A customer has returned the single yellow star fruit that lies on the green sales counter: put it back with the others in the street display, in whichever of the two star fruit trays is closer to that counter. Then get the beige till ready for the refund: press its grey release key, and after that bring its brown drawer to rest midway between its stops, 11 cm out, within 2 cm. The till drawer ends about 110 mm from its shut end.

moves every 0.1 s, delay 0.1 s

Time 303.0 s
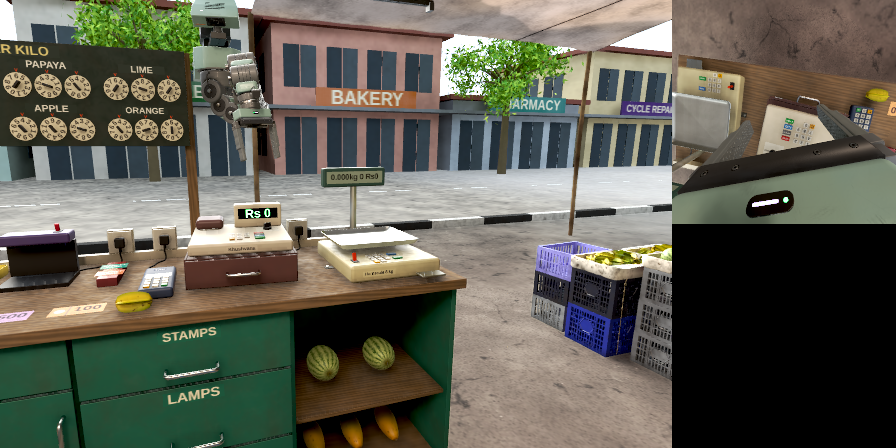C511 R438512580519597486425505434110e416454642

hold
B503501498
B509505494
B519511488
B528516481
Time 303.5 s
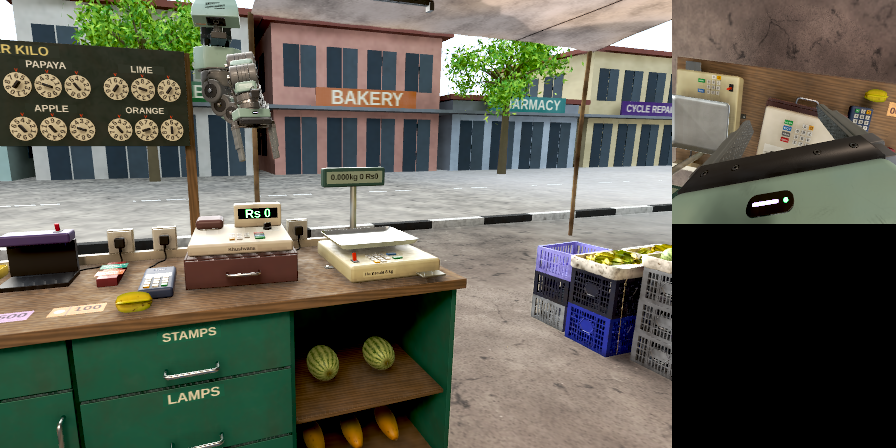C511 R438512576519597486423505436110e417455638

B537520476
B544523472
B550526468
B554528465
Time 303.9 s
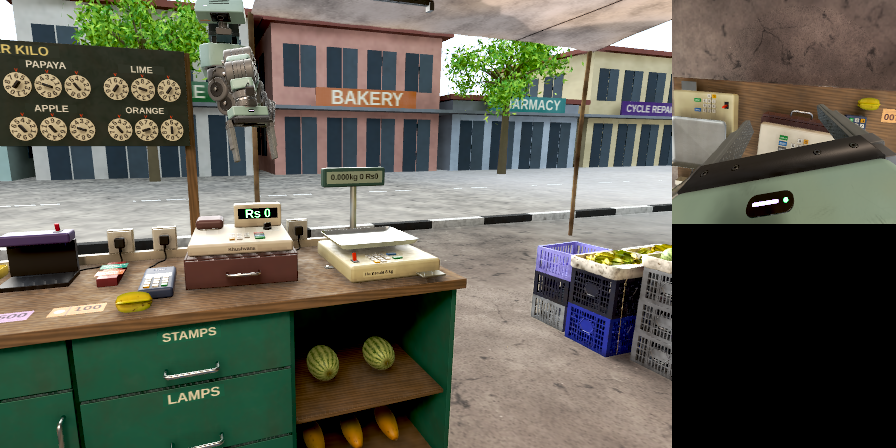C511 R438512554517597484418505443110e423454618

B557530463
B558530462
B558530462
B556529464
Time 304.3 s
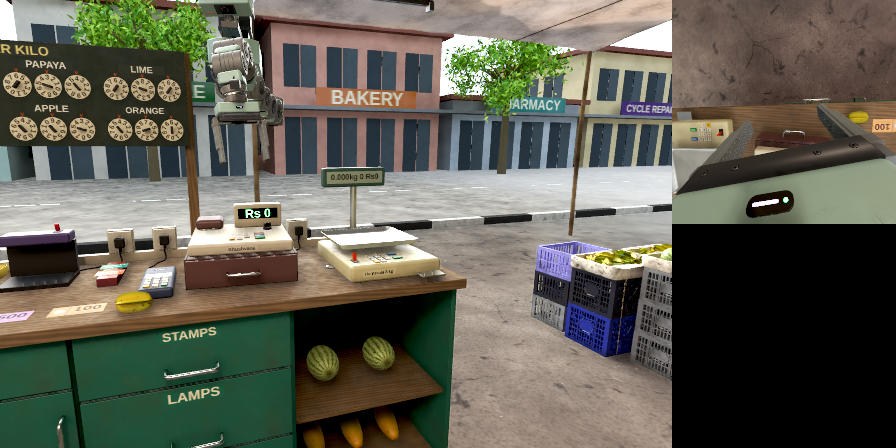C511 R435512526515597482412505453110e427454591

B552527466
B546524469
B540521474
B533517479
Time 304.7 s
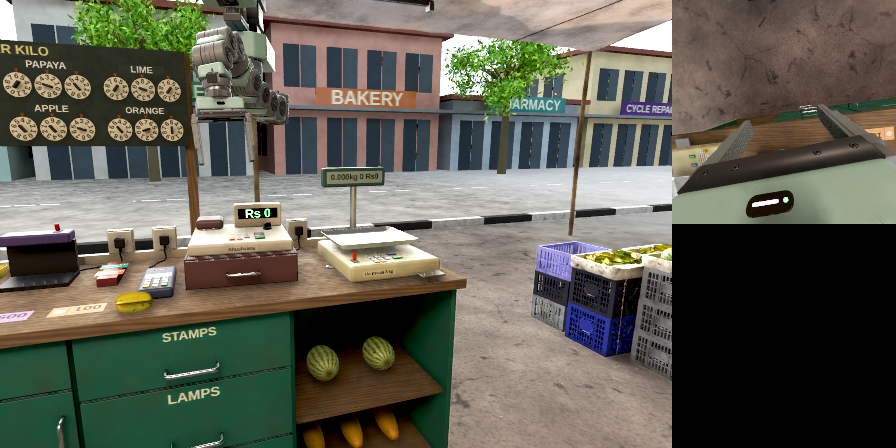C511 R430512503514597481408505461110e428454568

B524513484
B514508490
B506503496
hold
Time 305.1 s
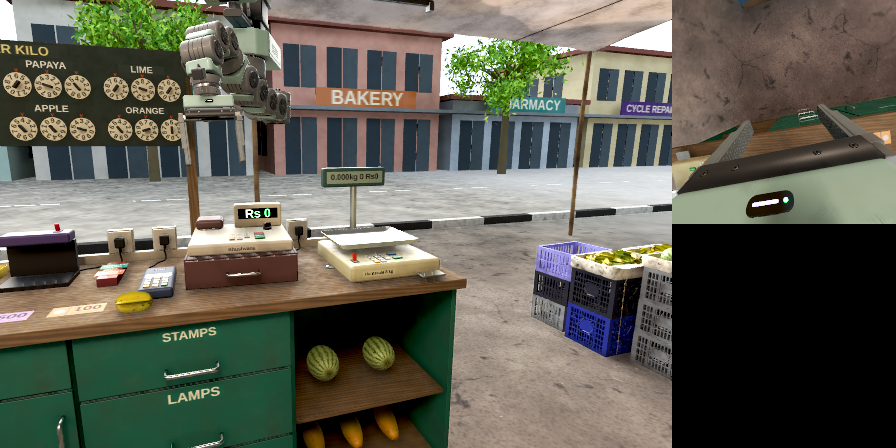C511 R428512495513597481407505464110e428454560

hold
hold
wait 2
R499500500
R497501499500498501500
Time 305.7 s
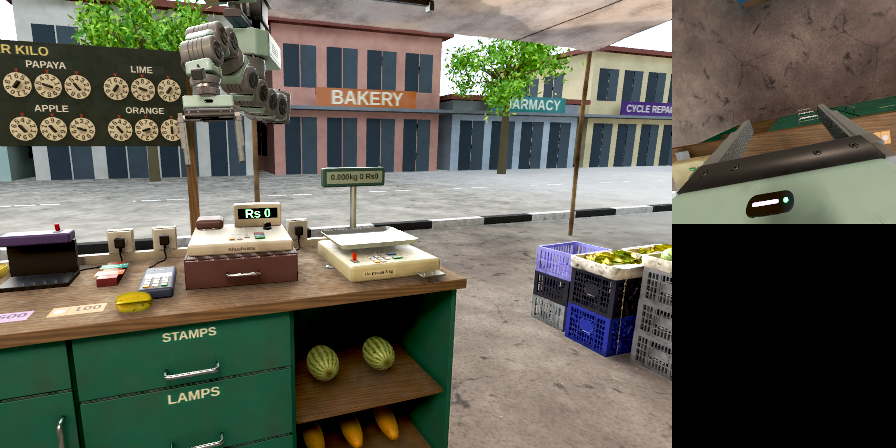C511 R428512495513597481407505464110e428454561

R494502498499497503500
R492503497499495505500
R489503496499493506500e500503497
R486504495499491507500e500502498
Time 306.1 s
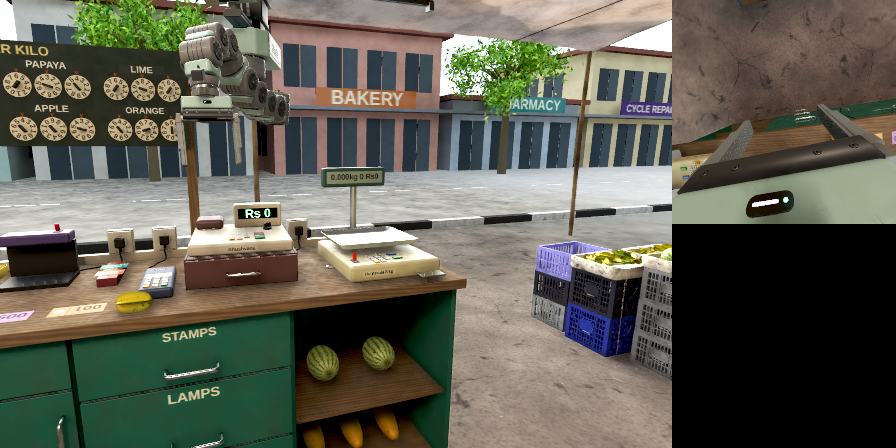C511 R425513494509598480409500459110e428456559

R483505495498490508500e498506497
R479506493498488510500e497508497
R477507493499486511500e497508495
R476508493500485512500e497510495
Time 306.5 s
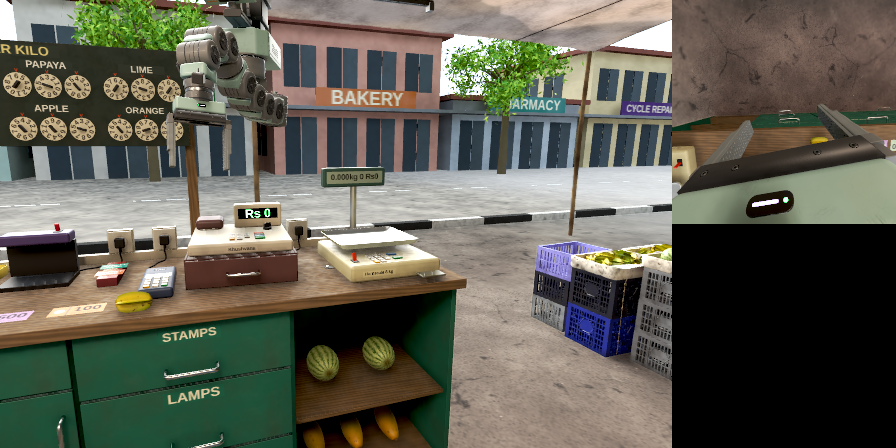C511 R417515491500598479418488444110e427459558

R472509493500483514500e496513495
R471510493501481515500e496514495
R470510493502480516500e496516495
R469510493503478516500e495516495
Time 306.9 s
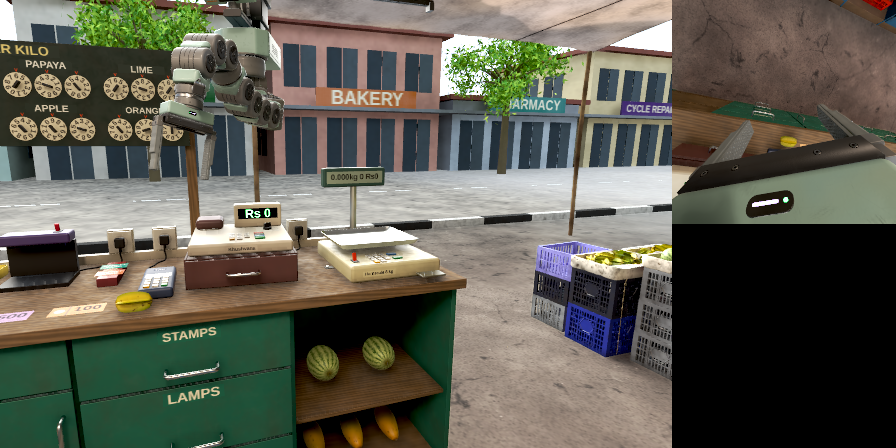C511 R406519488485596478439474425110e425464555

R469511494505477517500e494519496
R468513495506476518500e494522497
R469516495508474518500e493525496
R470516496510472518500
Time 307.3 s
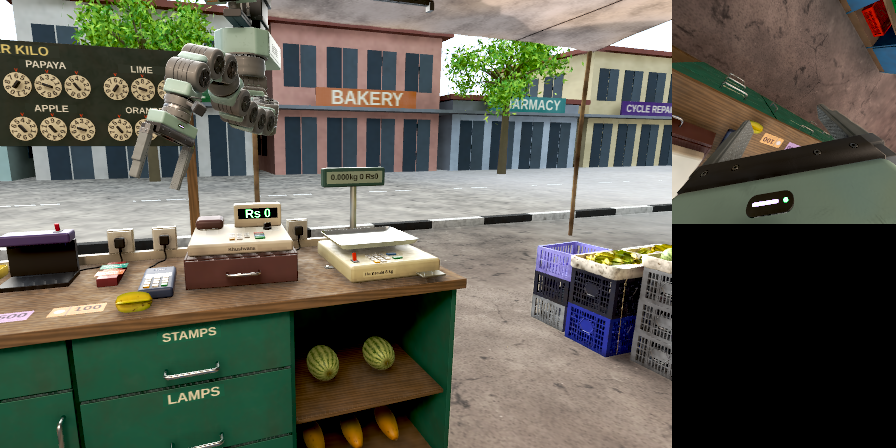C511 R392524486469592478477470408110e422473553

R472517496511472518500
R475520498513471518500e495528500
R477520498515470518500e493532502
R479522500516469517500e493532502
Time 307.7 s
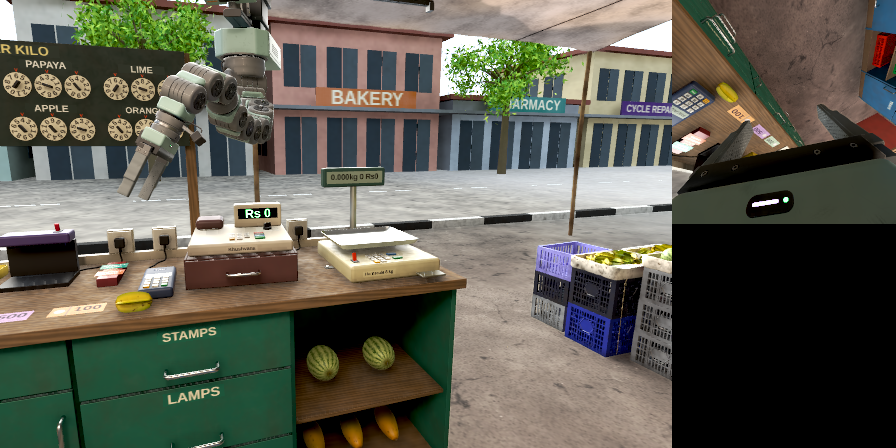C511 R380532484455586477524488404110e420485553

R482525501518469517500e495533506
R484526502519469517500e497532507
R486527503520468516500e496532509
R488528505521468515500e495533511
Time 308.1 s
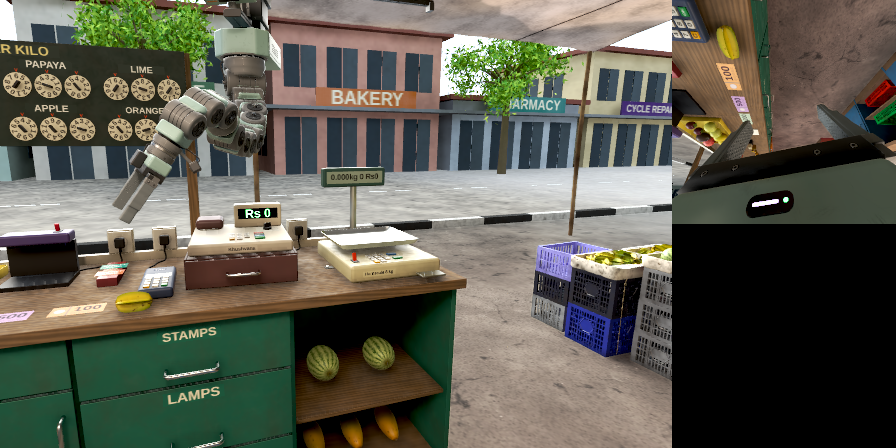C511 R373542484444580476564523426110e418498556

R489528507521469514500
R491528508522470514500
R492529511522470514500
R494527511522471513500
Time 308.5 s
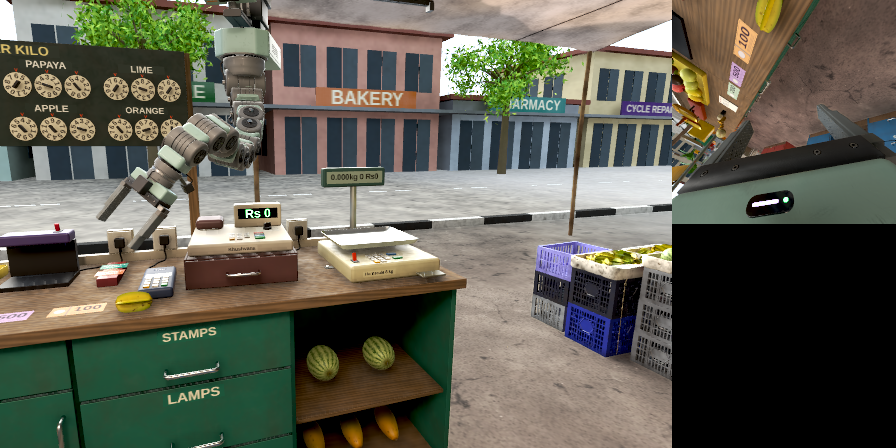C511 R368555488439575475579555473110e416510561

R495528514522472512500
R496527515522473511500
R496526516522473510500
R497525517522474510500
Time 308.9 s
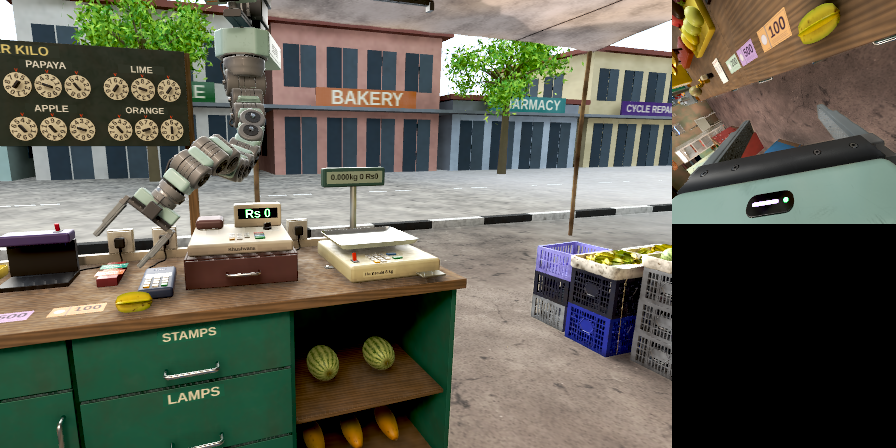C511 R366566493437573473568569526110e413520569

R497522517521475509500e520530516
R498521517520477509500e526529516
R498515519522474509500e525522519
R497511523524471509500e519515522
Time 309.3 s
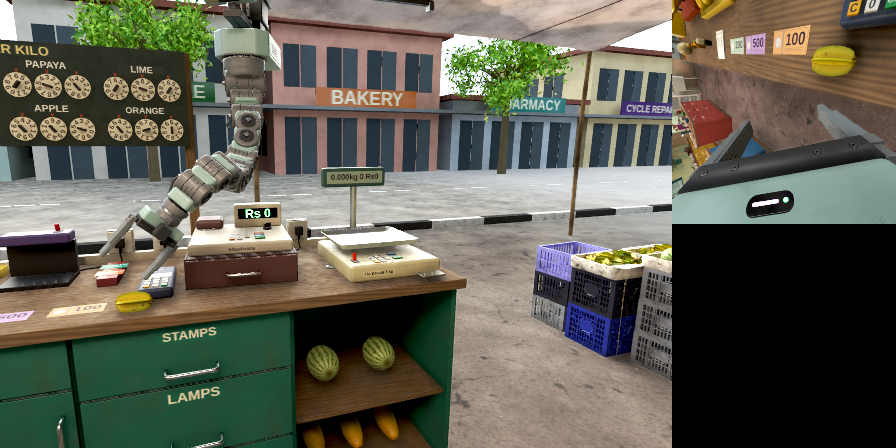C511 R366577500437572473547564561110e417530575

R496513524523474509500e512512521
R496513520519479507500e507509517
R497513518516482506500e505508515
R498511517515483505500e506506514
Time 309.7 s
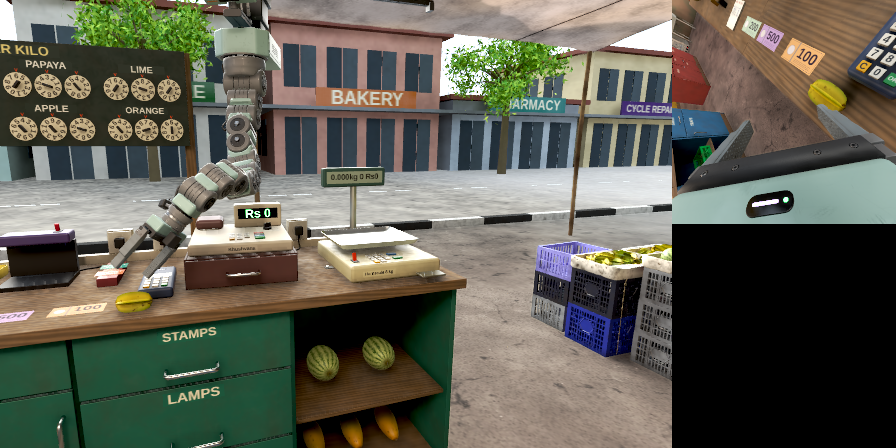C511 R364582509438574473513544589110e421534583

R499510517514485505500e507505512
R498509517513486504500e505505511
R497507515512487504500e505503510
R497505514511489504500e505502508
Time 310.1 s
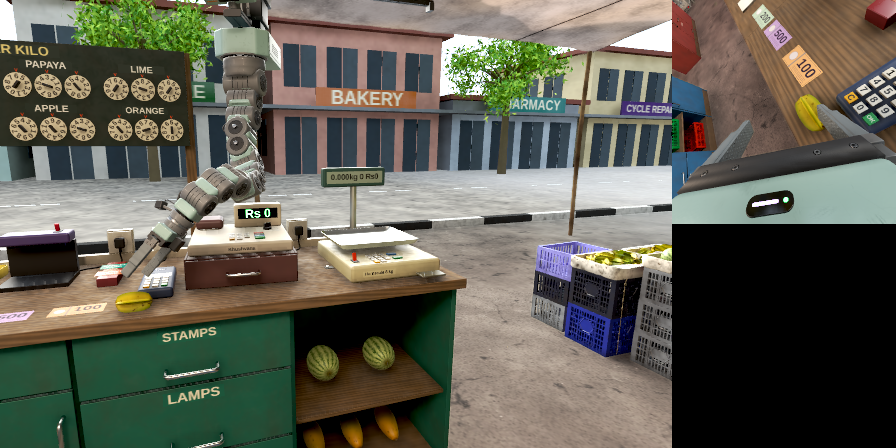C511 R363587516439575474490525596110e423536589

R498505513510490503500e504501507
R497505512509491502500e503501506
R498504510508492502500e504500505
R499503509507493502500e503500504
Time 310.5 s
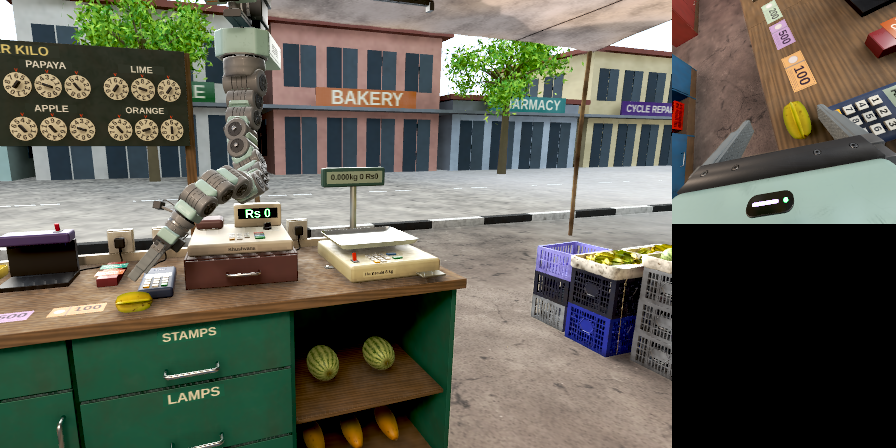C511 R362589521439576476475510596110e425536592

R499502508506494501500e503499504
R498502506505496501500e502499503
R498501505504497501500e501500502
R499501503502498501500e501500502
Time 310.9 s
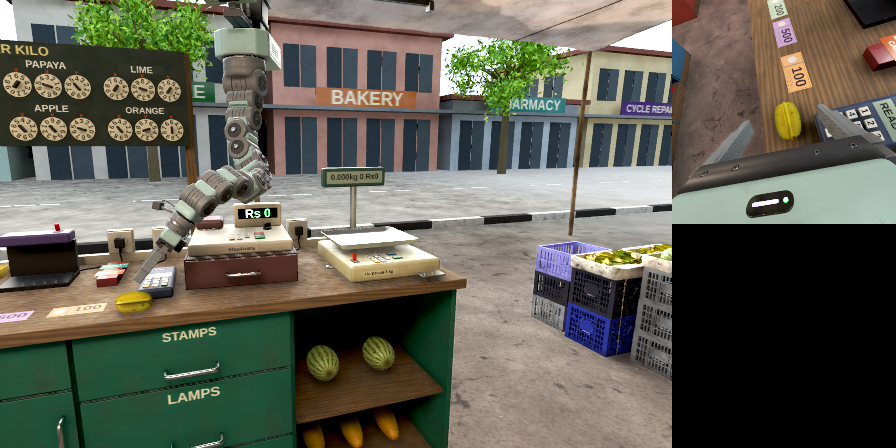C511 R361589525440577478467501594110e426536593

R500501502501499500500
hold
hold
R500505499500500500496
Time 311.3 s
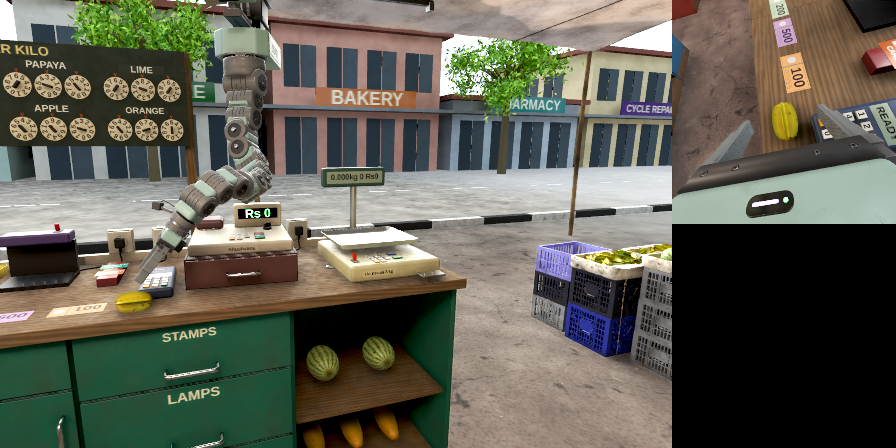C511 R361590525440577478465500594110e426536593

R500511498500499500500
R500514498
R499515498500499500500
R498515497500499500496
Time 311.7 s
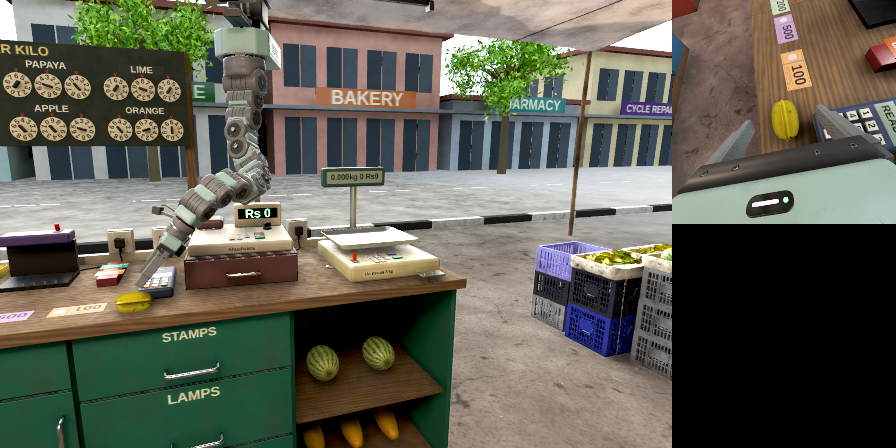C511 R361594525440577478465500594106e424538593

R497515497499499500500
R496517497499499500496
R494520497
R491520496500500500496
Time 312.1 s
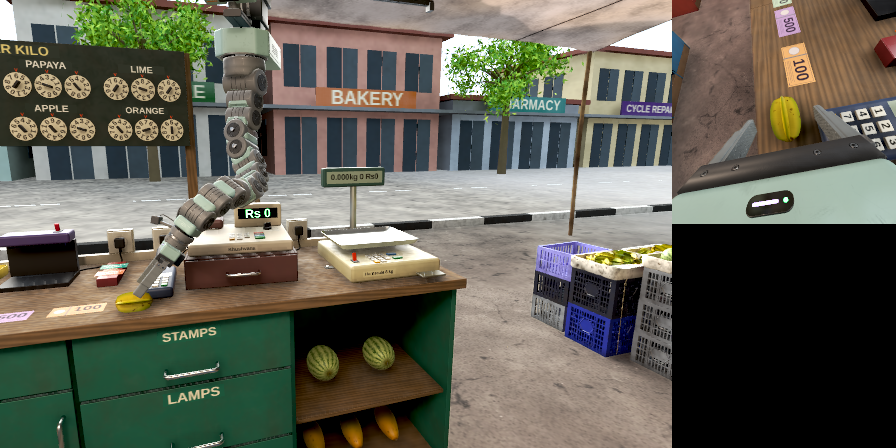C511 R360602523440576477464500593098e421541593

R490518496
R492518497500499499496
R494514498
R496508499500500499496
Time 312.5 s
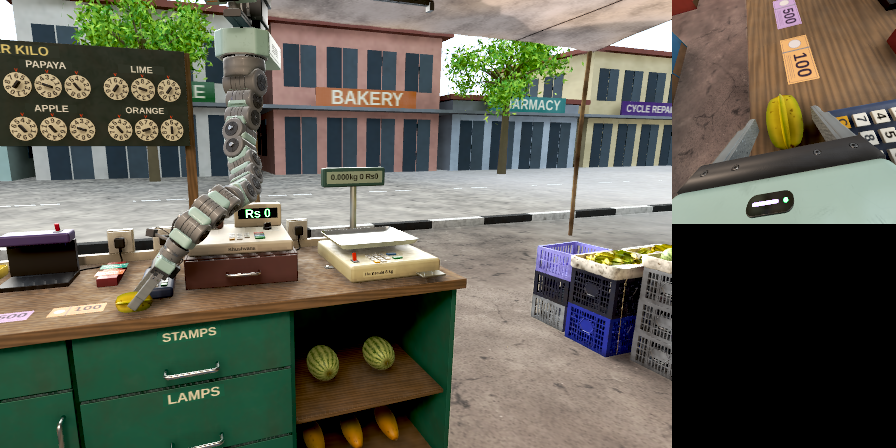C511 R356609522440576477464500593090e416542591

R499504500500500500500
R500501501500500500496
R500500501
R500500500500500500496
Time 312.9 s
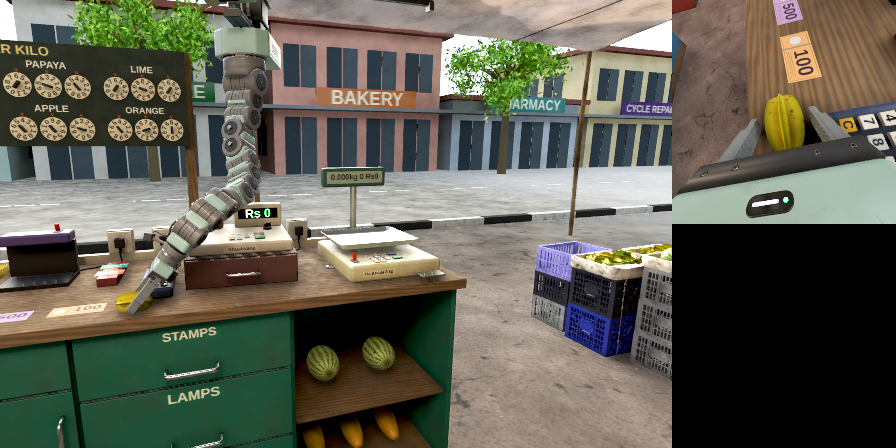C511 R355611522440577477464500593082e415543591

hold
R500500500500500500496
hold
R500500500500500500496
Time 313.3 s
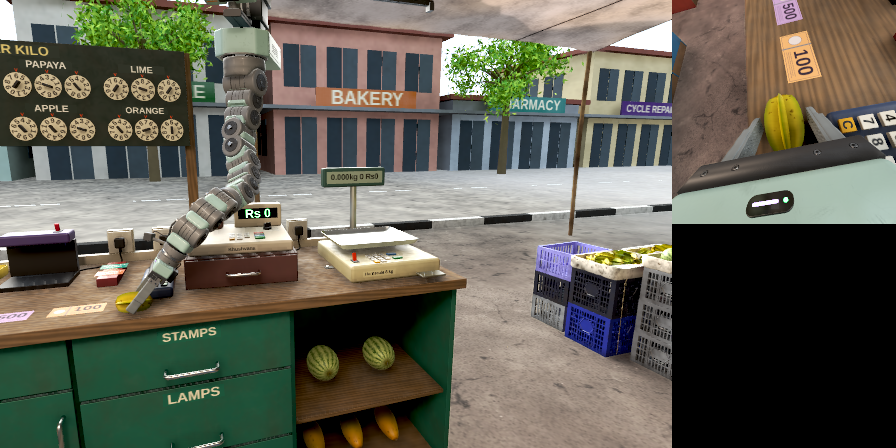C511 R355611521440577477464500593074e415543591

hold
R500500500500500500496
hold
R500500500500500500496
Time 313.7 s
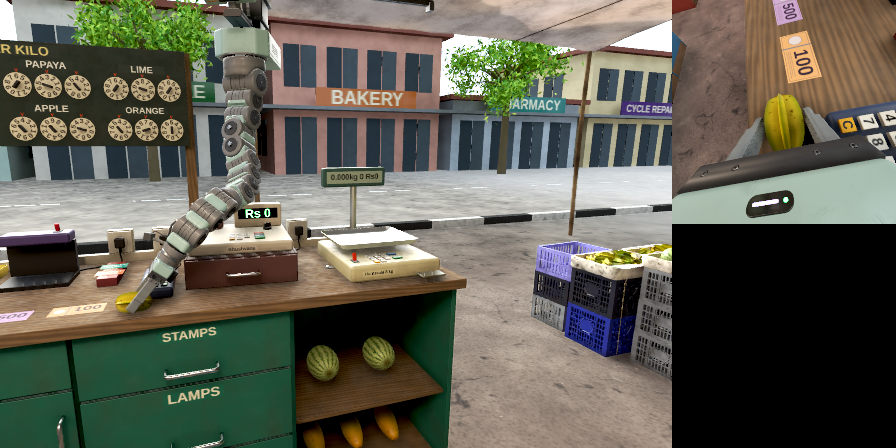C511 R355611521440577477464500593066e415543591

hold
R500500500500500500496
hold
R500500500500500500496
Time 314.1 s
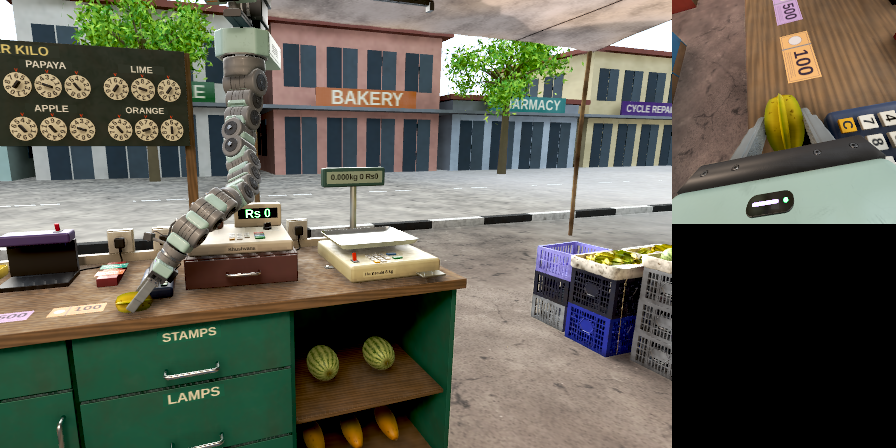C511 R355611521440577477464500593058e415543591

hold
R500500501500500500496
hold
R500500500500500500496
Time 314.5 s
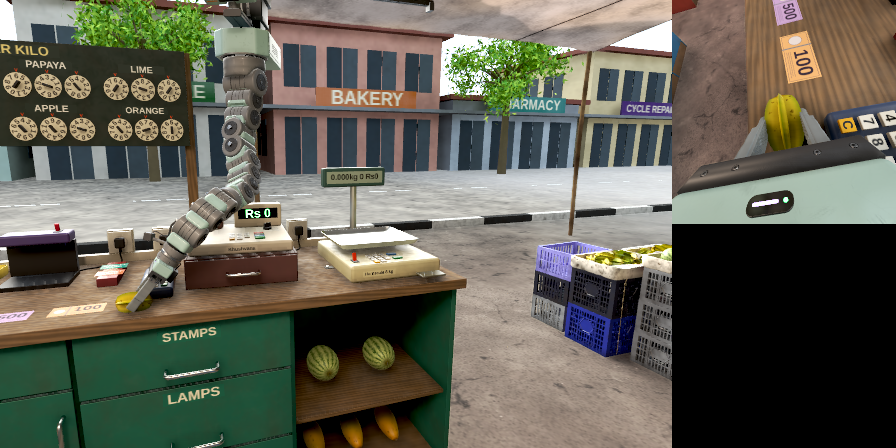C511 R355611522440577477464500593050e415543591

hold
R500499500500500500496
R500492500
R500483500
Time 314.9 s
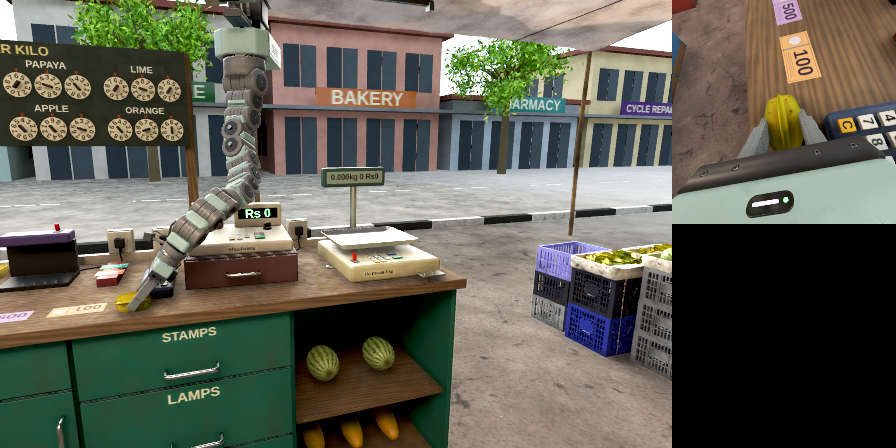C511 R355610522440577477464500593045e415542591

R501470499500499500500
R501458497500498500496
R502451492500496500500e513480496
R503448489500494501500e512478492
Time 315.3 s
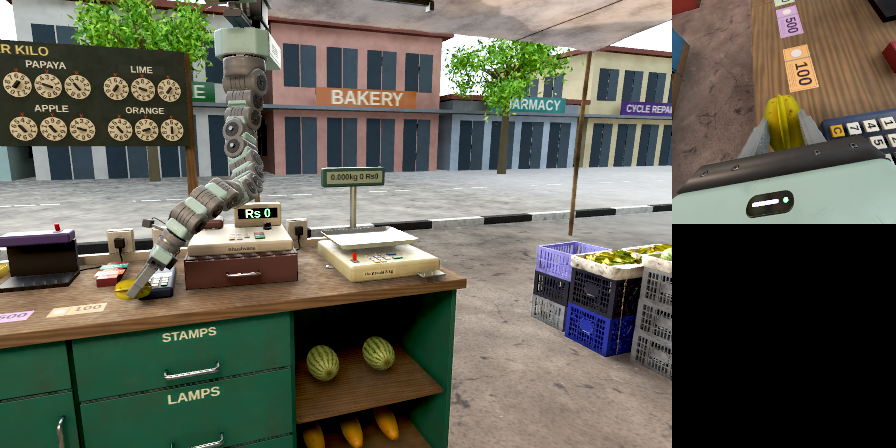C511 R356596521441577475461500592044e420537591

R504446485500491501500e510477492
R505445481500488501500e507476490
R506445479500487500500e505474488
R507447480500487500500e503474487
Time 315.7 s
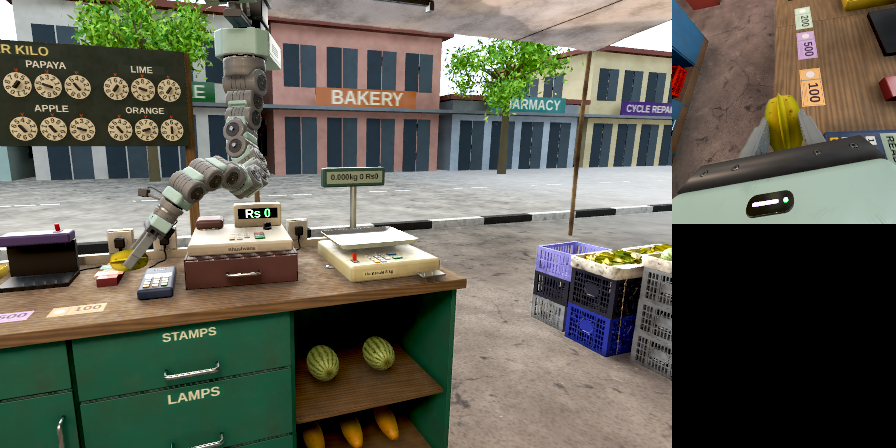C511 R358574515445577467448500585044e423527587

R506448481500487501500e501474487
R507453482500488500500e500475488
R505464486500491500500e499480489
R503477490500494500500e499486492
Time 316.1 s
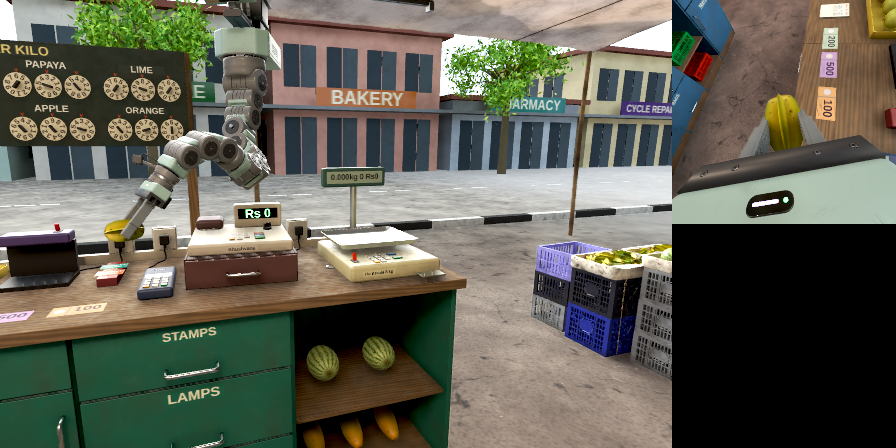C511 R361553507452577457433500575044e423516582

R502491496
R500497499
hold
hold
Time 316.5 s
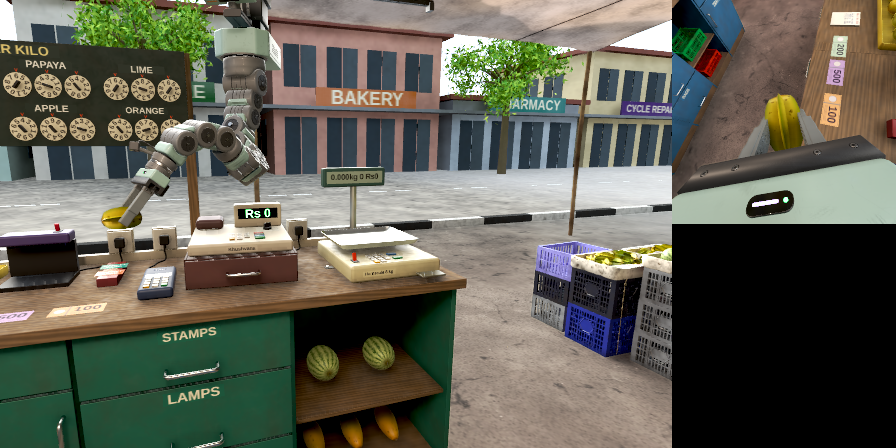C511 R361549506454577456431500572044e423515581

hold
B500503503
B501508507
B502515513
B502521518
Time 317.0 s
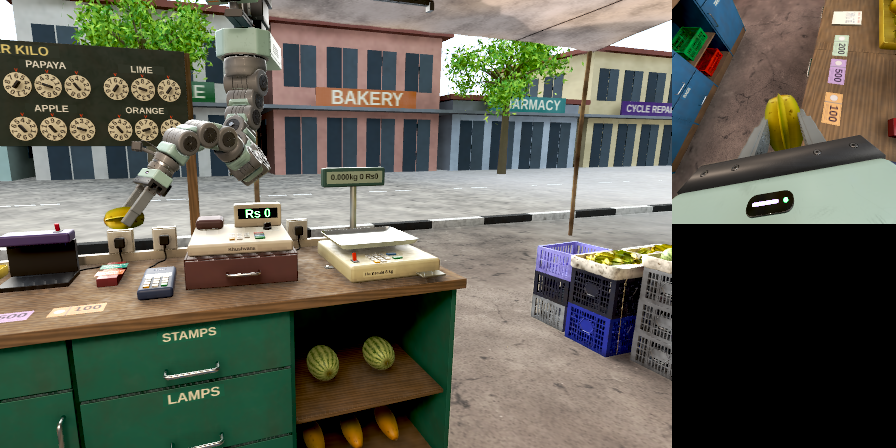C511 R366549505455577455430500571044e429515580

B502526523
B503532528
B504537532
B504542536
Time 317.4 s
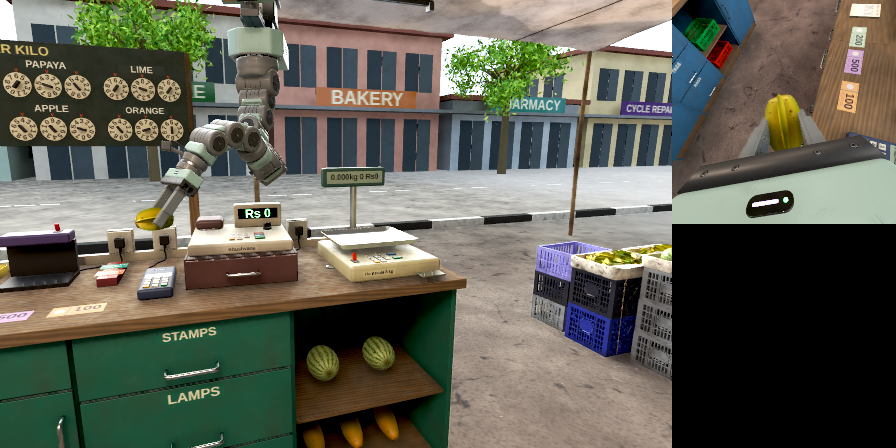C511 R393549501458577452424500565044e451515581

B504547541
B504552545
B505556548
B505559551
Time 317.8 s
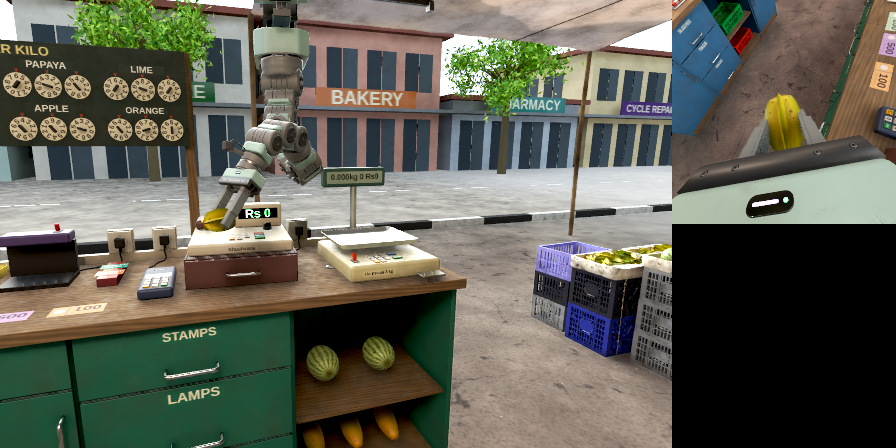C511 R439549498465577447417500555044e488515586

B505562554
B504565557
B504567559
B505569560
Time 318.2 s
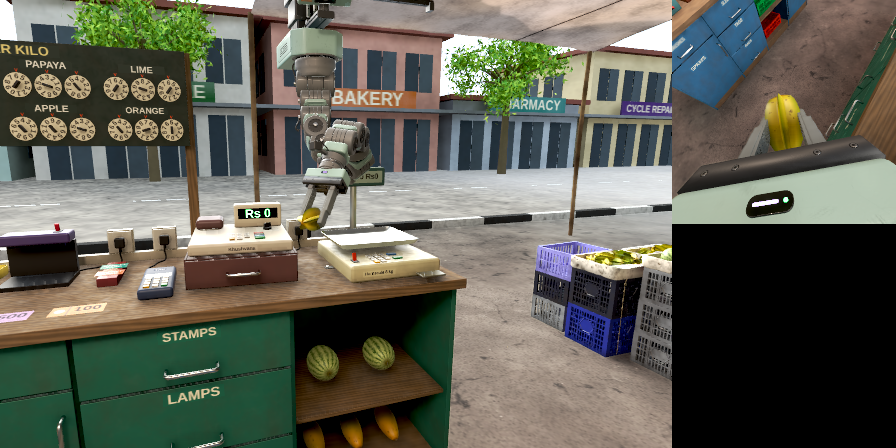C511 R499549504474577442408500540044e533515599

B505571561
B505572562
B505571562
B505571562
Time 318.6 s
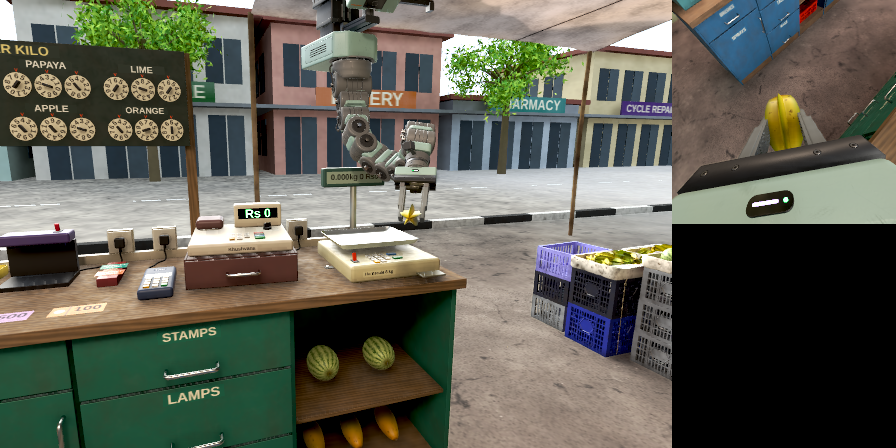C511 R563549523486577438402500522044e579515623

B505571561
B505570560
B504568559
B504565557
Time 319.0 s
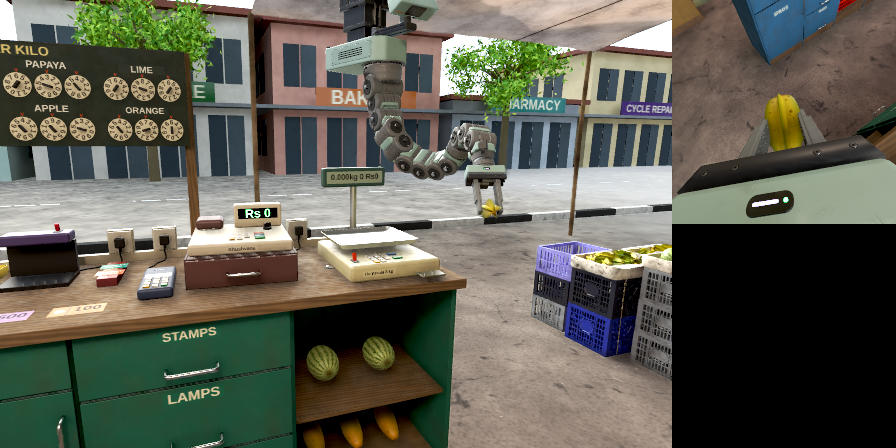C511 R622549553498577436400500503044e618515654

B505562555
B505560552
B504557549
B504552545
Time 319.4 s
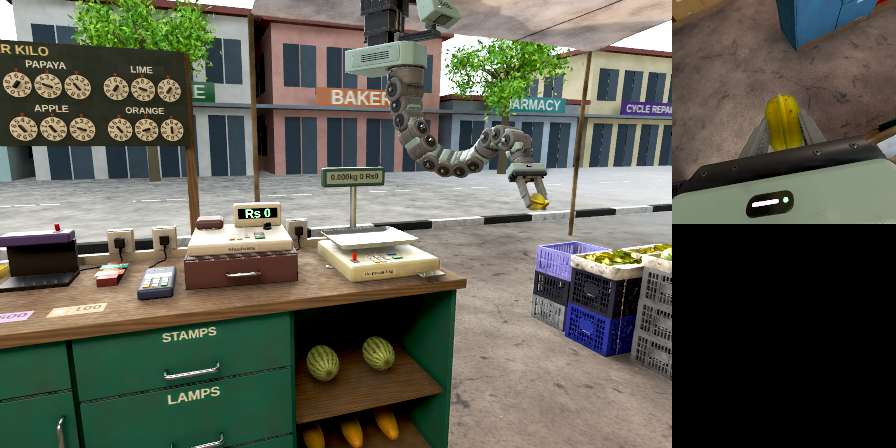C511 R669549589508577437401500487044e648515687

B504547541
B504543538
B504539534
B504533529
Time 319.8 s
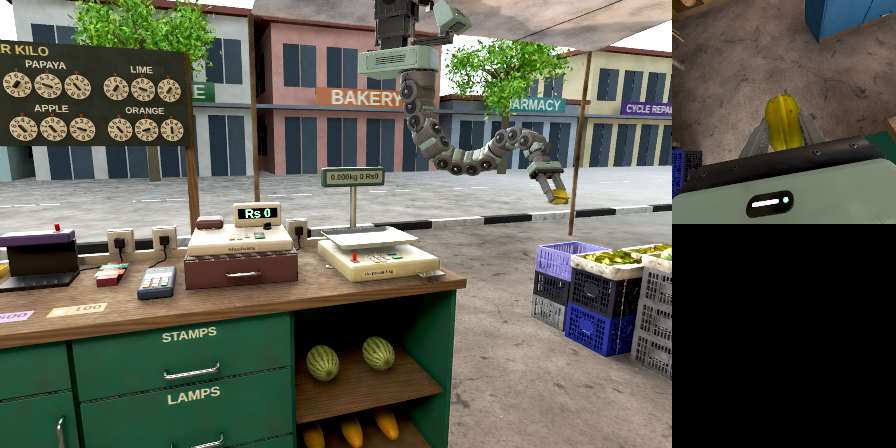C511 R700549621516577438403500474044e665515714

B503527523
B502522519
B502516514
B501510509
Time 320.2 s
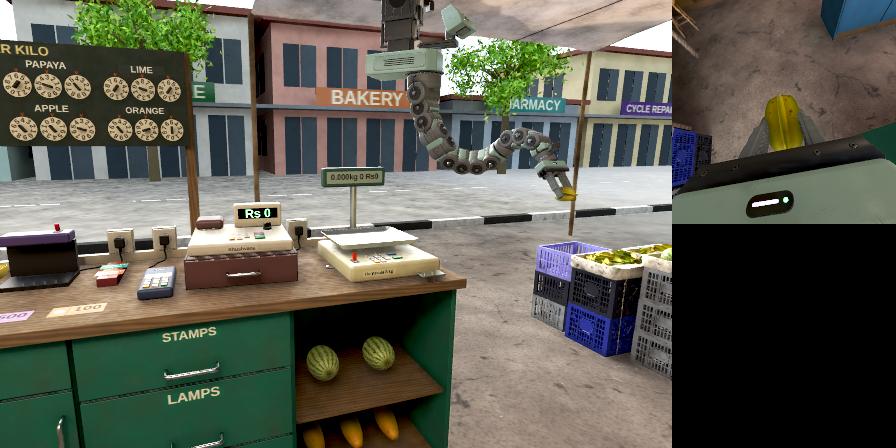C511 R715549640521577440405500467044e673515728

hold
B503501503
B508501506
B514502512
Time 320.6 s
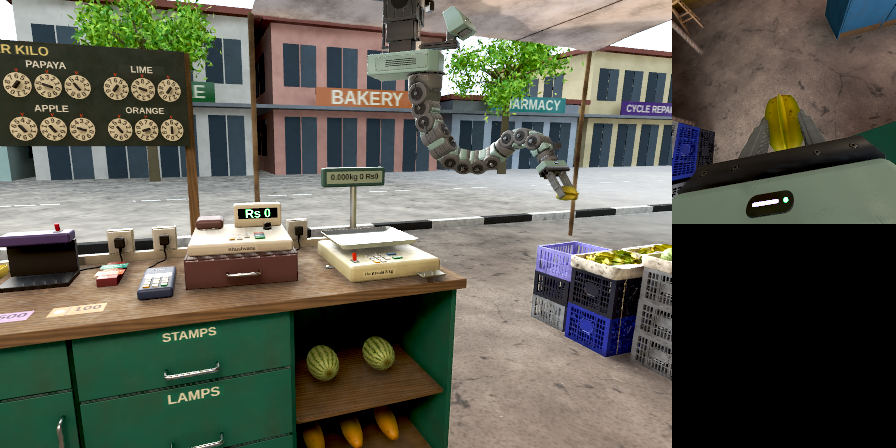C511 R718549643522577440406500466044e676515730

B520503518
B526503523
B531504527
B537506532
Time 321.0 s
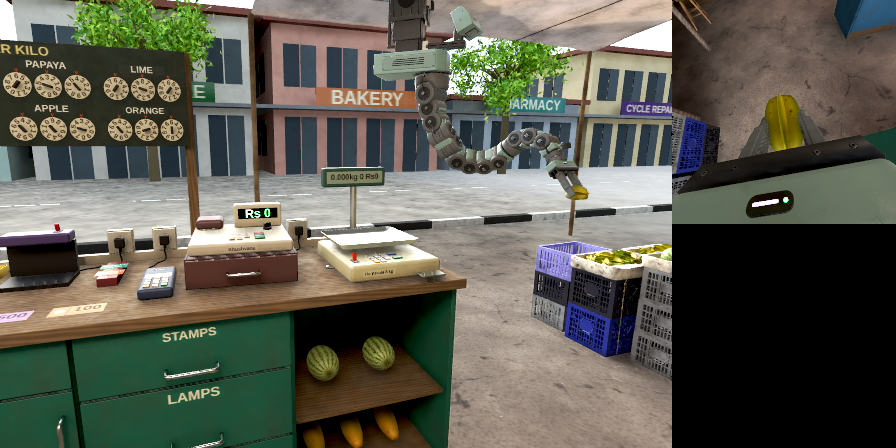C511 R734549649525577441408500460044e688515734

B542507537
B546507541
B550508544
B554509548
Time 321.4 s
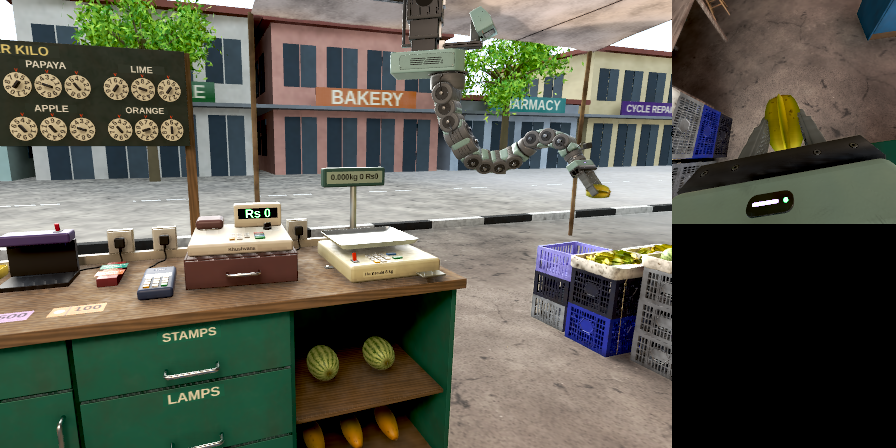C511 R765549664532577445413500450044e711515743

B558510552
B562510554
B564510556
B566511559
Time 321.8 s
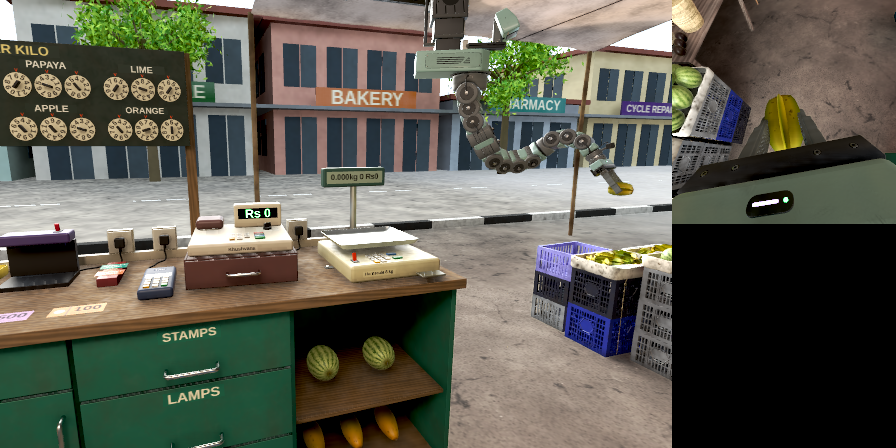C511 R805549690540577450423500437044e738515760

B568512561
B570513562
B570513562
B570512563
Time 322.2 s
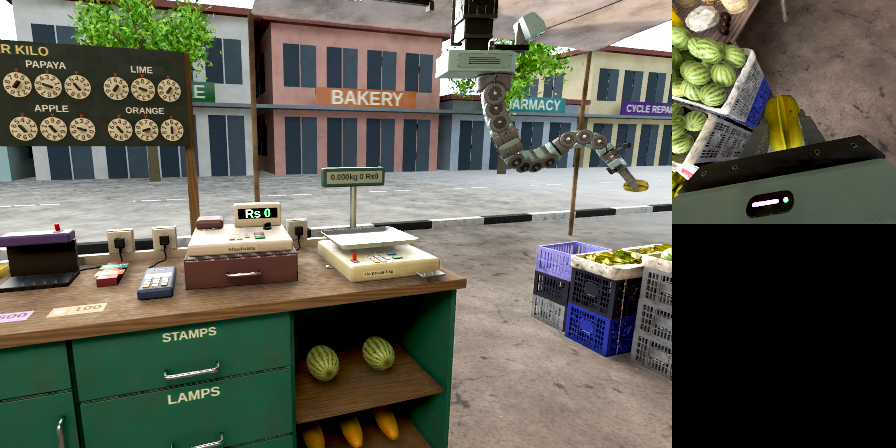C511 R844549728549577459436500423044e766515784

B570512563
B570512562
B569512561
B567512559
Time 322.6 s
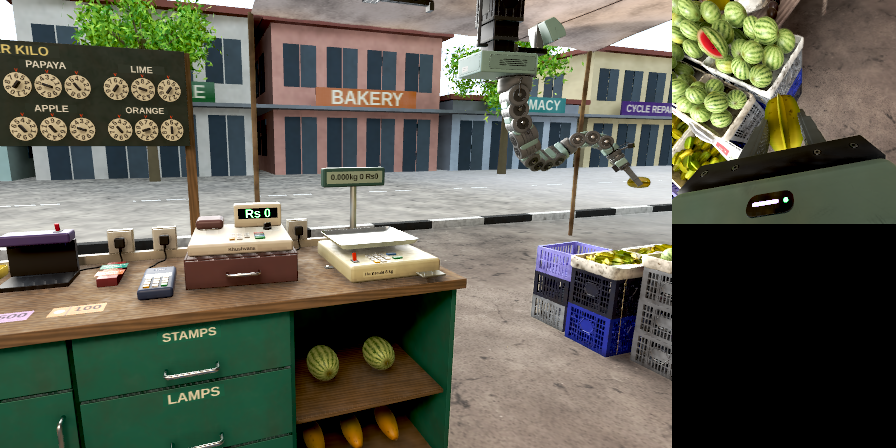C511 R877549774556577469452500412044e789515814

B565511557
B563510555
B560510553
B556510550
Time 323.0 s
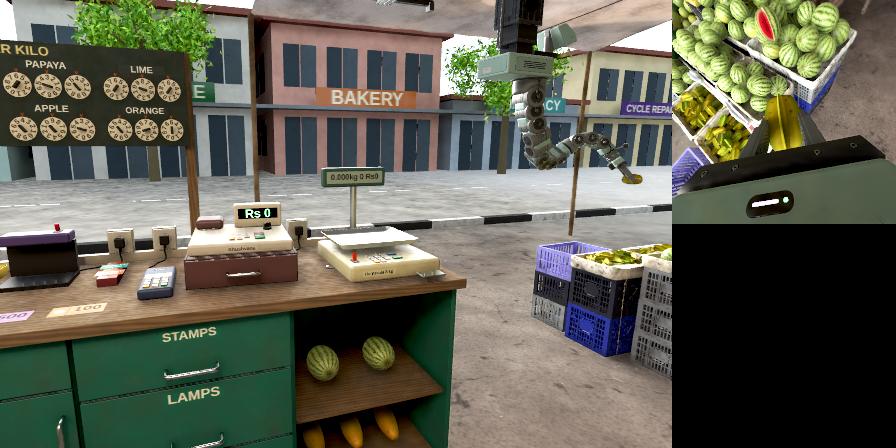C511 R898549821561577480468500405044e805515844

B552509546
B548507542
B543506538
B538506534
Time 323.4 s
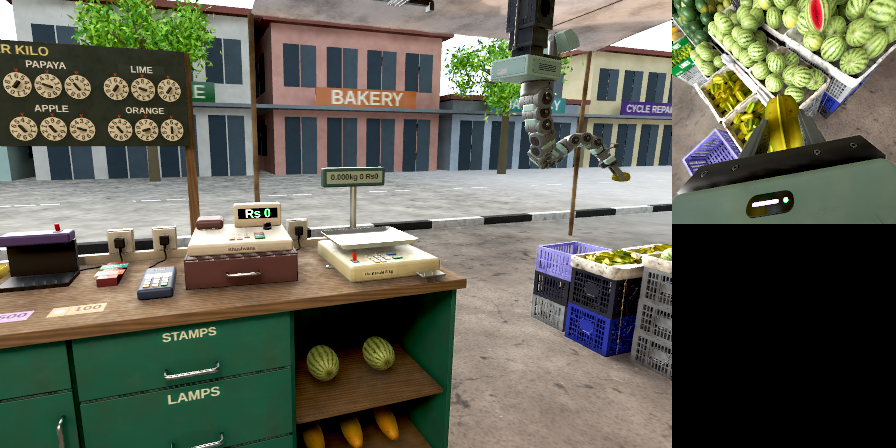C511 R909549860563577488482500402044e813515869

B533505530
B528504525
B522503520
B516502514
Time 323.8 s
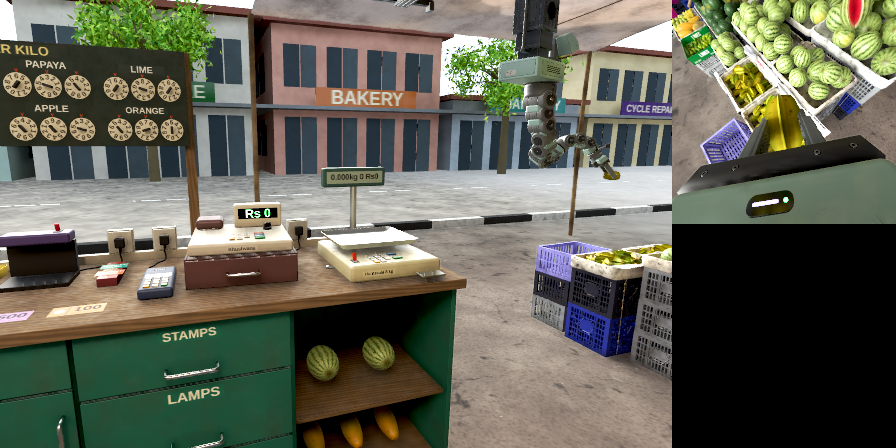C511 R913549885564577494490500400044e816515884

B510501509
hold
hold
hold
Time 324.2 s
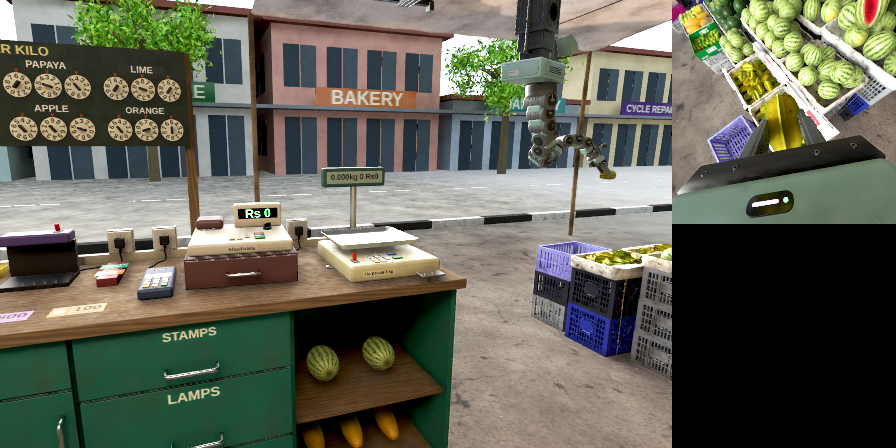C511 R913549891564577495493500400044e816515887

hold
hold
R500501500
R500504500e500504500
R500507500e500508500
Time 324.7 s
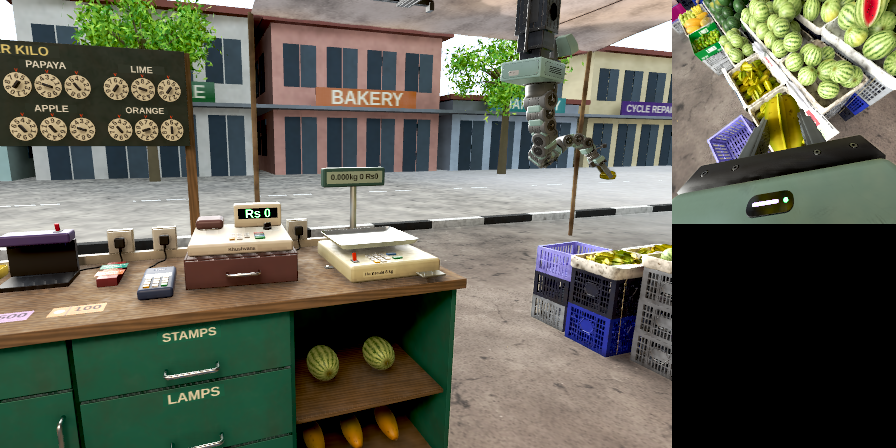C511 R913550891564577495493500400044e816515887

R500510500e500511500
R500513500e500514500
R500517500e500517500
R500520500e499519500
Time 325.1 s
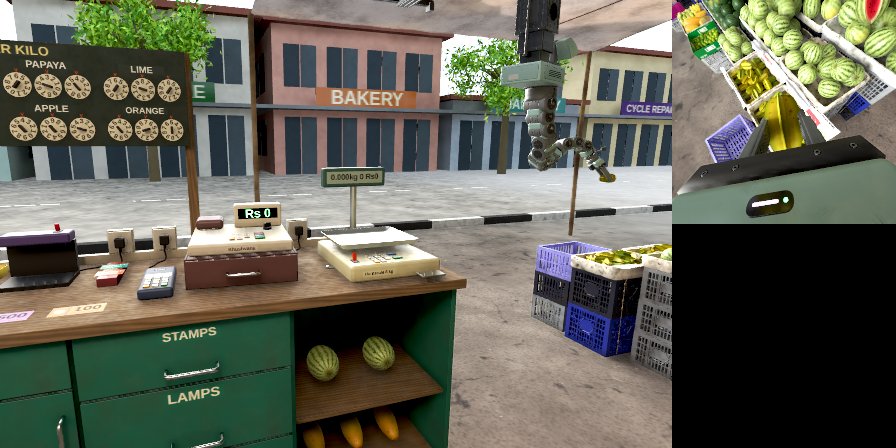C511 R913556891564577495493500400044e817521886

R500522500e499521500
R500525500e499524499
R500525500e499524499
R500521500e499521500
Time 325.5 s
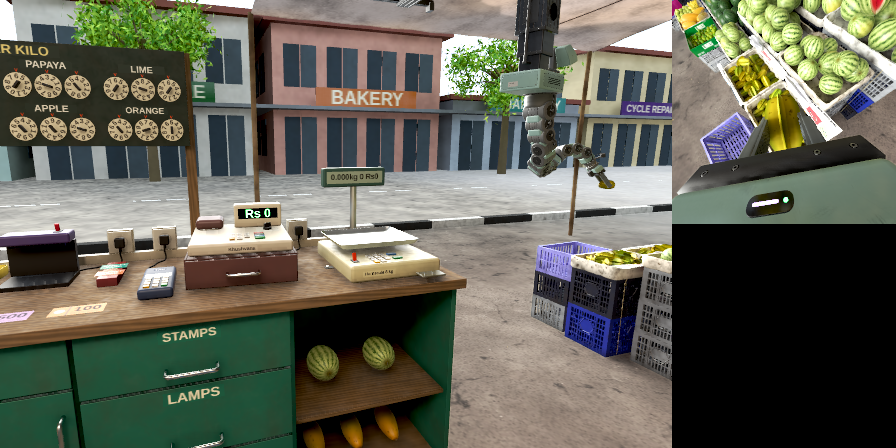C511 R913566891564577495493500400044e816531886

R500519500e500520500
R500519500e500520500
R500520500e500520500
R500521500e500520500
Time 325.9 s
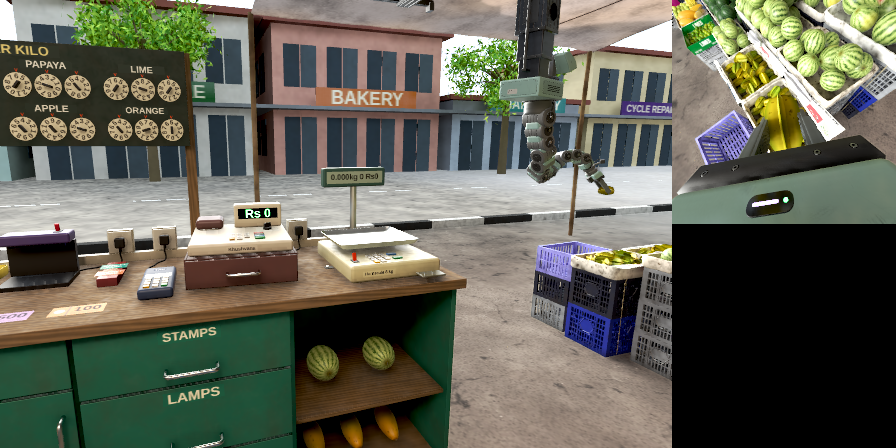C511 R913575891564577495493500400044e816540886

R500520500e500520500
R500518500e500519500
R500518500e500519500
R500519500e500519500
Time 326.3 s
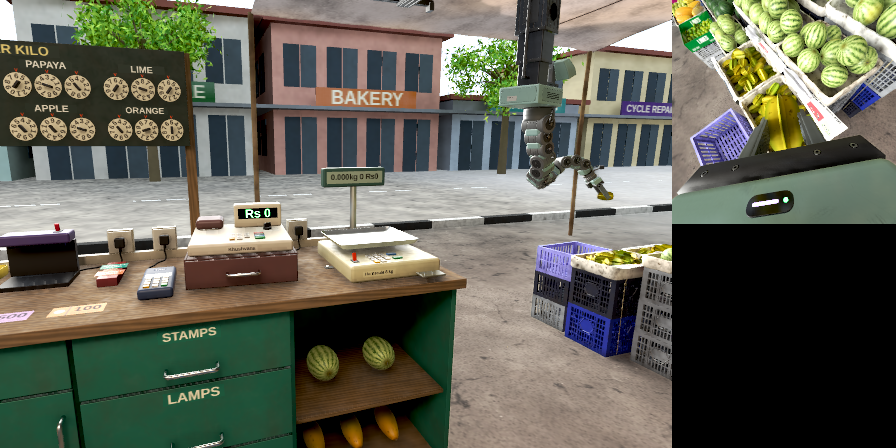C511 R913583891564577495493500400044e816548886

R500519500e500519500
R500519500e500519500
R500519500e500519500
R500518500e500519501
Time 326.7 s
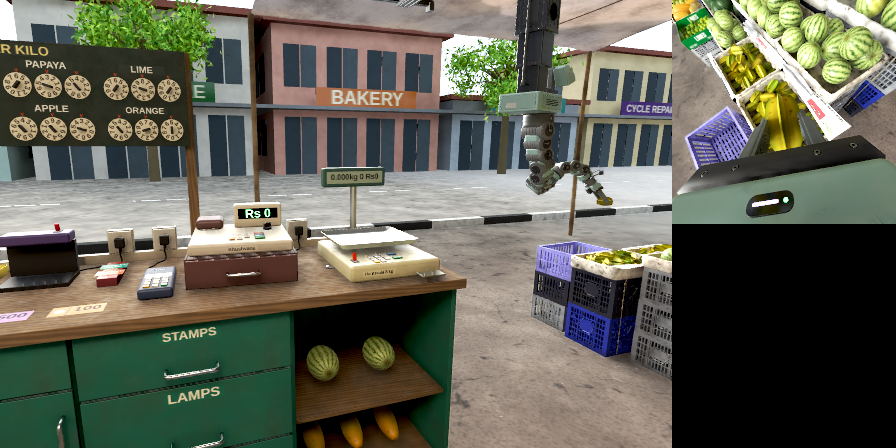C511 R913592891564577495493500400044e816556886

R500519500e500520500
R500520500e500521500
R500521500e500521500
R500520500e500520500
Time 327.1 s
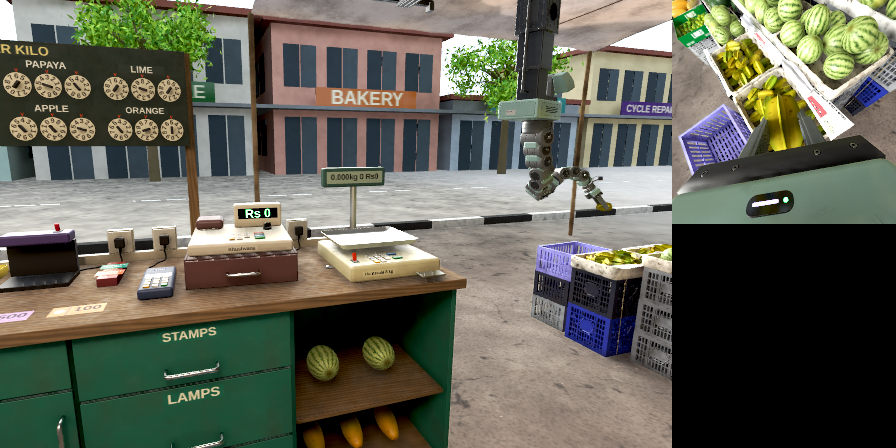C511 R913600891564577495493500400044e816565886

R500519500e500519500
R500519500e500519500
R500520500e500520500
R500520500e500520500
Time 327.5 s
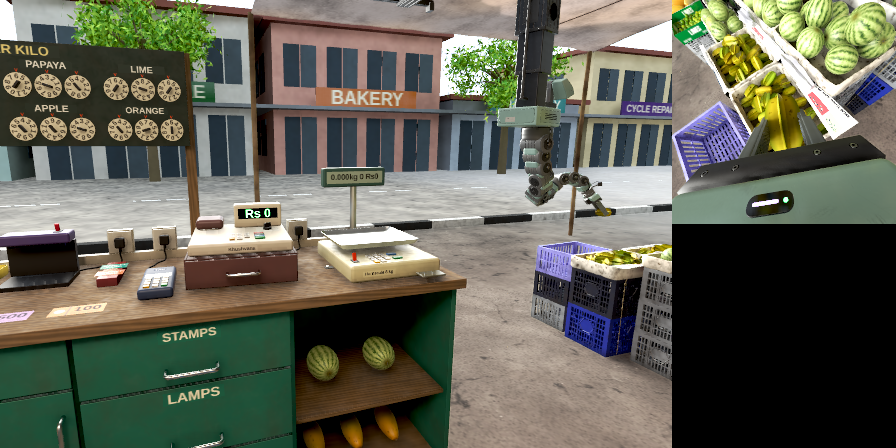C511 R913609891564577495493500400044e816574886

R500519500e500520500
R500519500e500519500
R500519500e500519500
R500518500e500519501
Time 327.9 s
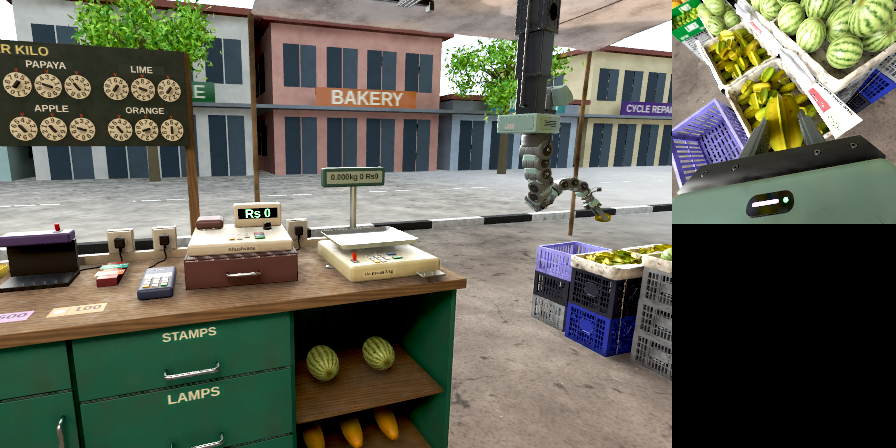C511 R913617891564577495493500400044e816582886

R500521500e500521500
R500521500e500521500
R500520500e500520500
R500519500e500519500
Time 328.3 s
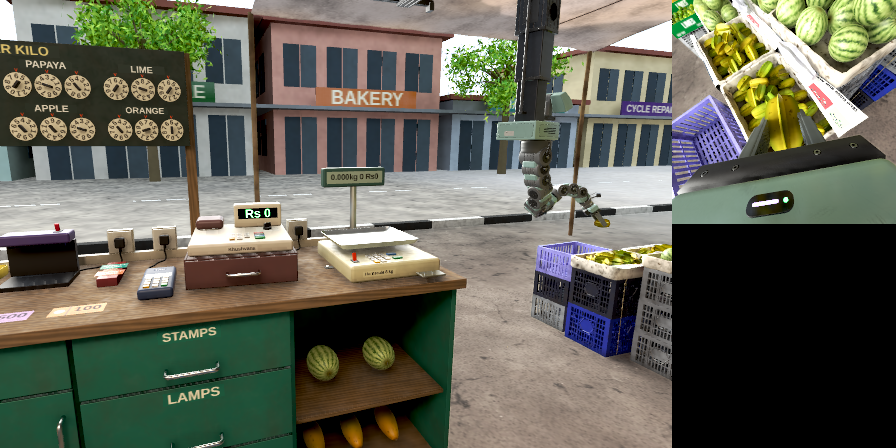C511 R913626891564577495493500400044e816591886

R500519500e500519500
R500518500e500519500
R500519500e500519500
R500518500e500518501
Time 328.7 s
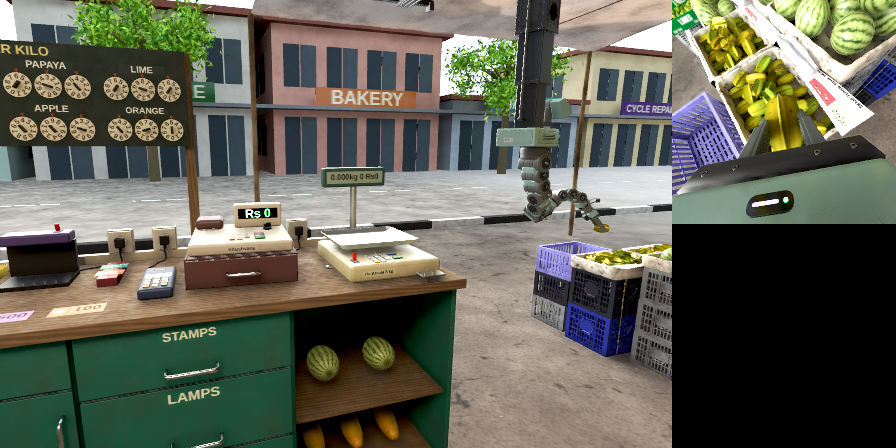C511 R913634891564577495493500400044e816599886

R500519500e500520500
R500519500e500520500
R500520500e500520500
R500519500e500519500
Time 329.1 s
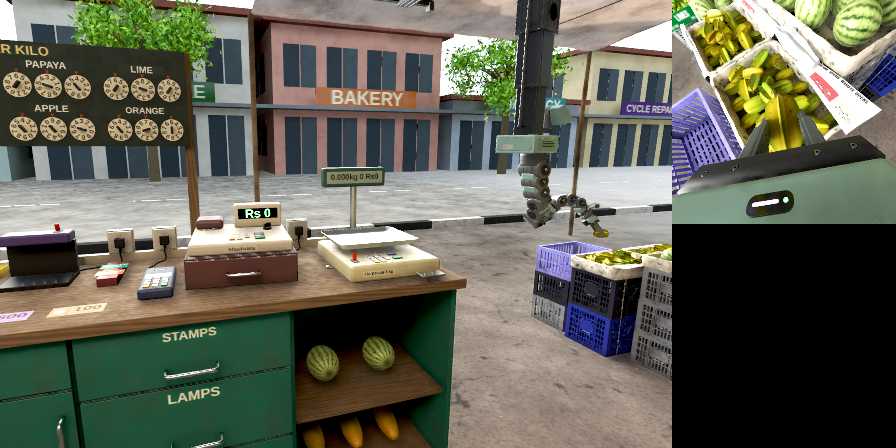C511 R913642891564577495493500400044e816608886

R500516500e500518501
R500512500e501515502
R500509500e501511501
R500506500e500506500
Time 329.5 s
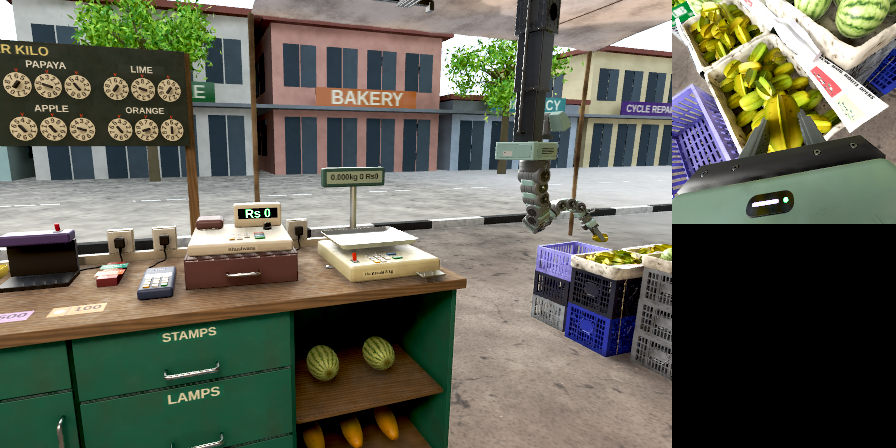C511 R913648891564577495493500400044e817614887

hold
hold
hold
R503503506500498500500
R508506513500495500500
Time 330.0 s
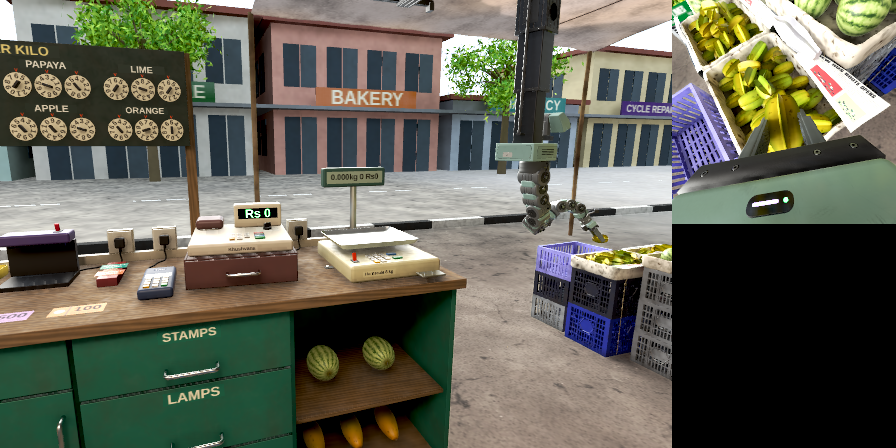C511 R913649891564577495493500400044e817615887

R515510524500491500500
R520513533501488499500
R524516540501486499500
R525517542501484499500
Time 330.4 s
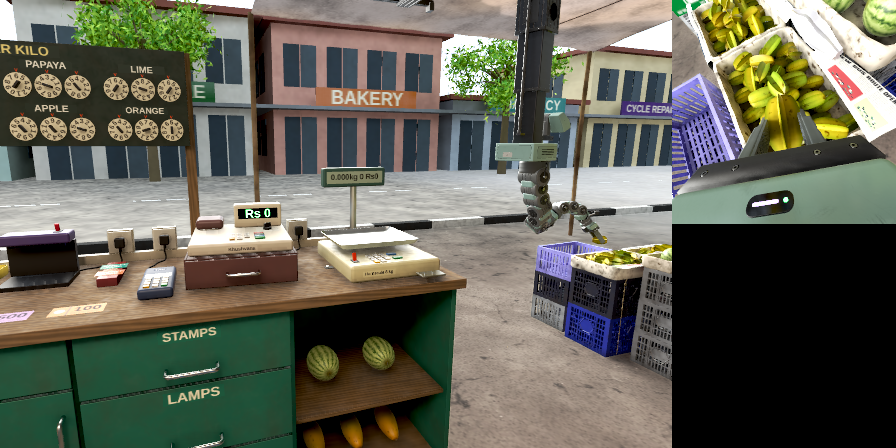C511 R920654902564577504507499400044e824615886

R525519542501484499500
R522522538502485499500
R519522531502488499500
R514524522501491500500
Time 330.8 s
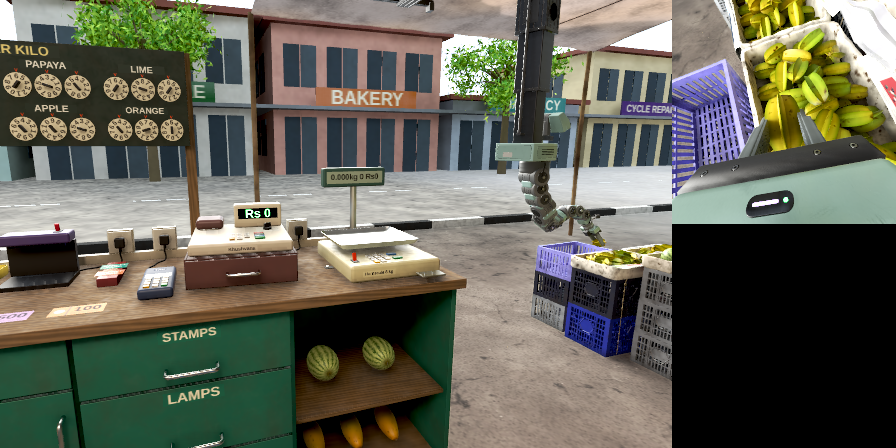C511 R930663919562577517527499404044e836615882

R509526513
R507527507
R503528503501499500500
R503523502
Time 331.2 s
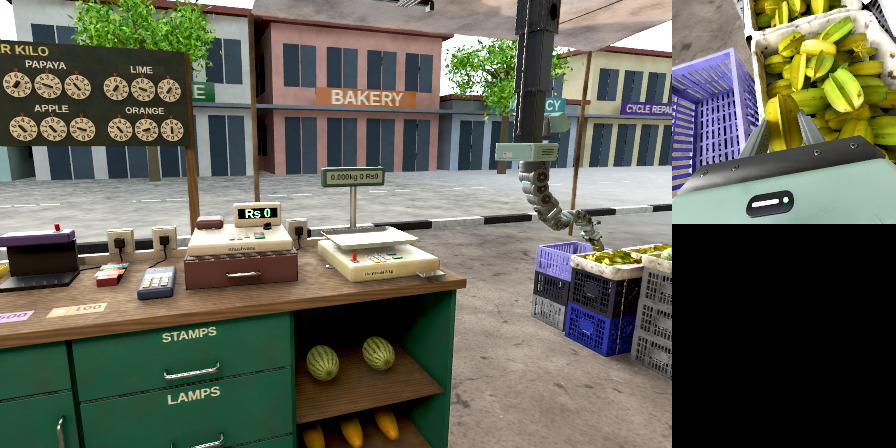C511 R934675924561577520532499405044e842617880

R502519502
R502514502
R501513500
R500511499
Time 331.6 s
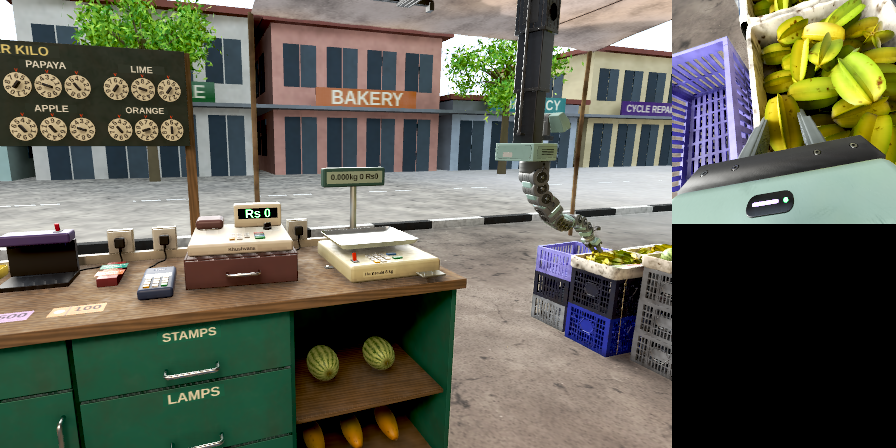C511 R934683925561577521533500406044e844619878

R500506499
hold
R500502499500500501506
hold
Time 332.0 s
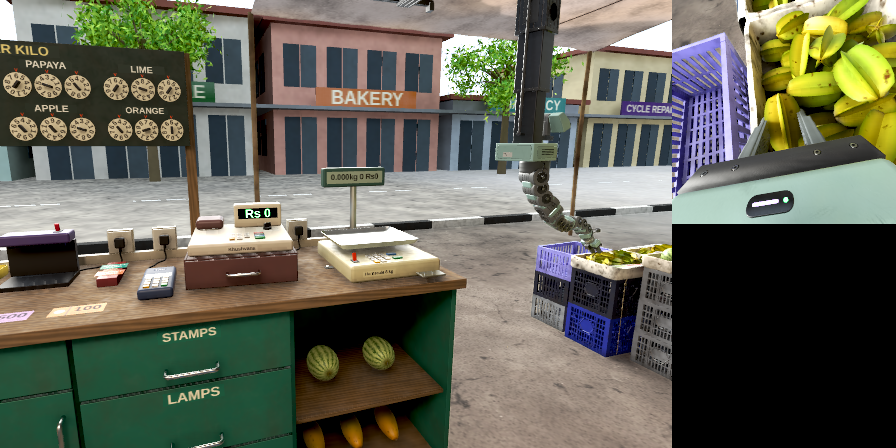C511 R934685925561576521533500406043e844619878

hold
R499502499500500500500
hold
hold
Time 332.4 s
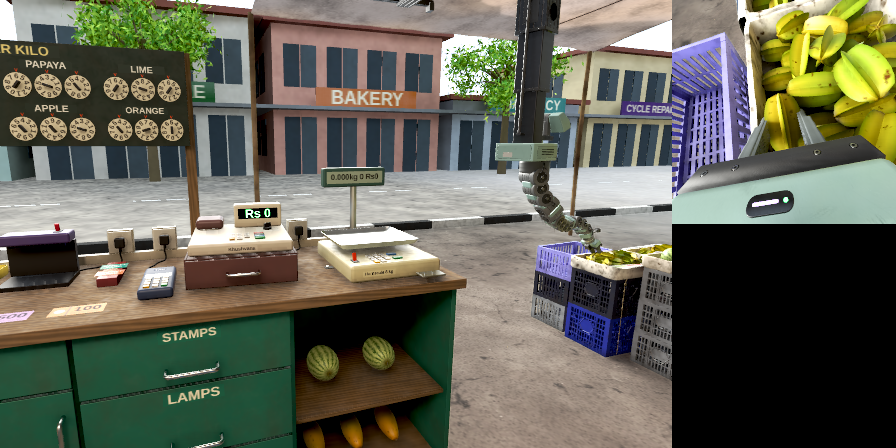C511 R935685925561576522534500406043e844620878

hold
R500502499500500501510
R500502499500500501509
hold
hold
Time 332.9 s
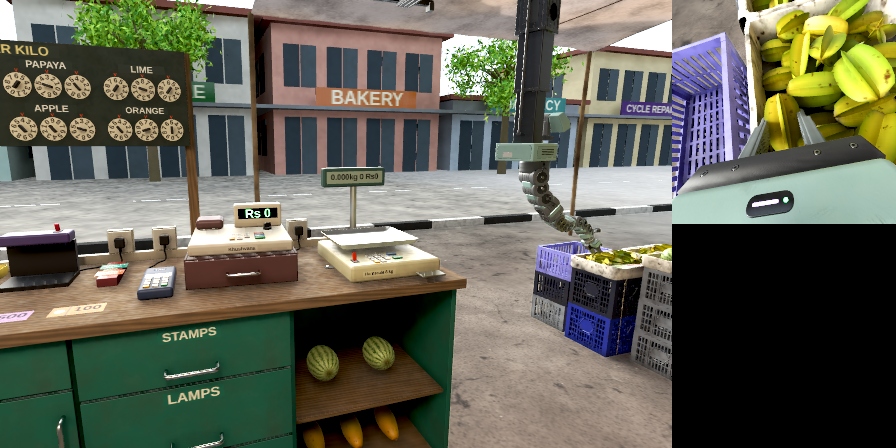C511 R935685925561576522534500406043e844620878

hold
hold
R499496500
R497490500
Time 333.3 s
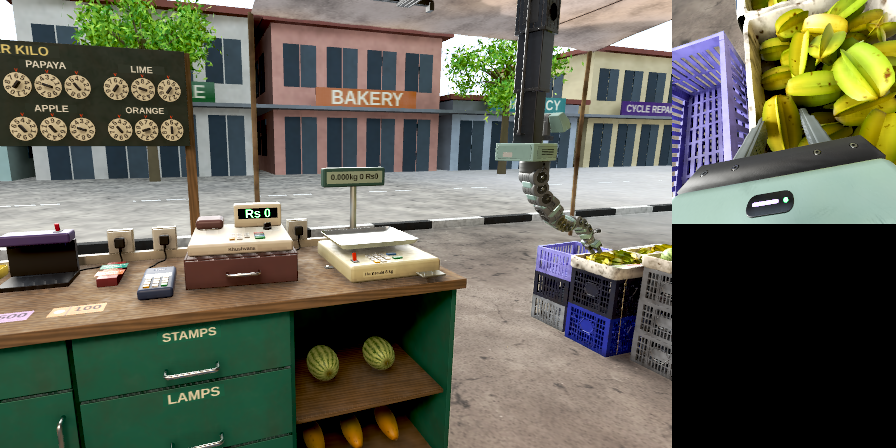C511 R934685924560577522533500406052e844619878

R495480499
R494470496500501500500
R493467491500503500496
R491470483499505500500
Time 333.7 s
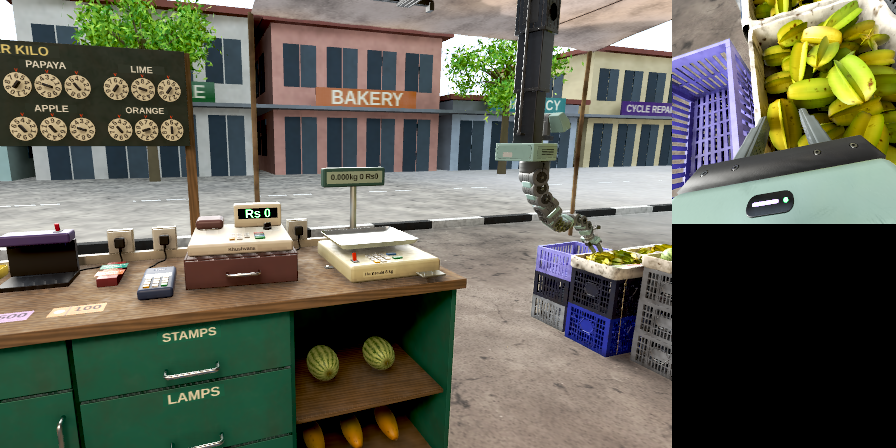C511 R932675923561576522533501406052e838618880

R492472471499508500500
R492474460499512500500
R491477453499515500500e480498504
R491477450499517500496e484496503
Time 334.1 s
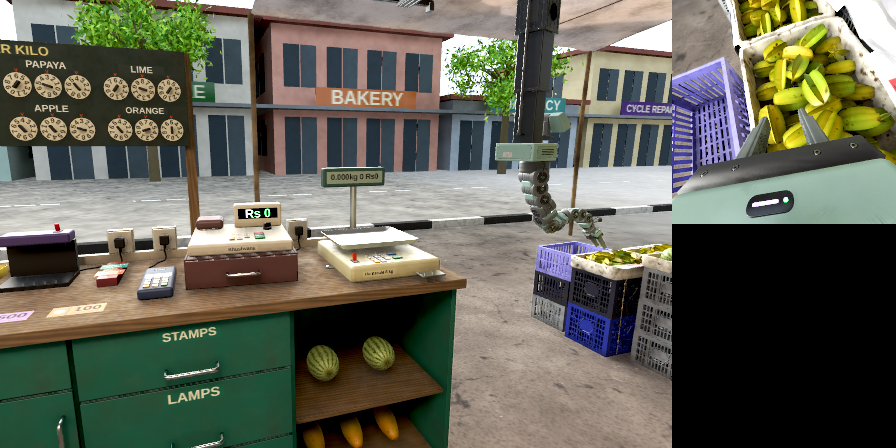C511 R929663910563576513520501402048e830617881

R491479448499517501500e489496500
R492478447499517500496e493496499
R492479448499517500500
R492479451499516501496
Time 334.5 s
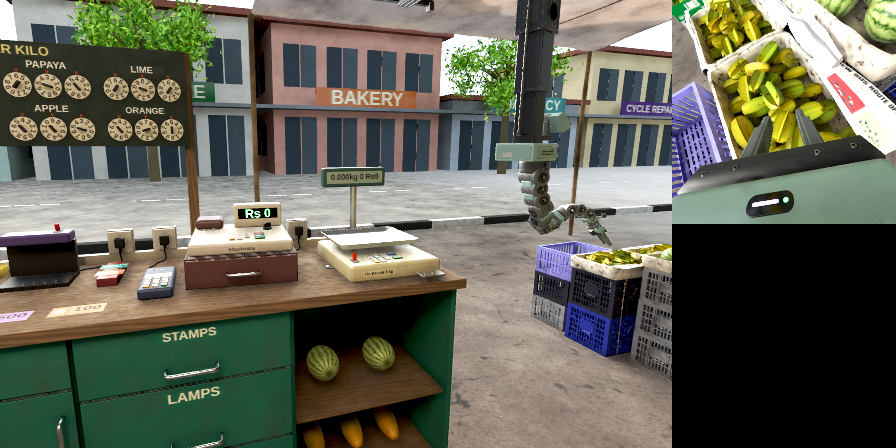C511 R925654888565576499497501400040e826616880

R493482460499514501500
R496487472499510500496
R497493484499506500500
R499497493499503500496
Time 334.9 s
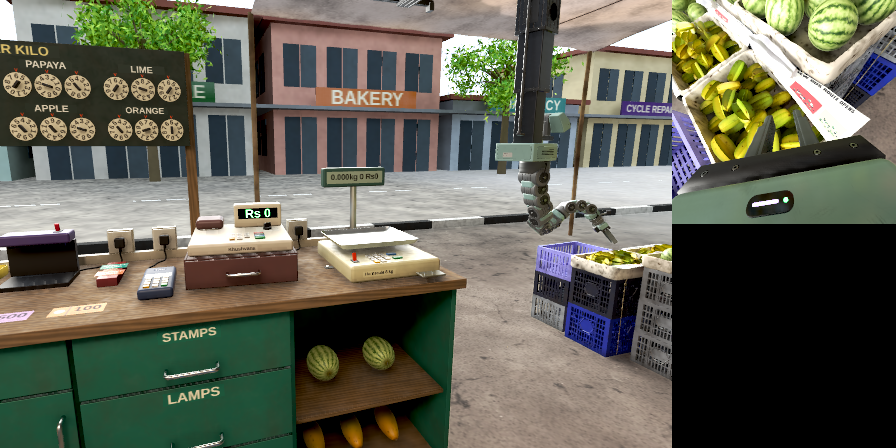C511 R923647873563576488480501402032e827615879

hold
R500500500500500500496
R500500500
R500500500500500500496
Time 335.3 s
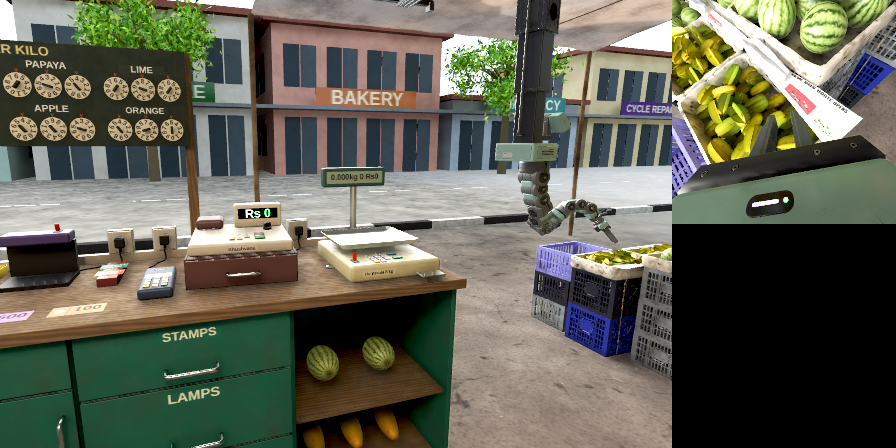C511 R922647872563576486478501402024e827615879

hold
R500500500500500500496
R500500500
R500500500500500500496
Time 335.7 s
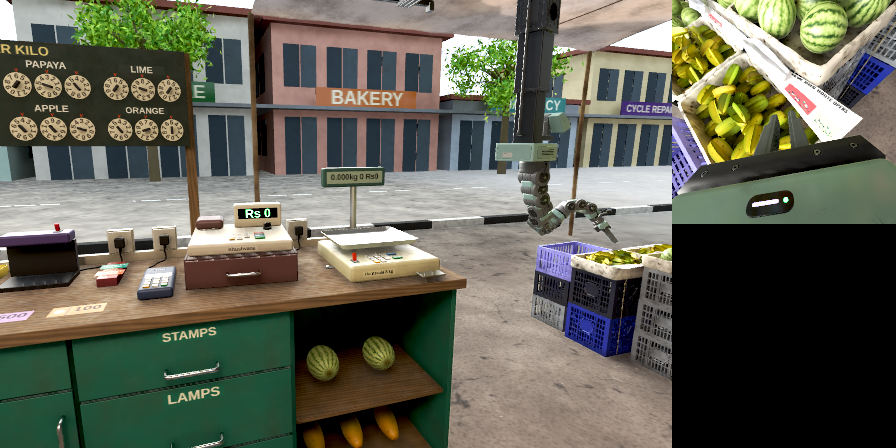C511 R923647872563576486478501402016e827615879

hold
R500500500500500500497
R500498500
R500495500500500500497e500494501
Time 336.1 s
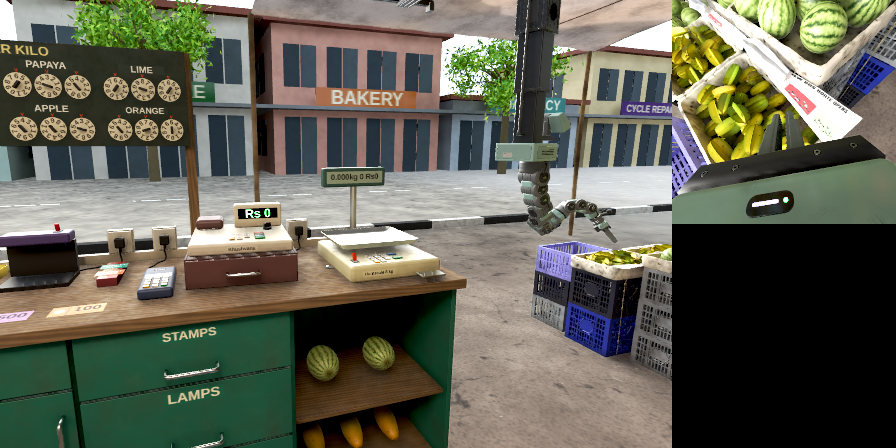C511 R923646872563576486478501402008e827615879

R500492500e500490501
R500489500500500500497e500487500
R500486500e501485500
R500482500e501482500
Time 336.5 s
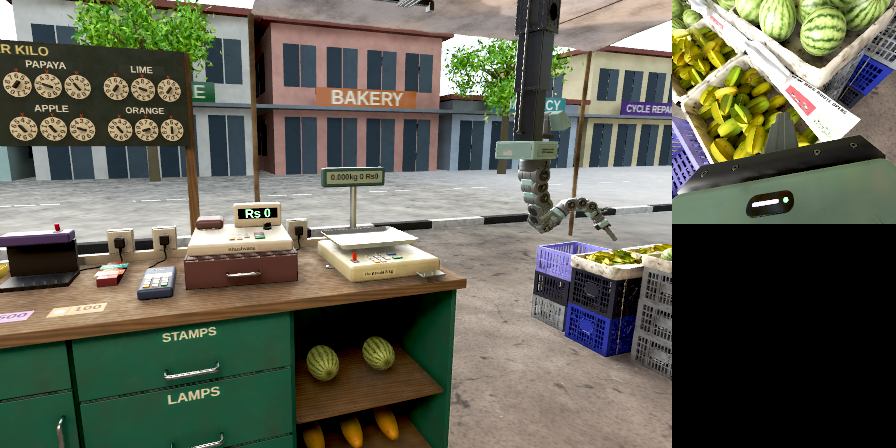C511 R922642872563576486478501402000e827609879

R500479500e501480500
R500476500e501478500
R500474500e502476501
R500476500e502477501
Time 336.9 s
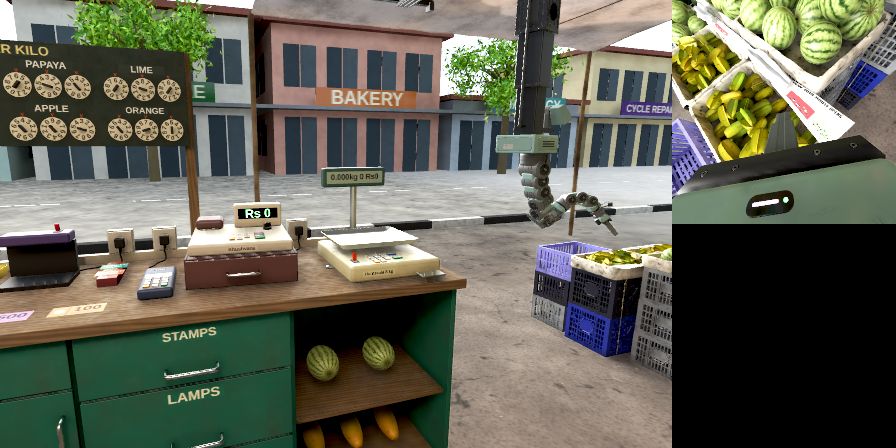C511 R923633872563576486478501402000e827600879

R500480500e501479500
R500480500e501479500
R500479500e501479500
R500479500e501479500
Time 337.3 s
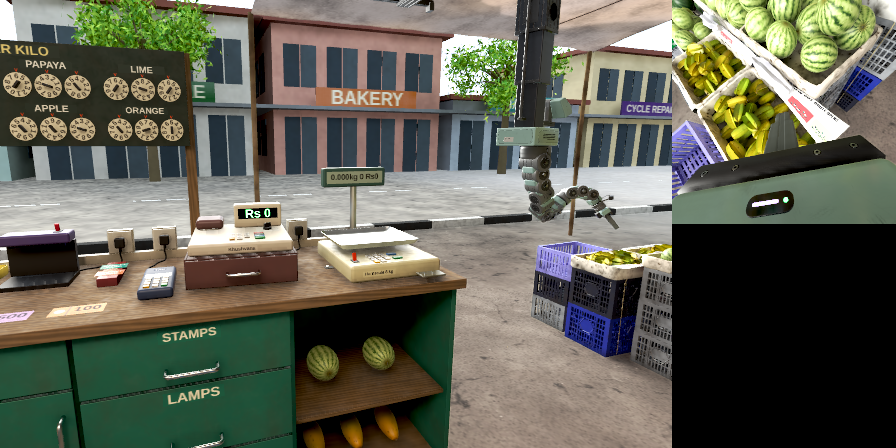C511 R923623872563576486478501402000e827591879

R500479500e500479500
R500480500e500479500
R500479500e500479500
R500480500e500479500
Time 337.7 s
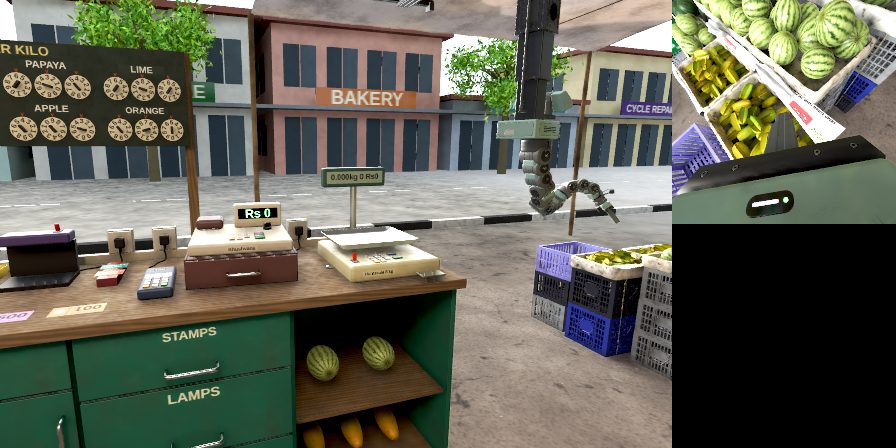C511 R923614872563576486478501402000e827582879

R500479500e500479500
R500479500e500479500
R500478500e501478500
R500479500e500478500
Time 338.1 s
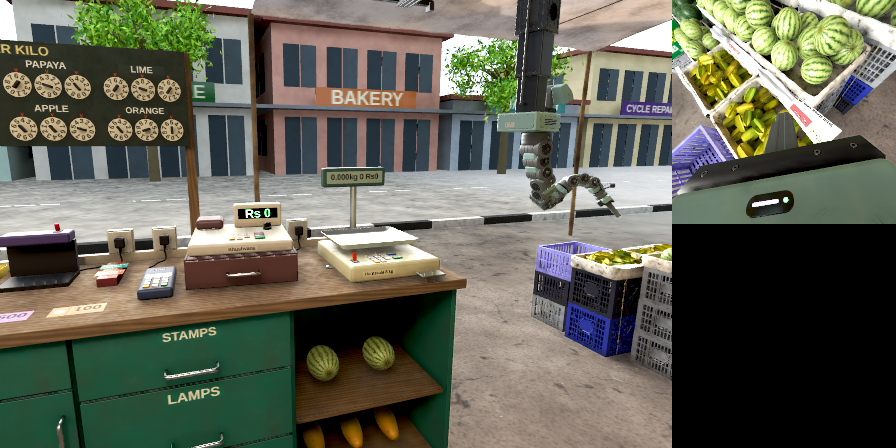C511 R923605872563576486478501402000e827572879

R500478500e500478500
R500478500e501479500
R500479500e501480500
R500480500e500480500
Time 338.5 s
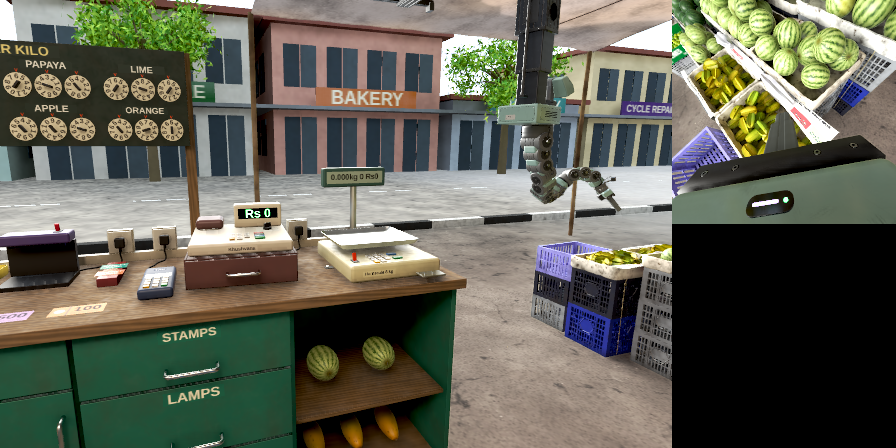C511 R923595872563576486478501402000e827563879

R499481500e500479500
R500479500e500478500
R500477500e501478500
R500478500e501479500
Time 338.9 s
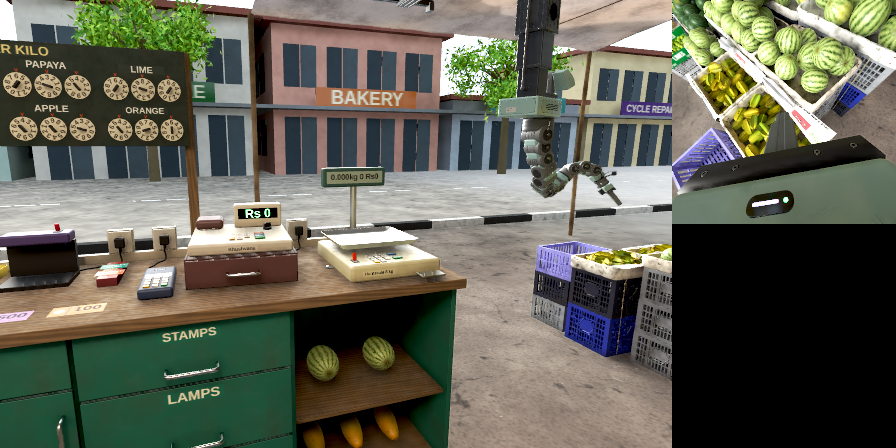C511 R923587872563576486478501402000e827554879

R500481500e500480500
R500480500e500479500
R500478500e501478500
R500478500e501478500
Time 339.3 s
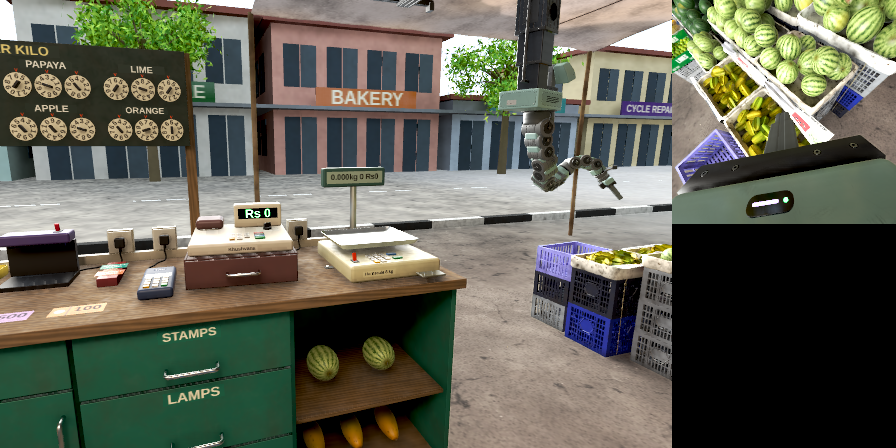C511 R923578872563576486478501402000e827545879

R500479500e500479500
R500480500e500479500
R500479500e500478500
R500477500e501477500
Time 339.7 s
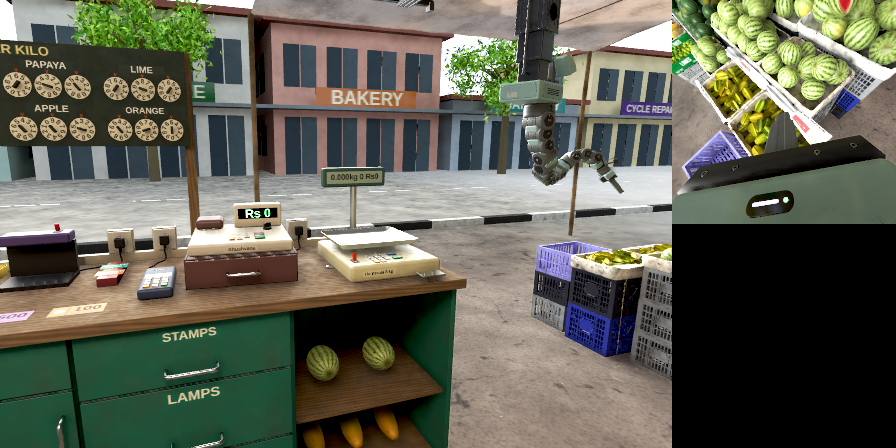C511 R923569872563576486478501402000e827536879

R500476500e501477500
R500478500e501478500
R500479500e501479500
R500480500e501479500
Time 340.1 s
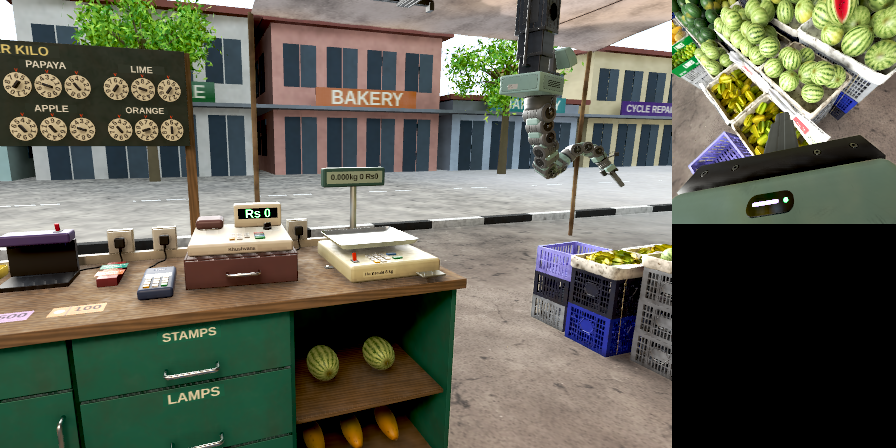C511 R923559872563576486478501402000e827526879

R500480500e500479500
R500483500e499481500
R500486500e499483499
R500489500e500487499
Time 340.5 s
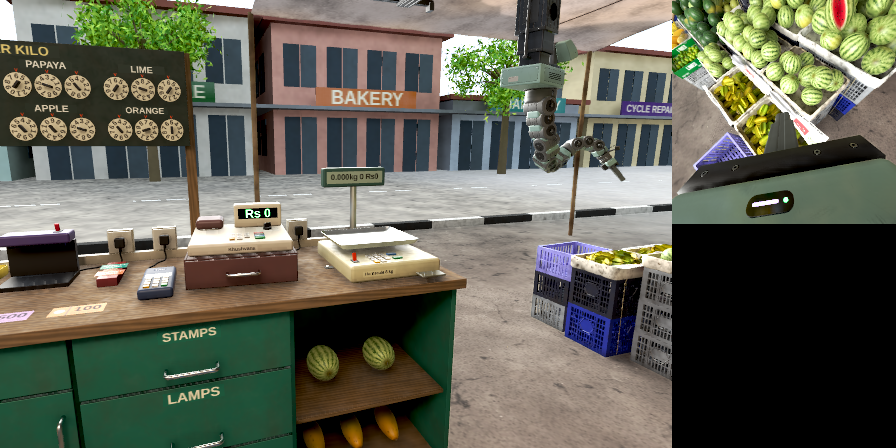C511 R923551872563576486478501402000e827518879

R500491500e501492500
Re501497500
hold
hold
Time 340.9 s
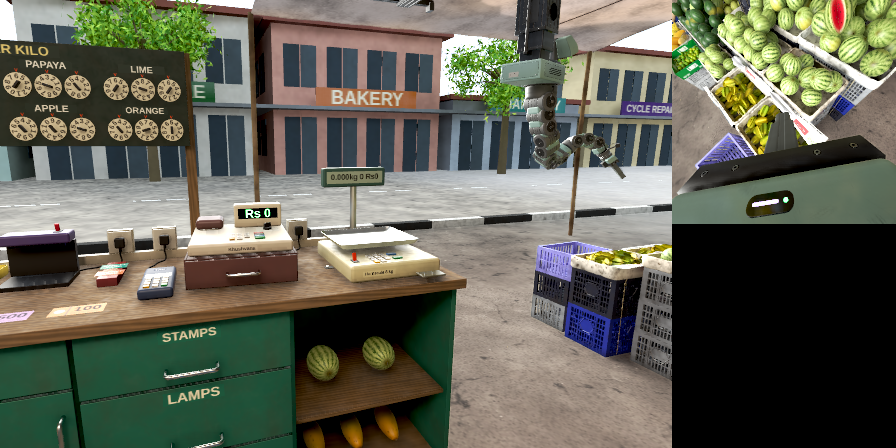C511 R922548872563576486478501402000e827516879

R500499500
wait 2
B498500498
B493500492
B487501483
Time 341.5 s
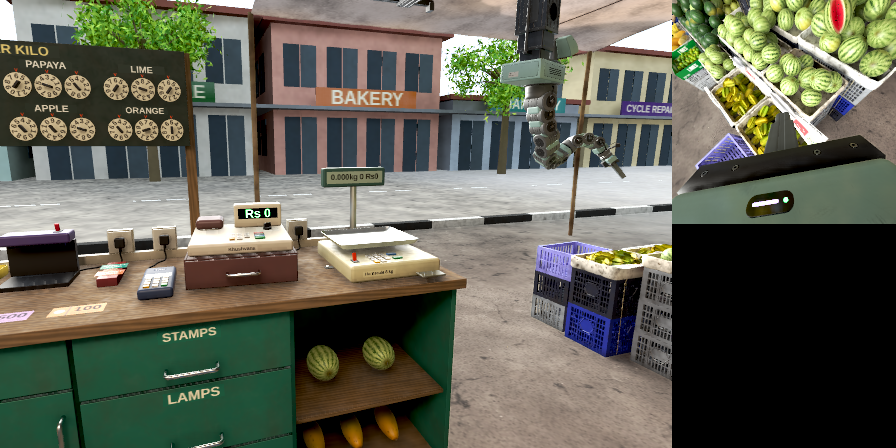C511 R922548869563576486477501403000e826516877

B480501474
B473502465
B466503457
B461503450
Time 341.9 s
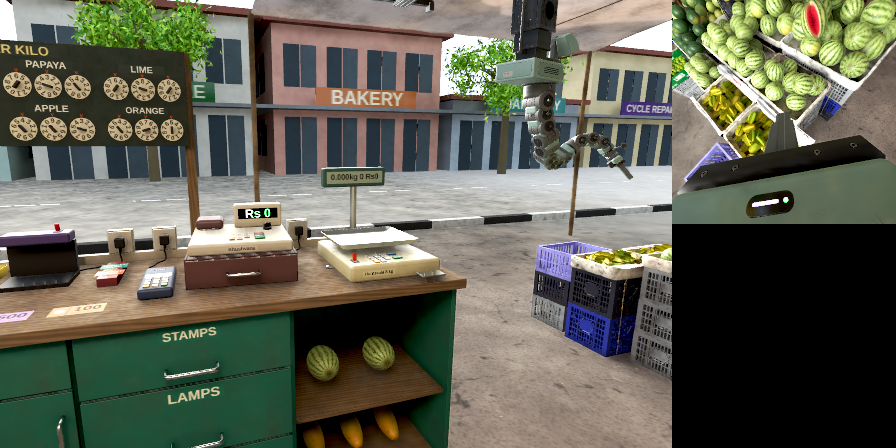C511 R919548844561576479467501406000e824516862

B456503443
B452504437
B448505432
B444506428
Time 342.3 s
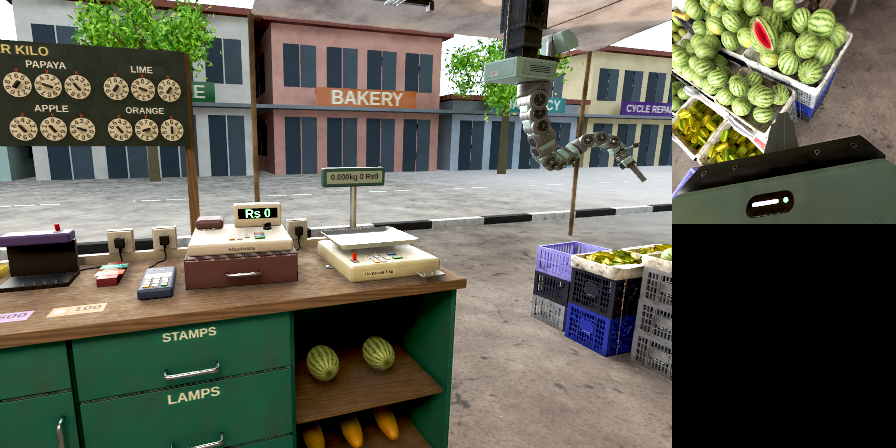C511 R905548799556576468450501413000e816516834

B442507424
B440507422
B439506420
B439506420
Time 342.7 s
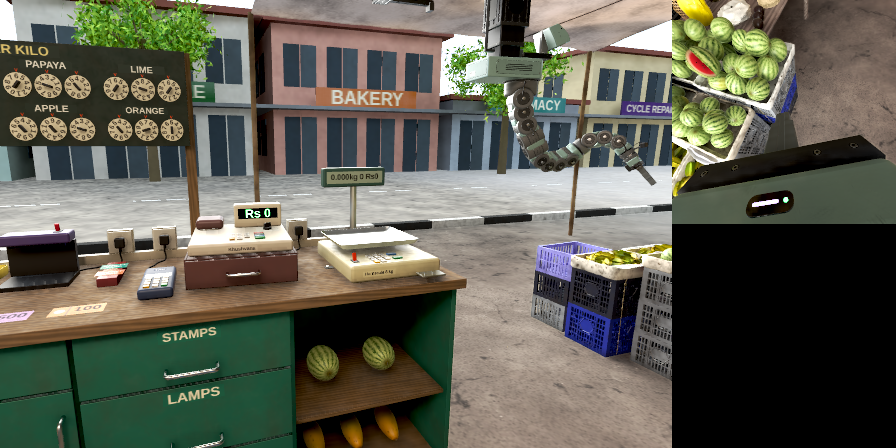C511 R875548747547576456431501428000e797516803

B439507421
B440507423
B442506425
B446506428
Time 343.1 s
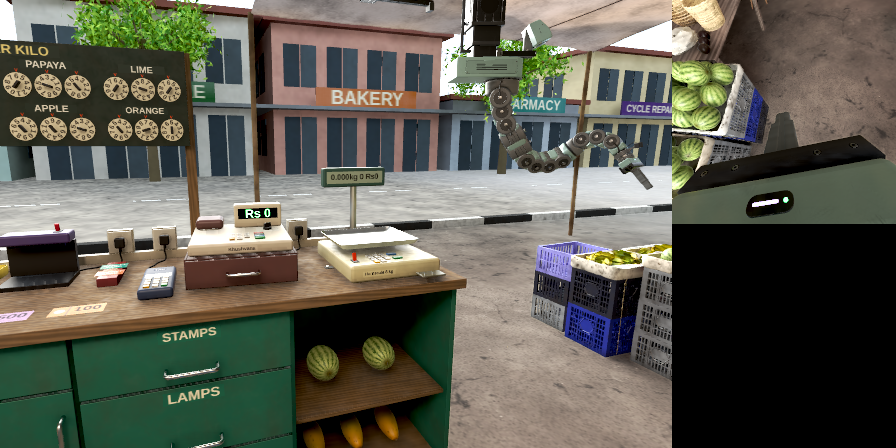C511 R834548703535576446415501447000e772516777

B449505433
B453504439
B458504445
B463503452
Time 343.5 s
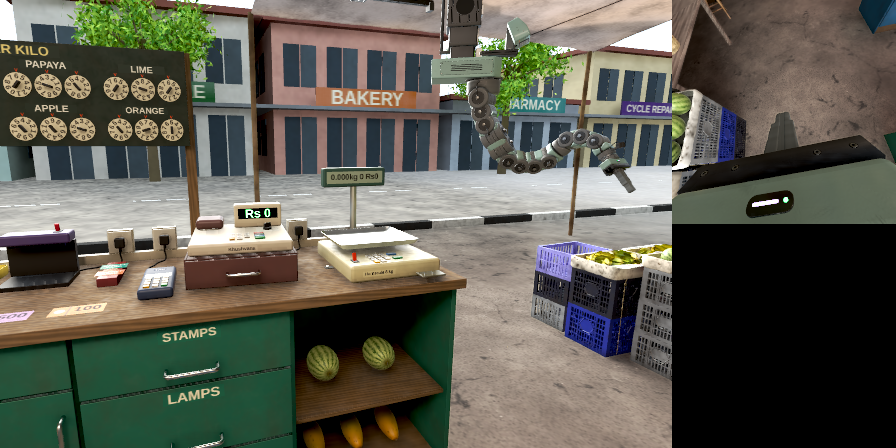C511 R795548676524576440407501464000e748516760

B469502460
B475502468
B482501476
B489500485
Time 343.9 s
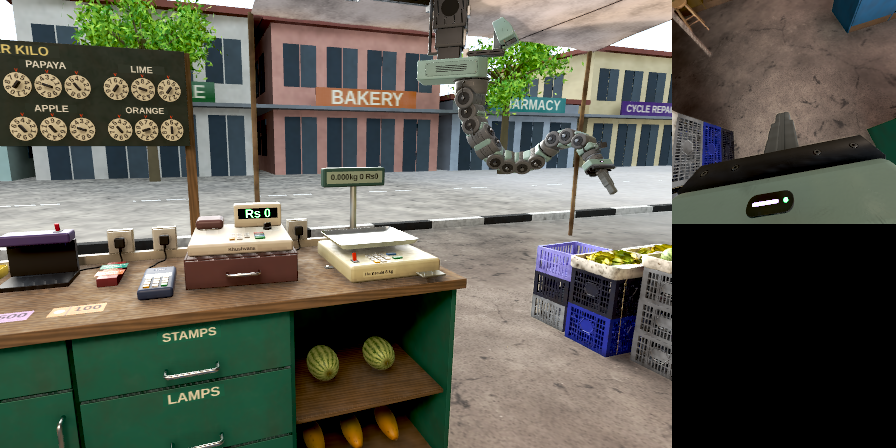C511 R772548666517576438404501474000e734516754

B495500494
hold
hold
hold
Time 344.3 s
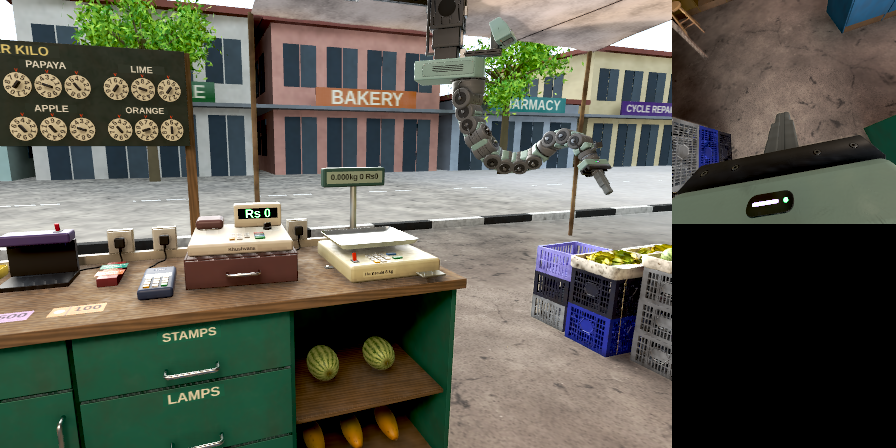C511 R770548665517576438403501475000e732516753

hold
hold
B500497496
B501491489
B502484480
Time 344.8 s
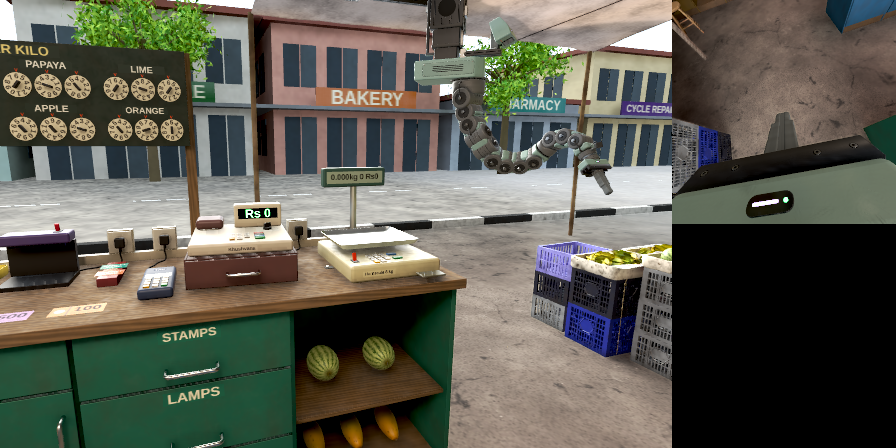C511 R767548661516576437403501476000e731516750

B502478472
B502472464
B503465456
B503459449
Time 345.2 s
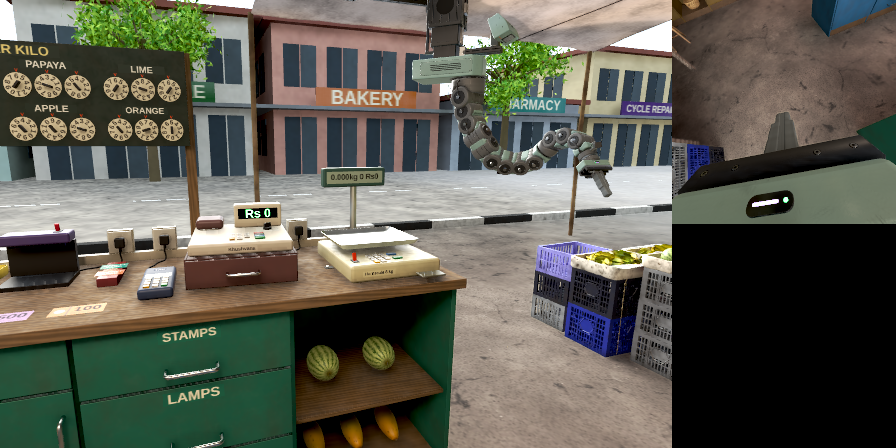C511 R749548636509576436401501487000e723516728

B503455443
B503451437
B503446432
B503443428
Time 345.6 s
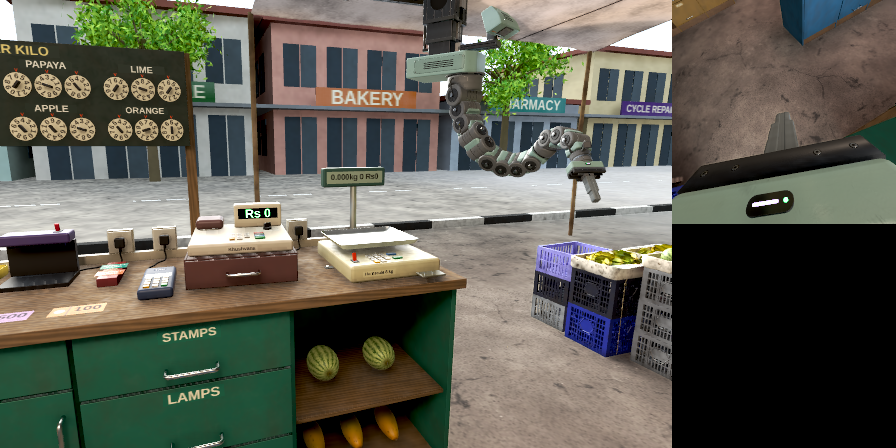C511 R709548596497576436400501506000e701516691

B503440425
B503438422
B503437420
B502437420
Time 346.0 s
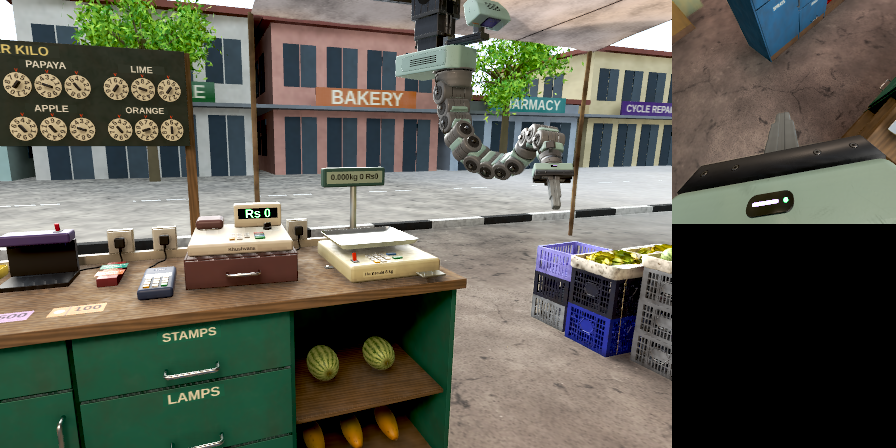C511 R650548557481576438405501530000e665516652

B502437420
B503438421
B503439423
B503442426
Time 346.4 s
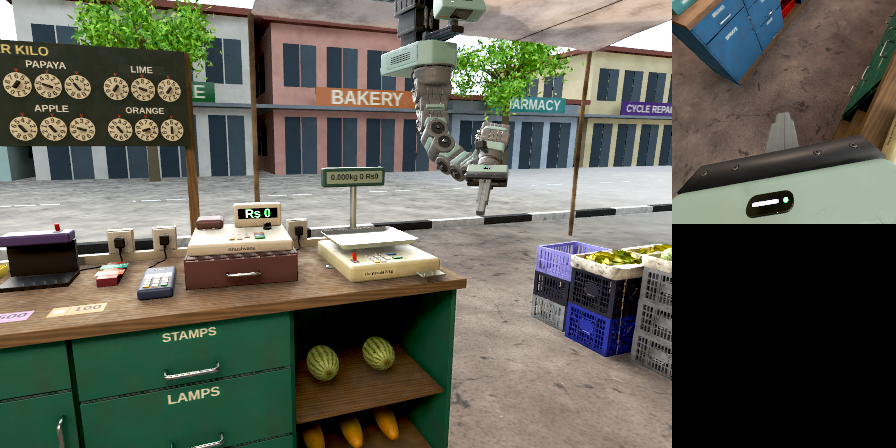C511 R582548534467576445415501552000e620516623

B503445430
B503448435
B503452440
B503458446
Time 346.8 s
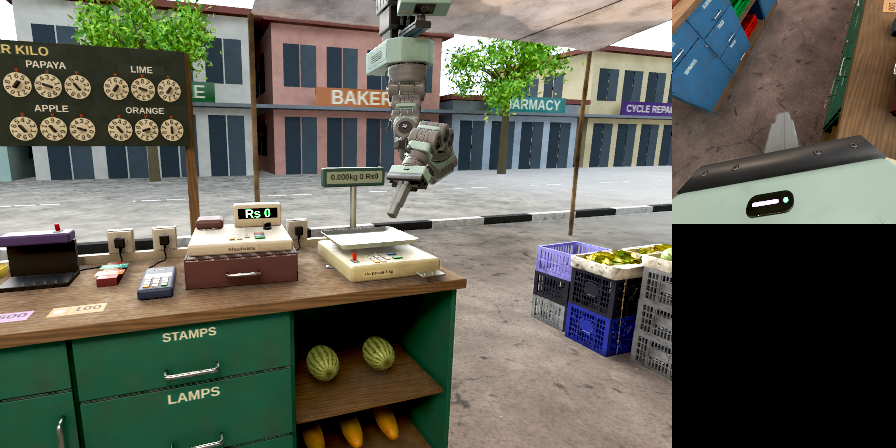C511 R522548528456576453427501568000e577516607

B503463453
B502468460
B502474467
B502481475
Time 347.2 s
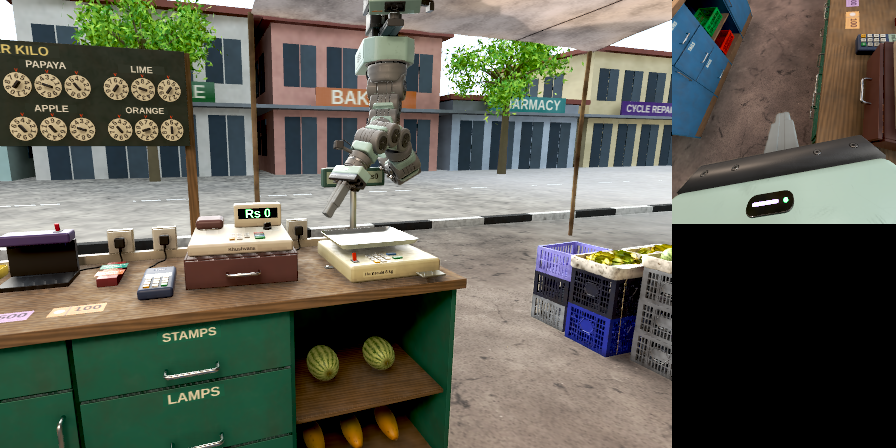C511 R484548531451576459436501577000e549516602

B501488484
B501495493
hold
hold
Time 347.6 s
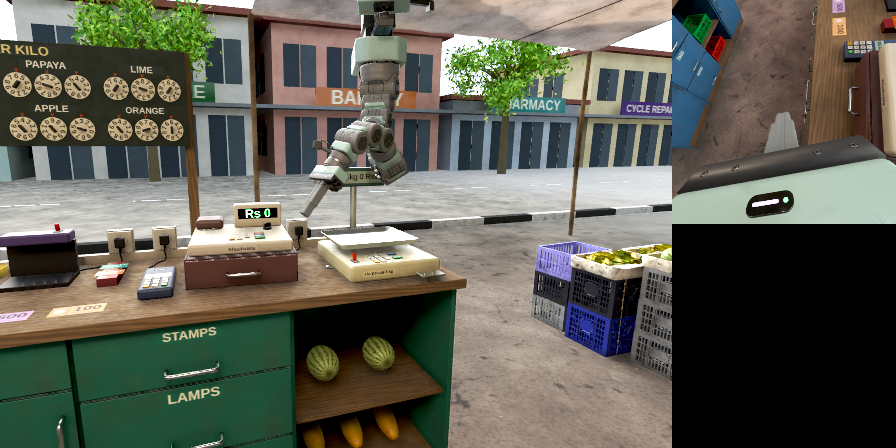C511 R476548532449576460439501579000e543516601

hold
hold
R496501506499502500500
R491502514499505499500
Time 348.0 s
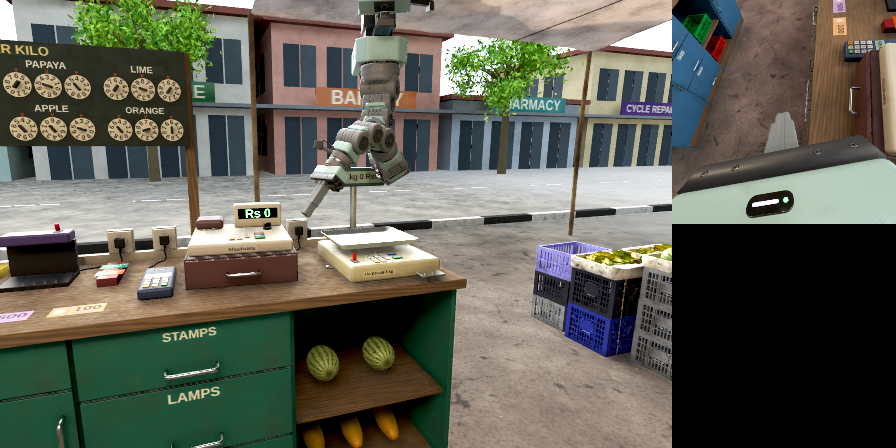C511 R476548533449576460440501580000e543517602

R483503526498509498500
R476504535496512497500
R472506543495515497500
R470507545496516497500e493508515
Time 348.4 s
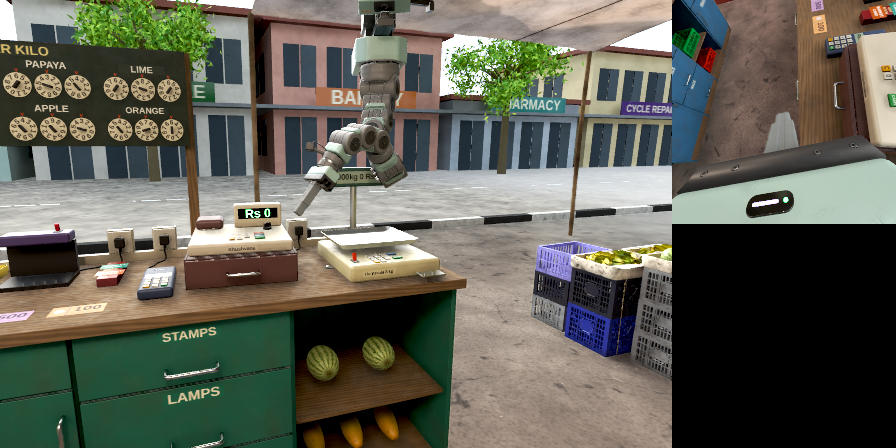C511 R466550547446576465454508588000e541520607

R470507545496516497500e492506514
R471507546496516497500e491506514
R473509547496516497500e490508515
R473509547495516497500e489507514
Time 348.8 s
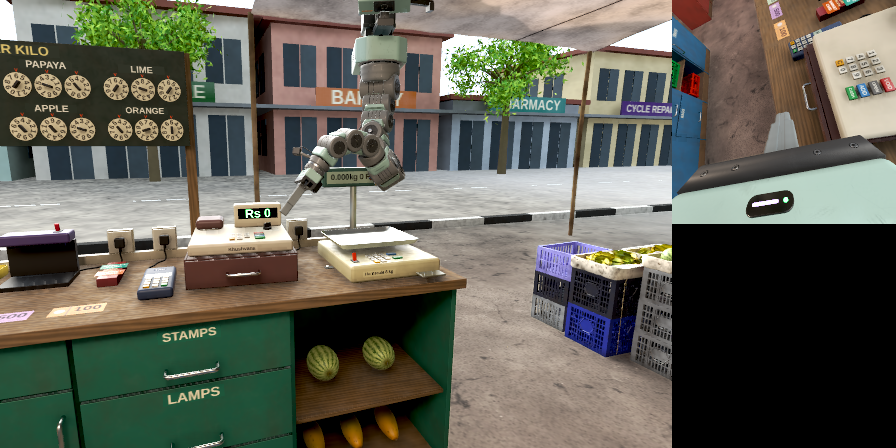C511 R454553566442577473476516596000e537523613

R473509547495516497500e488506513
R474510547496516496500e487504512
R475511547496516497500
R475510546496516497500
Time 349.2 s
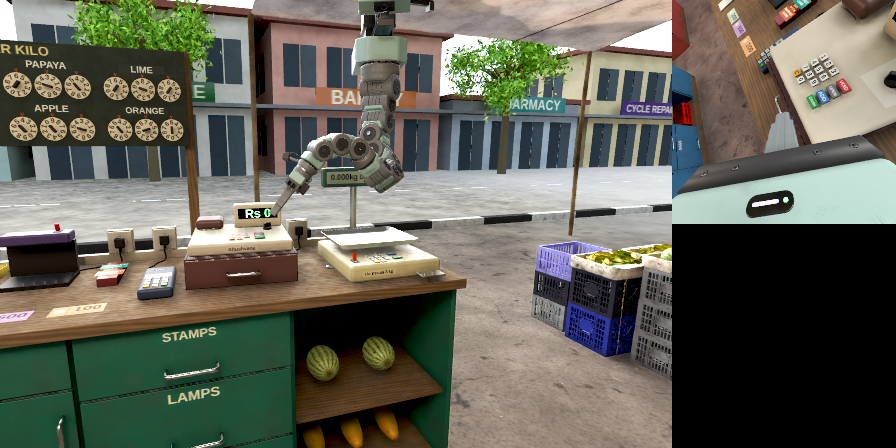C511 R442557586441578480500524597000e531525619

R476510545496515497500
R477508541496514497500e484502509
R484507531498510498500e490500505
R490505519499506499500
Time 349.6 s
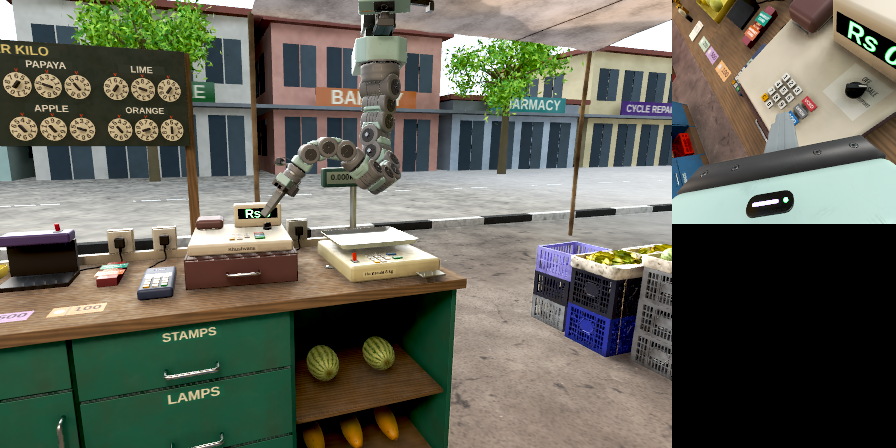C511 R433561603441580487519529594000e525526623

R496503509
R499501503500501500500
hold
R500500500
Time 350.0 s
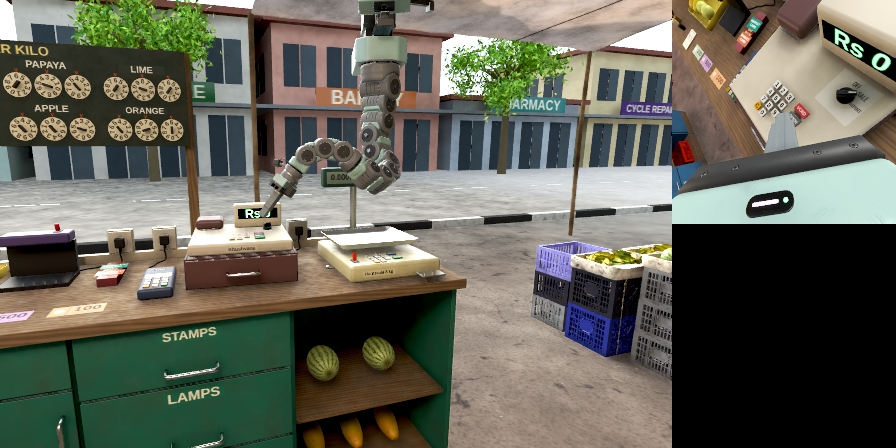C511 R432562605441580489522530593000e524527624

hold
R498505499
R495510498
R492517497
R490521496500500500500
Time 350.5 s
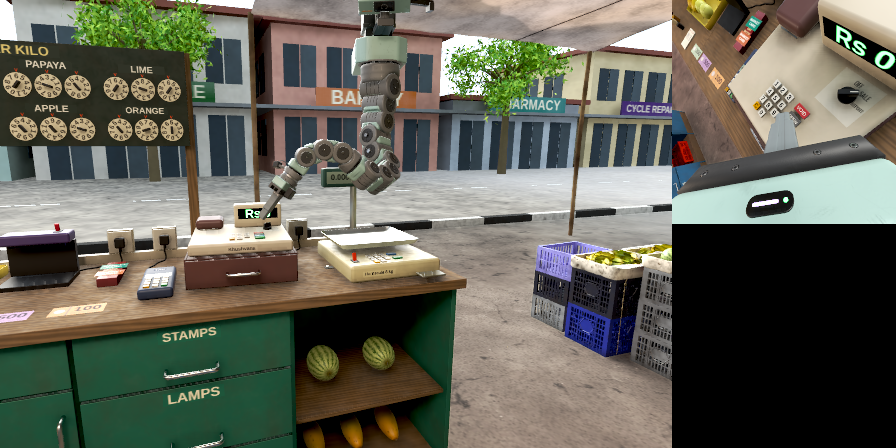C511 R431565605441580489522529593000e523528624

R492519498
R495515498
R497511499e501502500
R498510499
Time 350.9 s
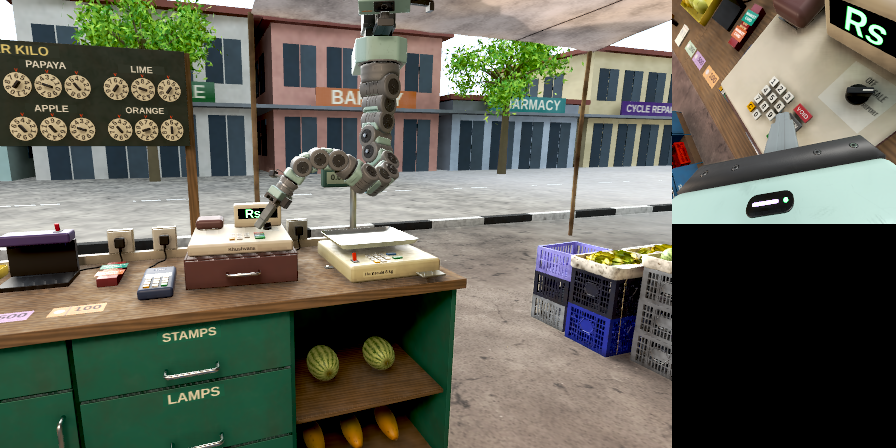C511 R428573604441580489522529593000e522531625

R500510500
R500508501
R500505500
hold
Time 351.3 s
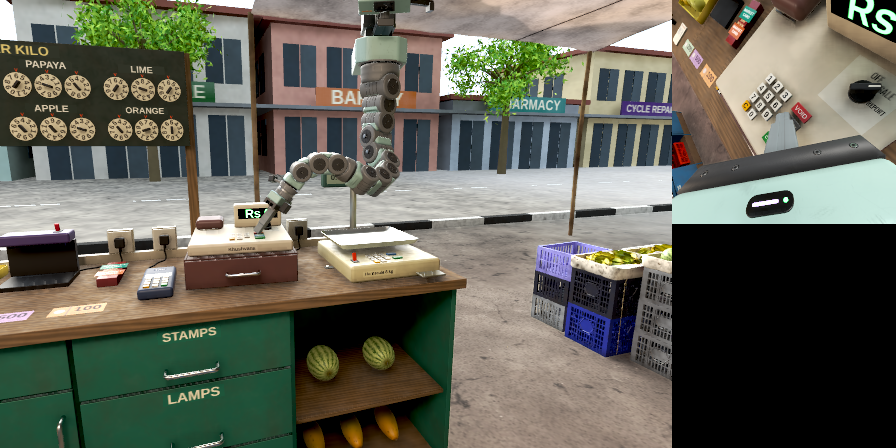C511 R427576604441580489522529593000e522532626

hold
hold
hold
hold
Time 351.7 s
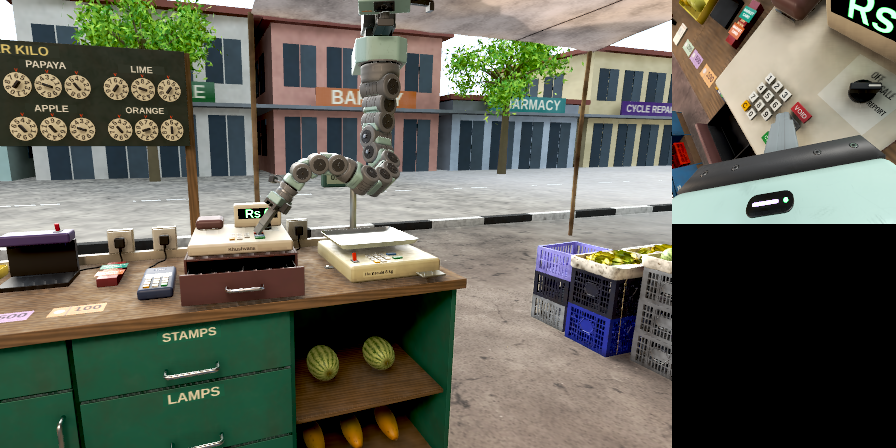C511 R427576604441580489522529593000e522532626

R500494500
R500486498
R501477490501499500500
R502474480501497501500e497486485
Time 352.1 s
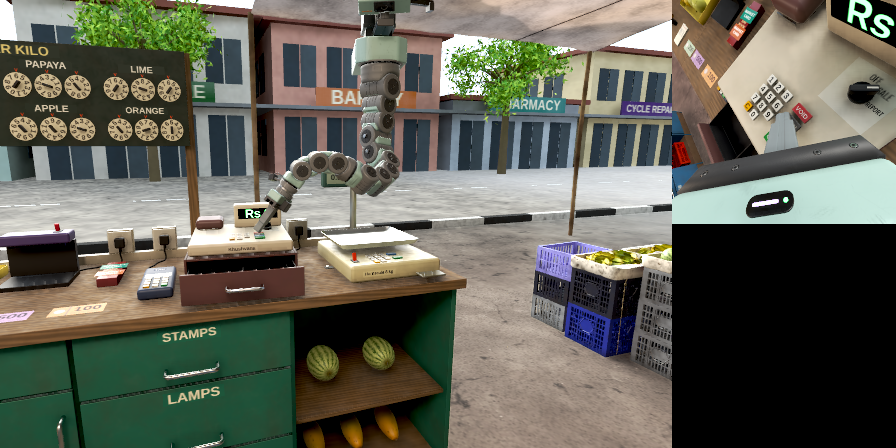C511 R427572603441580489522529593000e521530624

R505484464500493501500e501488484
R507498453501491501500e502494484
R507505447501490502500e501498484
R508507444501489502500e500499485
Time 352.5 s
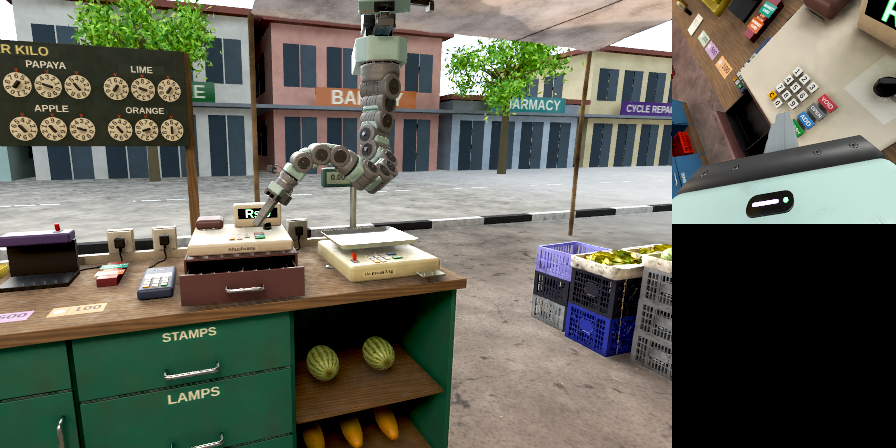C511 R430567587441579484512527595000e522527617

R509508445501489501500e498498485
R509508445500489501500e495497485
R508508444500489502500
R509508444500489502500
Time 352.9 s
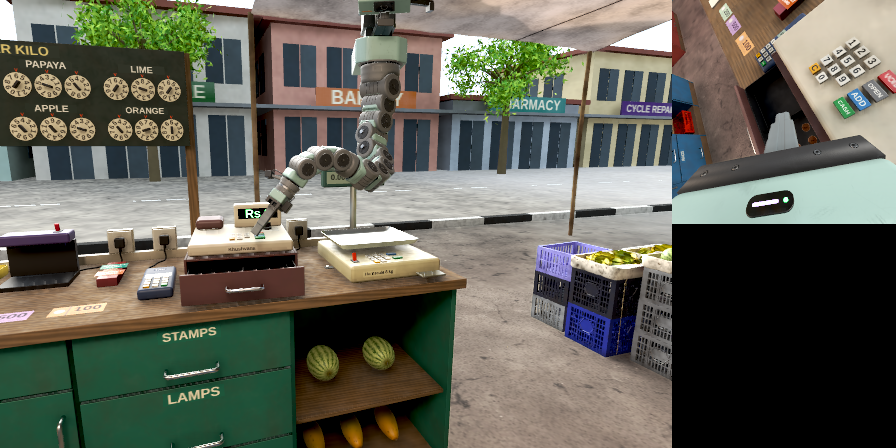C511 R433570563442578477496526597000e520525610

R509509445500489501500
R508508446500489501500
R508512450500490501500
R508517456500491501500
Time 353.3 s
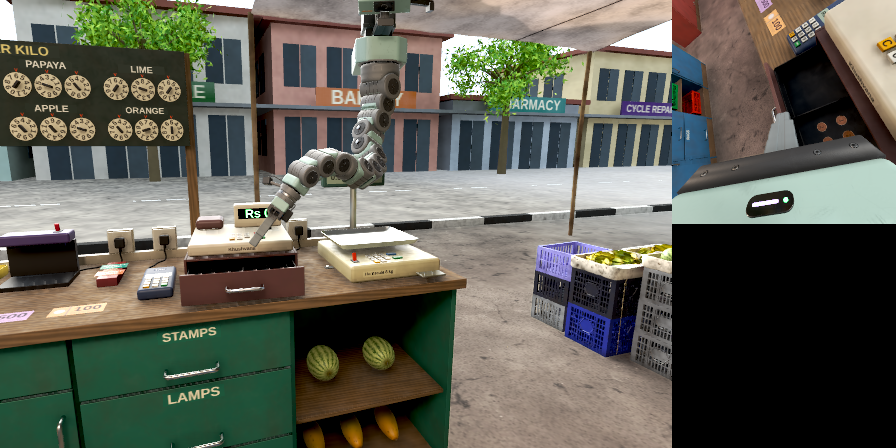C511 R437574540444577470481524595000e513524603

R505524469499493501500
R504531482499495500500
R502535495
R500533503
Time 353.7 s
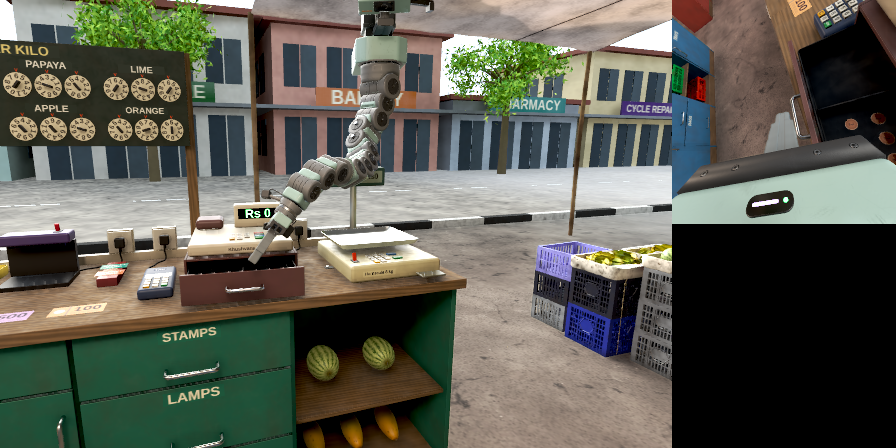C511 R439584528446576465473523593000e508526601

R499524510
R496512515
R496505518
R495501518
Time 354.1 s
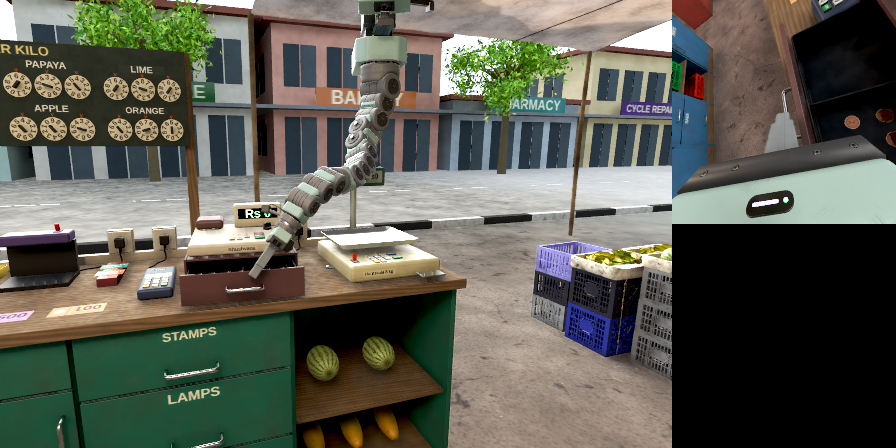C511 R438593533446577465473524593000e509531606

R495500518
R495501519e507503509
R496501517e506501508
R496501513
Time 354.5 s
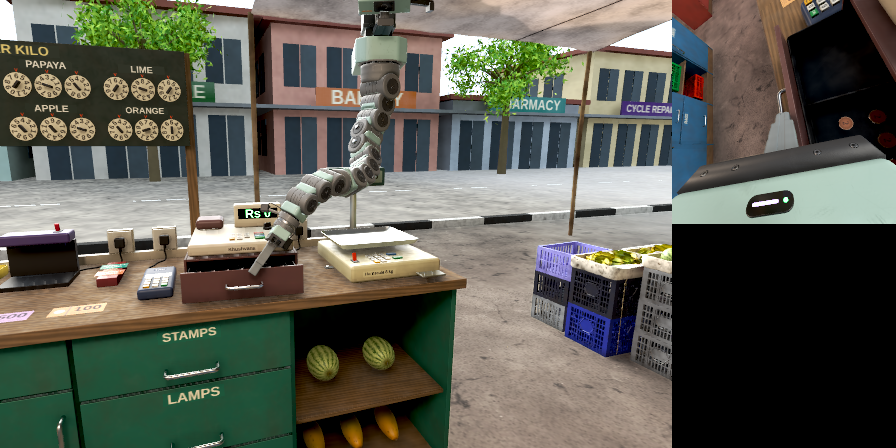C511 R436593540447577464473524593000e511533610

R498501508
hold
hold
hold
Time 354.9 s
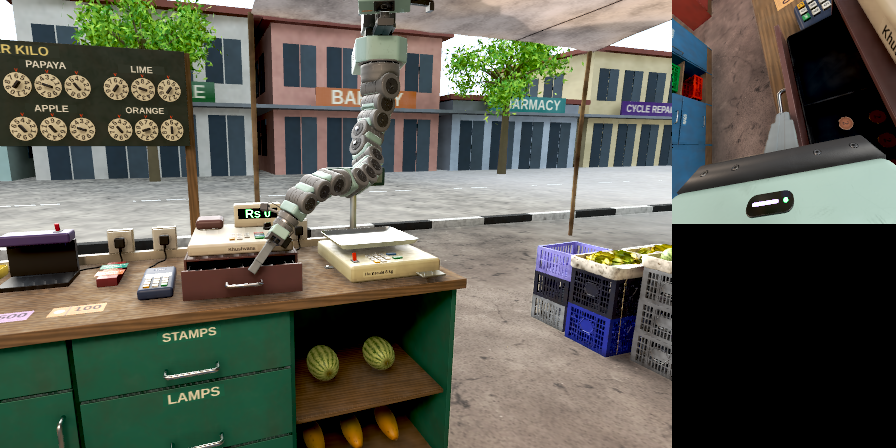C511 R435593543447577464473524593000e512533611

R501498494
R503492488
R504478485
R506466486500500500540
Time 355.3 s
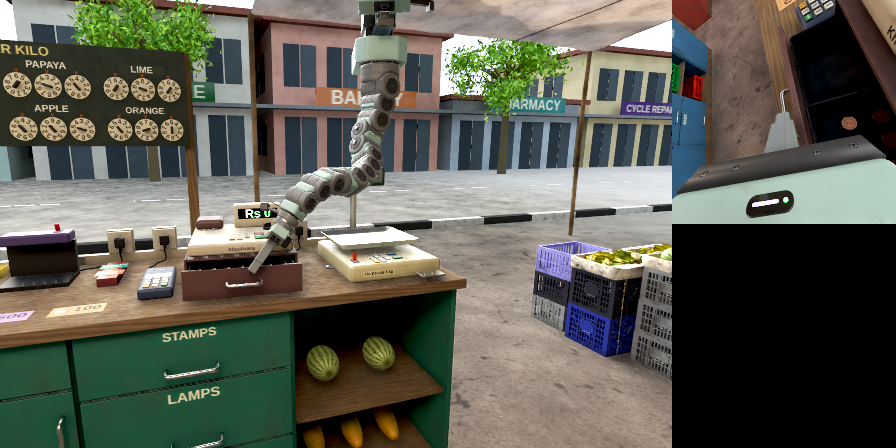C511 R436590540446577465473524593000e511530608

R510456490500500500540
R514452497500500500540
R518455502501500500540
R517460503501501500540
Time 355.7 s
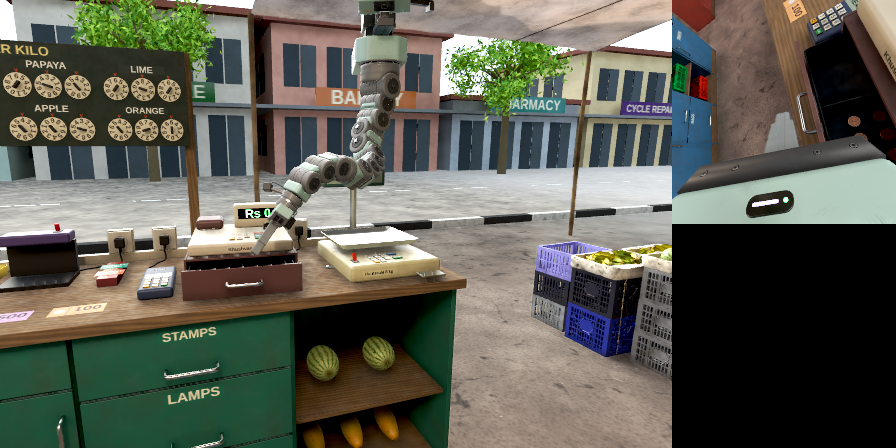C511 R441572537447577464472524593001e518522604

R514470501500501500540e517483493
R509482501500500500540
R503491501501500500540
R500496500501500500540
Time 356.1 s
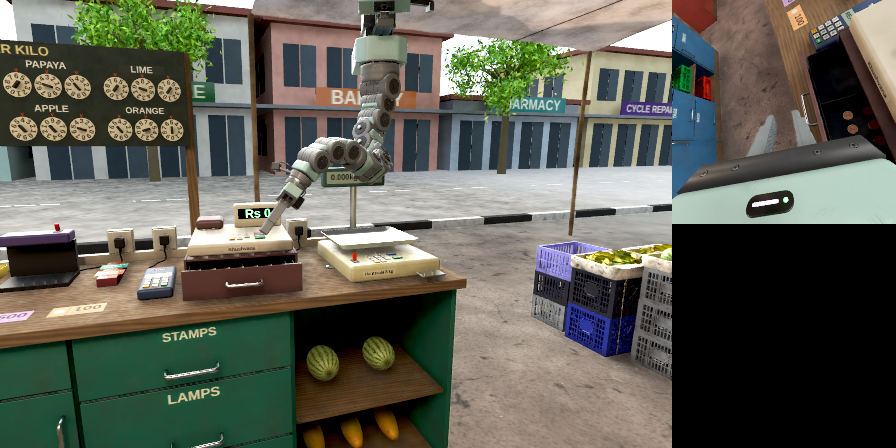C511 R446561538447577464472524593037e524517602

R499499500500500500538
hold
hold
hold
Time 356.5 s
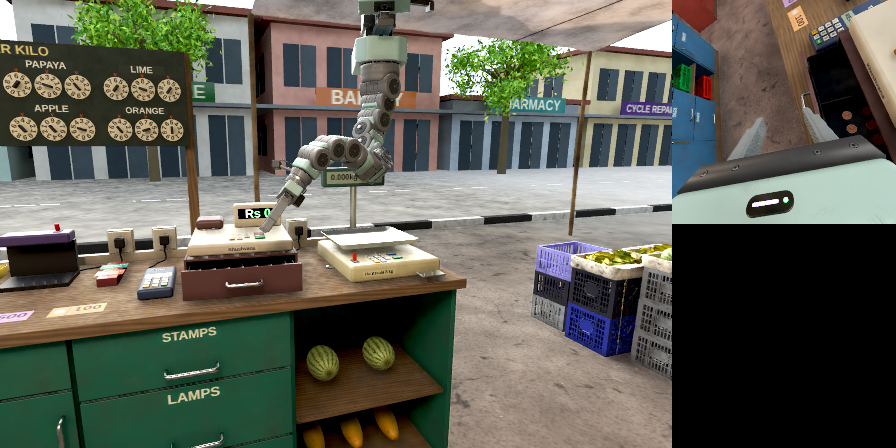C511 R446560538447577465472524593073e523517602

hold
hold
hold
hold
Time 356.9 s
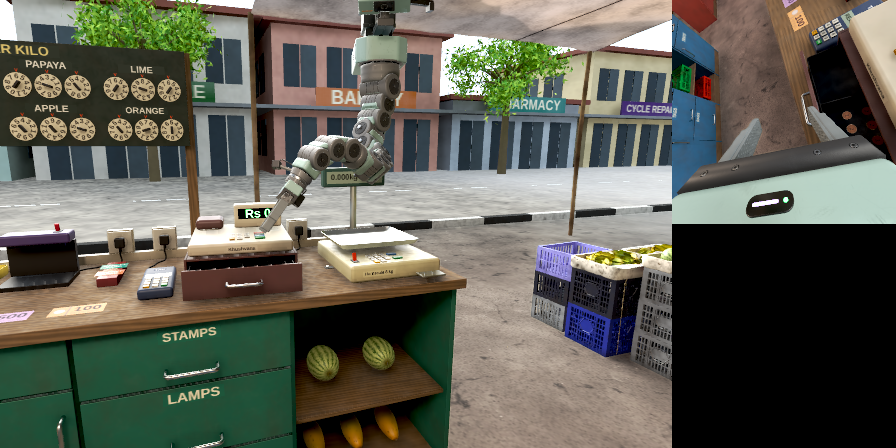C511 R446560538447577465473524593080e523517602

hold
hold
hold
hold
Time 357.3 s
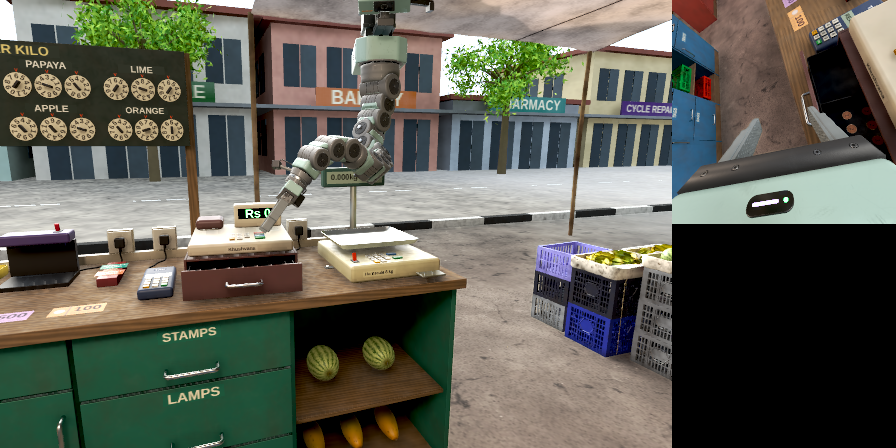C511 R446560538447577465473524593080e523517602

hold
hold
hold
hold
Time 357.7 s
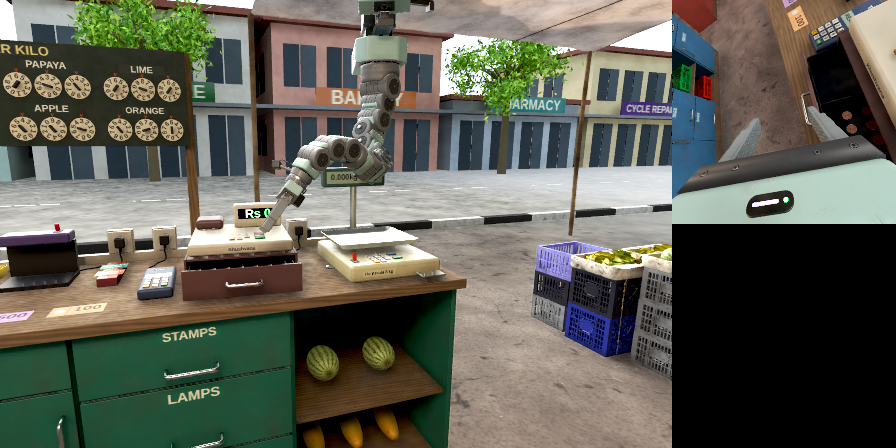C511 R446560538447577465473524593080e523517602

done
